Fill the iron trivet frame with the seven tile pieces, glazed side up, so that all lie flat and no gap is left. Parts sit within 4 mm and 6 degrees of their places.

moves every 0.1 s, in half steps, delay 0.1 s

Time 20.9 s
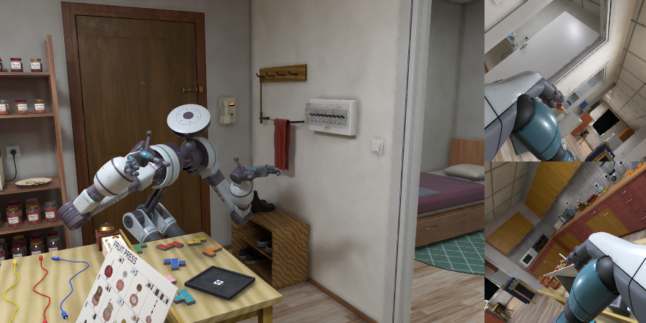C510 R410571630573519434433500426119t521486652i530630654m506630655e304638691 L526606750508498400402519492119t521513652i530370654m506370654e497701875

hold
R500498500 L500496500e489504492
R498490501 L500490500e467510476
R498480501e509494495 L498480501e452510464
R498470501e512488494 L497470499e448500460
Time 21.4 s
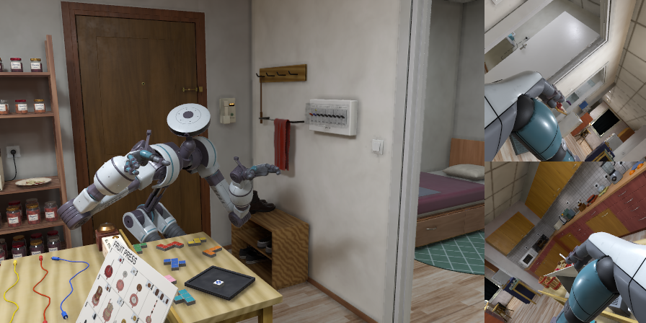C510 R410569630573519434433500426119t521486652i530630654m506630655e305637691 L526603750508498400402519492119t521513652i530370654m506370654e492702870

R499462498e509474495 L500462500e448488461
R500456500e506464495 L500454500e453480461
R498448501e509460491 L498448501e460474458
R498444501e510458488 L500444500499500498500e465470455
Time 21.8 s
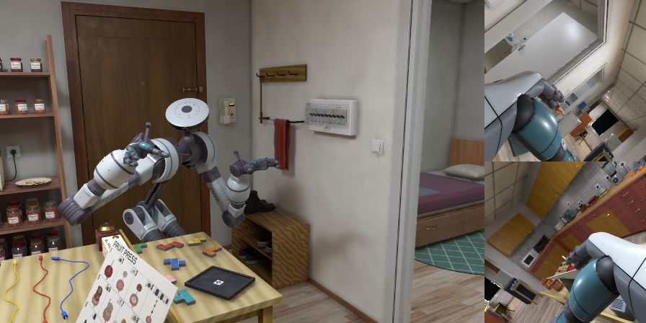C510 R410559630573518434433500426119t521486652i530630654m506630655e307630689 L525593750508498400402519492119t521513652i530370654m506370654e482698861

R500450500499500498500e507460492 L500452500e472468467
R503460501e503464496 L500460500e475468482
R501458502e504462495 L500458500e477466478
R498458501e504462495 L500458500e478466480
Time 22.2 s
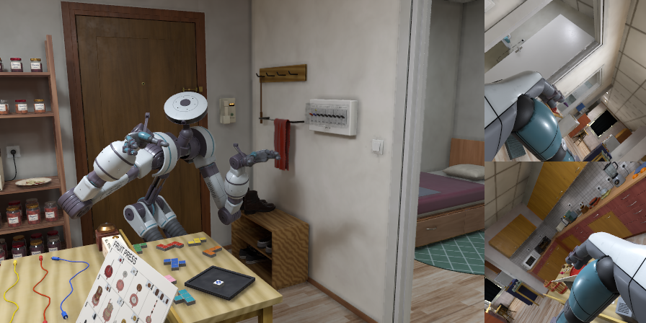C510 R410549630573518434433500426119t521486652i530630654m506630655e308621687 L525583750508498400402520492119t521513652i530370654m506370654e477691855

R500462500e504464498 L500462500e478466484
R500460500e504464498 L500458500e480464483
R500458500e504462498 L500458500e481462485
R498456501e504460498 L500456500e480460483
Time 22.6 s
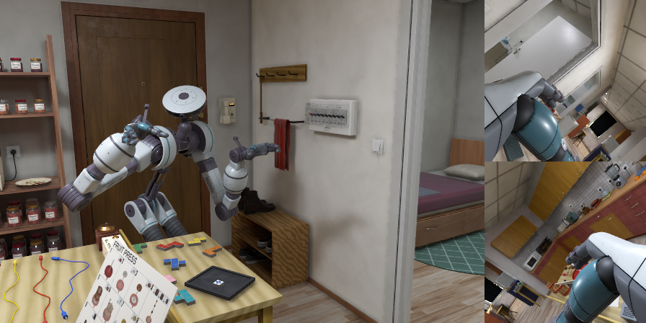C510 R410540630573517434433500426119t521486652i530630654m506630655e309613687 L525574750508498400402520492119t521513652i530370654m506370654e473683852

R498456501e503460496 L500454500e480460483
R500458500e502460499 L498456501e480460488
R499458498e502460499 L498458501e478460489
R498456501e502458499 L500456500e480458488
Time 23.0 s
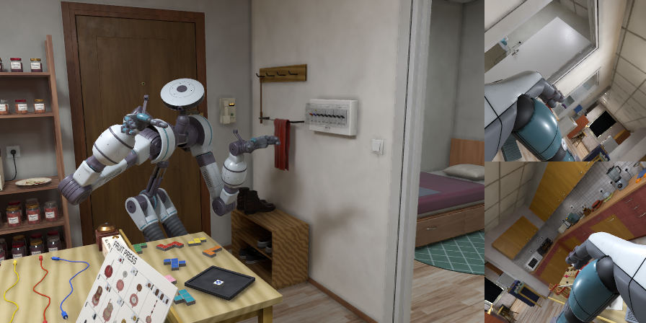C510 R410530630573517434433500426119t521486652i530630654m506630655e310604686 L525564750508498400402520492119t521513652i530370654m506370654e469674849

R498454501e500458500 L500456500e478456489
R500458500e500458500 L500456500e476456492
R500456500e498458501 L500456500e476454492
R499458503e498458501 L500456500e474454493
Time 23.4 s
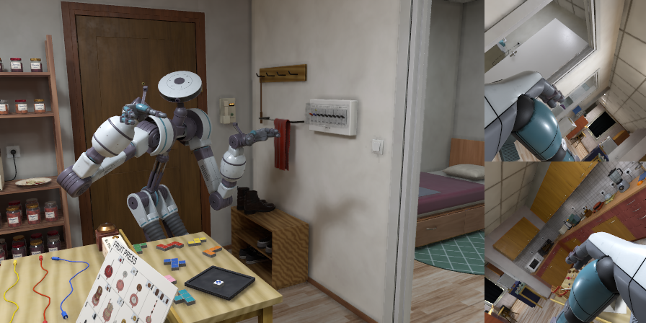C510 R409521630573517434433500426119t521486652i530630654m506630655e310595686 L525554750508498400402520492119t521513652i530370654m506370654e464664846

R498456501e498456501 L498456501e472454494
R500458500e496456502 L498456501499500498500e469452493
R500460500e496456502 L500460500e467452492
R502466499e496460505 L502470499501500502500e463454494
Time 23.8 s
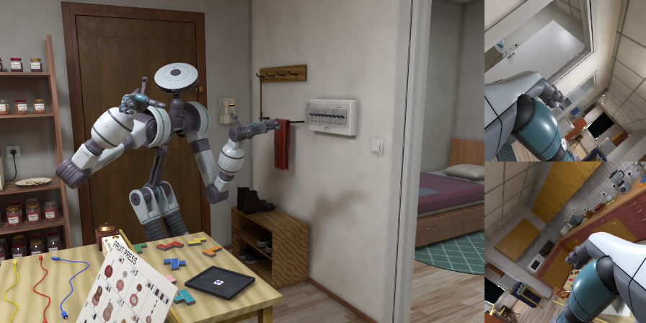C510 R409511631573517434433500426119t521486652i530630654m506630655e309585687 L525545750508497400403521492119t521513652i530370654m506370654e458653845

R504476498e493464508 L502478499e459456503
R504488498501500502500e495474507 Le462470500
R504498498e499488503 L502502499501498502500
R505508497e502500499 L504510498e482500487
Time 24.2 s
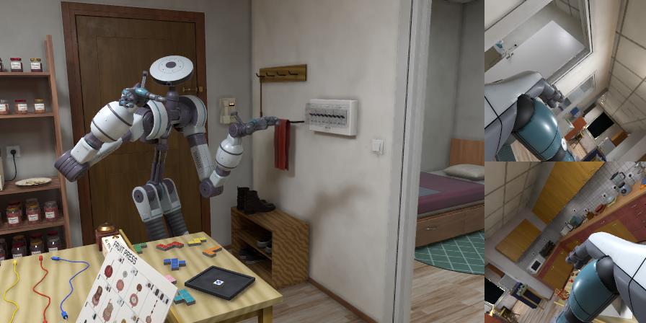C510 R410509630573519434433500426119t521486652i530630654m506630655e308580688 L525543750508498400402519492119t521513652i530370654m506370654e450647845

R501498497500500500500e503500496 L502496499500500500500e495500487
Le503498492
hold
hold
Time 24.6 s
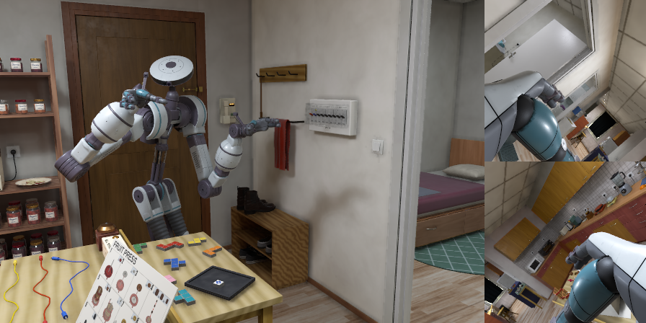C510 R410509630573519434433500426119t521486652i530630654m506630655e308580688 L526543750508498400402519492119t521513652i530370654m506370654e449647844

B501501499
B503502498
B506504496
B509507494
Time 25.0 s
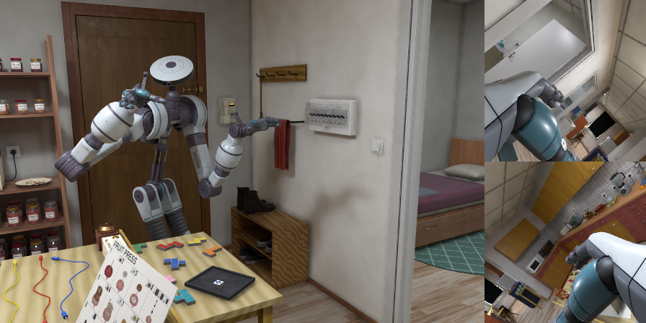C510 R410509630572519434432500426119t521486652i530630654m506630655e309580688 L526543749507498400402519492119t521514652i530370654m506370654e451647843

B511509491
B514511489
B517513487
B520516485
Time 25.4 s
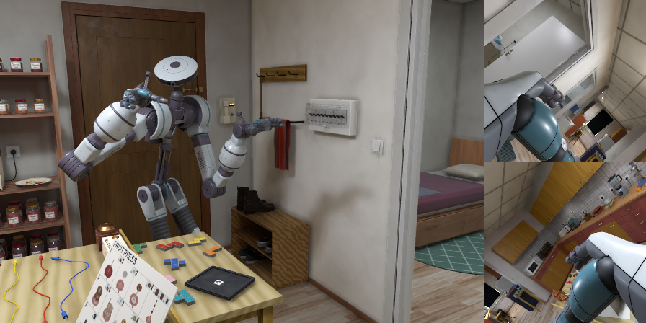C510 R411509630570518431430500428119t521486652i530630654m506630655e312580692 L531543746504498400402519495119t521514652i530370654m506370654e459647842

B523518483
B526519481
B528521479
B531523478
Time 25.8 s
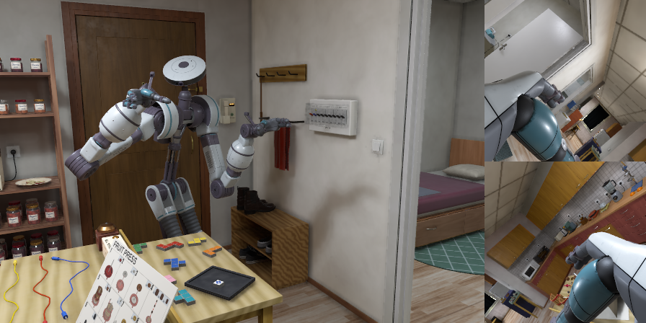C510 R414509631566519428426500432119t521486652i530630654m506630655e318580698 L540543739499498400402519501119t521513652i530370654m506370654e473647840

B533525476
B535526474
B537527472
B539529471
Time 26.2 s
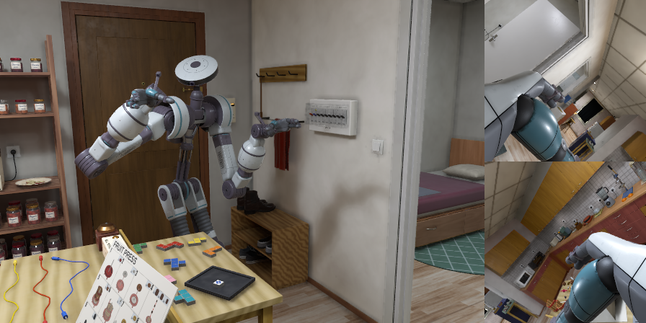C510 R417509631561518423421500438119t521486652i530630654m506630655e326580706 L551543730491498400402519509119t521513652i530370654m506370654e492647835

B541531470
B544532468
B545533467
B546534466
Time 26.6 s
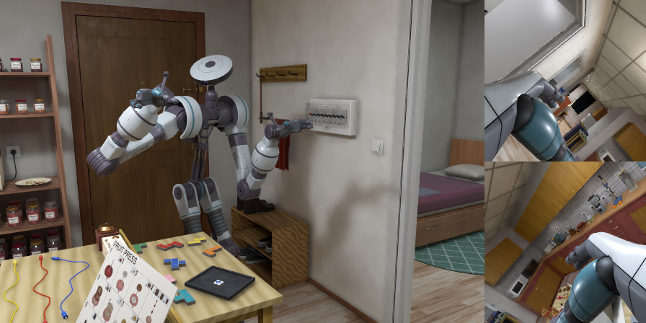C510 R420508632553518417416500446119t521486652i530630654m506630655e338580714 L564543717481498402404519518119t521513652i530370654m506370654e515647827

B548535465
B549536464
B550537463
B551537463
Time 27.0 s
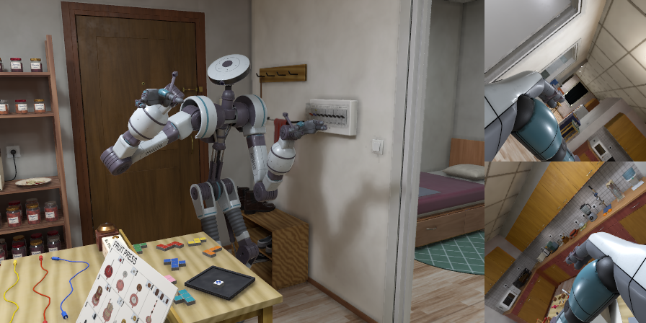C510 R425509632544518412410500456119t521486652i530630654m506630655e352580723 L576543701471498404406519528119t521513652i530370654m506370654e540647816

B552538462
B553538462
B553538461
B553538461
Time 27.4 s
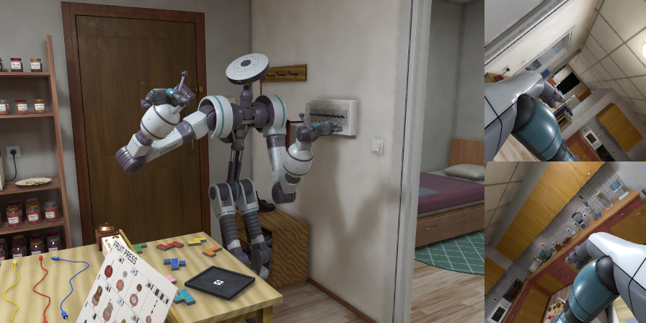C510 R429508631533518407406500466119t521486652i530630654m506630655e367580730 L588543682460498408410519539119t521513652i530370654m506370654e565647800

B553539461
B553539461
B553538462
B552538462
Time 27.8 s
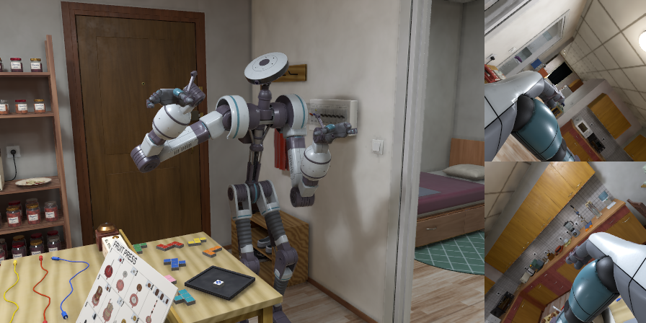C510 R434508630522518404403500478119t521486652i530630654m506630655e384580735 L597543662449498414415519549119t521513652i530370654m506370654e588647782

B552538462
B551537462
B550536463
B549536464
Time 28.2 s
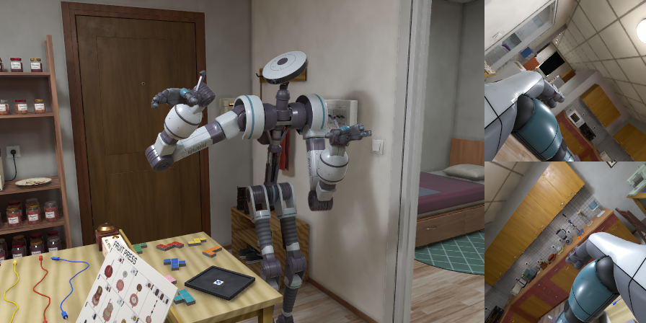C510 R438508628511518402401500489119t521486652i530630654m506630655e400580739 L604543641440498420421519559119t521513652i530370654m506370654e609647762

B547535465
B546534466
B545533468
B543532469
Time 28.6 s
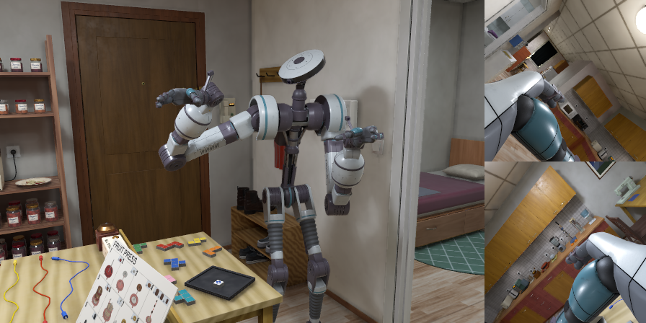C510 R442508626501518402400500499119t521486652i530630654m506630655e415580740 L608543622432498427428519566119t521514652i530370654m506370654e625647741

B541530470
B539529471
B537528472
B535526474
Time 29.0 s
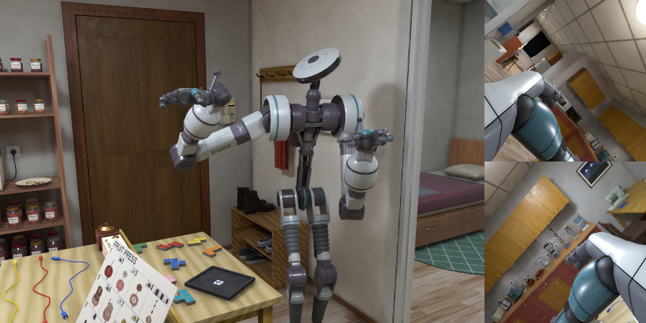C510 R444509624492519402400500508119t521486652i530630654m506630655e429580740 L610543605426498433434519573119t521513652i530370654m506370654e638647723

B533524476
B530523478
B527521480
B525519481
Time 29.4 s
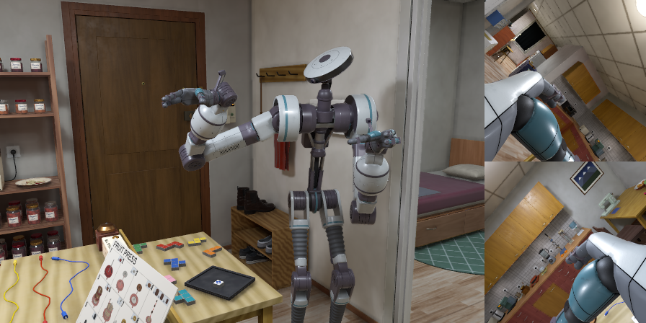C510 R447509622485519403401500515119t521486652i530630654m506630655e439580739 L611543592421498438439519577119t521513652i530370654m506370654e646647708

B523517483
B520515485
B517513488
B514511490
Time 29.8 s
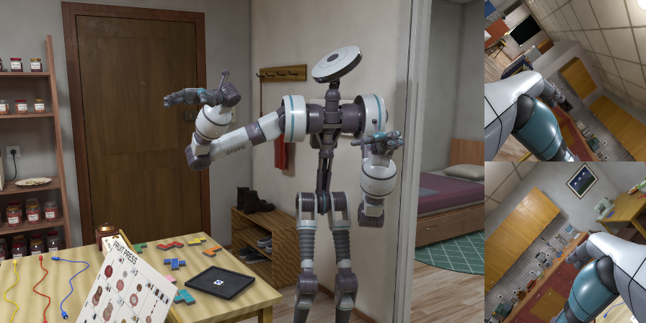C510 R448509621481519404402500519119t521486652i530630654m506630655e445580738 L610543583419498442443519580119t521513652i530370654m506370654e651647697

B511509491
B508506493
B506504496
hold
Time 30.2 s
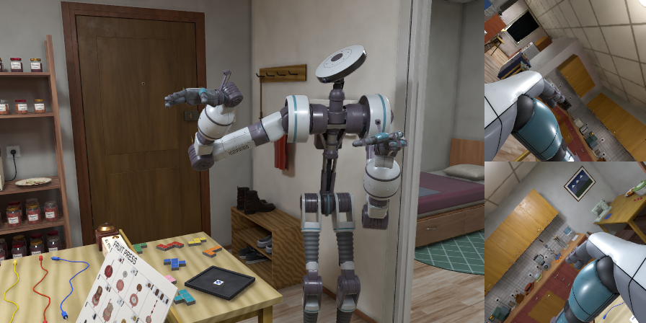C510 R449508621479519404402500522119t521486652i530630654m506630655e448580738 L610543580417498444444519581119t521513652i530370654m506370654e653647692

hold
hold
hold
hold
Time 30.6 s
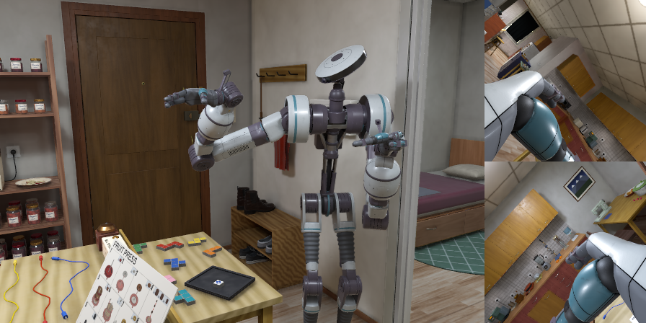C510 R448509621479518404402500522119t521486652i530630654m506630655e448580738 L610543580417498444444519581119t521513652i530370654m506370654e653647692

hold
hold
hold
R502502499500498500500
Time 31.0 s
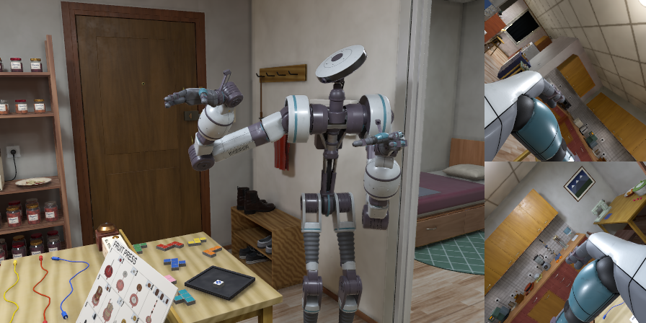C510 R448509621479519404402500522119t521486652i530630654m506630655e448580738 L610543580417498444444519581119t521513652i530370654m506370654e653647692

R504506495501496497500
R508510489500492496500
R511512486499490494500
R514516484499488494500e505508504
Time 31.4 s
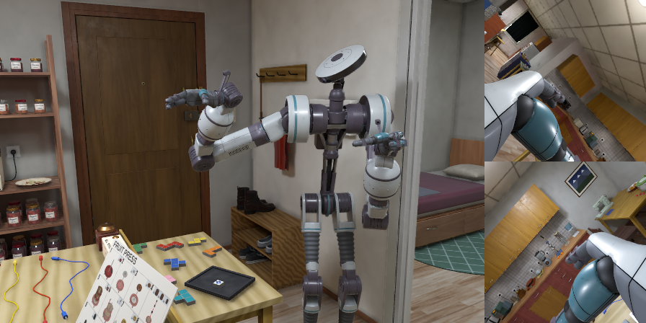C510 R450511619484519403401503517119t521486652i530630654m506630655e449581738 L610543580417498444444519581119t521513652i530370654m506370654e653647692

R519518481500484491500e504508507
R523522479499482489500e505510506
R526524477498480488500e506516508
R531526477497478486500e508518507
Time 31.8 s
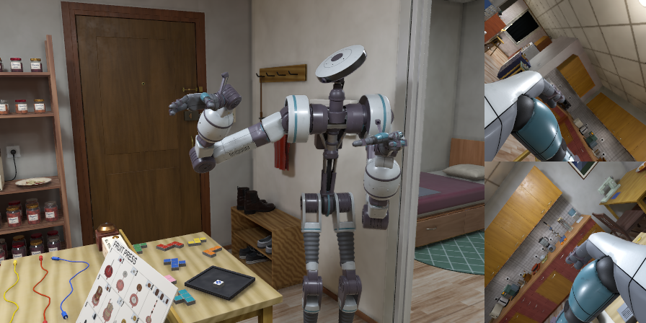C510 R456515614498519402401511504119t521486652i530630654m506630655e450583739 L610543580417498444444519581119t521513652i530370654m506370654e653647692

R535526477497474481500e509520509
R540526477496472479500e511522508
R544524480493472479500e512522510
R549524481493470474500e513524511
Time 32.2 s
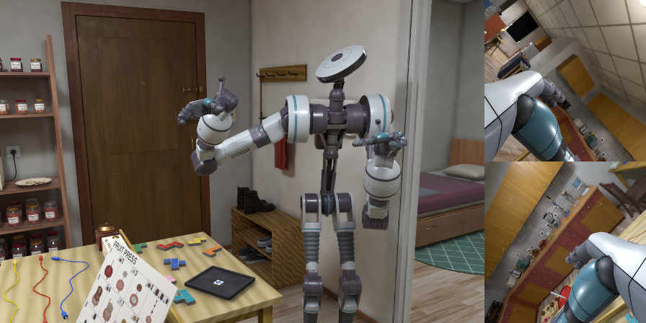C510 R465521609520514403404525484119t521486652i530630654m506630655e452588741 L610543580417498444444519581119t521513652i530370654m506370654e653647692

R553520484492468471500e514526511
R554514488489468470500e515526512
R556514491489466465500e516530514
R555504498487466462500e518530513
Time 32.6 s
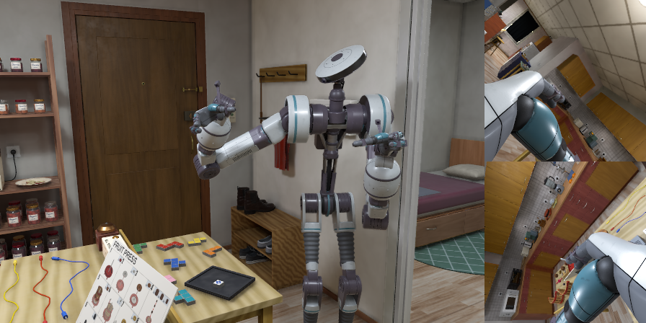C510 R479524606544500410419544460119t521486652i530630654m506630655e455593743 L610543580417498444444519581119t521513652i530370654m506370654e653647692

R553496502485466458500e519530515
R549490508483468455500e520530517
R543484514481468451500e523532518
R534476518480470449500e524532519
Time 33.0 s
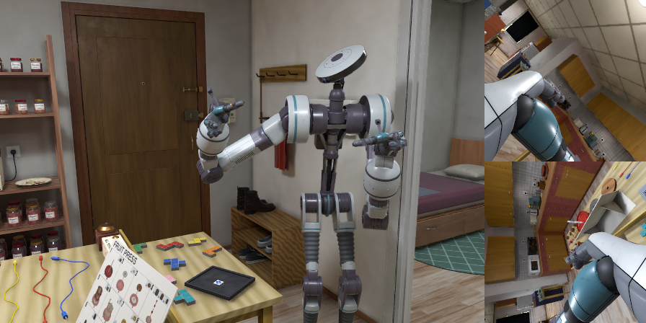C510 R490520608559472424449560438119t521486652i530630654m506630654e459600747 L610543580417498444444519581119t521513652i530370654m506370654e653647692

R522468525480472445500e524530519
R510466528480472440500e524532521
R496464531478474437500e528534519
R478460536478478435500e530534518
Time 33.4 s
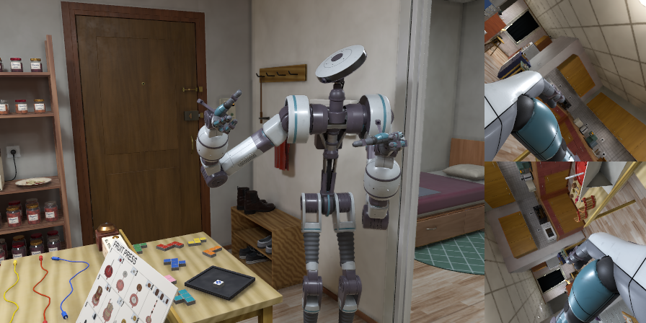C510 R492511615552437442491563423119t521486652i530630654m506630654e464606751 L610543580417498444444519581119t521513652i530370654m506370654e654647692

R463464537478482432500e529532521
R445470537479484430500e531532520
R430474539480486427500e532532519
R416486537481488424500e534532518
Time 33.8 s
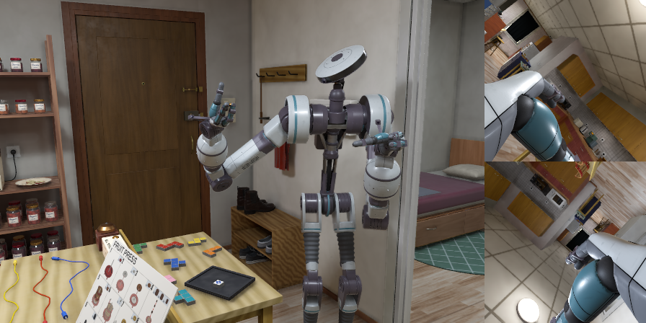C510 R480503624517411458530545416119t521486652i530630654m506630654e470612755 L610543580417498444444519581119t521513652i530370654m506370654e653647692

R403502535483490423500e535534520
R391518534485492422500e537532519
R386534532486494421500e537532519
R384552529488496421500
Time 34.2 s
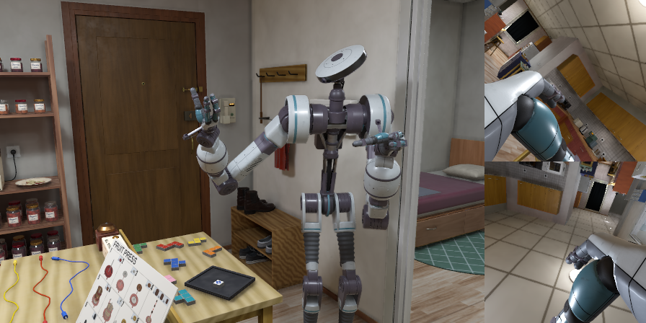C510 R455505631466412467553511416119t521486652i530630654m506630654e478619760 L610543580417498444444519581119t521513652i530370654m506370654e654647692

R387572525492498419500
R391588525494498420500e535522525
R399606523495500421500e540526520
R411620519498500422500e537524519
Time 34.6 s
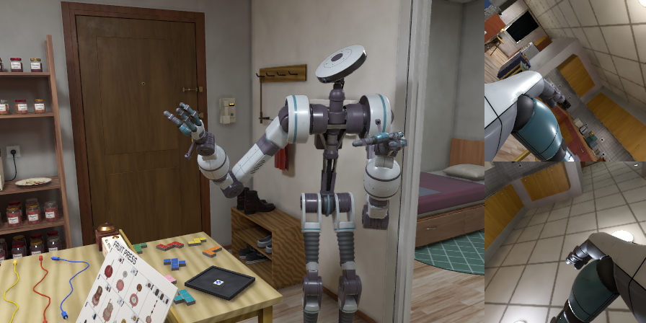C510 R429525636423444470550476417119t521486652i530630654m506630654e486624765 L610543580417498444444519581119t521513652i530370654m506370654e653647692

R423632517500500421500e533520521
R439642516502500422500e533518521
R455646517504500426500e533516521
R469648518505500427500e532514519
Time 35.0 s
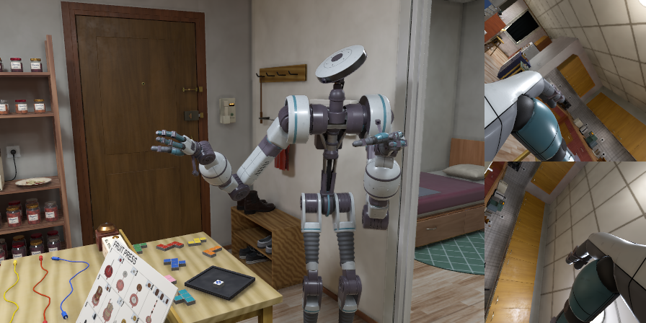C510 R414558640405495469530454417119t521486652i530630654m506630654e493628770 L610543580417498444444519581119t521513652i530370654m506370654e653647692

R480648522507502427500e528512519
R490646523507502427500e523508518
R495642530507504427500e520506517
R499632537508506428500e515502515
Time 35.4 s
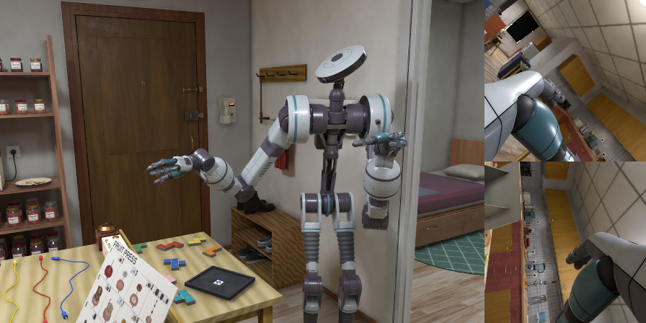C510 R412592645416547471501449414119t521486652i530630654m506630654e499631773 L610543580417498444444519581119t521513652i530370654m506370654e653647692

R502616542508508433500e506498512
R502596546509512439500e498496510
R498578548510514445500e494494505
R496564549508514451500e491492505
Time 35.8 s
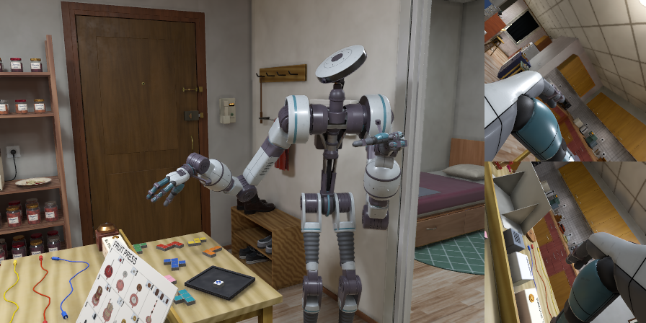C510 R413615655444581481473461412119t521486652i530630654m506630654e501631776 L610543580417498444444519581119t521513652i530370654m506370654e653647692

R496552549508516455500e488490504
R497544547508516460500e486490503
R498532544507516462500e487490500
R499528541508516467500e488492502
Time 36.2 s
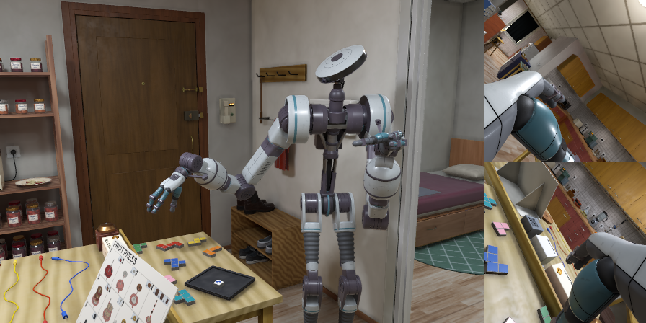C510 R414626666471595491454477414119t521486652i530630654m506630654e499629777 L610543580417498444444519581119t521513652i530370654m506370654e653647692

R500520538506516472500
R501520536507514474500
R500512530506512477500
R501510524503510480500
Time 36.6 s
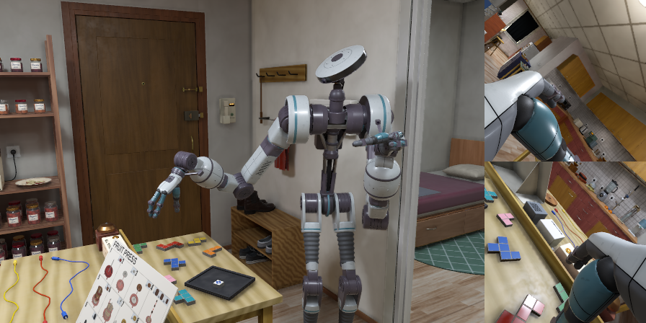C510 R414631674489599497442491419119t521486652i530630654m506630654e497628777 L610543580417498444444519581119t521513652i530370654m506370654e653647692

R502508521503508485500
R502504517503506489500
R502502512503504492500
R500502509502504495500
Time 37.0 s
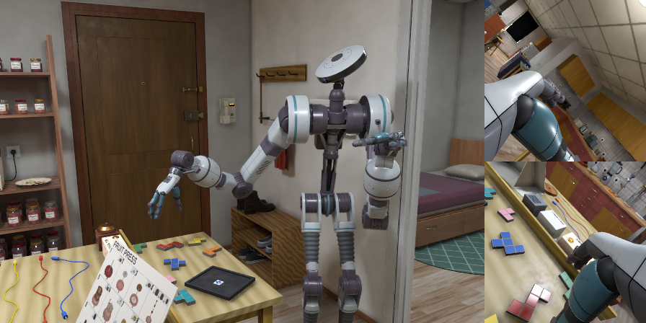C510 R415632678498600499438498422119t521486652i530630654m506630654e496627777 L610543580417498444444519581119t521513652i530370654m506370654e653647692

R500502504503502496500
hold
hold
R501516493500498500500t500501500i500499500m500499500
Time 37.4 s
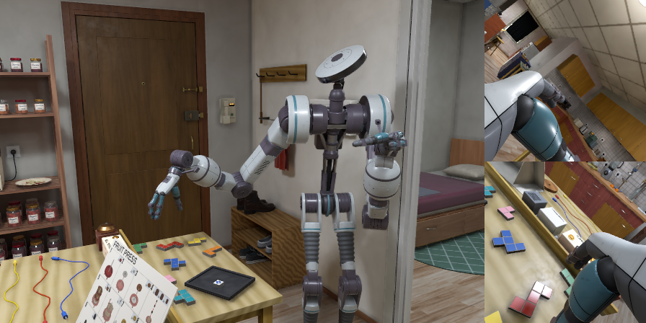C510 R415632679500600500437500423119t521486652i530630654m506630654e495627777 L610543580417498444444519581119t521513652i530370654m506370654e653647692

R502532486t500504501i500496501m500495500
R503550480498498501500t500504501i500495501
R504562478498498501500t500504501m500495500
R502576478500496500500t500506501i500496501m500501500
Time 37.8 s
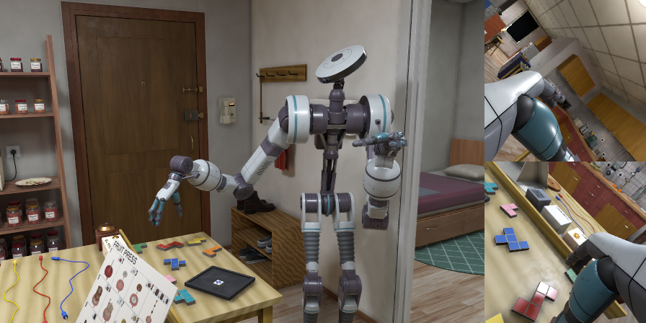C510 R416642675500600500438500421114t522490653i530624655m506625654e498629776 L610543580417498444444519581119t521513652i530370654m506370654e653647692

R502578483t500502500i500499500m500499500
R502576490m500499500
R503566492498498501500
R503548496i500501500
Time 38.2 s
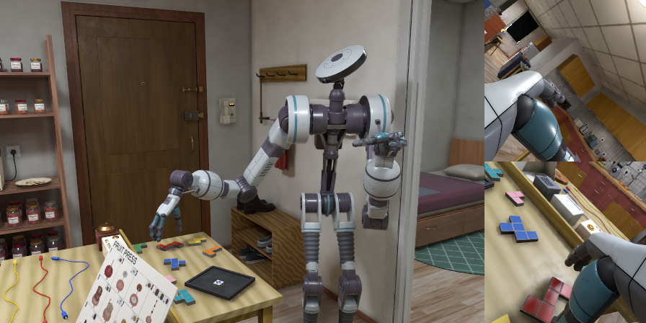C510 R416658672500600500440500420111t522493653i530623655m506624654e503633775 L610543580417498444444519581119t521514652i530370654m506370654e653647692

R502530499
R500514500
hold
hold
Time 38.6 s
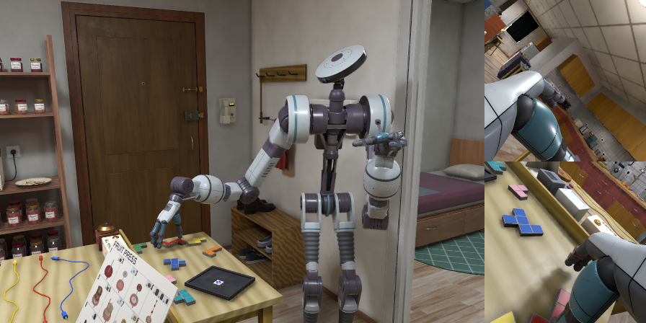C510 R416662672500600500440500420111t522492653i530624655m506624654e504633775 L610543580417498444444519581119t521513652i530370654m506370654e653647692

hold
hold
R500480500
R501460506
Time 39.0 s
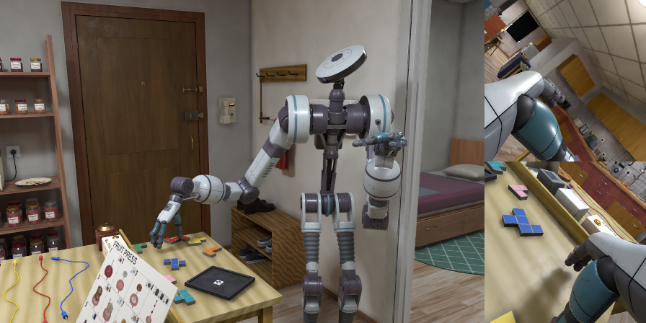C510 R416661672500600500440500420111t522492653i530624655m506624654e504633775 L610543580417498444444519581119t521513652i530370654m506370654e653647692

R507446530
R513446556
R518464574
R517484577
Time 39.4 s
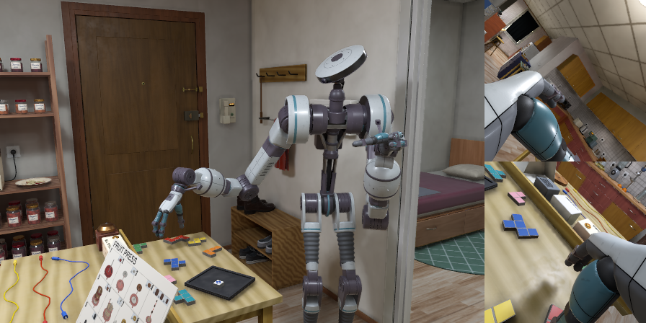C510 R419650682499600499440499420111t522492653i530624655m506624654e506630783 L610543580417498444444519581119t521513652i530370654m506370654e653647692

R513502561e534498534
R508508537
R503508514
R502504504502500499500
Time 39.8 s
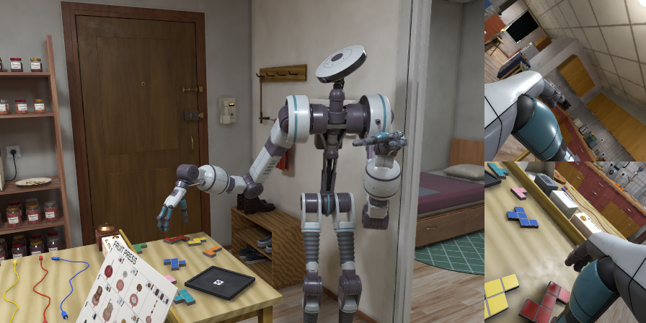C510 R421651691500600499440499420111t522492653i530624655m506624654e511630789 L610543580417498444444519581119t521513652i530370654m506370654e653647692

hold
R500500500
R500502500
R500510500
R500522500
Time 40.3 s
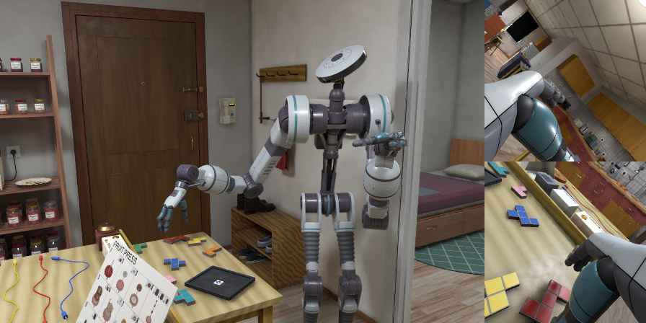C510 R421651691500600500440500420111t522492653i530624655m506624654e511630789 L610543580417498444444519581119t521513652i530370654m506370654e653647692

R499538503502500499500
R499548503
R499540503
R500524500
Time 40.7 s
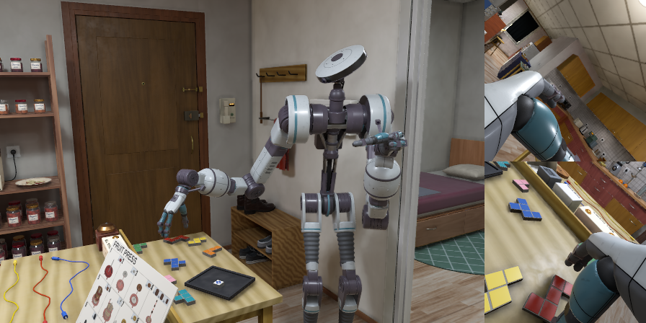C510 R421660692501600501440501420111t522492653i530624655m506624654e514632788 L610543580417498444444519581119t521513652i530370654m506370654e653647692

hold
R500502500
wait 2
R500502500
R501504502498500501500
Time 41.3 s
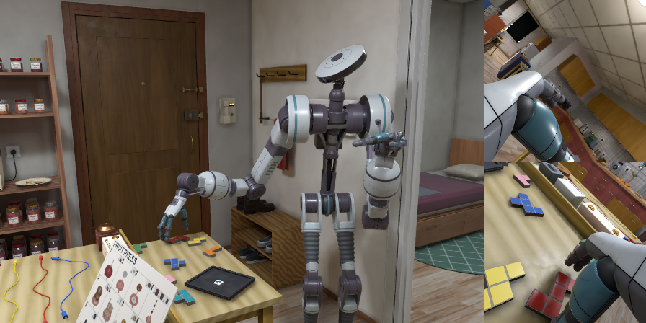C510 R421662692500600501440501420111t522492653i530624655m506624654e514632788 L610543580417498444444519581119t521513652i530370654m506370654e653647692

R501508502
R500508500
R500508500
R500508500
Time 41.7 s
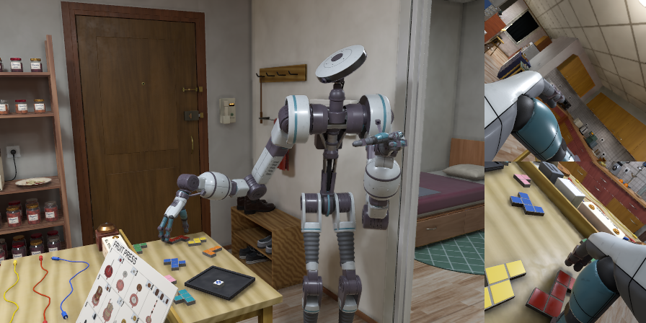C510 R421663692500600500440500420111t522492653i530624655m506624654e516632788 L610543580417498444444519581119t521514652i530370654m506370654e653647692

R500510500
R500508500
R500508500
R500508500
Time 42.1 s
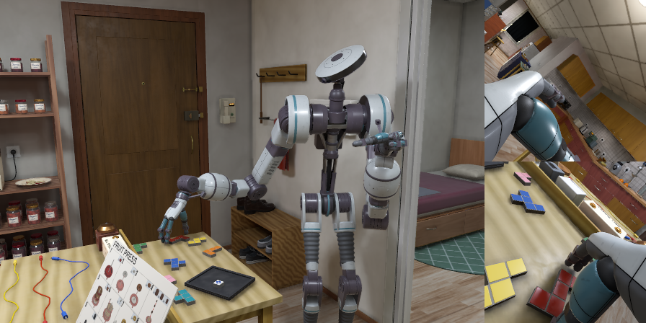C510 R421665692500600500440500420111t522492653i530624655m506624654e516633788 L610543580417498444444519581119t521513652i530370654m506370654e653647692

R500510500
R500508500
R500508500
R500508500
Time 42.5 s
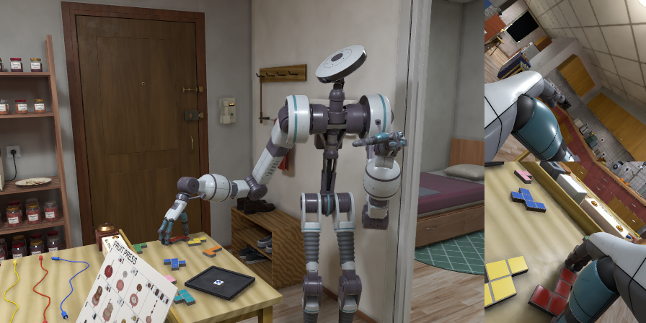C510 R421667692500600500440500420111t522492653i530624655m506624654e517633788 L610543580417498444444519581119t521513652i530370654m506370654e653647692

R500500500
hold
hold
hold
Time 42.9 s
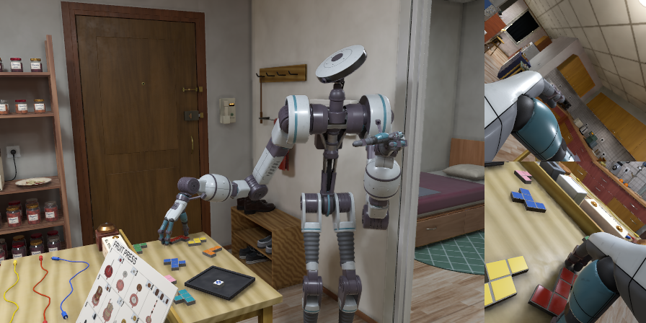C510 R421667692500600500440499420111t522492653i530624655m506624654e517633788 L610543580417498444444519581119t521513652i530370654m506370654e653647692

hold
hold
R500498500t500503500i500499500m500498500
R500498500502502499500t500506500i500496500m500495500
R500498500t500506500m500495500
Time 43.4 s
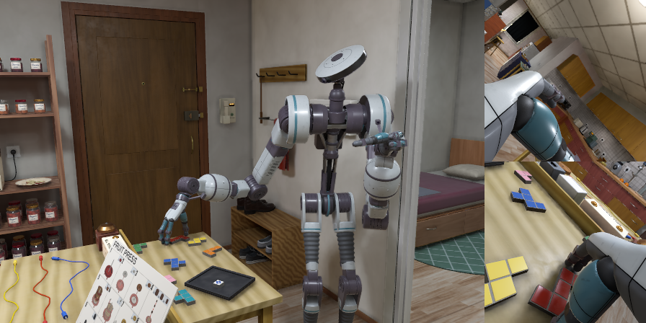C510 R421666692500600500439500421106t522495653i530622655m506622654e516633788 L610543580417498444444519581119t521513652i530370654m506370654e653647692

Rt500506500i500496499m500495500
Rt499506500i500497500m500495500
Rt499506500i500496500m500495500
Rt500506500i500495500m500495500
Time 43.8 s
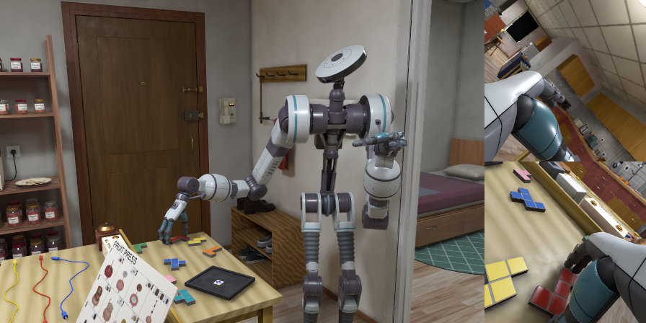C510 R421666692500600500439500421093t521503653i530617655m506616654e516633788 L610543580417498444444519581119t521514652i530370654m506370654e653647692

Rt500506500m500495500
Rt500505500i500496500m500495500
Rt500501500i500495500m500499500
Ri500495500
Rt500504500i500499500m500499500
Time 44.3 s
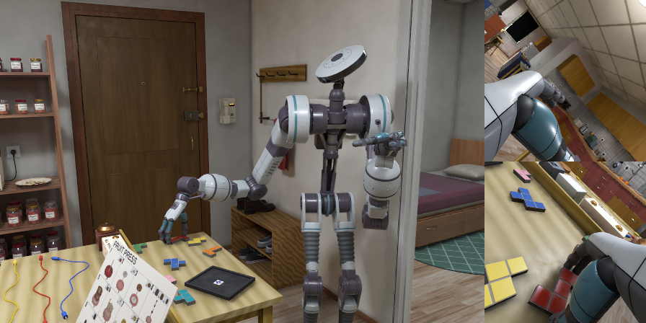C510 R421666692500600500439500421085t521506653i530612655m506612654e516633788 L610543580417498444444519581119t521513652i530370654m506370654e653647692

Rt500512501i500496501m500497500
Rt501518500i500492501m500495500
R500496500t501518500i500489501m500494500
R503478496i500489500m500493499
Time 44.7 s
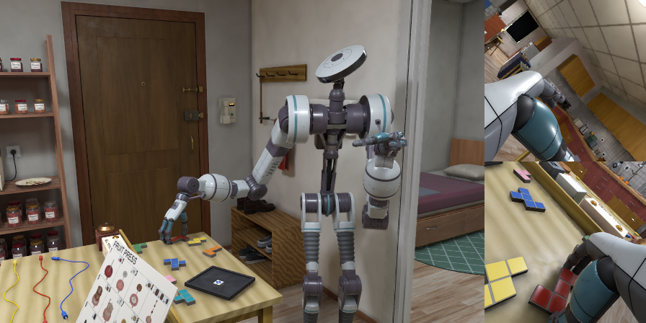C510 R421666692500600501439501421083t522509653i530612655m506612655e516633788 L610543580417498444444519581119t521513652i530370654m506370654e653647692

R506458486
R519448454
R533450420500498500500m500494500
R542460395
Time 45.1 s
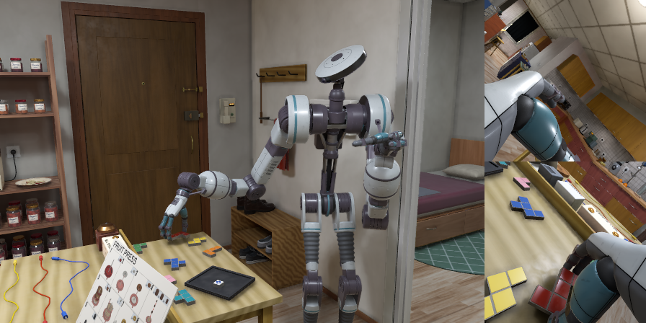C510 R424658685500600500439500421082t522508653i530611655m506611654e512633784 L610543580417498444444519581119t521513652i530370654m506370654e653647692

R546472388500498500500
R547480386e477520424
R548482385499498498500
R550484384
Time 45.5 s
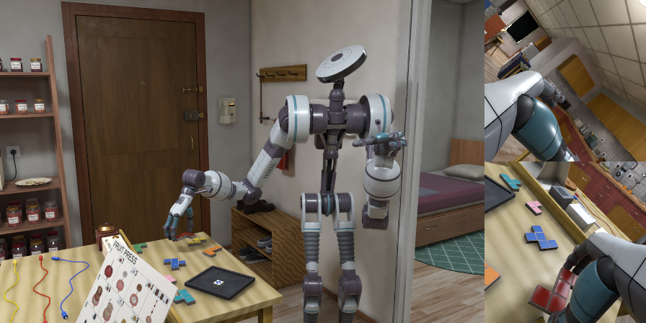C510 R434652661500600500440501420082t522508653i530611655m506612654e506637769 L610543580417498444444519581119t521514652i530370654m506370654e653647692

R550488384500498500500
R548492385
R547494383498498501500
R550496384
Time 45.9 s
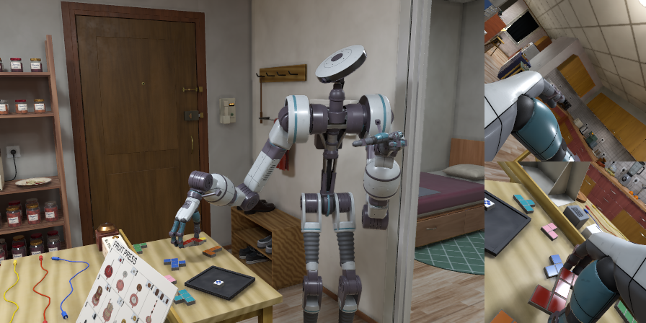C510 R445650636501600501441501419082t522508653i530611655m506612654e502639750 L610543580417498444444519581119t521513652i530370654m506370654e653647692

R548498385500498500500
R548498385500496500500e503506402
R548502385e510506402
R550506384
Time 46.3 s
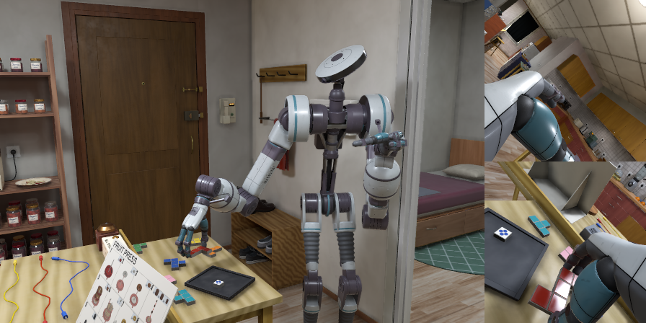C510 R455650611501600501443501418082t522508653i530611655m506612654e502640729 L610543580417498444444519581119t521514652i530370654m506370654e653647692

R549508387497498499500
R545512396
R539516410498498501500
R528518436
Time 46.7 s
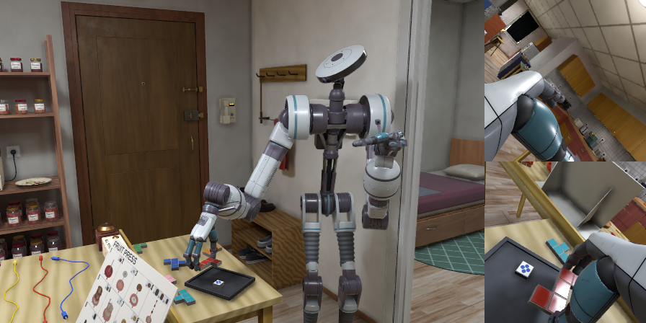C510 R466653587501600501444502418082t522508653i530611655m506612654e505639710 L610543580417498444444519581119t521513652i530370654m506370654e653647692

R515518463
R507514487
hold
hold
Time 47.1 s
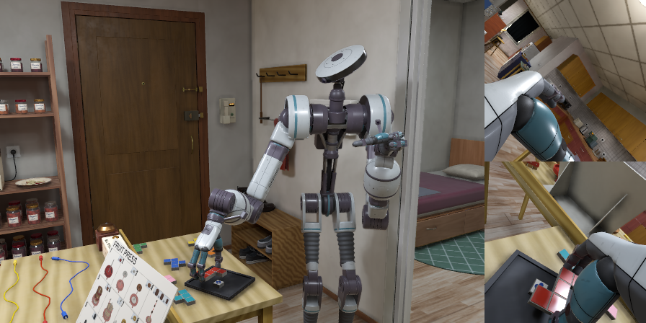C510 R469656580501600501444501417082t522508653i530611655m506612654e507639706 L610543580417498444444519581119t521513652i530370654m506370654e653647692

hold
R505500504
R510500506501498497500
R507506505
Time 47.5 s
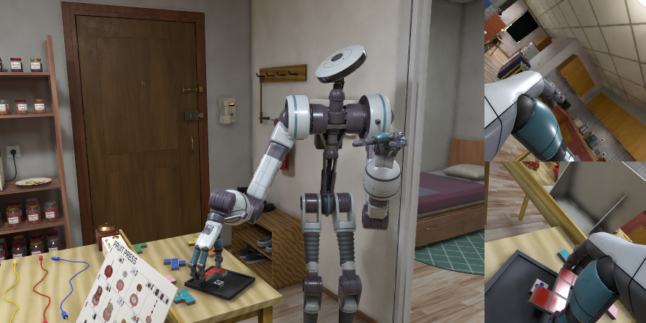C510 R469656580501600501444501417082t522508653i530611655m506612654e507639707 L610543580417498444444519581119t521513652i530370654m506370654e653647692

R501510502
R500516500
R500516500
R501514502
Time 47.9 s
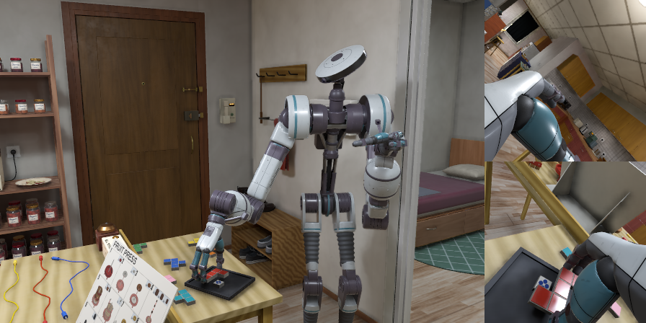C510 R470658581502600501445502417082t522508653i530611655m506612654e508640708 L610543580417498444444519581119t521513652i530370654m506370654e653647692

R500512500
R500514500
R500514500
R501508497
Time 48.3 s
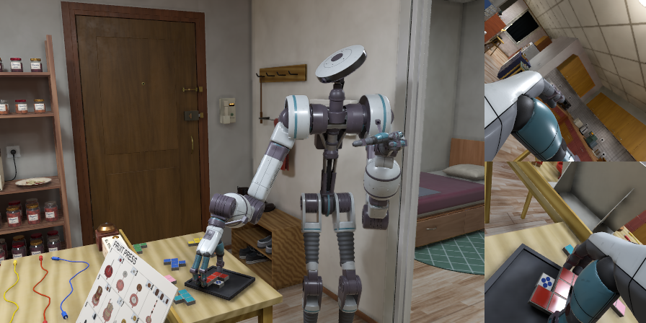C510 R470662581502600501445502417082t522508653i530611655m506612654e508640709 L610543580417498444444519581119t521513652i530370654m506370654e653647692

R500502496
hold
hold
hold
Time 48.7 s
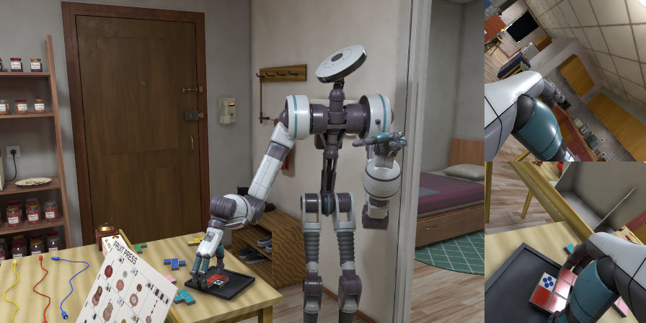C510 R470662580502600501445502417083t522508653i530611655m506612654e509640708 L610543580417498444444519581119t521513652i530370654m506370654e653647692

Rt500509500i500495500m500497500
R500498500t500499500i500499500m500499500
Ri500501500m500501500
hold
Rt500501500i500501500m500502500
R498498501t500495500i500504500m500504500
R496482505500502500500t500492500i500506500m500505500
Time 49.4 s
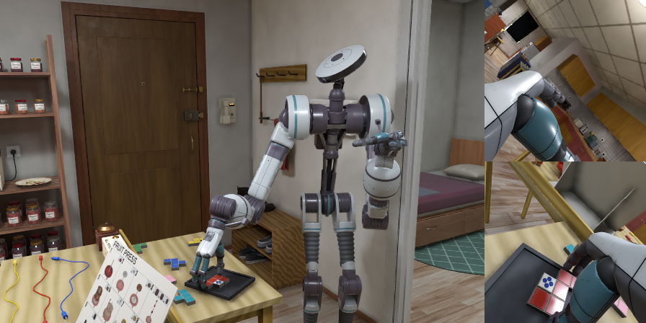C510 R470662580502600501445502417085t522507653i530612655m506613654e508640708 L610543580417498444444519581119t521513652i530370654m506370654e653647692

R488464511500508500500i500504500
R468460530501524502500
R449468554501538502500
R437476566500546500500
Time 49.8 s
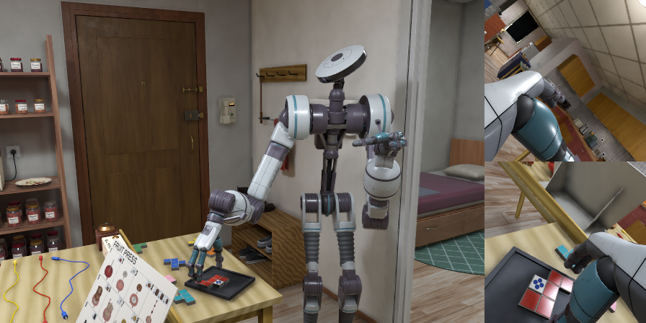C510 R465655585501600501435501424098t522499653i530617655m506617654e508641709 L610543580417498444444519581119t521513652i530370654m506370654e653647692

R430482570500550500500
R429488571501552502500
R431492572503554501500
R431492572503554501500
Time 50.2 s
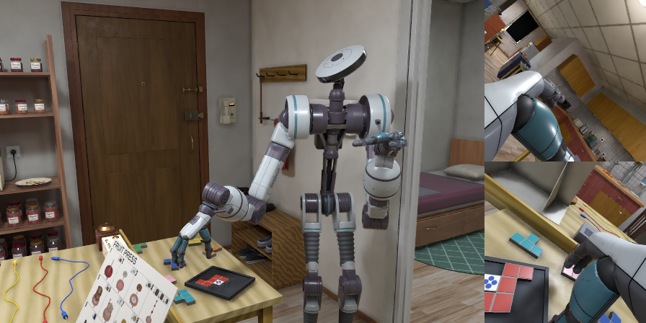C510 R450652600502600499412501453098t522499653i530617655m506617654e511642711 L610543580417498444444519581119t521513652i530370654m506370654e654647692

R430494573504554503500
R430496573504552503500
R429498571502552504500
R429498571501552502500
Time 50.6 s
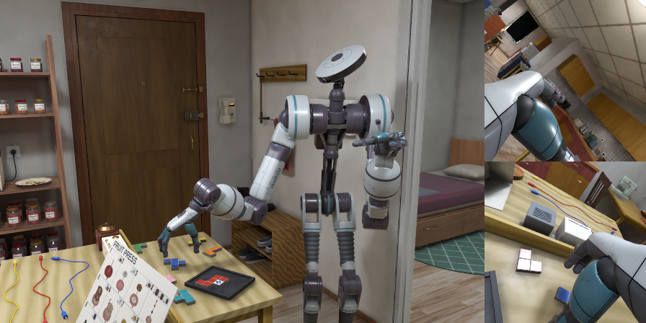C510 R435650616502600499400501491098t522499653i530617655m506617654e511642710 L610543580417498444444519581119t521513652i530370654m506370654e653647692

R431500572503554501500e487492489
R431500572503554501500
R431502572504552503500
R430502573504552503500
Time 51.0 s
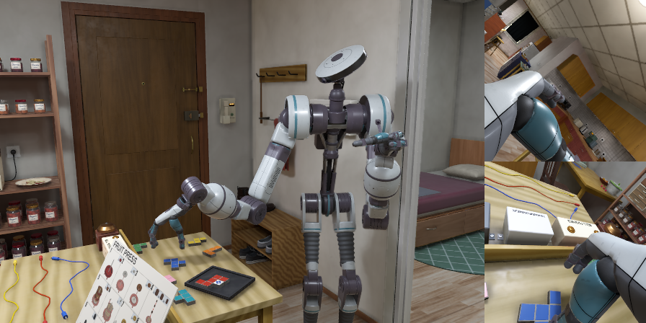C510 R419650631501600499405502530098t522499653i530617655m506617654e508640707 L610543580417498444444519581119t521513652i530370654m506370654e653647692

R432502573503552501500
R432504573503552501500
R432506573503554501500e480478465
R432508573503554501500e495476437
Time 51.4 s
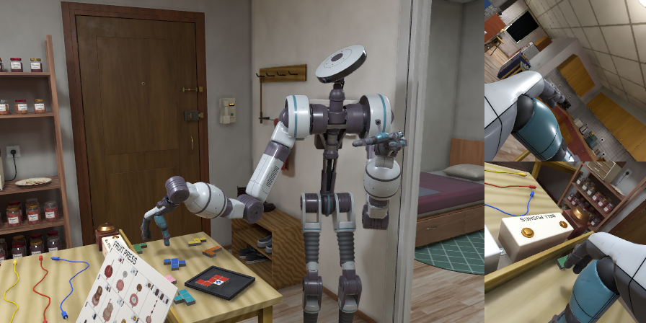C510 R404651647501600499424501564098t522499653i530617655m506617654e504636701 L610543580417498444444519581119t521513652i530370654m506370654e653647692

R435510570503552501500e501470416
R437516562504546503500e497462416
R442518553504540503500e484456430
R453520536504530503500e477464460
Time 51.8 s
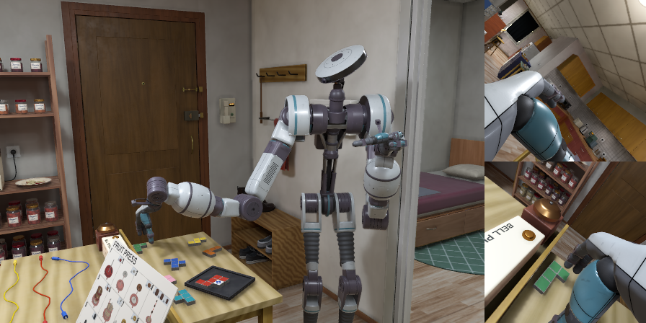C510 R390653661501600499452501588098t522499653i530617655m506617654e502628684 L610543580417498444444519581119t521513652i530370654m506370654e653647692

R468520521503518501500e478478484
R484514508503508501500
hold
hold
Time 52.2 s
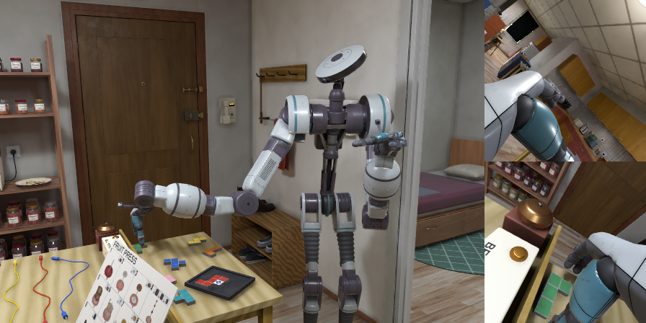C510 R384656665501600500463500593098t522499653i530617655m506617654e499625682 L610543580417498444444519581119t521514652i530370654m506370654e653647692

hold
R496512502
R491526505498500501500
R493538504
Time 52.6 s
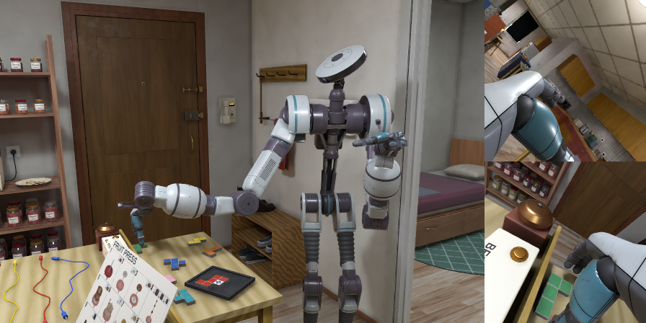C510 R384658666500600501463500593098t522499653i530617655m506617654e499625683 L610543580417498444444519581119t521513652i530370654m506370654e653647692

R496540502
R500532500
R500518500
hold
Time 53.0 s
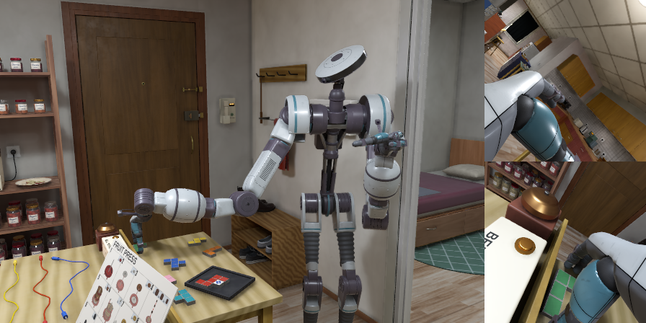C510 R383665666500600500463500593098t522499653i530617655m506617654e499626684 L610543580417498444444519581119t521513652i530370654m506370654e653647692

R500502500
hold
hold
R500502500t500501500i500499500m500498500
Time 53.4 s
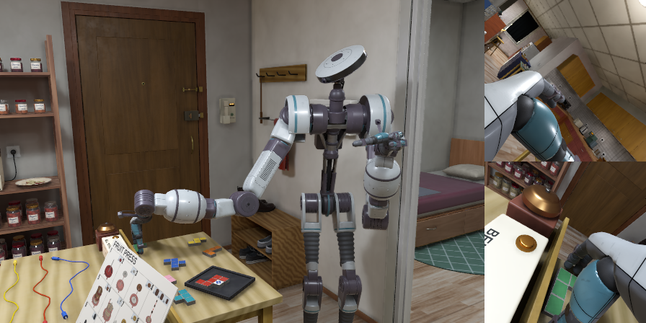C510 R383666666500600500463500593098t522499653i530617655m506617654e499626684 L610543580417498444444519581119t521514652i530370654m506370654e653647692

R500504500t500504500i500495500m500495500
hold
Rt500504500i500495500m500495500
Rt500504500i500495500m500495500
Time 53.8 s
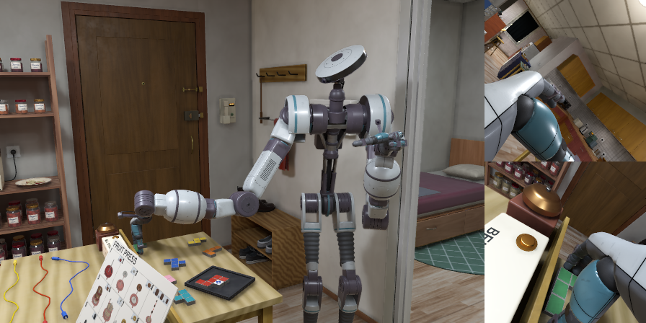C510 R383666666500600500463500593089t522503653i530612655m506612654e499626684 L610543580417498444444519581119t521513652i530370654m506370654e653647692

Rt500504500i500495500m500495500
Rt499500500i500495500m500495500
Rt500503500i500499500m500499500
Rt500510501i500495501m500498500
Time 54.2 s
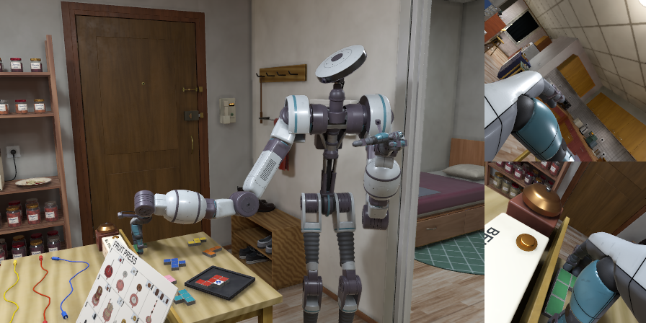C510 R383666666500600500463500593085t521503653i530608655m506608655e500626684 L610543580417498444444519581119t521513652i530370654m506370654e653647692

Rt501518500i500492500m500497499
R500496500500498500500t501518500i500490500m500495499
R503478496500496500500
R510460493500490500500t500516500i500489500m500493500
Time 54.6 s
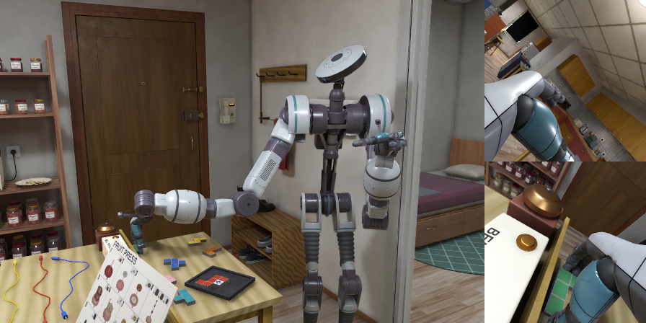C510 R383665666500600500462500592082t522506654i530609655m506609654e500626684 L610543580417498444444519581119t521513652i530370654m506370654e653647692

R530454480500472500500
R554462470500454500500m500494500
R567472463500444500500
R566478459500440500500
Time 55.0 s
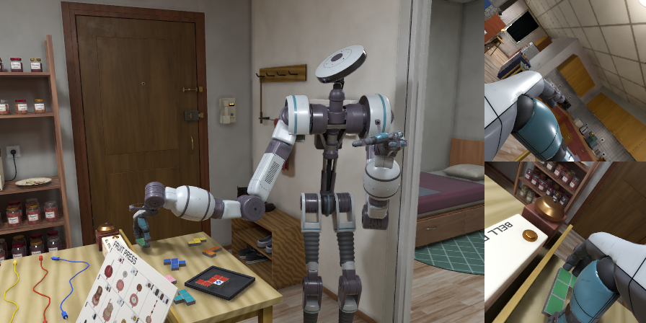C510 R393656660500600500436500577082t522506654i530609655m506609655e510634688 L610543580417498444444519581119t521513652i530370654m506370654e653647692

R565484455502440499500e552542548
R560488455501440497500
R557490454499438498500
R557492454499438498500
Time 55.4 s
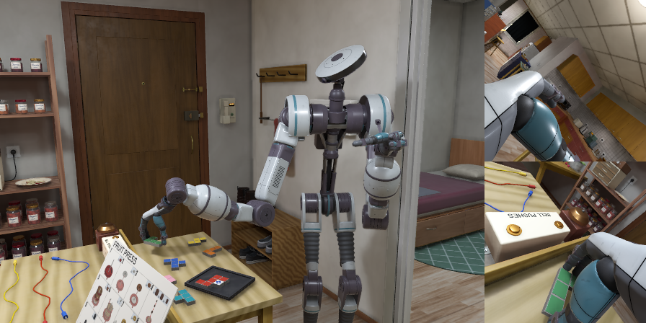C510 R407653650499600501408499540082t522506654i530609655m506609655e520642698 L610543580417498444444519581119t521513652i530370654m506370654e653647692

R561494453499438498500
R559494453499438498500
R560496455499438498500e513518552
R560496455497438499500e506514551
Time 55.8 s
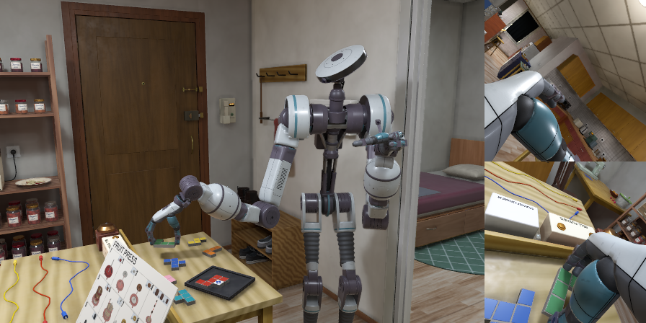C510 R420651640499600502400499494082t522506654i530609655m506609655e525647708 L610543580417498444444519581119t521513652i530370654m506370654e653647692

R560496455498438496500e502510546
R560496455498440496500e495506543
R562498454499440498500
R563500456499438498500
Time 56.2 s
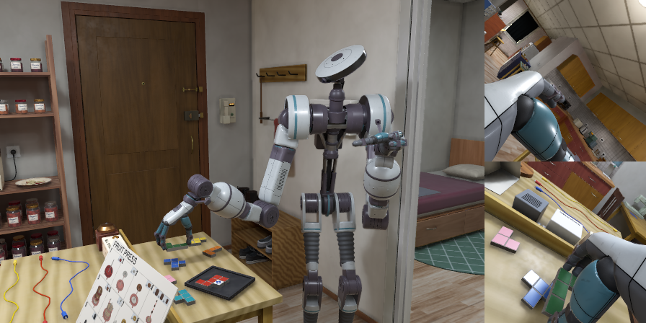C510 R434651630498600502413499451082t522506654i530609655m506609655e524649718 L610543580417498444444519581119t521513652i530370654m506370654e653647692

R560498455498438496500
R560500455498438496500
R560500455498438496500
R560502455498438496500
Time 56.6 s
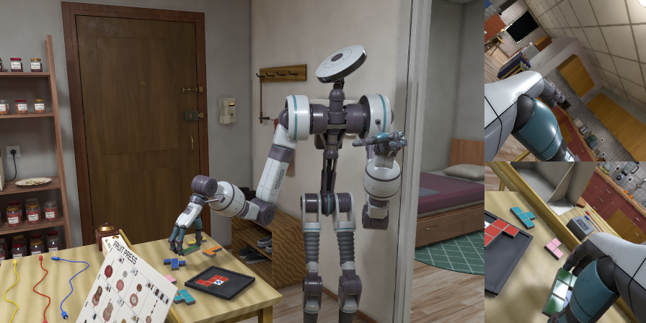C510 R448650621498600501445500417082t522506654i530609655m506609655e519648724 L610543580417498444444519581119t521513652i530370654m506370654e653647692

R560502455498438496500
R562502454499438498500
R560504455501438497500
R560504455500438496500e464482483
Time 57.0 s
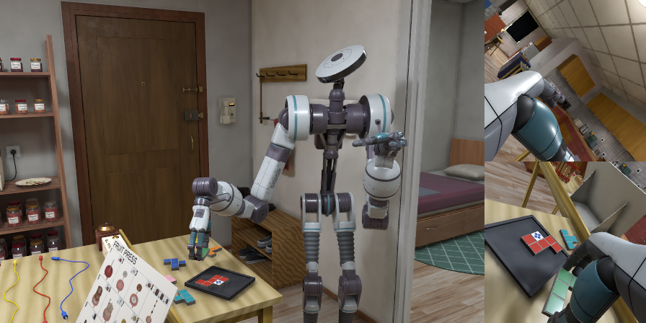C510 R462651611497600501489501401082t522506654i530609655m506609655e511644725 L610543580417498444444519581119t521513652i530370654m506370654e653647692

R560504455500440496500e468482474
R561506453501440497500e466480468
R561506453499438498500e465478462
R560508455500438496500e466476457
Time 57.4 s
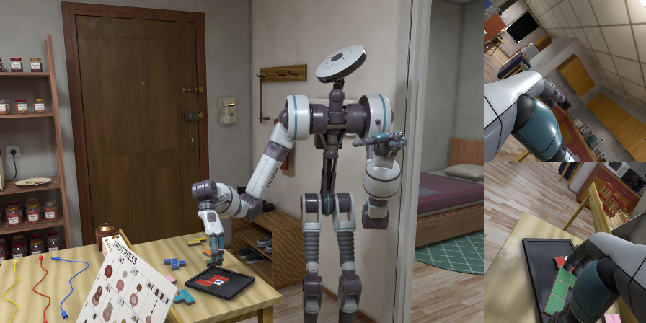C510 R476652601497600500534501406082t522506654i530609655m506609655e504640719 L610543580417498444444519581119t521513652i530370654m506370654e653647692

R560508455500438496500e471474448
R557512454501440497500e475474443
R555516458501444497500e481476442
R549518463501452497500e488480447
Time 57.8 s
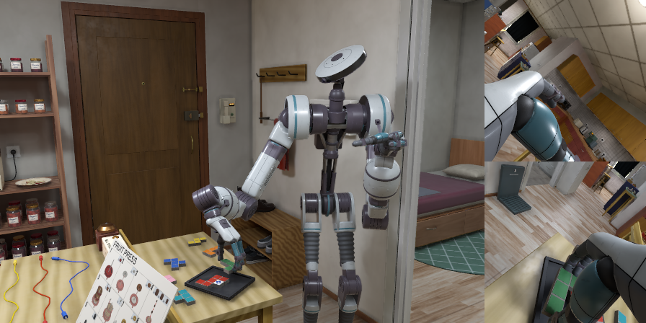C510 R489655592498600500572501431082t522506654i530609655m506609655e499635708 L610543580417498444444519581119t521514652i530370654m506370654e653647692

R534518474499466498500
R517518485499480498500t502516500i499489500
R506510495500490500500
R502502499
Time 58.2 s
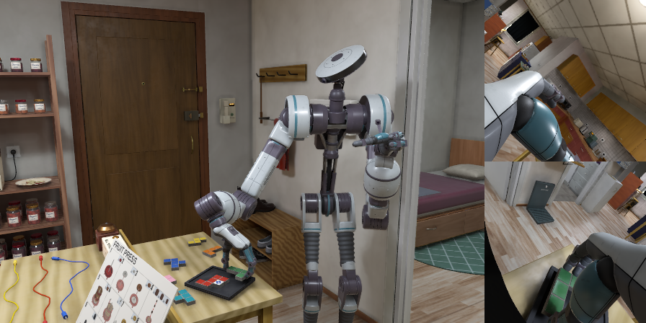C510 R494659588499600499583501445082t522506654i530609655m506609655e498633702 L610543580417498444444519581119t521513652i530370654m506370654e653647692

hold
hold
hold
Rt500516500e478488509
Re454474519
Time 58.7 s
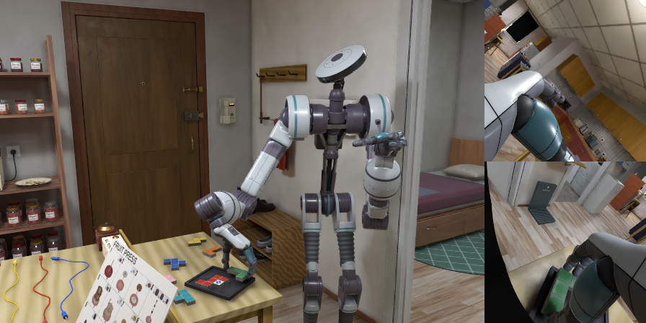C510 R495659588498600499584501445082t523506654i529609655m506609655e496632703 L610543580417498444444519581119t521513652i530370654m506370654e653647692

R497500499e444466522
Re443464521
Re443460521
Re445458520
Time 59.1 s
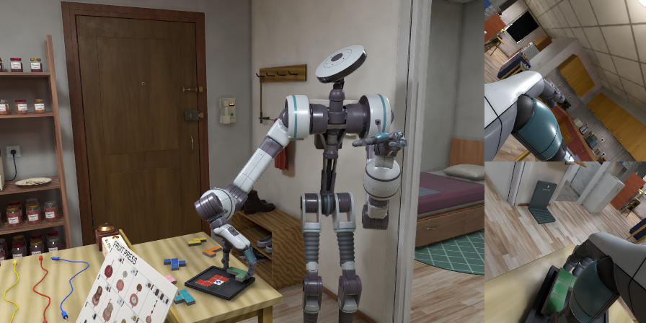C510 R494659588498600500584501445082t523506654i529609655m506609655e484624707 L610543580417498444444519581119t521513652i530370654m506370654e653647692

Rt499516500i500489500e447456516
R498500501e451456514
Re456458511
hold
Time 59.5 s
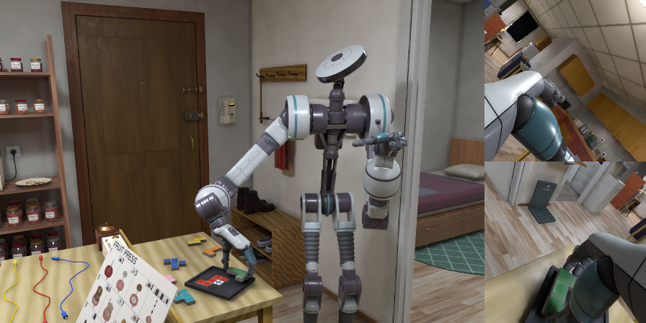C510 R494659588498600499583501445082t522506654i530608655m506609655e473614709 L610543580417498444444519581119t521514652i530370654m506370654e653647692

hold
hold
hold
hold
R502500504499500498500
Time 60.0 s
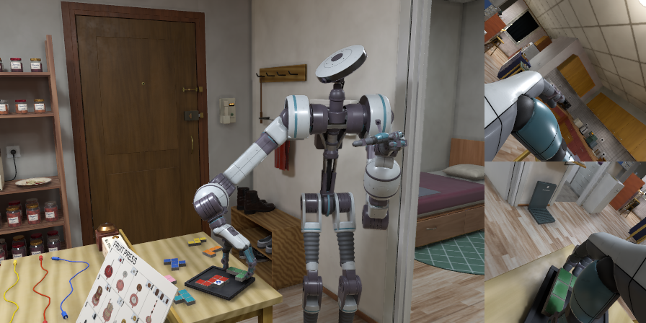C510 R494659588499600499583501445082t522506654i530608655m506609655e473614710 L610543580417498444444519581119t521513652i530370654m506370654e653647692

R501502506
R500506504499502498500
R500510500
R500516500
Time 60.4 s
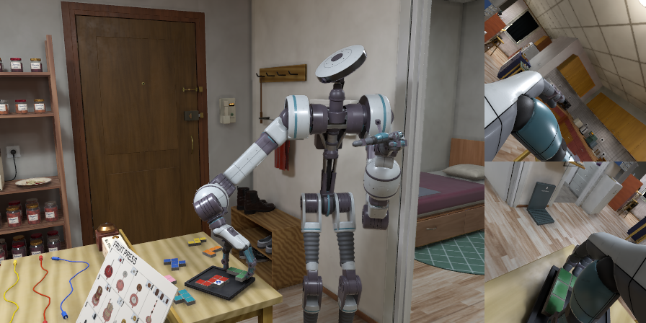C510 R495660589500600499583499444082t522506654i530608655m506609655e473615711 L610543580417498444444519581119t521513652i530370654m506370654e653647692

R500516500
R503508501
R505502502
hold
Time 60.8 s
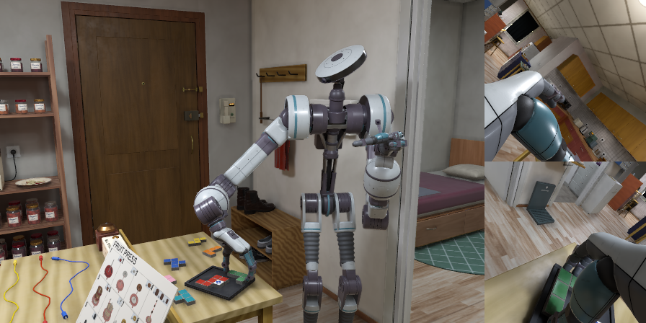C510 R495662589500600499583499444082t522506654i530608655m506609655e474615711 L610543580417498444444519581119t521514652i530370654m506370654e653647692

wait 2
R500500500t500508500i500495500m500497500
R500502500t501500500i500499500m500499500
Rt500499500i500501500m500501500
R500500500
Rt499500500i500501500m500502500
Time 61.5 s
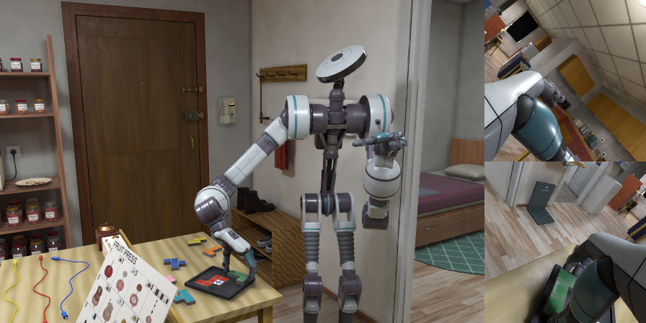C510 R495663589500600499583499444085t522503653i530609655m506609655e474616711 L610543580417498444444519581119t521513652i530370654m506370654e653647692

Rt500499500i500502500m500502500
Rt500496500i500505500m500506500
Rt500495500i500506500m500506500
Rt500497500m500506500
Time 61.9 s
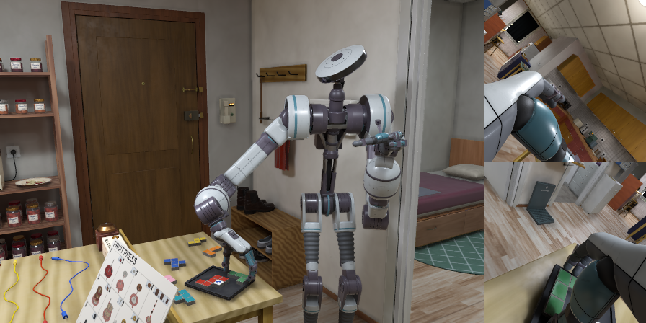C510 R495663589500600499583499444093t521500653i530614655m506615655e474616711 L610543580417498444444519581119t521513652i530370654m506370654e653647692

R499492503t500503500i500497500m500496500
R497472508i500496500m500495500
R488458524500504500500t500504500i500496500
R469458557500512500500t500504500i500497500m500497500
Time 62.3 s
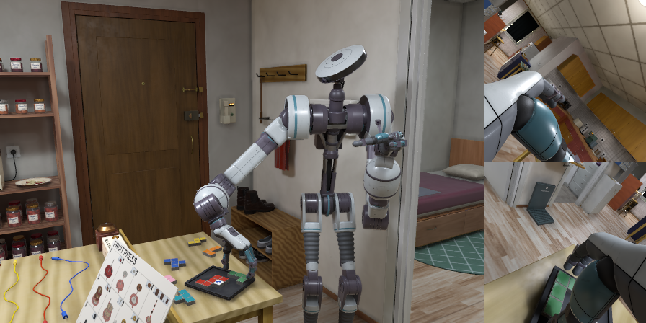C510 R494657591500600499582499443088t522503653i530612655m506612655e471614714 L610543579417498444444519581119t521513652i530370654m506370654e653647692

R455468587500518500500t499500500i501500500m500499500e476490598
R448476604500522500500t500505500i500497500m500498500e500512613
R443484608502524499500t500501500i500499500e509512617
R443490608502524499500t500502500e508502620
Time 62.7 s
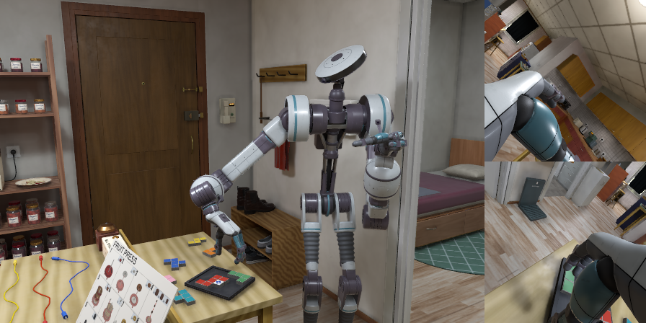C510 R483652612500600498572499431083t521506653i530609655m506610655e469614737 L610543580417498444445519581119t521514652i530370654m506370654e654647692

R443492608502524499500t500507500i500495500m500497500e512496618
R443498611502524499500t500499500i500501500m500499500e521500615
R442498609502524499500t500499500i500501500m500501500e531502608
R443502611503524501500m500501500e537502602
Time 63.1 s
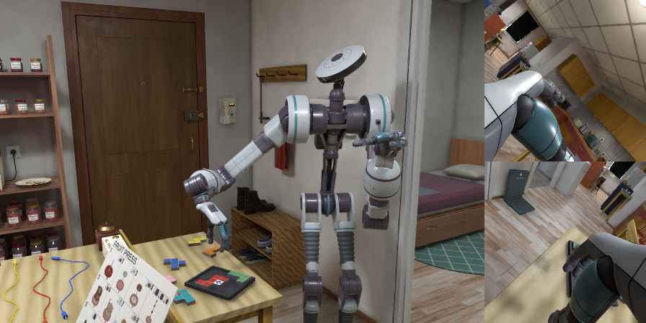C510 R471650635500600498559499419080t521508654i530609655m506608655e474614762 L610543580417498444445519581119t521513652i530370654m506370654e654647692

R443502611503524501500m500501500e542500598
R443506611503524501500e546500593
R442508609502524499500e550500587
R442512609502524499500e553498581
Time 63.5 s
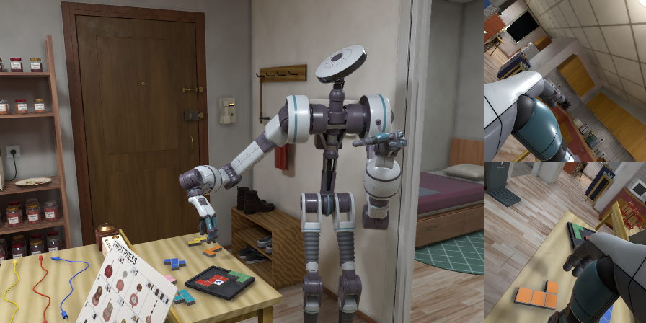C510 R458651659500600499543499410082t521507654i530609655m506609655e484614783 L610543580417498444445519581119t521513652i530370654m506370654e654647692

R443514608503522501500e546486580
R450518598503520501500e538480573
R458522580503516501500e531484556
R472522551500512500500
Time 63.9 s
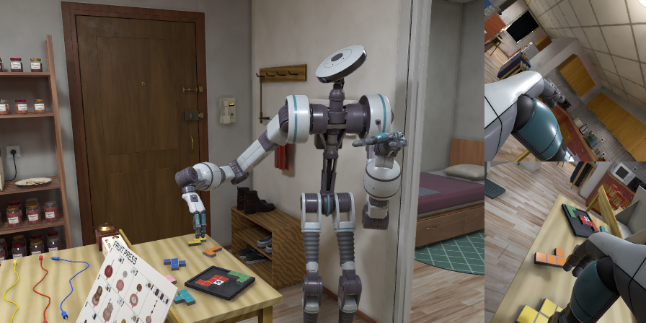C510 R447654680500600500529500404082t521507654i530609655m506609655e493611798 L610543580417498444445519581119t521514652i530370654m506370654e654647692

R484520526
R494512510503502501500
R499502503
hold
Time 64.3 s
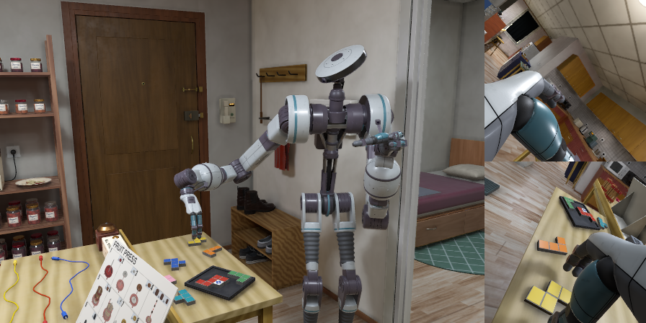C510 R445657683500600500527500404082t521507654i530609655m506609655e495612800 L610543580417498444444519581119t521513652i530370654m506370654e654647692

hold
R503512501500502500500t500502500i500498500m500497500
R504526503t500504500i500496500m500495500
R504536503i500496500m500495500
R503538501t500504500i500496500m500495500
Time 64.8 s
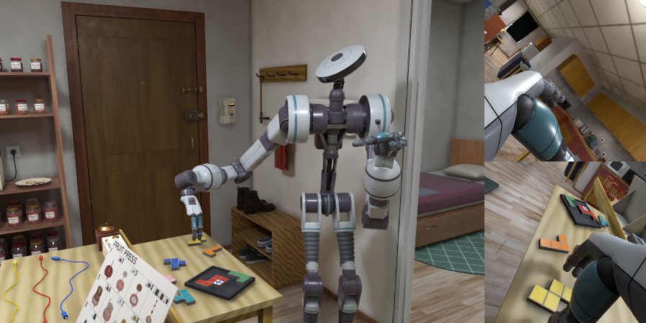C510 R445660684500600500526500403077t521509654i530607655m506606655e497613800 L610543580417498444444519581119t521513652i530370654m506370654e654647692

R500532500t500503500i500496500m500495500
R498520501t500503500i500495500m500495500
R500510500t500504500i500496500m500495500
Ri500495500m500495500
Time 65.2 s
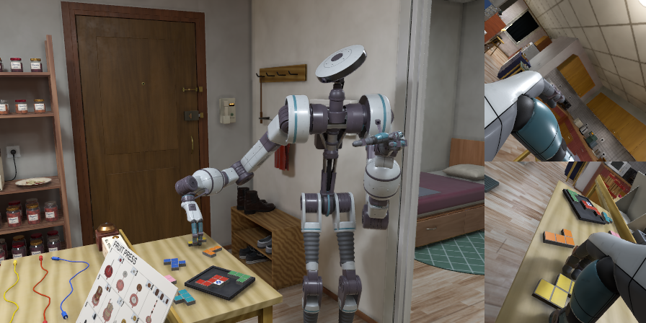C510 R445666684500600500526500403068t521513654i530601655m506600655e498614799 L610543580417498444444519581119t521514652i530370654m506370654e653647692

Rt500504500i500495500m500495500
Rt500504500i500495500m500495500
Rt500504500i500495500m500495500
Rt500504500i500494500m500495500
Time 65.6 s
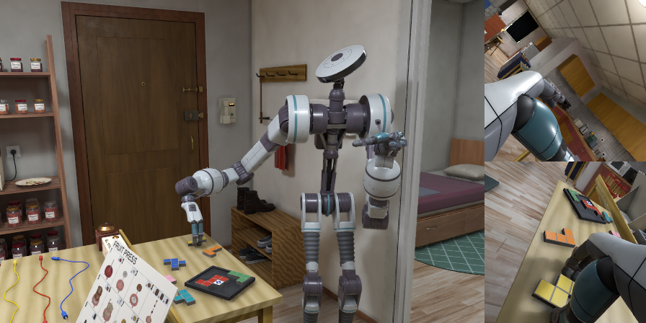C510 R445666684500600500526500403057t522517654i530596655m506594655e498614799 L610543580417498444444519581119t521513652i530370654m506370654e653647692

Rt500499500i500494500m500500499
Rt500503499i500498499m500499499
Rt500510499i500496499m500497499
Rt501518498i500493498m500495499
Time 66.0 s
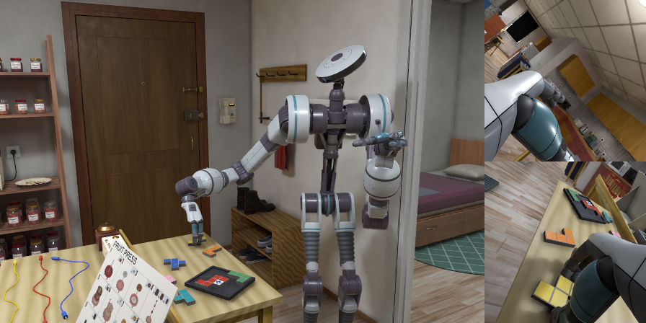C510 R445666684500600500526500403056t521516653i530592655m506593654e498614799 L610543580417498444444519581119t521513652i530370654m506370654e653647692

R500496500t501518498i500490499m500494499
R500476496500504500500t501518498i500489499m500493499
R502456487500510500500
R509448466500528500500i500489498
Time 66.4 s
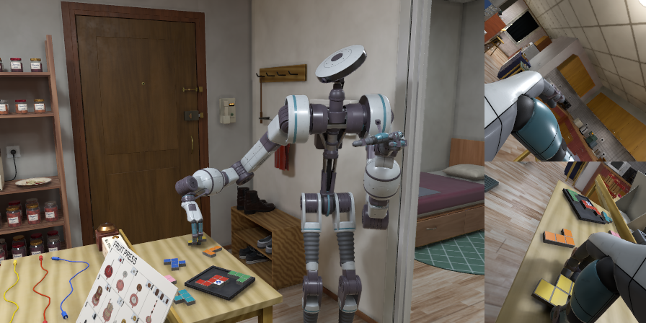C510 R445663683500600500524500403053t522519653i530592655m506592654e497614800 L610543580417498444444519581119t521513652i530370654m506370654e653647692

R516454444500546500500
R520464429500558500500e521544462
R520474422500562500500e526558446
R521480419500564500500e529566431
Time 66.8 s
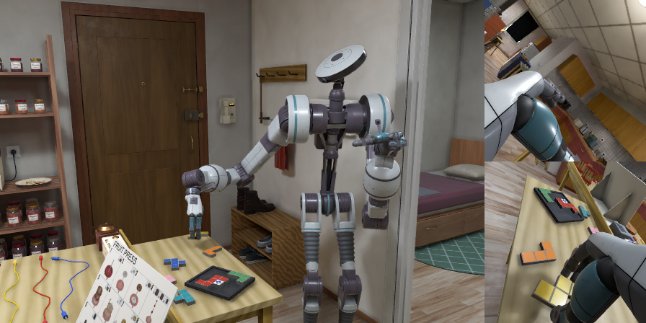C510 R449654671501600501489501401053t522518653i530592655m506592655e501622792 L610543580417498444444519581119t521514652i530370654m506370654e653647692

R521484419499564503500e531568416
R521488419499564503500e533570404
R524490420501564502500
R524492420501566502500
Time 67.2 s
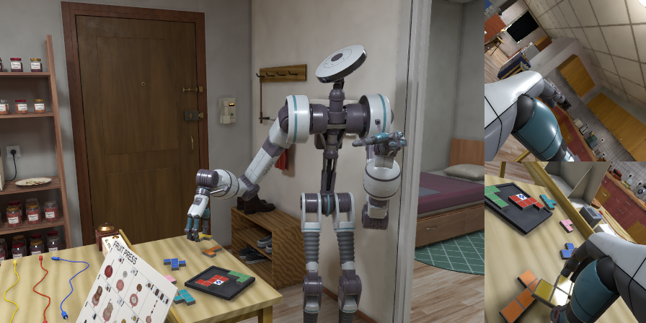C510 R453651654501600500444501417053t522518653i530592655m506592655e507636772 L610543580417498444444519581119t521514652i530370654m506370654e653647692

R523494418501566502500
R523496418501564502500
R523498418501564502500
R524500420501564502500
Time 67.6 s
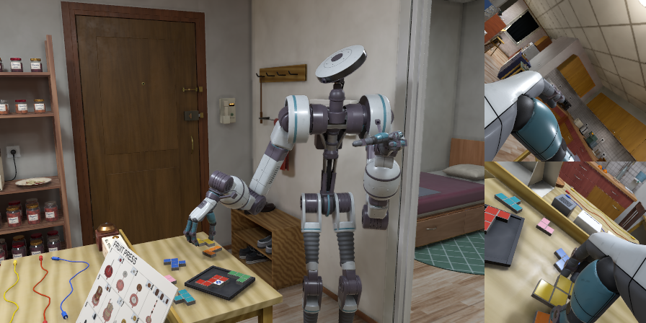C510 R458650637502600500412501453053t522518653i530592655m506592655e515646744 L610543580417498444444519581119t521513652i530370654m506370654e653647692

R526502419503564501500
R525504417503564501500
R525506417503564501500
R524510420503564501500e560488354
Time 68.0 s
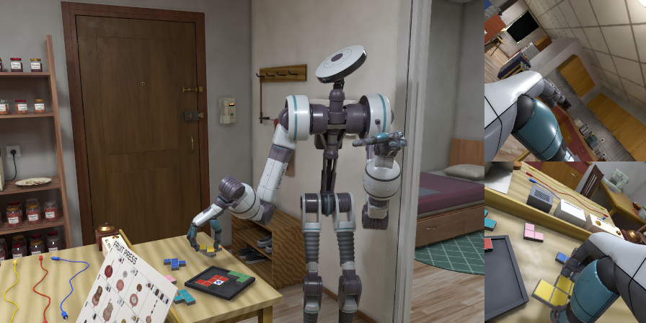C510 R463651620502600499400502499053t522518653i530592655m506592655e525648713 L610543580418498444444519581119t521514652i530370654m506370654e653647692

R524512420503562501500e573480354
R524516425503558501500e567472368
R522522434503550501500e547468395
R515524454501534502500e528476432
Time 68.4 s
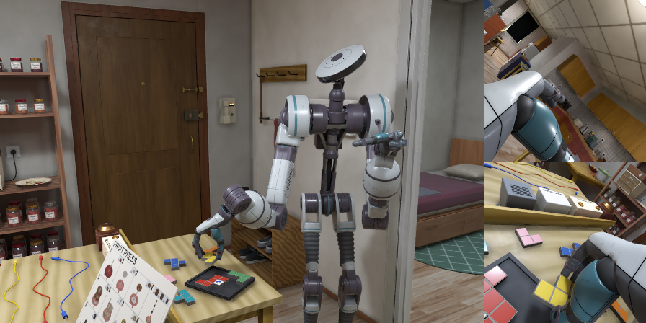C510 R467654604502600499410502543053t522518653i530592655m506592655e538643686 L610543579418498444444519581119t521513652i530370654m506370654e653647692

R509522473501520502500e516486465
R504514491500510500500
R503504496
hold
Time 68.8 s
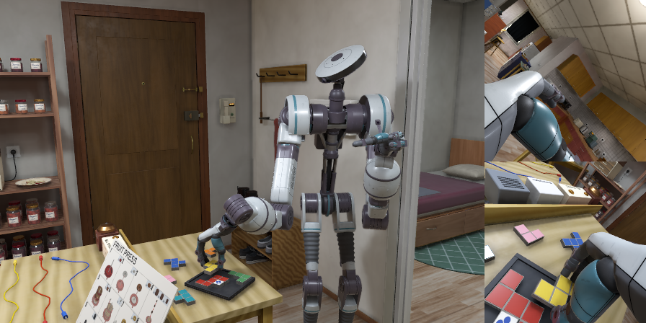C510 R469658599502600499417502556053t522518653i530592655m506592655e540641681 L610543580417498444444519581119t521513652i530370654m506370654e653647692

R500502500
hold
hold
hold
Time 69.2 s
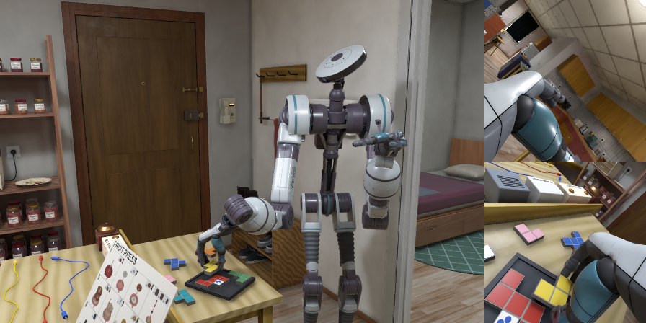C510 R469658599502600499417502555053t522518653i530592655m506592655e540641681 L610543580417498444444519581119t521513652i530370654m506370654e653647692

R501502502
R501506502501498502500
R500508500
R500508500
R500506500
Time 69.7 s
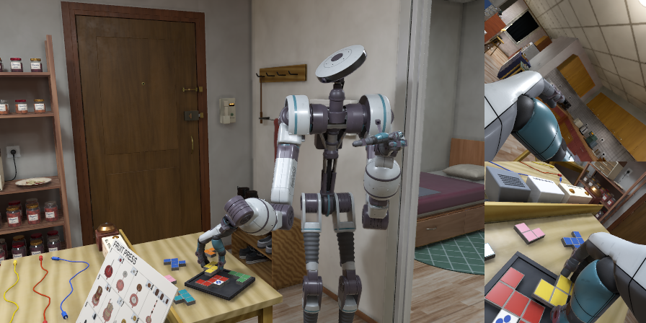C510 R469660599501600500416501555053t522518653i530592655m506592655e540641682 L610543580417498444444519581119t521513652i530370654m506370654e653647692

R500506500
R500508500
R500510500
R500508500t502518498i499490498m500493498
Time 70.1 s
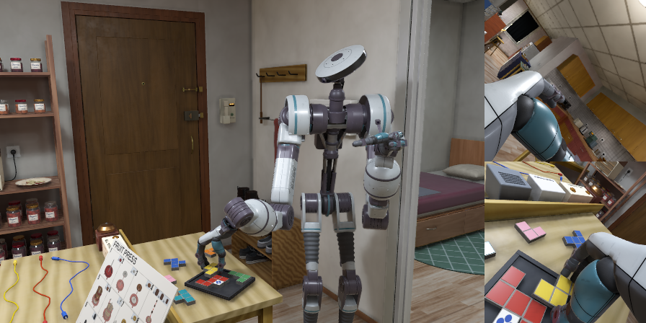C510 R469662599501600500416501555053t522518653i530592655m506592655e541641682 L610543580417498444444519581119t521513652i530370654m506370654e653647692

R499504503
hold
hold
hold
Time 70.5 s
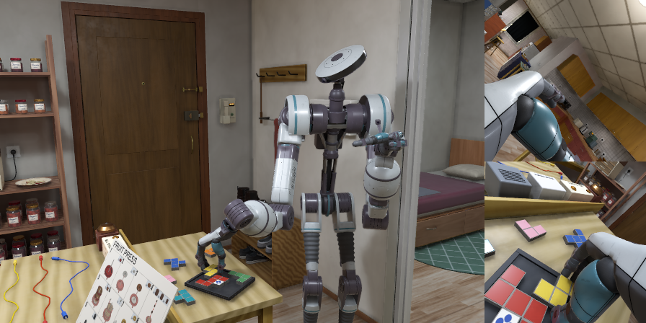C510 R469662599501600500416501555053t522518654i529592655m506591654e541642682 L610543580417498444444519581119t521513652i530370654m506370654e653647692

R503500501t500509499i500495499m500497499
R504500503t499500500i500499500m500499500
Rt500499500i500501500m500501500
hold
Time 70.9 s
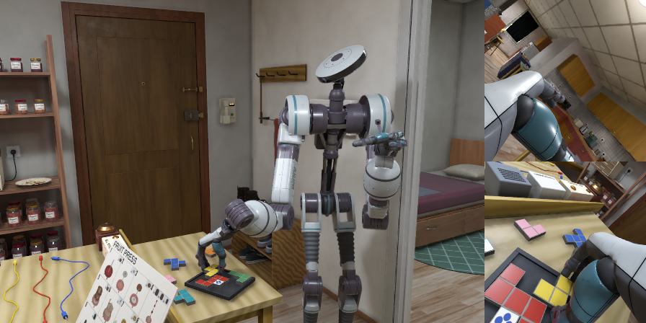C510 R469663600501600500416501555055t522516654i529593655m505592654e541642683 L610543580417498444444519581119t521513652i530370654m506370654e653647692

Rt501500500i500501500m500501500
R500496500t500499500i500501500m500502500
R498478496t500495500i500505500m500505500
R494460489500504500500t499493500i500509500m500510500
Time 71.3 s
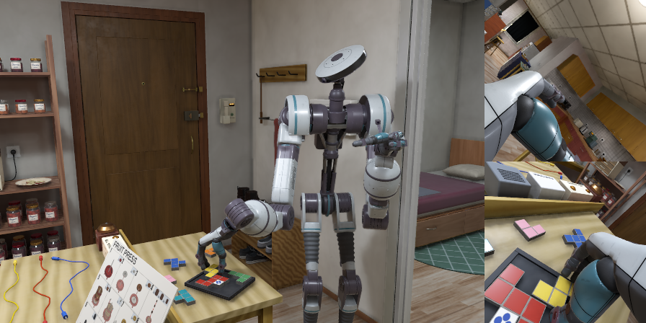C510 R469661599501600500416501555059t522515654i529595655m505595654e541642682 L610543580417498444444519581119t521513652i530370654m506370654e653647692

R482454464500512500500t499492500i500512500m500512500
R468460438502520499500t499495500e490444406
R457468417503528501500t500499500
R454478407501530502500
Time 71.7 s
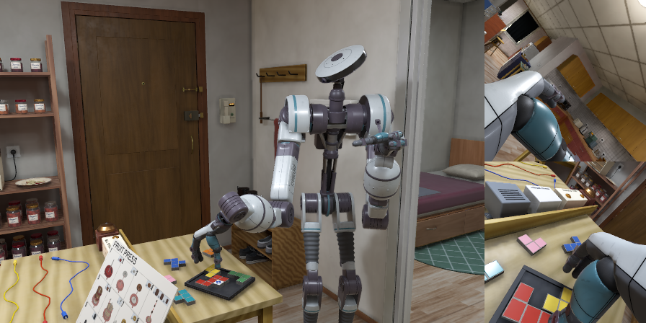C510 R463652588501600500425501566078t521508654i529606655m505606654e538630664 L610543580417498444444519581119t521514652i530370654m506370654e653647692

R452486408501530502500
R453490409501530502500
R457492421499526503500
R464496431499522503500
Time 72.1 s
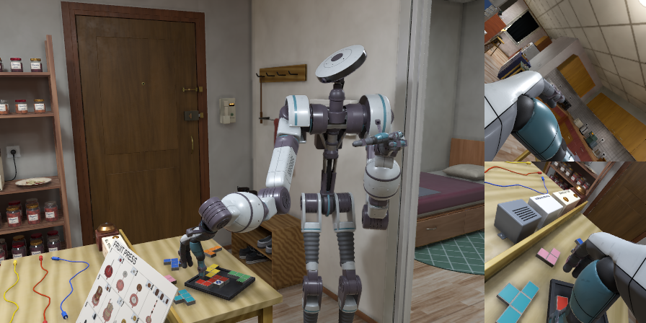C510 R453650568501600502441499581077t522509654i529606655m505606654e529606642 L610543580417498444444519581119t521514652i530370654m506370654e653647692

R471500445499518503500
R479500459498512501500
R488502477498508501500
R494500489
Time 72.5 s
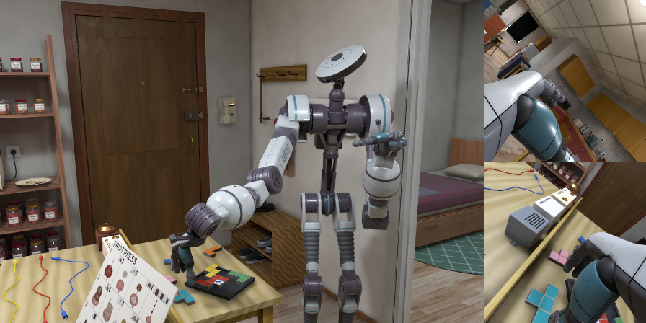C510 R449650559500600502450498587077t522509654i529606655m505606654e520585633 L610543580417498444444519581119t521513652i530370654m506370654e653647692

hold
hold
hold
R514500518498494501500
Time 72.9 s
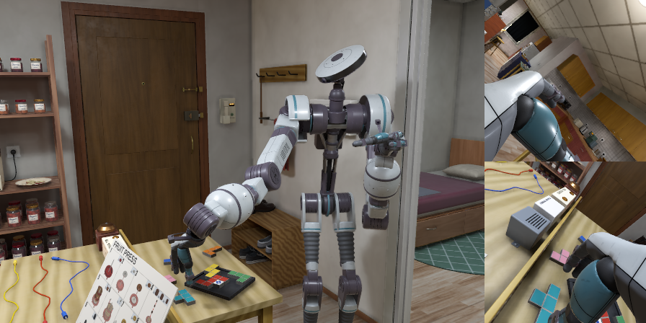C510 R448650559500600501450499587077t522509654i529606655m505606654e519585633 L610543580417498444444519581119t521513652i530370654m506370654e653647692

R529498539498488501500
R543504557500484500500
R548498563500484500500
R557504572502480499500e564606571
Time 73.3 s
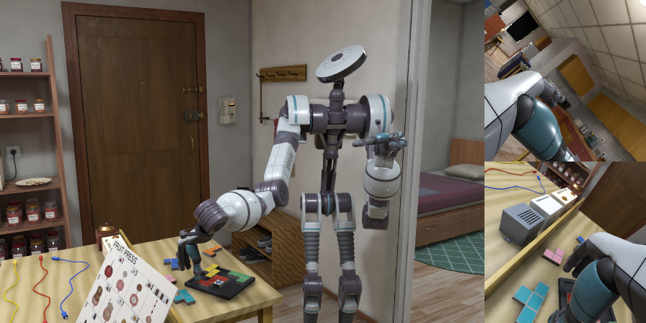C510 R456649569500600500441500581077t522509654i529607655m505606654e532609644 L610543580417498444444519581119t521513652i530370654m506370654e653647692

R567510587502476499500e581608582
R577510600502472499500e589606593
R581512604500472500500e584598605
R580516603502472499500e571586610
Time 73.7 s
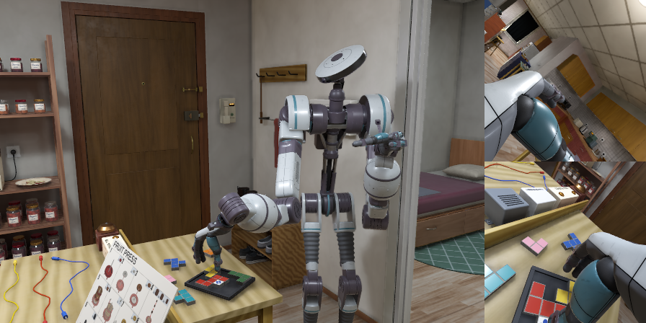C510 R471651589499600499427501568077t522509654i529607655m505606654e549632664 L610543580417498444444519581119t521513652i530370654m506370654e654647692

R571520594502474499500
R558524578502478499500
R540526551502486499500e515536573
R524524528504492498500
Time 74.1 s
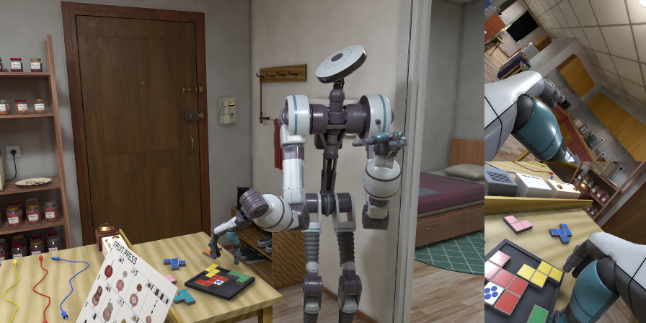C510 R484655606499600498417500555077t522509654i529607655m505606654e558645685 L610543580417498444444519581119t521513652i530370654m506370654e653647692

R508516512i501500500
hold
R500500500
hold
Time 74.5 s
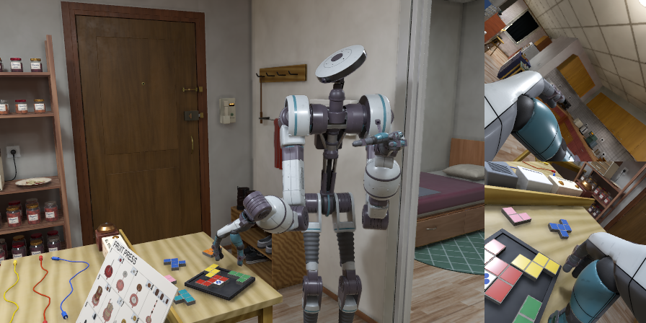C510 R485657608500600500416500554077t522509654i530606655m505606654e558645687 L610543580417498444444519581119t521513652i530370654m506370654e653647692

R501502502
R499512503
R497522504
R499522503
R500516500
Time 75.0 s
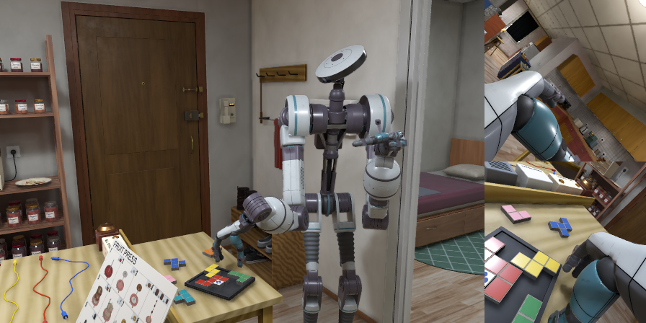C510 R485660608500600500416500554077t522509654i530606655m505606654e559646688 L610543580417498444444519581119t521513652i530370654m506370654e653647692

R499508498
R498502496
R495500496
R495500496
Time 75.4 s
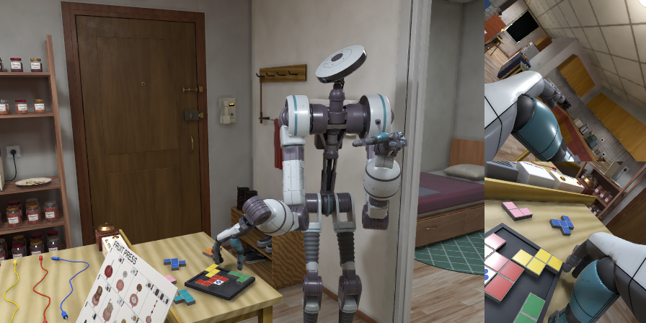C510 R485662608500600500416500554077t522509654i530606655m505606654e559646688 L610543580417498444444519581119t521513652i530370654m506370654e653647692

R497500495
R498500496
hold
hold
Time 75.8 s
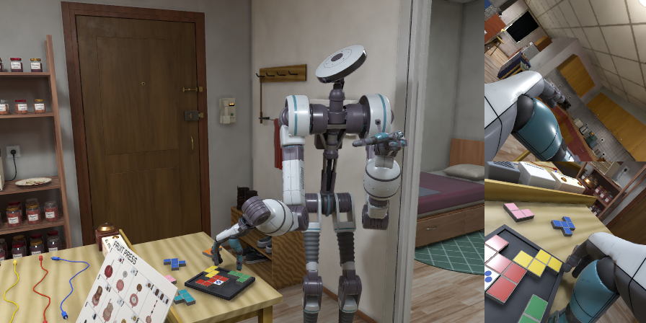C510 R484662607500600500416500554077t522509654i530606655m505606654e559646687 L610543580417498444444519581119t521513652i530370654m506370654e653647692

R490480498500504500500
R474460498500510500500
R438462494500524500500
R407480490503538501500e462456418
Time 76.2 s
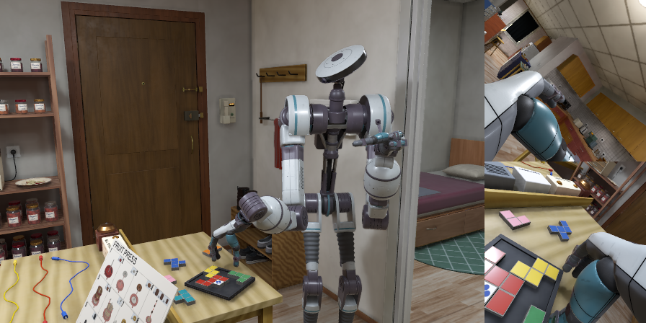C510 R477656606500600500421500562077t522509654i530606655m505606654e554643681 L610543580417498444444519581119t521513652i530370654m506370654e653647692

R394494487503544501500e460448410
R401504488500542500500e454448425
R429512494500530500500
R458512497499518503500
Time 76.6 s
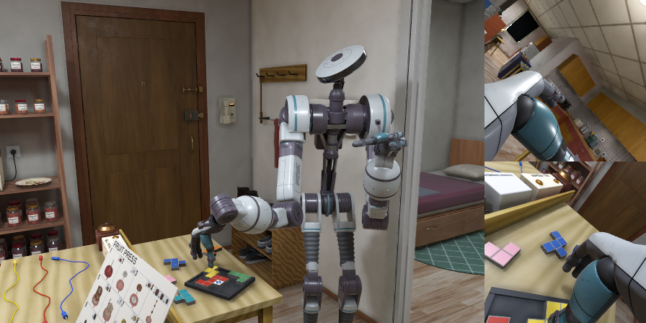C510 R457656604501600501442500582077t522509654i530606655m505606654e545632665 L610543579417498444444519581119t521513652i530370654m506370654e653647692

R482510500
R496502500499502503500
R500500500
hold
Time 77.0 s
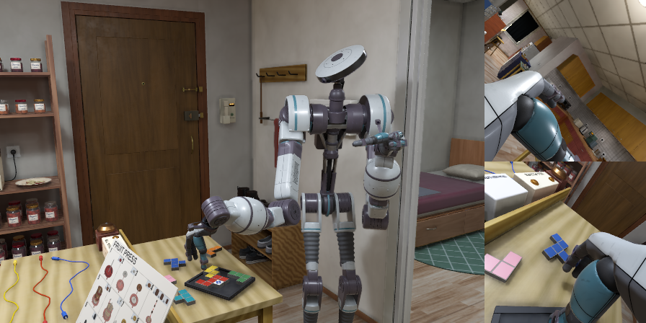C510 R455658604500600500445500584077t522509654i530606655m505606654e544631664 L610543580417498444444519581119t521513652i530370654m506370654e653647692

hold
hold
R500512500
R498524501499500498500
R498526501
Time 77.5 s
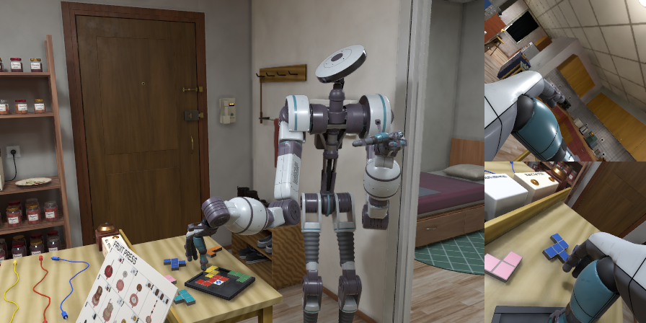C510 R455660604500600500445500584077t522509654i530606655m505606654e544632665 L610543580417498444444519581119t521513652i530370654m506370654e653647692

R498520501
R502512504
R505504504
R505498504
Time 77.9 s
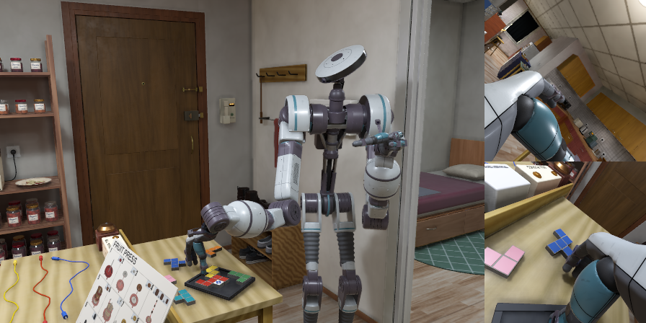C510 R455663605500600500445500584077t522509654i530606655m505606654e545632665 L610543580417498444444519581119t521513652i530370654m506370654e653647692

R503498505
R503500505
R502502504
hold
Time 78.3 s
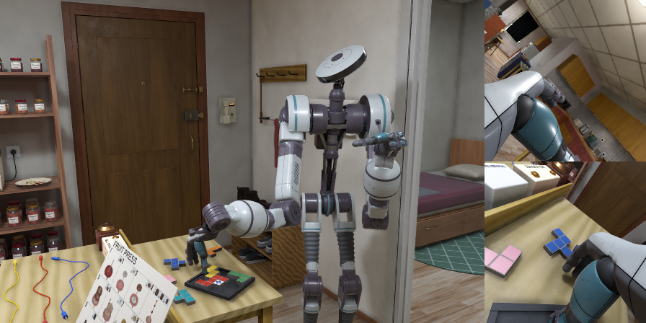C510 R456663606500600500445500584077t522509654i530606655m505606654e545633666 L610543580417498444444519581119t521513652i530370654m506370654e653647692

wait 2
R501500502
hold
R501498502
hold
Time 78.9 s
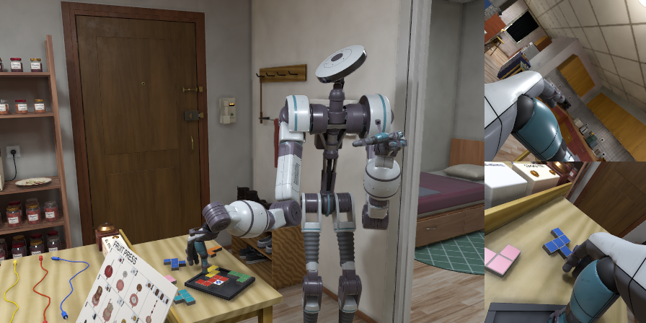C510 R456663606500600500445500584077t522509654i530606655m505606654e545633666 L610543580417498444444519581119t521513652i530370654m506370654e653647692

R500492500
R498486496
R499472494
R498460488
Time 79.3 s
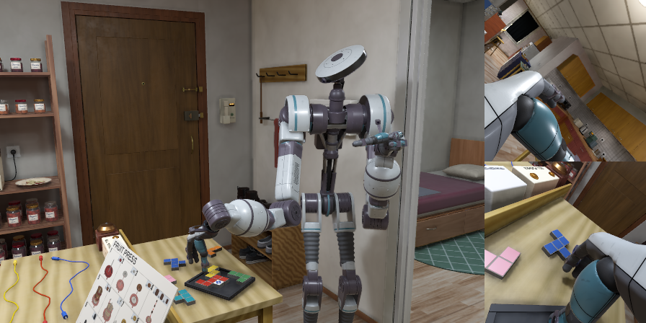C510 R456660605500600500445500584077t522509654i530606655m505606654e545632665 L610543580417498444444519581119t521513652i530370654m506370654e653647692

R494456458500502500500
R488462425501504502500
R484472405503504501500
R482482396
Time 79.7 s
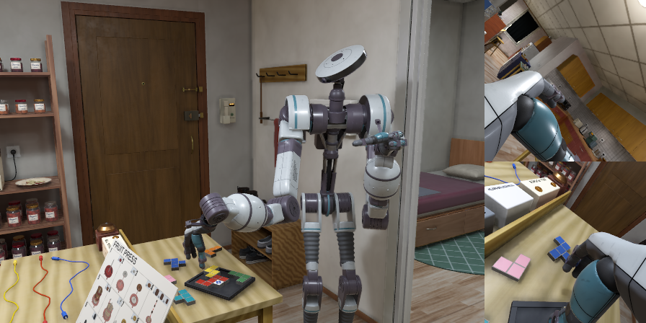C510 R454652592500600501447499585077t522509654i530606655m505606654e540622653 L610543580417498444444519581119t521514652i530370654m506370654e653647692

R481486393498504501500
R481490395498504501500
R484494405498502501500
R486498417498502501500
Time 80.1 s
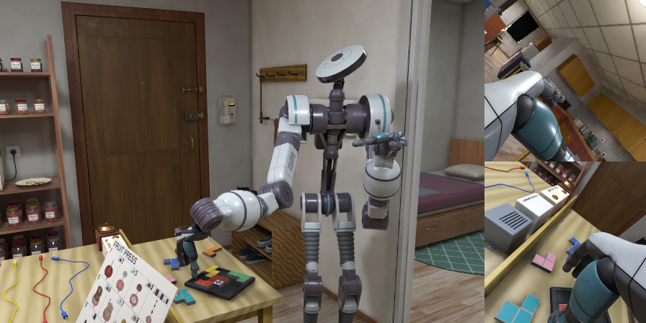C510 R450650569500600502449498586077t522509654i530606655m505606654e530600638 L610543580417498444444519581119t521514652i530370654m506370654e653647692

R490500438
R493500456
R497504477
R498500492
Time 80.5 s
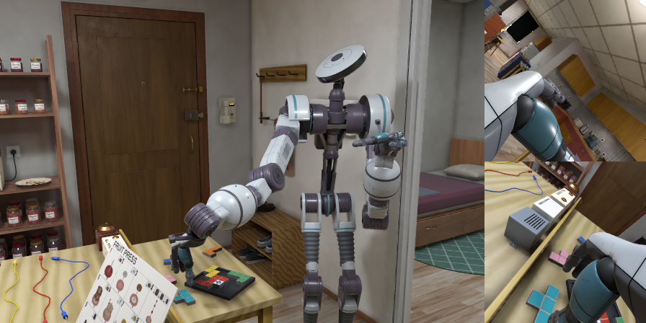C510 R448650559499600502450498587077t522509654i530606655m505606654e522584631 L610543580417498444444519581119t521513652i530370654m506370654e653647692

hold
hold
R500502500 L500500500
R499518503501502502500e496520502 L499516498502500499500e461510511
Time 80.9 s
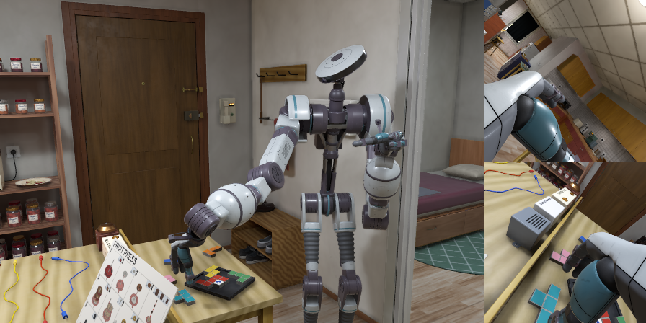C510 R448650559499600501450499587077t522509654i530606655m505606654e522585632 L610543580417498444444519581119t521513652i530370654m506370654e653647692

R499538507503502501500e494556505 L498536496e421524521
R498550505e498584505 L496544497503500501500e405532518
R498526496e499576503 L497524499e414524504
R499492489496500500500e496538500 L499494503496500500500e428504497
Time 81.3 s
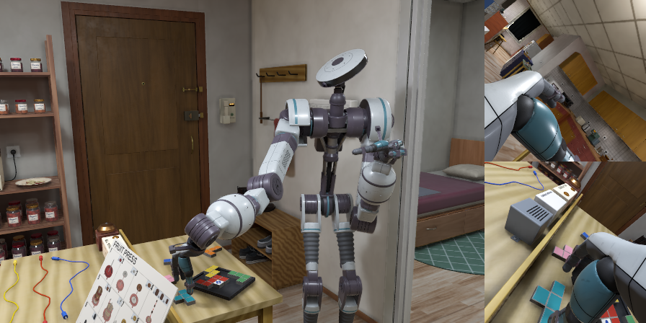C510 R448659560499600503451497587077t522509654i530606655m505606654e521599633 L609551579417499444444518581119t521514652i530370654m506370654e636652696

R501482493e496506500 L503486505e457494500
R502490499
hold
L499504498
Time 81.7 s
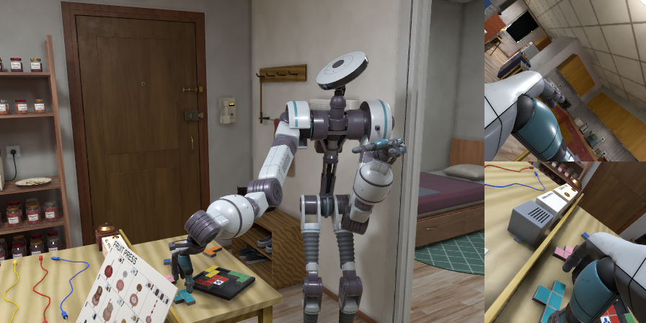C510 R448656559499600501451498587077t522509654i530606655m505606654e521600633 L610549580417498444445520581119t521514652i530370654m506370654e631651695

Rt500499500m500499500
R500508500t500503500i500497500m500498500
R501518502499498498500t500502500i500498500m500499500
R501528502t500499500i499500500
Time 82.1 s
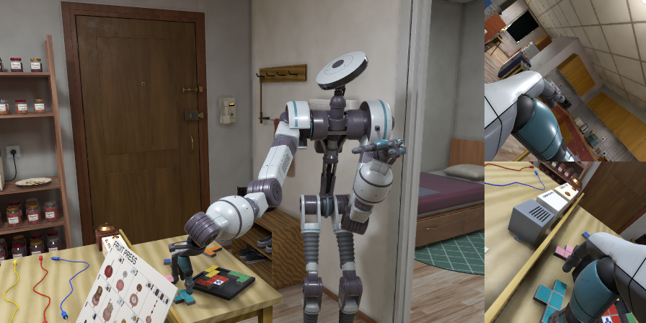C510 R448658559499600501450499587074t522510654i530605655m505605654e521601633 L610549580417498444445519581119t521514652i530370654m506370654e631651695

R500536500t499501500i500499500m500499500
R499532498t500503500i500497500
R500522500t500499500i501500500
R500510500t500501500i499500500
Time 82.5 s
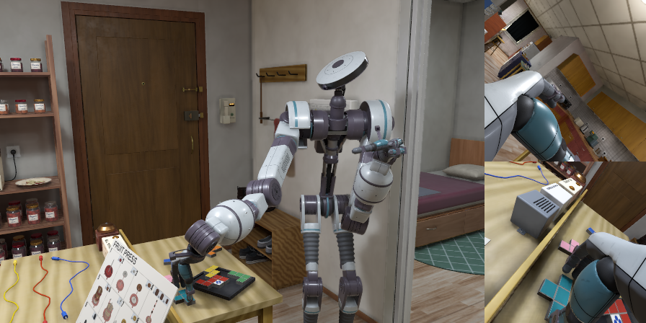C510 R448664559500600501450499587072t522511654i530603655m505605655e520600633 L610549580417498444445519581119t521514652i530370654m506370654e631651695

Ri500501500
hold
R500504500t500501499
Rt500500499
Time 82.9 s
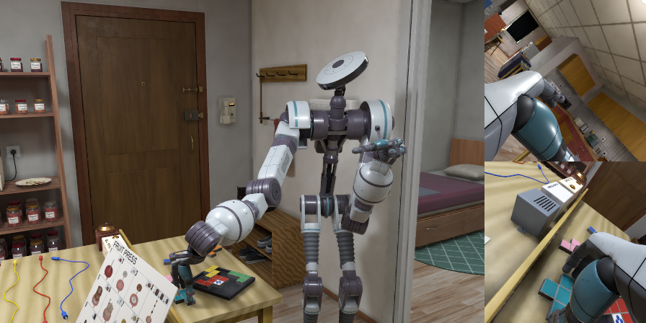C510 R448665559500600501450499587072t522511653i530604655m505604655e520600633 L610549580417498444445519581119t521514652i530370654m506370654e631651695

R500504500502500499500t500503500i500496500m500496500
R501506502t500506500i500495500m500495500
Ri500495500m500495500
Ri500495500m501500500
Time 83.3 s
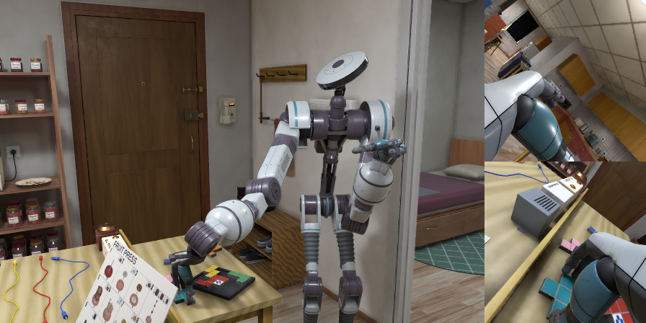C510 R448665559500600501450499587066t522514653i530600655m505602655e520600633 L610549580417498444445519581119t521514652i530370654m506370654e631651695

Rt500505500i500495500
Ri500495500
Rt500505500i500499500
hold
Rt500502500i500498500m499499500
Rt500508499i500494499m500497499
Rt501514499i500490499m500494499
R500488500500496500500t501518498i500488498
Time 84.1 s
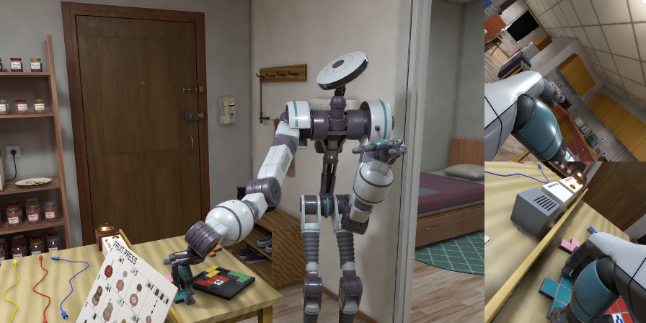C510 R448665559500600501450499587064t521516653i530598655m506602654e520600633 L610549580417498444445519581119t521514652i530370654m506370654e631652695

R499464503499494498500m500494499
R500452509499480498500
R506454520500460500500
R512470528502446499500
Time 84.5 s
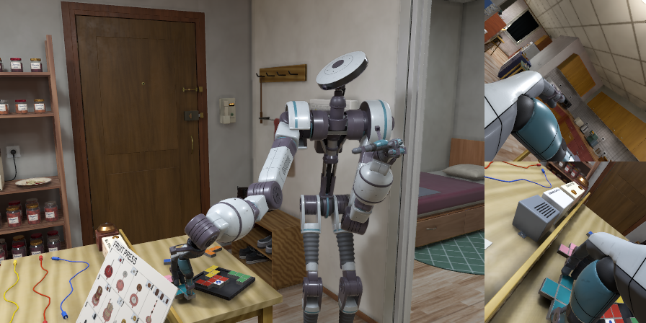C510 R448657560501600500440500580063t521516653i530597655m506602654e524610638 L610549579417498444445519581119t521514652i530370654m506370654e631651695

R515476528502438499500e537594567
R512482532500434500500e534588570
R513488534500434500500
R510490533500434500500
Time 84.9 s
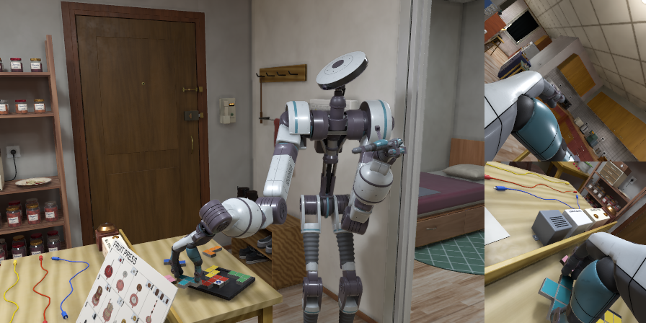C510 R451652567501600501411500545063t521516653i530597655m506602654e529629654 L610549580417498444445519581119t521514652i530370654m506370654e631651695

R510496533500434500500
R510498533500434500500
R512500532500434500500
R512500532499434498500e471540587
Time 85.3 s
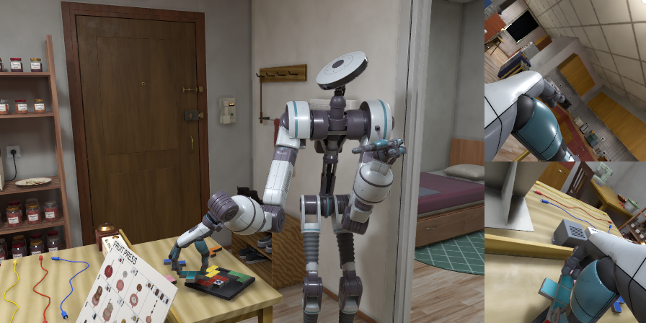C510 R453651574499600501400499496063t521516653i530597655m506602654e527642672 L610549580417498444445519581119t521514652i530370654m506370654e631651695

R510504533499434498500
R508506532499434498500
R509510531499434498500
R509512531498436496500
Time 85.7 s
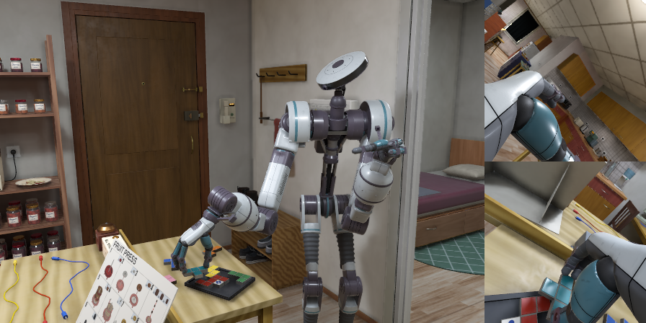C510 R456651581498600501414499448063t521516653i530597655m506602654e519648691 L610549580417498444445519581119t521514652i530370654m506370654e631652695

R510516528498442496500
R507518521499454498500
R503522514499470498500
R499518507500484496500
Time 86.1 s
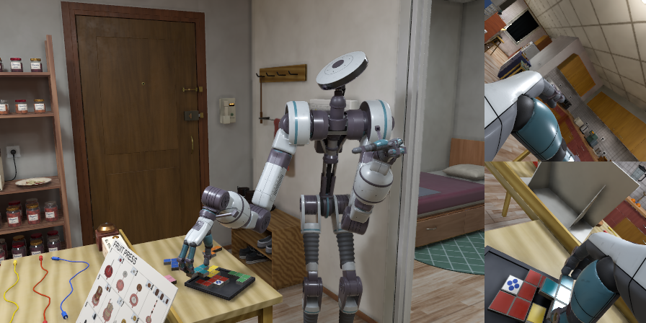C510 R458655586498600500441499419063t521516653i530597655m506602654e513649703 L610549580417498444445519581119t521514652i530370654m506370654e631652695

R499512503
R500504500
hold
hold
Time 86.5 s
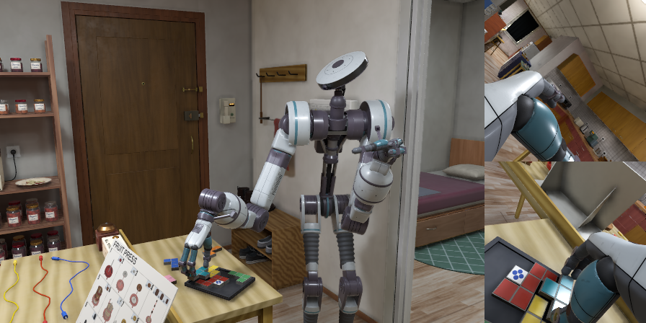C510 R458657587499600500444500417063t521516653i530597655m506602654e512649704 L610549580417498444445519581119t521514652i530370654m506370654e631652695

hold
R500502500504502498500
R499504498508502494500
R501504497509502491500
R501504497
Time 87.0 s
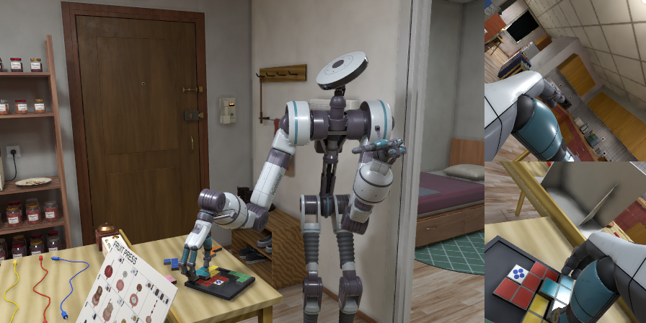C510 R458657587502600503444504418063t521516653i530597655m506602654e511648701 L610549580417498444444519581119t521514652i530370654m506370654e631651695

R500504500
R498502501
hold
R499500498
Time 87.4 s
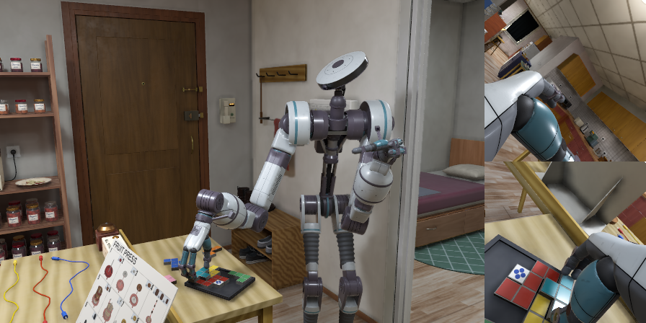C510 R459658587504600505443506418063t521516653i530597655m506602654e511648701 L610549580417498444445519581119t521514652i530370654m506370654e631652695

R498500496
R499500498498500501500
R501500502496500505500
R505500504490500507500
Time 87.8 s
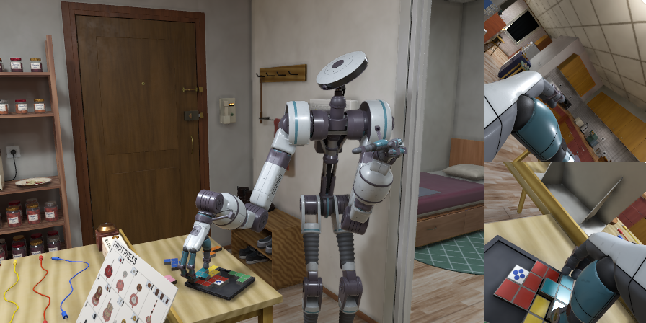C510 R458658586503600503443504418063t521516653i530597655m506602654e512648702 L610549580417498444445519581119t521514652i530370654m506370654e631652695

R505504504490500507500
R504508503
R500508500498500501500
R500508500
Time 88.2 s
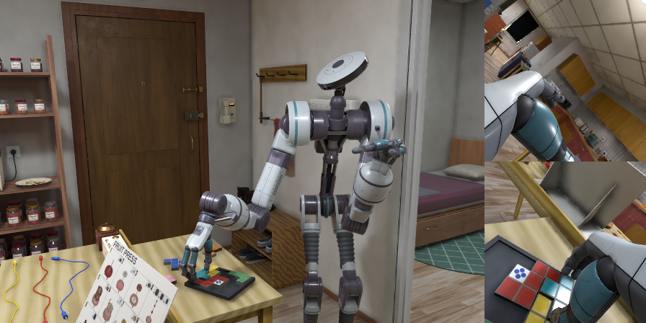C510 R459659587499600499443498418063t521516653i530597655m506602654e514650705 L610549580417498444445519581119t521514652i530370654m506370654e631652695

R500506500
hold
hold
hold
Rt502516499i499491499m500495499
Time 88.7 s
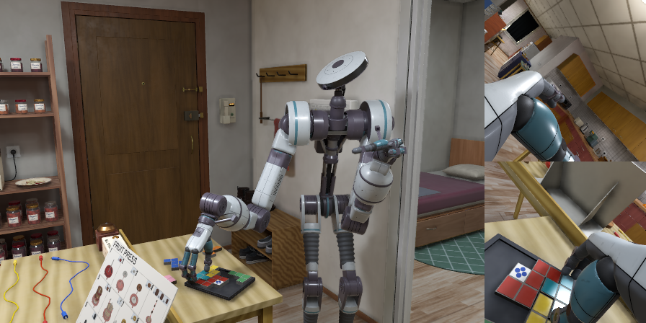C510 R459660587499600499443499418063t521516653i530597655m506602654e514650705 L610549580417498444445519581119t521514652i530370654m506370654e631652695

Rt501507500i499498500m500499500
R503498501t501497500i500507500m500504500
Rt501493500i500510500m500505500
Rt500491500m500505500
Rt500494500
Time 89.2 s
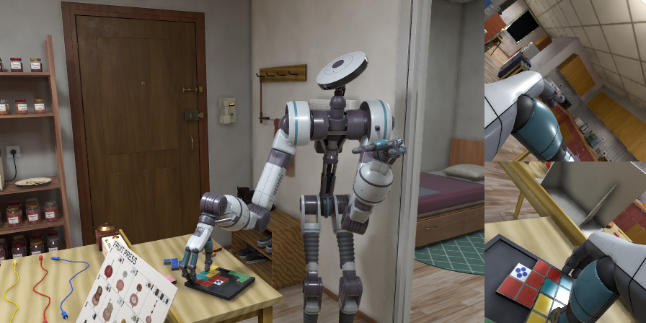C510 R459660587499600499443498418073t521512653i530605655m506606654e514650705 L610549580417498444445519581119t521514652i530370654m506370654e631652695

Rt500498500
hold
R498496501500502500500t500503500i500498500m500498500
R500480504500504500500t500506500i500495500m500495500
R503464514500510500500t500509500i500491500m500491500
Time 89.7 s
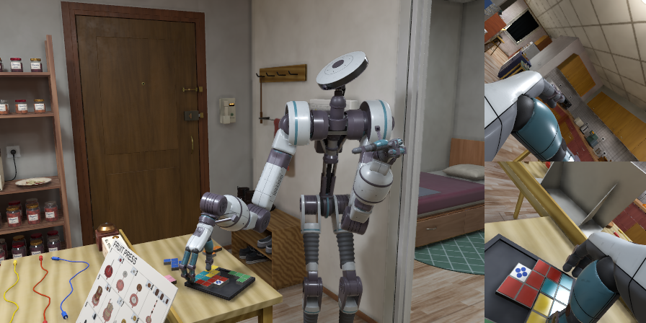C510 R459659587499600499442499418076t521510653i530606655m506607655e514650705 L610549580417498444445519581119t521514652i530370654m506370654e631652695

R504464538500528500500t500511500i500490500m500490500
R506474560500544500500t500502500i500498500m500499500
R509482574500552500500t500507499i500496499m500498499
R509486579503556501500t500499500i500498500m500497500
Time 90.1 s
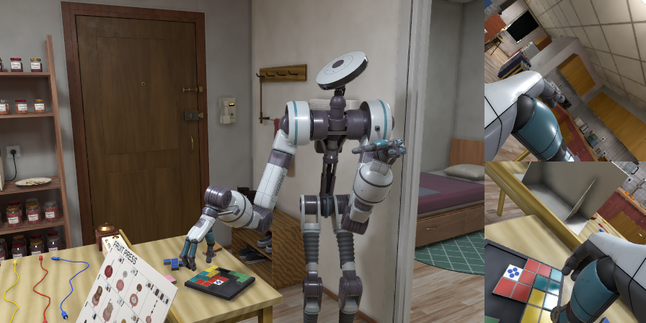C510 R460653596499600498425498434060t521518653i530598655m506599655e522653707 L610549580417498444445519581119t521514652i530370654m506370654e631652695

R510492580503558501500t500503500i500496500
R509496579503560501500t500504500i500496500m500498500
R510498580503560501500t500501500i500499500m500499500
R510498580504558498500t500502500i500498500m500498500
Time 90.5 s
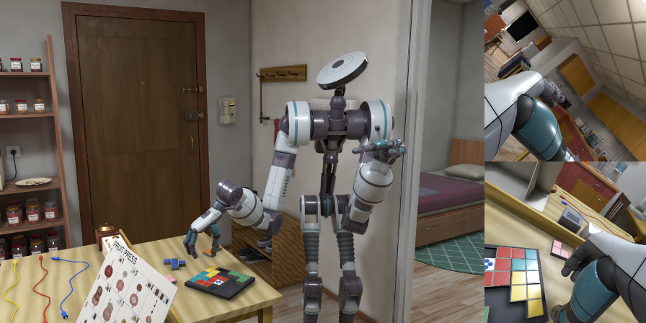C510 R461651614499600498404498472052t521522653i530594654m506595654e534657709 L610549580417498444445519581119t521514652i530370654m506370654e631652695

R510500580504558498500t500499500i500501500m500499500
R509502579503560501500e538506499
R507504580503560501500
R508506581504558500500
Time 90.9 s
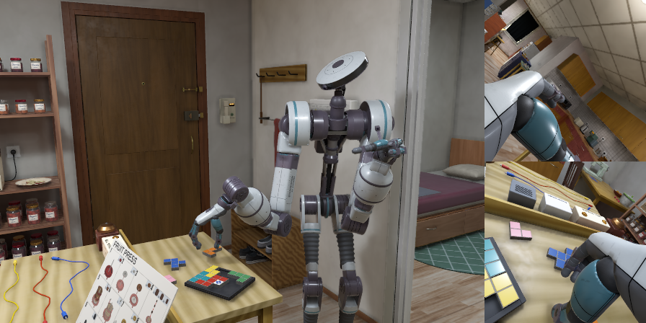C510 R463651631499600498401499516052t521522653i530594654m506594654e544659709 L610549580417498444445519581119t521514652i530370654m506370654e631652695

R510508580504558498500
R507512580504558498500e551500476
R508516572504554498500e564496462
R509518561504546500500e563494461
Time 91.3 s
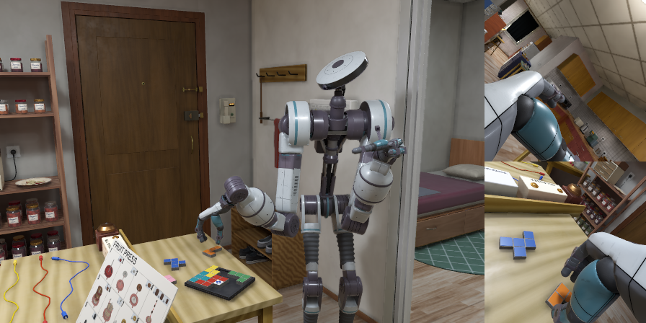C510 R465653649500600498417501555052t521522653i530594654m506594654e555659704 L610549580417498444445519581119t521514652i530370654m506370654e631651695

R506522542503534501500e544496477
R502522526503520501500e523498492
R500514513
R500506504502502499500
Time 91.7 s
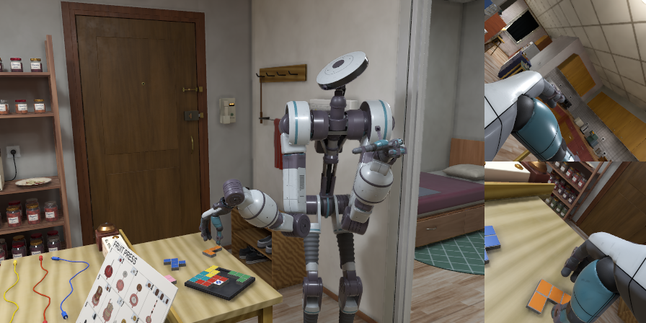C510 R466657657500600499431500572052t521522653i530594654m506594654e562658702 L610549580417498444445519581119t521514652i530370654m506370654e631651695

hold
hold
R497512499t500501500i500499500m500499500e491504514
R495524503t500505500i500496500m500495500e485508528
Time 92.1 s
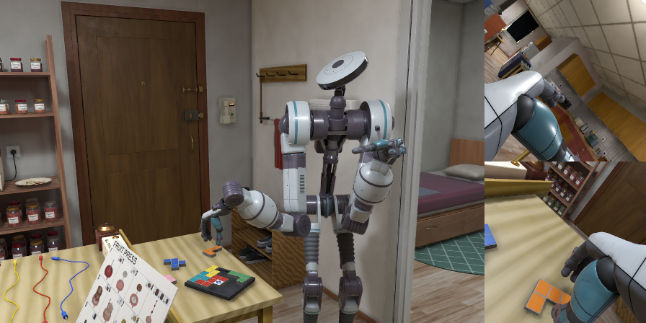C510 R466657657500600500431500572052t521522653i530594654m506594654e561659702 L610549580417498444444519581119t521514652i530370654m506370654e631652695

R495534503503500501500e484508538
R496536502i500496500m500495500e486506539
R498530501t500504500i500496500m500495500e490506532
R500522500i500496500m500495500e493504522
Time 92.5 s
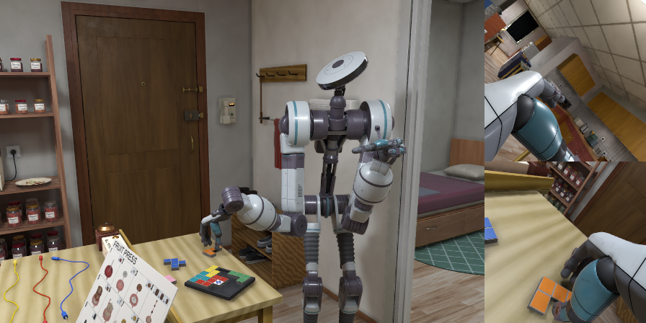C510 R465664658500600501431499572043t522526653i530590654m506589654e558660710 L610549580417498444445519581119t521514652i530370654m506370654e631651695

Rt500503500i500496500m500495500e497502511
Rt500504500i500496500m500495500
R500500500t500504500i500496500m499495500
Rt500504500i500496500m499495500
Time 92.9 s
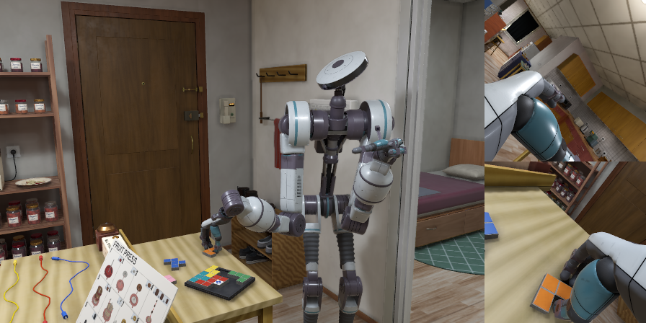C510 R465666658500600501431499572033t522530653i530585654m506582654e557660711 L610549580417498444445519581119t521514652i530370654m506370654e631651695

Rt500504500i500496500m500495500
Rt500504500i500496500m500495500
Rt499499500i500496500m501500500
Ri500496501m500501500
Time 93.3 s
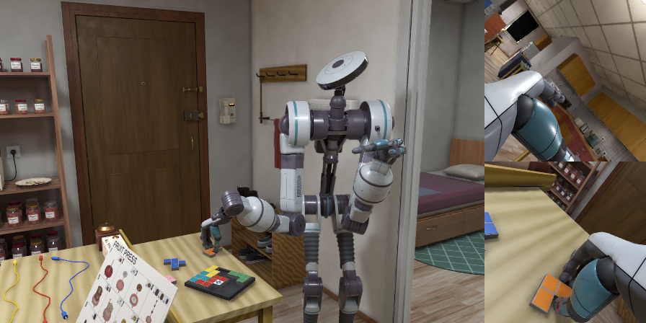C510 R465666658500600501431499572026t522533654i530580654m506578655e557660711 L610549580417498444445519581119t521514652i530370654m506370654e631651695

Rt500504499i500499500m500498499
Rt501512498i500497499m500495499
R500496500t502518496i500493497m500493498
R501478497500498500500t502518496i500491497e506498481
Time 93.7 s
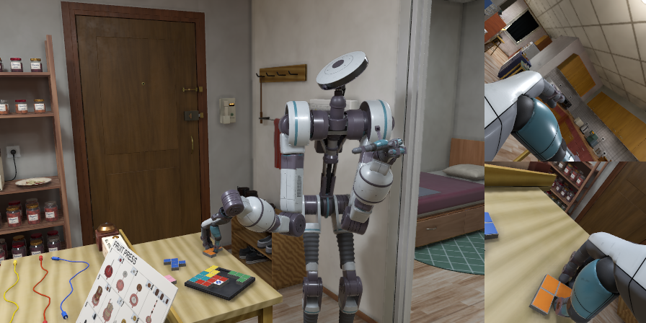C510 R465666658500600501431499572024t522534653i530579655m506578655e557660711 L610549580417498444445519581119t521514652i530370654m506370654e631651695

R501458488500494500500i500490497m500492498e508494464
R507450461500478500500m500492497
R511450434500462500500t501517495
R510462416500454500500m501493497
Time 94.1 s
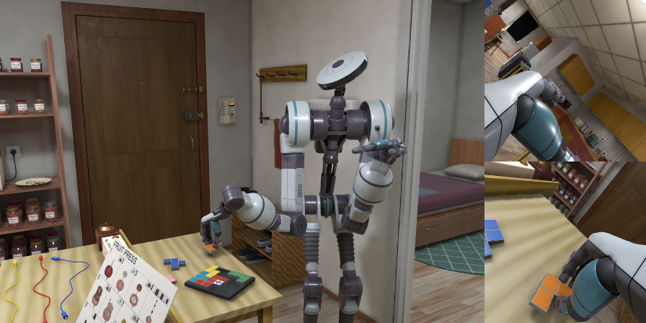C510 R466658652500600501423499564023t522534653i530579654m505577655e556659705 L610549580417498444444519581119t521514652i530370654m506370654e631651695

R511472409500450500500
R514480405500446500500e472496490
R515484402497446499500e470496491
R513488403497446499500e456496498
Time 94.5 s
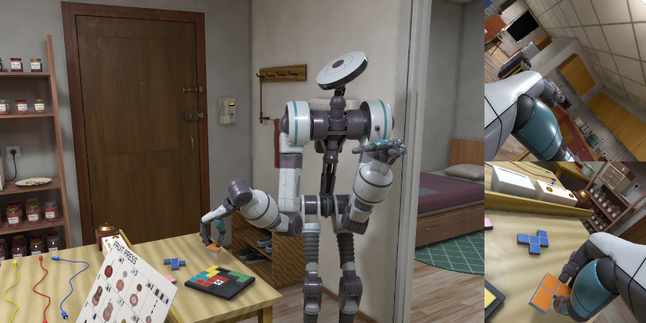C510 R469652632499600502405499530023t523535653i530579654m506577655e550658702 L610549580417498444444519581119t521514652i530370654m506370654e631652695

R513492403497446499500e452494498
R511496404497446499500e458492493
R513496403497444499500e465492484
R515498402497444499500e459490485
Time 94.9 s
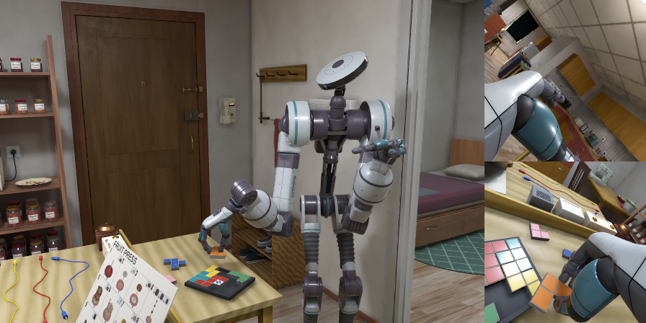C510 R471650611499600502400499490023t523535653i530579654m506577655e540656699 L610549580417498444444519581119t521514652i530370654m506370654e631652695

R515500402497446499500e428484497
R513502403497446499500e425480494
R509508405499446498500e444480484
R513510403496446497500e458480475
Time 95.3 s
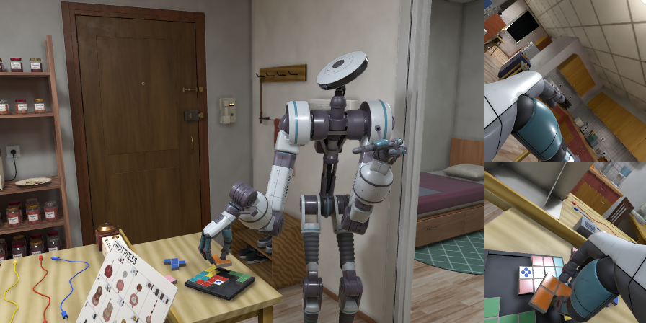C510 R475651590498600502413499451023t523535653i530579654m506577655e527652696 L610549580417498444445519581119t521514652i530370654m506370654e631652695

R514512405496446497500
R513518412497450499500
R510522423496458497500
R506524447496470497500
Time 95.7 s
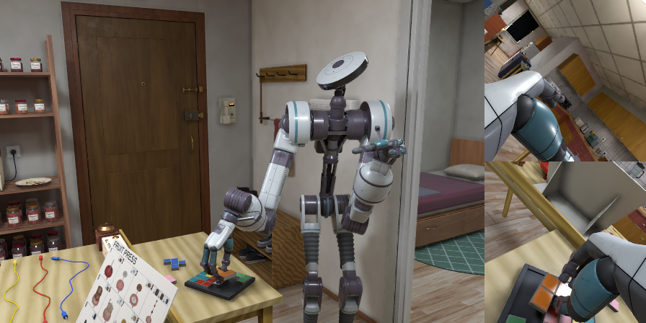C510 R478654570497600501437500422023t523535653i530579654m506577655e519647689 L610549580417498444444519581119t521514652i530370654m506370654e631652695

R503522471497484499500
R501514488497492499500
R501506497
hold
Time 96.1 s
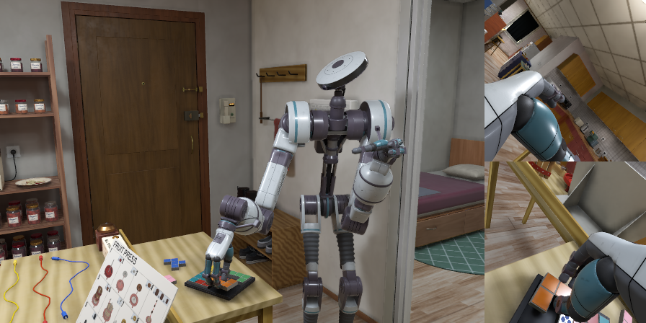C510 R479658564498600500447499415023t523535653i530579654m506577655e518647689 L610549580417498444445519581119t521514652i530370654m506370654e631652695

hold
hold
R501500502500498500500
R502500504502494499500
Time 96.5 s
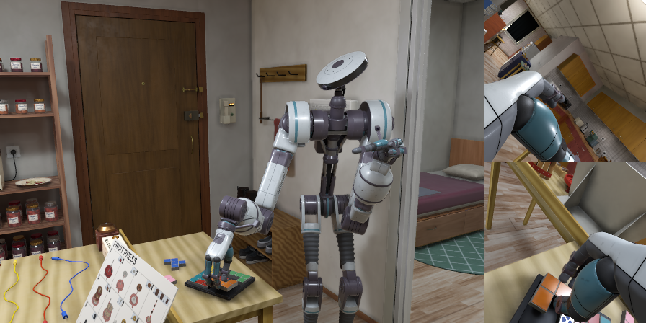C510 R479658564498600500447499415023t523535653i530579654m506577655e518647689 L610549580417498444445519581119t521514652i530370654m506370654e631652695

R501502502502492499500
R502504499
R502506499
R501506502
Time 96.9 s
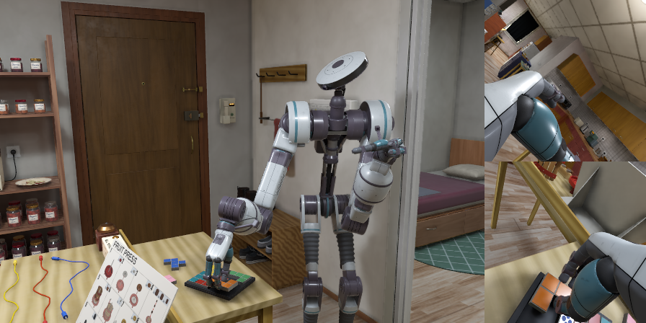C510 R479659564499600501450500413023t523535653i530579654m506577655e517647690 L610549580417498444445519581119t521514652i530370654m506370654e631652695

R501506502
R500506500t499517496
R500508500
R498510501
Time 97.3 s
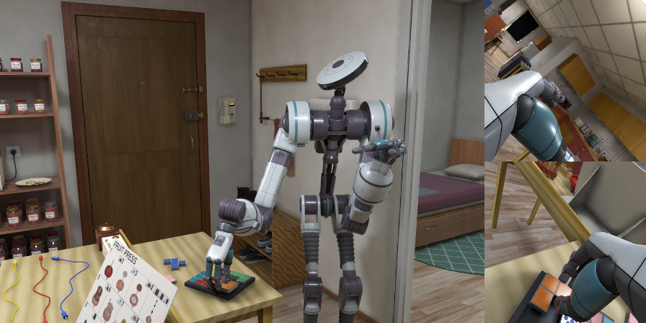C510 R479660565499600501450500413023t522534653i530578654m506577655e517647690 L610549580417498444445519581119t521514652i530370654m506370654e631652695

R498508501
R500506500
hold
hold
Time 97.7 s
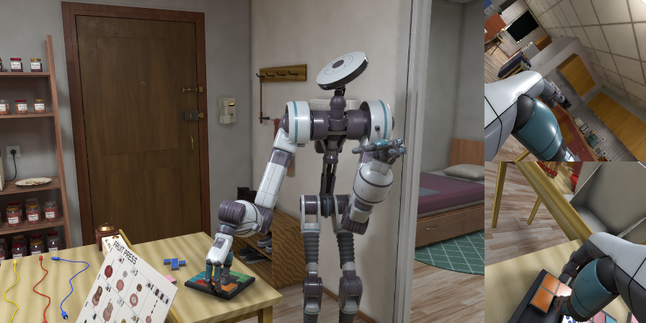C510 R479662565499600501450500413023t522534653i530578654m506577655e517647691 L610549580417498444445519581119t521514652i530370654m506370654e631652695

hold
R498502501t500509498i500495499m500496499
Rt501500500i500500501m500499500
Rt500499500i500501500m500501500
R500498500
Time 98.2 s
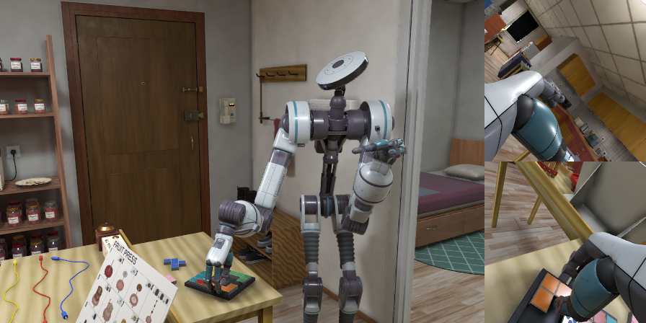C510 R479662565499600501450500413025t522533654i530579655m506578655e517647691 L610549580417498444445519581119t521514652i530370654m506370654e631652695

Rt499500499i500501499m500502499
R500494500t500499500i500502500m500502500
R495476503500496500500t500495500i500506500m500506500
R486458507500490500500t500493500i500509500m500510500
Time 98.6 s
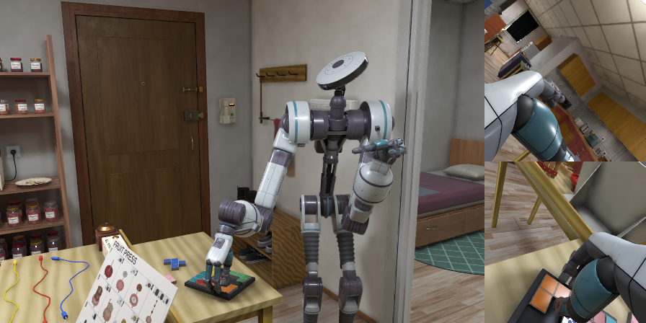C510 R479661565499600501450500413027t522532653i530581654m506580655e516647691 L610549580417498444445519581119t521514652i530370654m506370654e631652695

R458454519499474498500t500491500i500511500m500512500
R432464533501456497500m500509500
R413474541501444497500m500505500
R406484544501440497500
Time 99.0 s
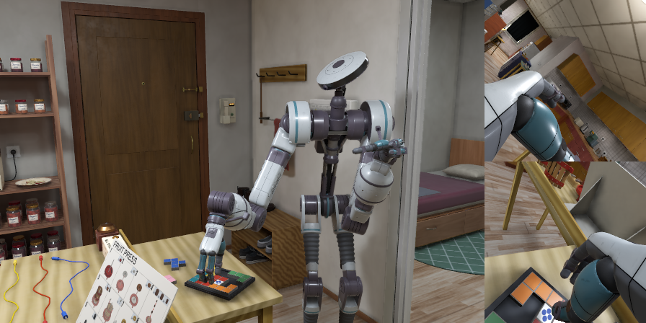C510 R469653570498600501473500404048t522523653i530592654m506592655e501641695 L610549580417498444445519581119t521514652i530370654m506370654e631652695

R406488544498440496500
R407494546498440496500e422448523
R409500547500438496500e430444509
R410504544500440496500e434440498
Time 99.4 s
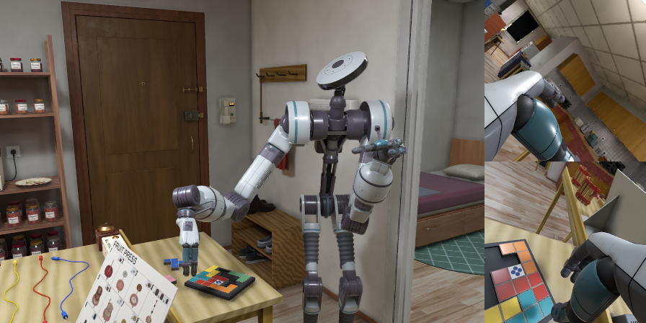C510 R449651579499600500518500402050t522523653i530593654m506593655e483630700 L610549580417498444445519581119t521514652i530370654m506370654e631651695

R416512542501444497500e441442490
R426518536501452497500
R447520523499466498500
R466520513500482500500
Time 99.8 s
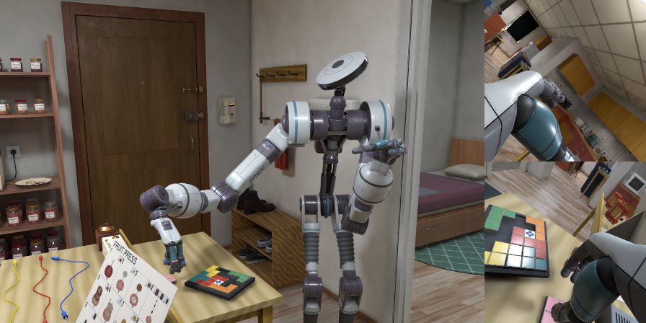C510 R432654587501600499554499416050t522523653i530593654m506593655e473619698 L610549580417498444445519581119t521514652i530370654m506370654e631652695

R485514506503492501500
hold
R500500500500500500500
hold
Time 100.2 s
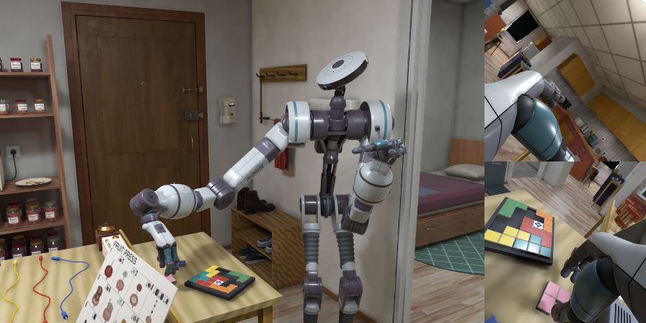C510 R429656588501600500559500419050t522523653i530593654m506593655e472617696 L610549580417498444445519581119t521514652i530370654m506370654e631652695

R500502500t499503500i500499500m500498500
R503510501t500504500m500499500
R504520503t500508499i499497500m500498500
R503528501498502501500t500501500i499500500
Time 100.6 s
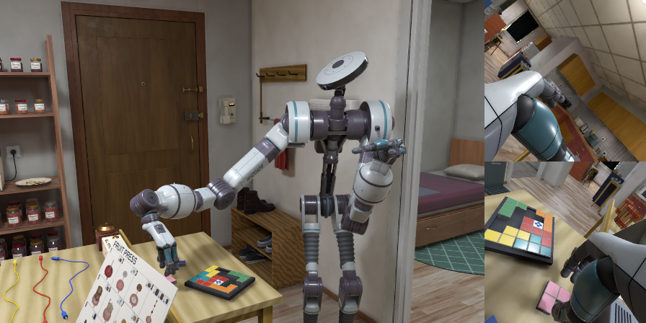C510 R429658589501600500559499419046t522525653i530592654m506592655e473618697 L610549580417498444445519581119t521514652i530370654m506370654e631652695

R502530499i500499500
R501526502m500499500
R500518500
hold
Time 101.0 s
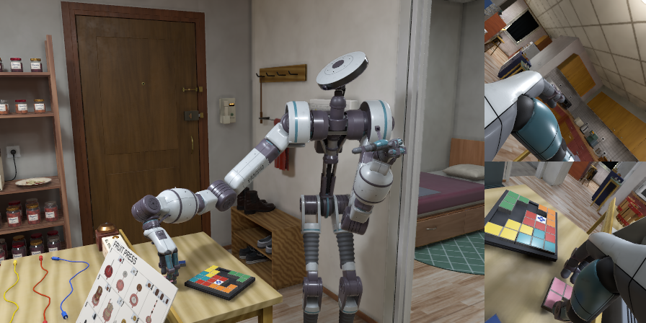C510 R429663589500600499558499419044t521526653i530591654m506591655e474620697 L610549580417498444445519581119t521514652i530370654m506370654e631652695

R500502500
hold
hold
R500502500t500502500i500499500m500498500
R500504500t500505500i500495500m500495500
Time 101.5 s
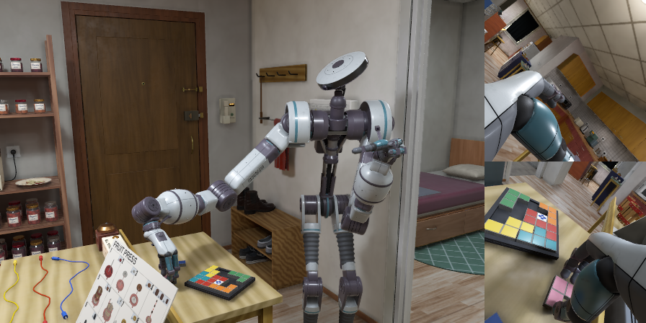C510 R429664589500600499558499419044t521526653i530590654m506590655e474620697 L610549580417498444445519581119t521514652i530370654m506370654e631652695

Rt500505500m500495500
Rt500505500i500495500m500499500
Rt500500499i500495500m500501500
hold
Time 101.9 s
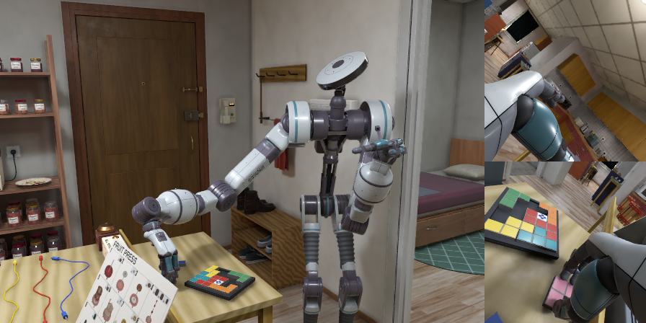C510 R429664589500600499558499419037t522529654i530585654m506588655e474620697 L610549580417498444445519581119t521514652i530370654m506370654e631652695

Rt500503499i500499499m500498499
Rt501511499i500496499m500496499
Rt501517497i500492498m500494498
Rt501519496i499490498m500494498
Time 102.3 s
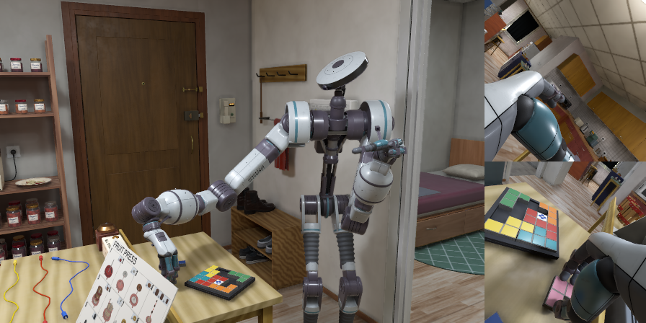C510 R429664589500600499558499419036t521529653i530584654m506588655e474620697 L610549580417498444445519581119t521514652i530370654m506370654e631652695

R500498500
R503478501
R510456502500498500500
R542444507498492501500
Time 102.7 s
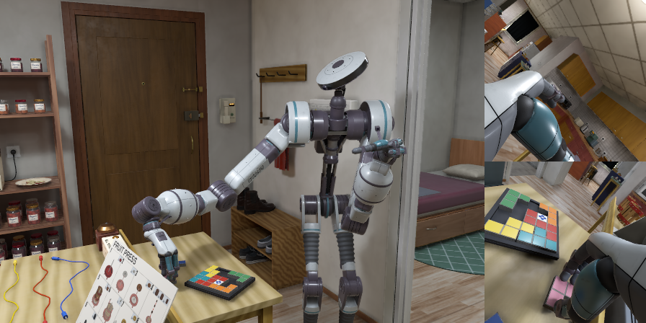C510 R430661589500600499558499419036t520530653i529584655m506588655e474619698 L610549580417498444445519581119t521514652i530370654m506370654e631652695

R579446513500484500500
R603462516500478500500
R615476517500476500500
R621494521501474497500e532536522
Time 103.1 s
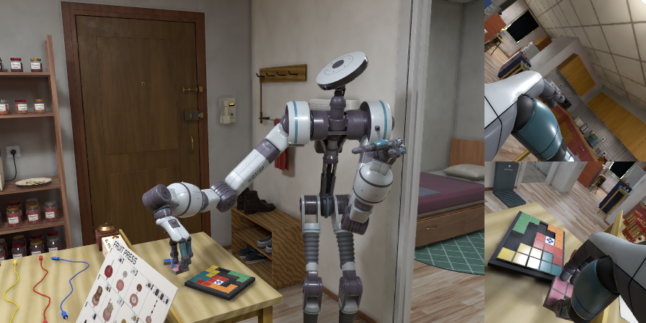C510 R447651592499600498568499427036t520530653i529584655m506588655e476625705 L610549580417498444445519581119t521514652i530370654m506370654e631652695

R618502520501474497500e533536516
R610512517501476497500e531532516
R598520515502480499500e527528513
R566522511502486499500
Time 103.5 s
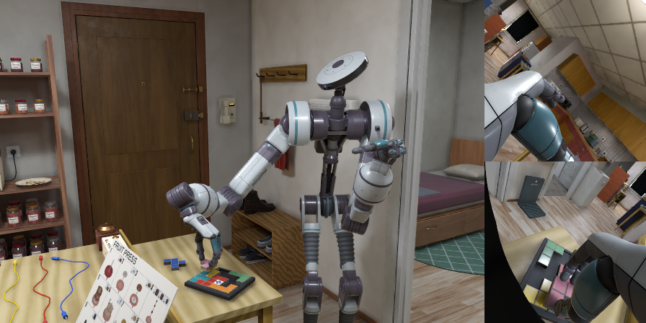C510 R472652596499600498580499440036t520530653i529584655m506588655e483632709 L610549580417498444445519581119t521514652i530370654m506370654e631652695

R537524506501492497500
R514516502501496497500
R504510500501498497500
R500502500
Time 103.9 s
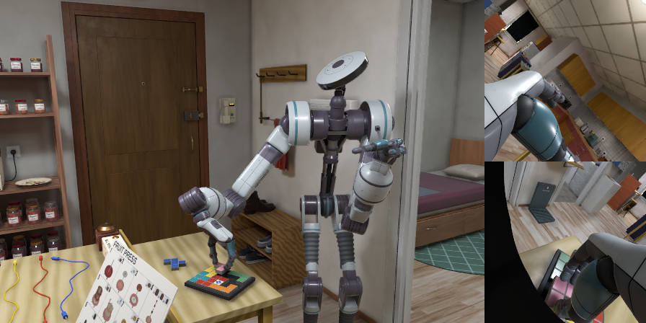C510 R479656597500600499583500444036t520530653i529584655m506588655e485633710 L610549580417498444445519581119t521514652i530370654m506370654e631652695

hold
hold
hold
hold
Re480486513
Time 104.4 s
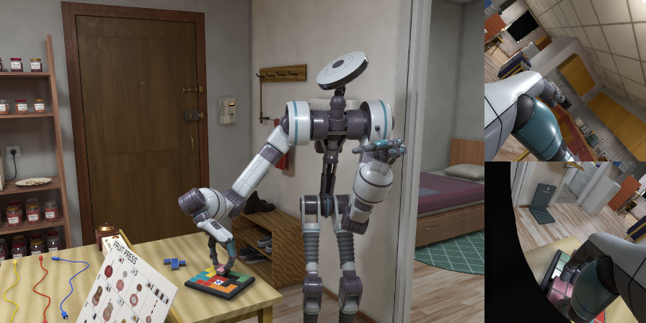C510 R479656597501600499583499445036t520530653i529584655m506588655e485634710 L610549580417498444445519581119t521514652i530370654m506370654e631652695

Re458468524
R498500501e450460526
Re452458525
Re453456522
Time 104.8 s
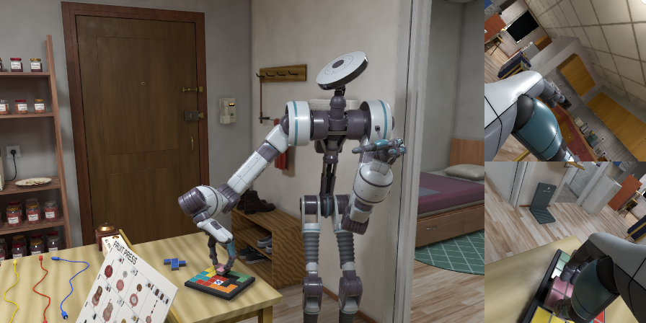C510 R479656597500600499583499445036t520530653i529584655m506588655e475626715 L610549580417498444445519581119t521514652i530370654m506370654e631652695

R500498500e455454521
Re460456518
hold
hold
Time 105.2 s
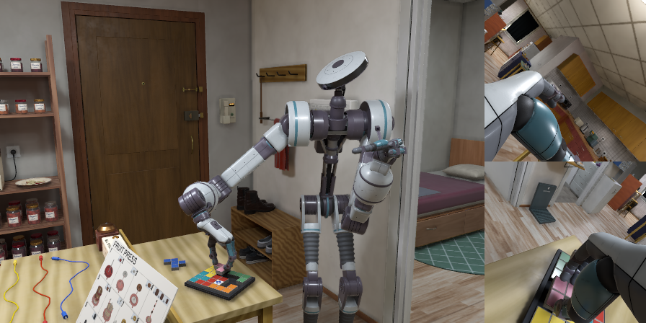C510 R479656597500600499583499445036t520530653i529584655m506588655e467617718 L610549580417498444445519581119t521514652i530370654m506370654e631651695

hold
R499498498
hold
hold
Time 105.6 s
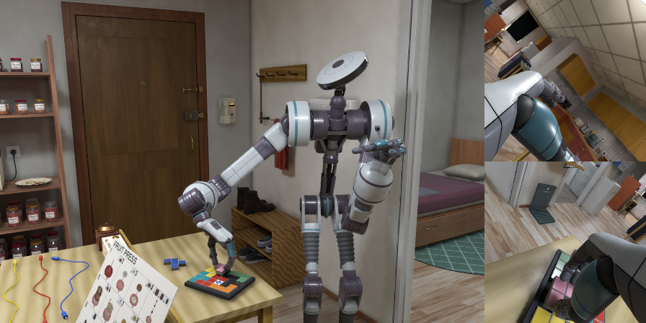C510 R479656597501600499583499445036t520530653i529584655m506588655e467618718 L610549580417498444445519581119t521514652i530370654m506370654e631651695

R502500504500502500500
R504502507502504499500
R504504507
R501506502
R500508500502500499500
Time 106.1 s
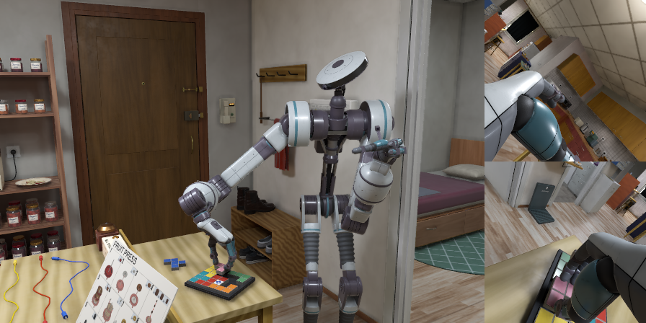C510 R480657598501600500582499443036t520530653i529584655m506588655e468618719 L610549580417498444445519581119t521514652i530370654m506370654e631651695

R500508500
R500508500
R500508500
R500508500
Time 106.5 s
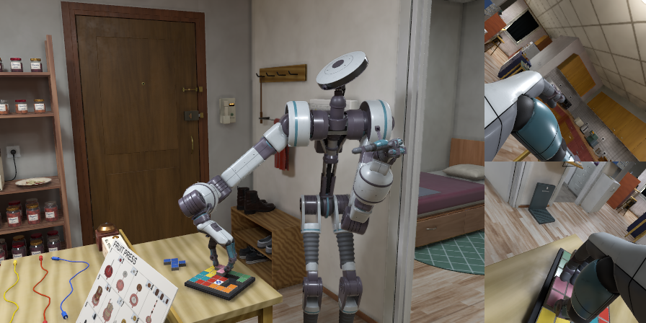C510 R480659598502600501582499443036t520530653i529584655m506588655e468618718 L610549580417498444445519581119t521514652i530370654m506370654e631651695

R498506501
R498504501
R500502500
hold
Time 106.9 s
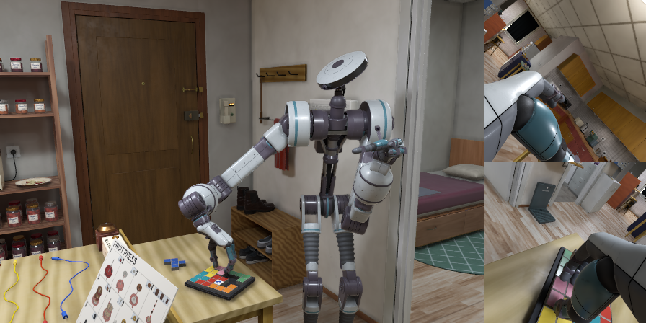C510 R479660598502600500582499443036t520530653i529584655m506588655e468619719 L610549580417498444445519581119t521514652i530370654m506370654e631651695

hold
R500498500
Rt502512498i500495499m500497499
Rt501497500i500508500m500507500
R498496501t501483500i500517500m500514500
R493478504500504500500t501478500i500522500
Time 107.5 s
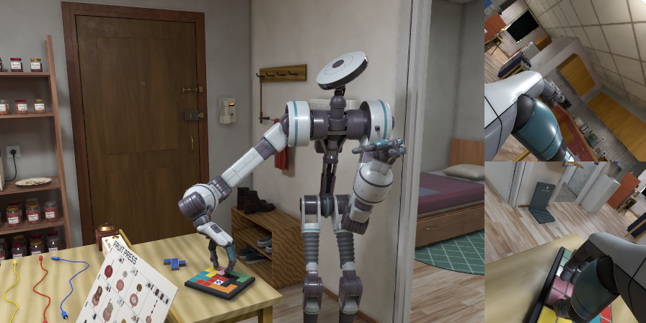C510 R479660598502600500582499443045t521527653i529591655m506595655e468619719 L610549580417498444445519581119t521514652i530370654m506370654e631651696

R480460510500510500500m500512500
R449460528500522500500
R417470545500538500500i500502500
R398482555498546501500
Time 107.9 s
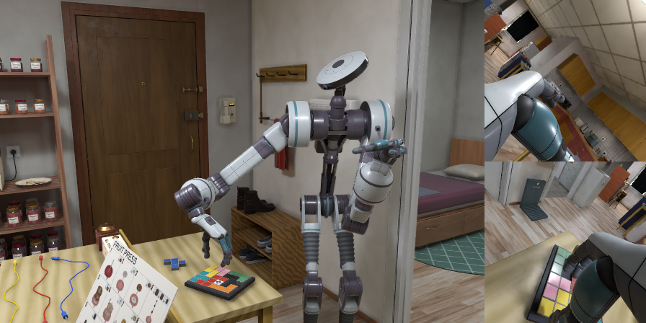C510 R469652604502600500571499430077t522509653i530607655m506606655e465616727 L610549579417498444445519581119t521514652i530370654m506370654e631651695

R391490559498550501500
R391502559500552500500
R393508558500550500500
R399514553499546503500
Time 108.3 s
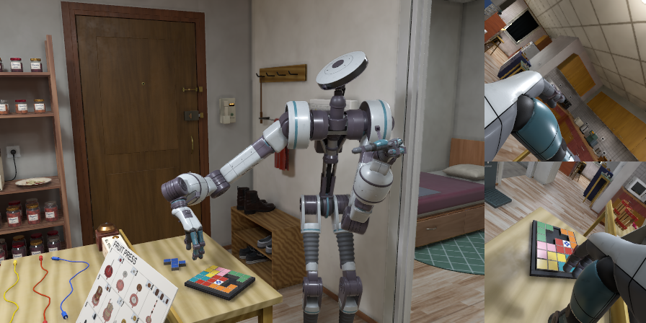C510 R445651616502600499540498409078t522508653i530607655m506606655e466616743 L610549580417498444445519581119t521514652i530370654m506370654e631652695

R411520546500542504500e520518539
R441526533501530502500
R466526518501516502500
R485516506
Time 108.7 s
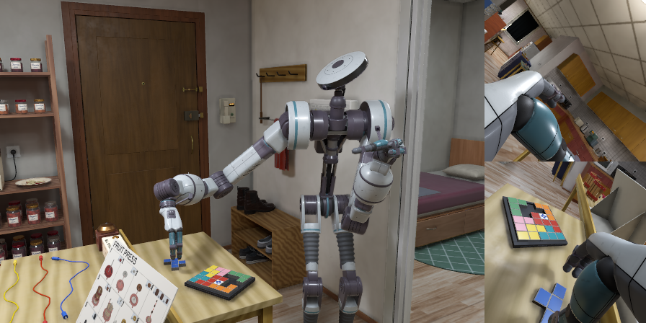C510 R431656624501600498519498402078t522508653i530607655m506606655e470619748 L610549580417498444445519581119t521514652i530370654m506370654e631652695

hold
hold
hold
R503512501t500503500i500499500m500498500
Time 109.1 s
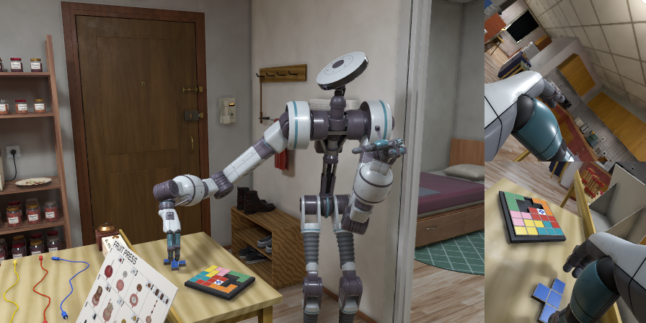C510 R431656624501600499518499402078t522508653i530607655m506606655e470619749 L610549580417498444445519581119t521514652i530370654m506370654e631652695

R505522502501502502500t500502500i501500500m500499500
R504530503t500506500i500497500m500498500
R503528501t500502500i500499500
R502524499
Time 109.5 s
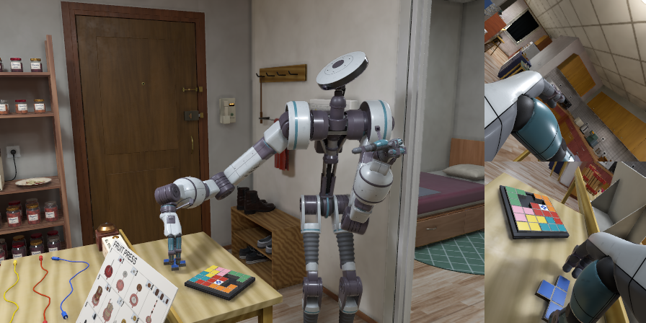C510 R431662624500600499517499402072t522513653i530605655m506605655e472621749 L610549580417498444445519581119t521514652i530370654m506370654e631652695

R500518500i500499500
hold
hold
Ri500499500
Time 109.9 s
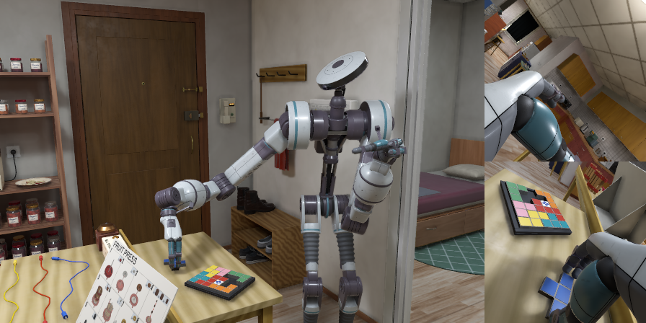C510 R431664624500600499517499402071t522512653i530604655m506604655e472622749 L610549580417498444445519581119t521514652i530370654m506370654e631652695

hold
Rt500501500i500499500m500498500
R500502500t500505500i500496500m500495500
R500504500m500495500
Rt500505500i500495500m500495500
R500504500t499500500i500495500m500495500
Ri500495500m500495500
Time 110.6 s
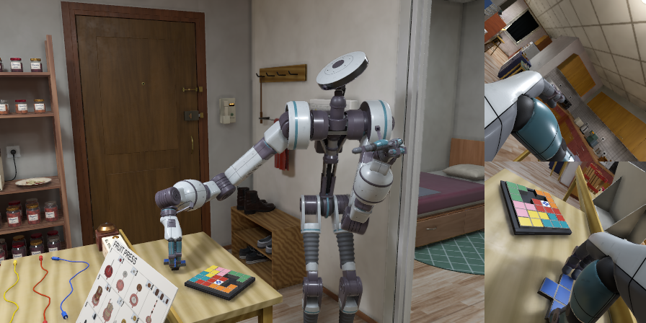C510 R431664624500600499517499402065t522514653i530600655m506601655e472622749 L610549580417498444445519581119t521514652i530370654m506370654e631652695

Ri500495500m500499500
Rt500501500i500495500
Rt500501500i500495500
Ri500494500
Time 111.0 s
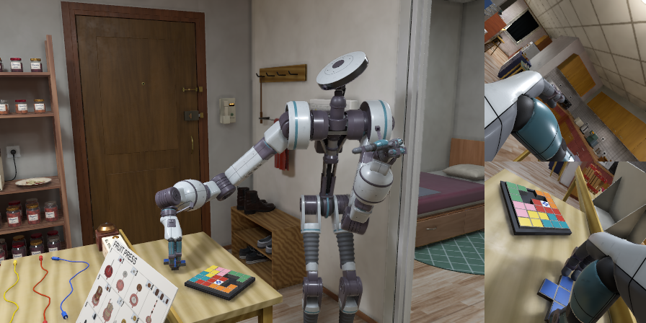C510 R431664624500600499517499402064t521513653i530595655m506599655e472622749 L610549580417498444445519581119t521514652i530370654m506370654e631652695

Ri500498500
Rt501508500i500496499m500497499
Rt501515499i500492498m500495499
Rt501520498i500489498m500494499
hold
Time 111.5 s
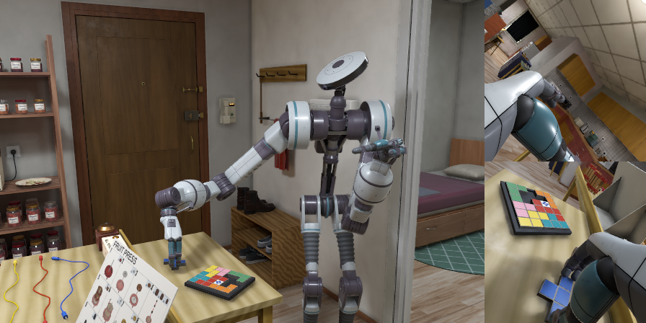C510 R431664624500600499517499402063t521512653i530594655m506598654e472622749 L610549580417498444445519581119t521514652i530370654m506370654e631652695

hold
R504482498500502500500
R510460493500504500500
R532446470501514502500
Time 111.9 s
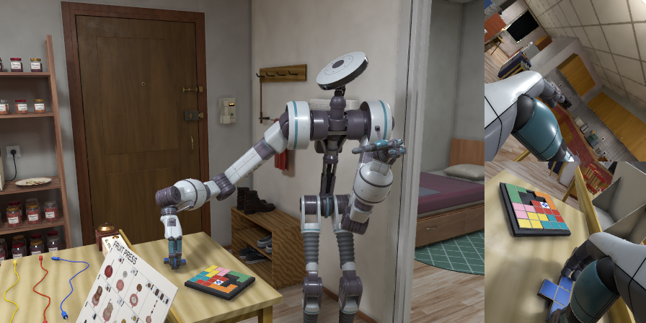C510 R432660623500600498516499401063t520513653i530594655m506599655e472621750 L610549580417498444445519581119t521514652i530370654m506370654e631652695

R558452447503524501500
R577464431500530500500
R582476424500534500500e520530451
R587486424500534500500e528536441
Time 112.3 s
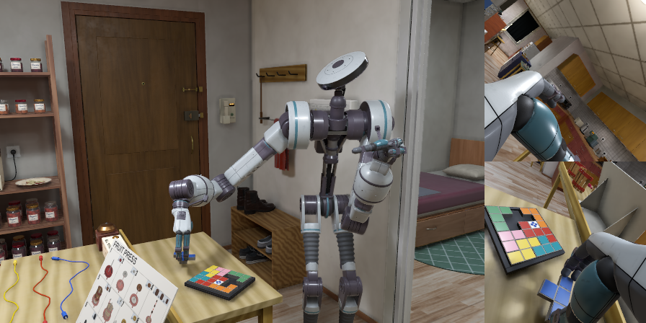C510 R447652610500600500495500400063t520513653i530594655m506599655e473624742 L610549580417498444444519581119t521514652i530370654m506370654e631652695

R587488424498534501500e530536432
R587492424498534501500e536538427
R587498424500536500500
R587502421501536502500
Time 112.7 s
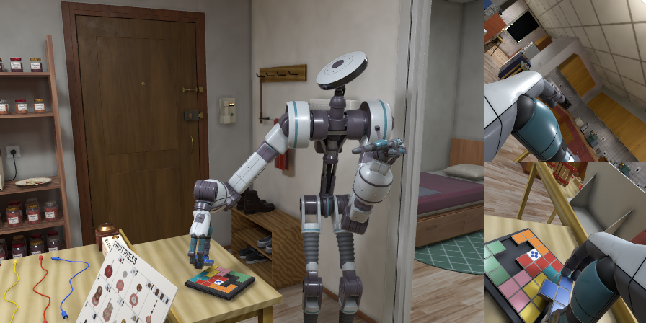C510 R466651594500600500469500405063t520513653i530594655m506599655e481632726 L610549580417498444444519581119t521514652i530370654m506370654e631651695

R586508422501534502500
R579512430498530501500
R569518442498526501500
R549520459500518500500
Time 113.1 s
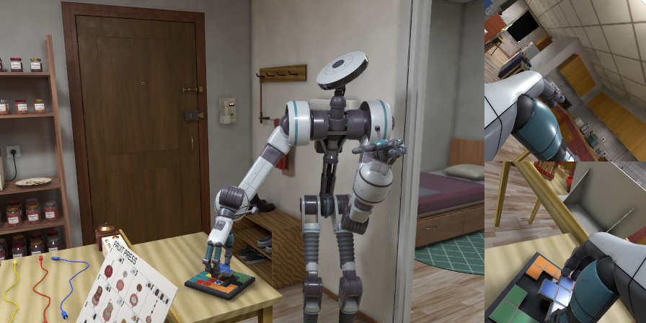C510 R483654579500600500447500415063t520513653i530594655m506599655e493639708 L610549579417498444444519581119t521514652i530370654m506370654e631651695

R528518476500510500500
R512512492
R500508500
R498502501
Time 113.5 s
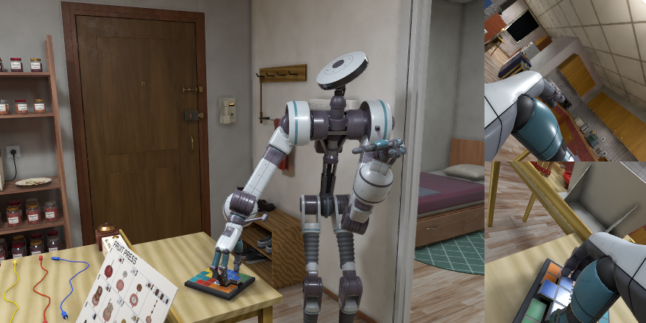C510 R487656575500600500444500417063t520513653i530594655m506599655e497641705 L610549580417498444444519581119t521514652i530370654m506370654e631651695

R500500500500500500500
hold
hold
hold
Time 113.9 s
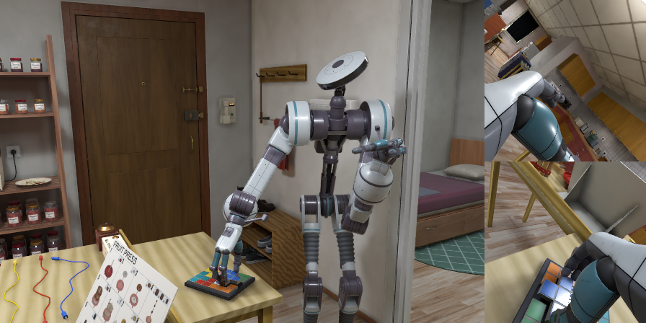C510 R487656575500600500444500417063t520513653i530594655m506599655e497641705 L610549580417498444444519581119t521514652i530370654m506370654e631651695

R500504504495502494500
R502506508489502488500
R501508506492500488500
R501504502
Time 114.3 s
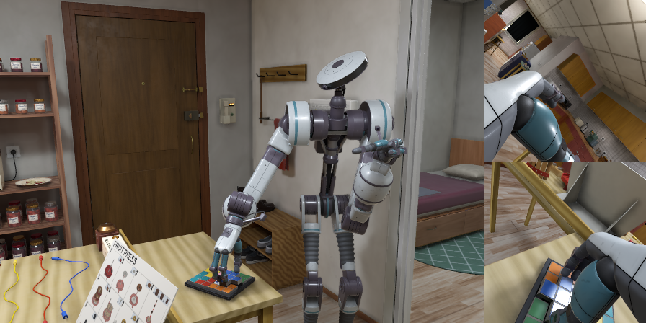C510 R487657576506600495443500418063t520513653i530594655m506599655e499643708 L610549580417498444445519581119t521514652i530370654m506370654e631652695

R500504500
hold
hold
R498500501
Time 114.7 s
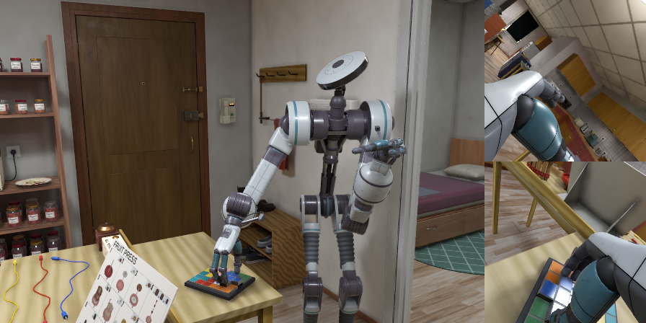C510 R487658576506600495443500418063t520513653i530594655m506599655e499643709 L610549580417498444445519581119t521514652i530370654m506370654e631651695

R498500501501500502500
R500500500502500504500
R504500498504500507500
R505502497508500512500
R504504498
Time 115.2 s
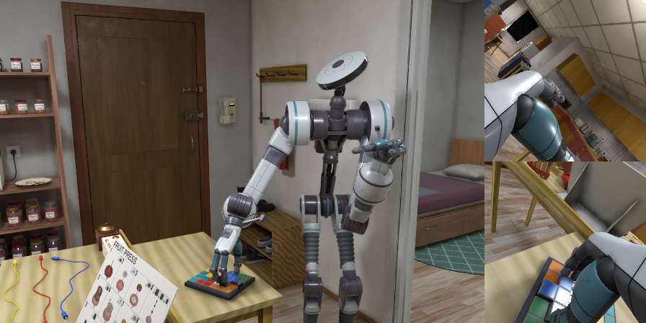C510 R487658576502600497443499418063t520513653i530594655m506599655e498642707 L610549580417498444444519581119t521514652i530370654m506370654e631651695

R501506497502500504500
R500508500
R502506499
R502504499
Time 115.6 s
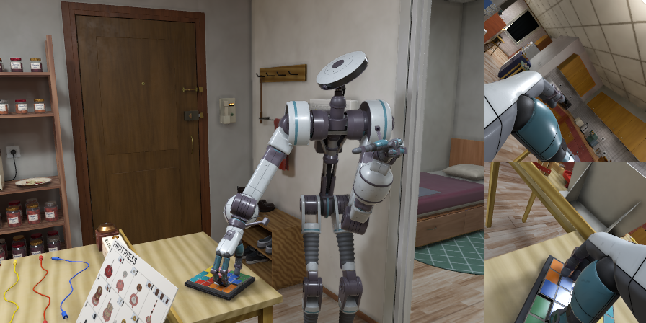C510 R487660576499600499443499418063t520513653i530594655m506599655e499643707 L610549580417498444445519581119t521514652i530370654m506370654e631651695

hold
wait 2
Rt502517499i500490499m500495499
R499498503t501509500i500499500m500500499
Rt501499500i500510500m500507500
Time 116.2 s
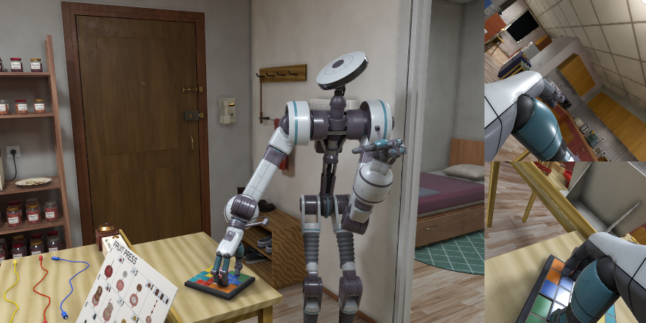C510 R488660576499600499443499418063t520513653i530594655m506599655e499643707 L610549580417498444445519581119t521514652i530370654m506370654e631651695

R500496500t501494500i500514500m500509500
R500488500t501492500i500513500m500509500
R500476500t500494500m500505500
R502452504493502504500t500498500i500502500m500501500
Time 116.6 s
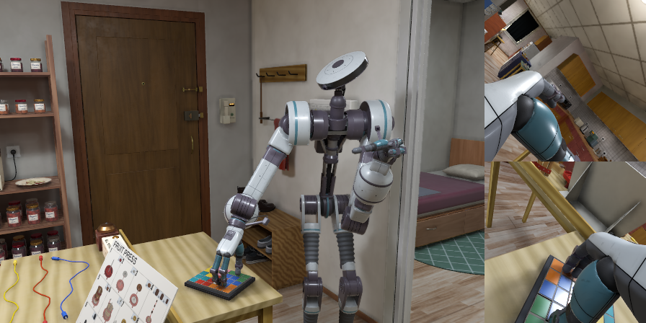C510 R488658576499600499443499418080t521508653i530608655m506608655e498642706 L610549580417498444445519581119t521514652i530370654m506370654e631652695

R506432511482500509500
R513420525473500514500
R517414536468500517500
R522420543465500516500
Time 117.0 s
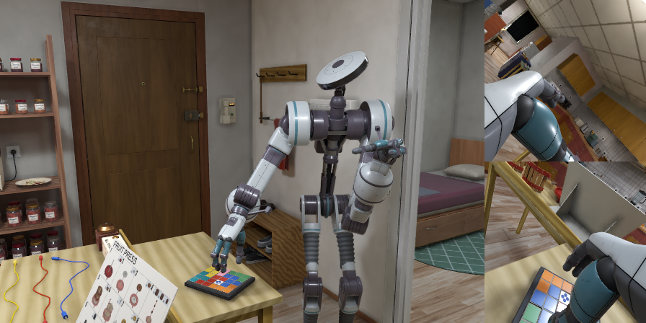C510 R489643579492598484443482420081t521507653i530609655m506609655e498643714 L610549580417498444445519581119t521514652i530370654m506370654e631652695

R521432545465500516500
R522446543466500518500
R519456537466500518500
R516470530468500517500
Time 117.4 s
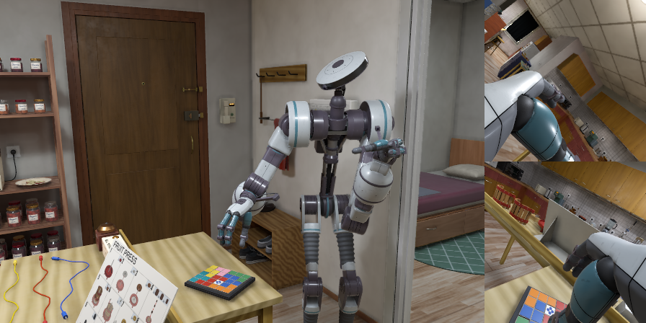C510 R493628587480589460447456428081t521507653i530609655m506609655e502647730 L610549580417498444445519581119t521514652i530370654m506370654e631652695

R510480524472500515500
R507488514476500510500
R504494507484498508500
R502500504491500505500
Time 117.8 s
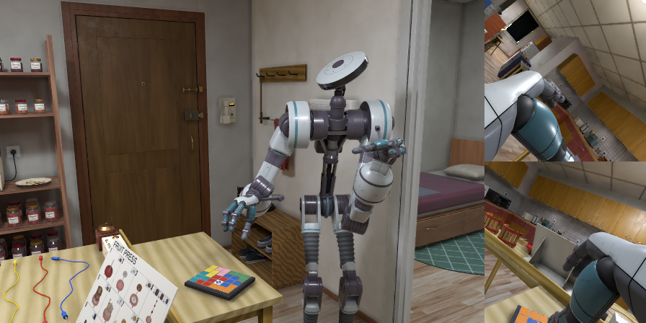C510 R495623591473578443452438438081t521507653i530609655m506609655e509650741 L610549580417498444445519581119t521514652i530370654m506370654e631652695

R500502500496500502500
hold
hold
hold
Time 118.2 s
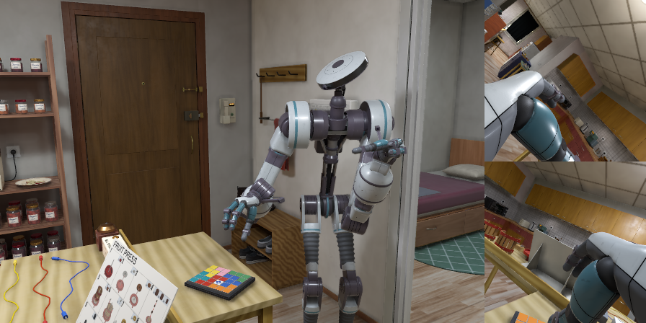C510 R495623591472576441453436439081t521507653i530609655m506609655e510651742 L610549580417498444445519581119t521514652i530370654m506370654e631651695

hold
hold
hold
hold
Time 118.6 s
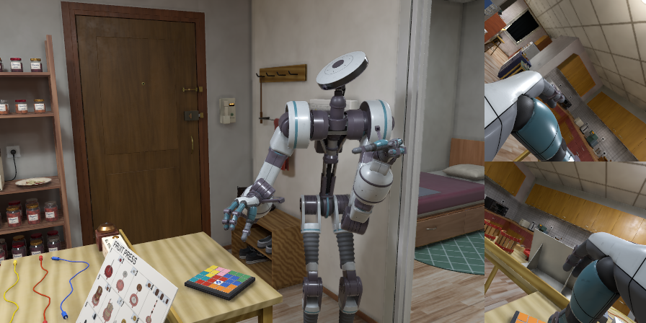C510 R495623591472576441453436439081t521507653i530609655m506609655e510651742 L610549580417498444445519581119t521514652i530370654m506370654e631651695

hold
hold
hold
hold
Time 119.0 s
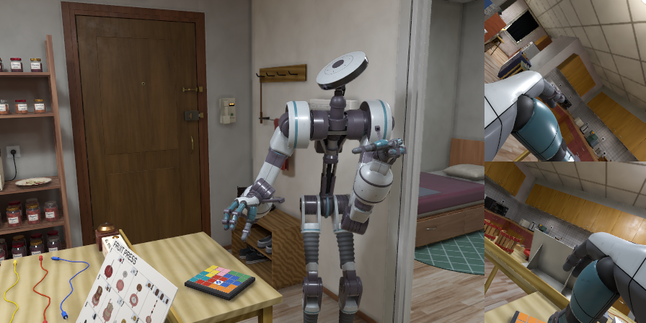C510 R495623591472576441453436439081t521507653i530609655m506609655e510651742 L610549580417498444445519581119t521514652i530370654m506370654e631651695

done
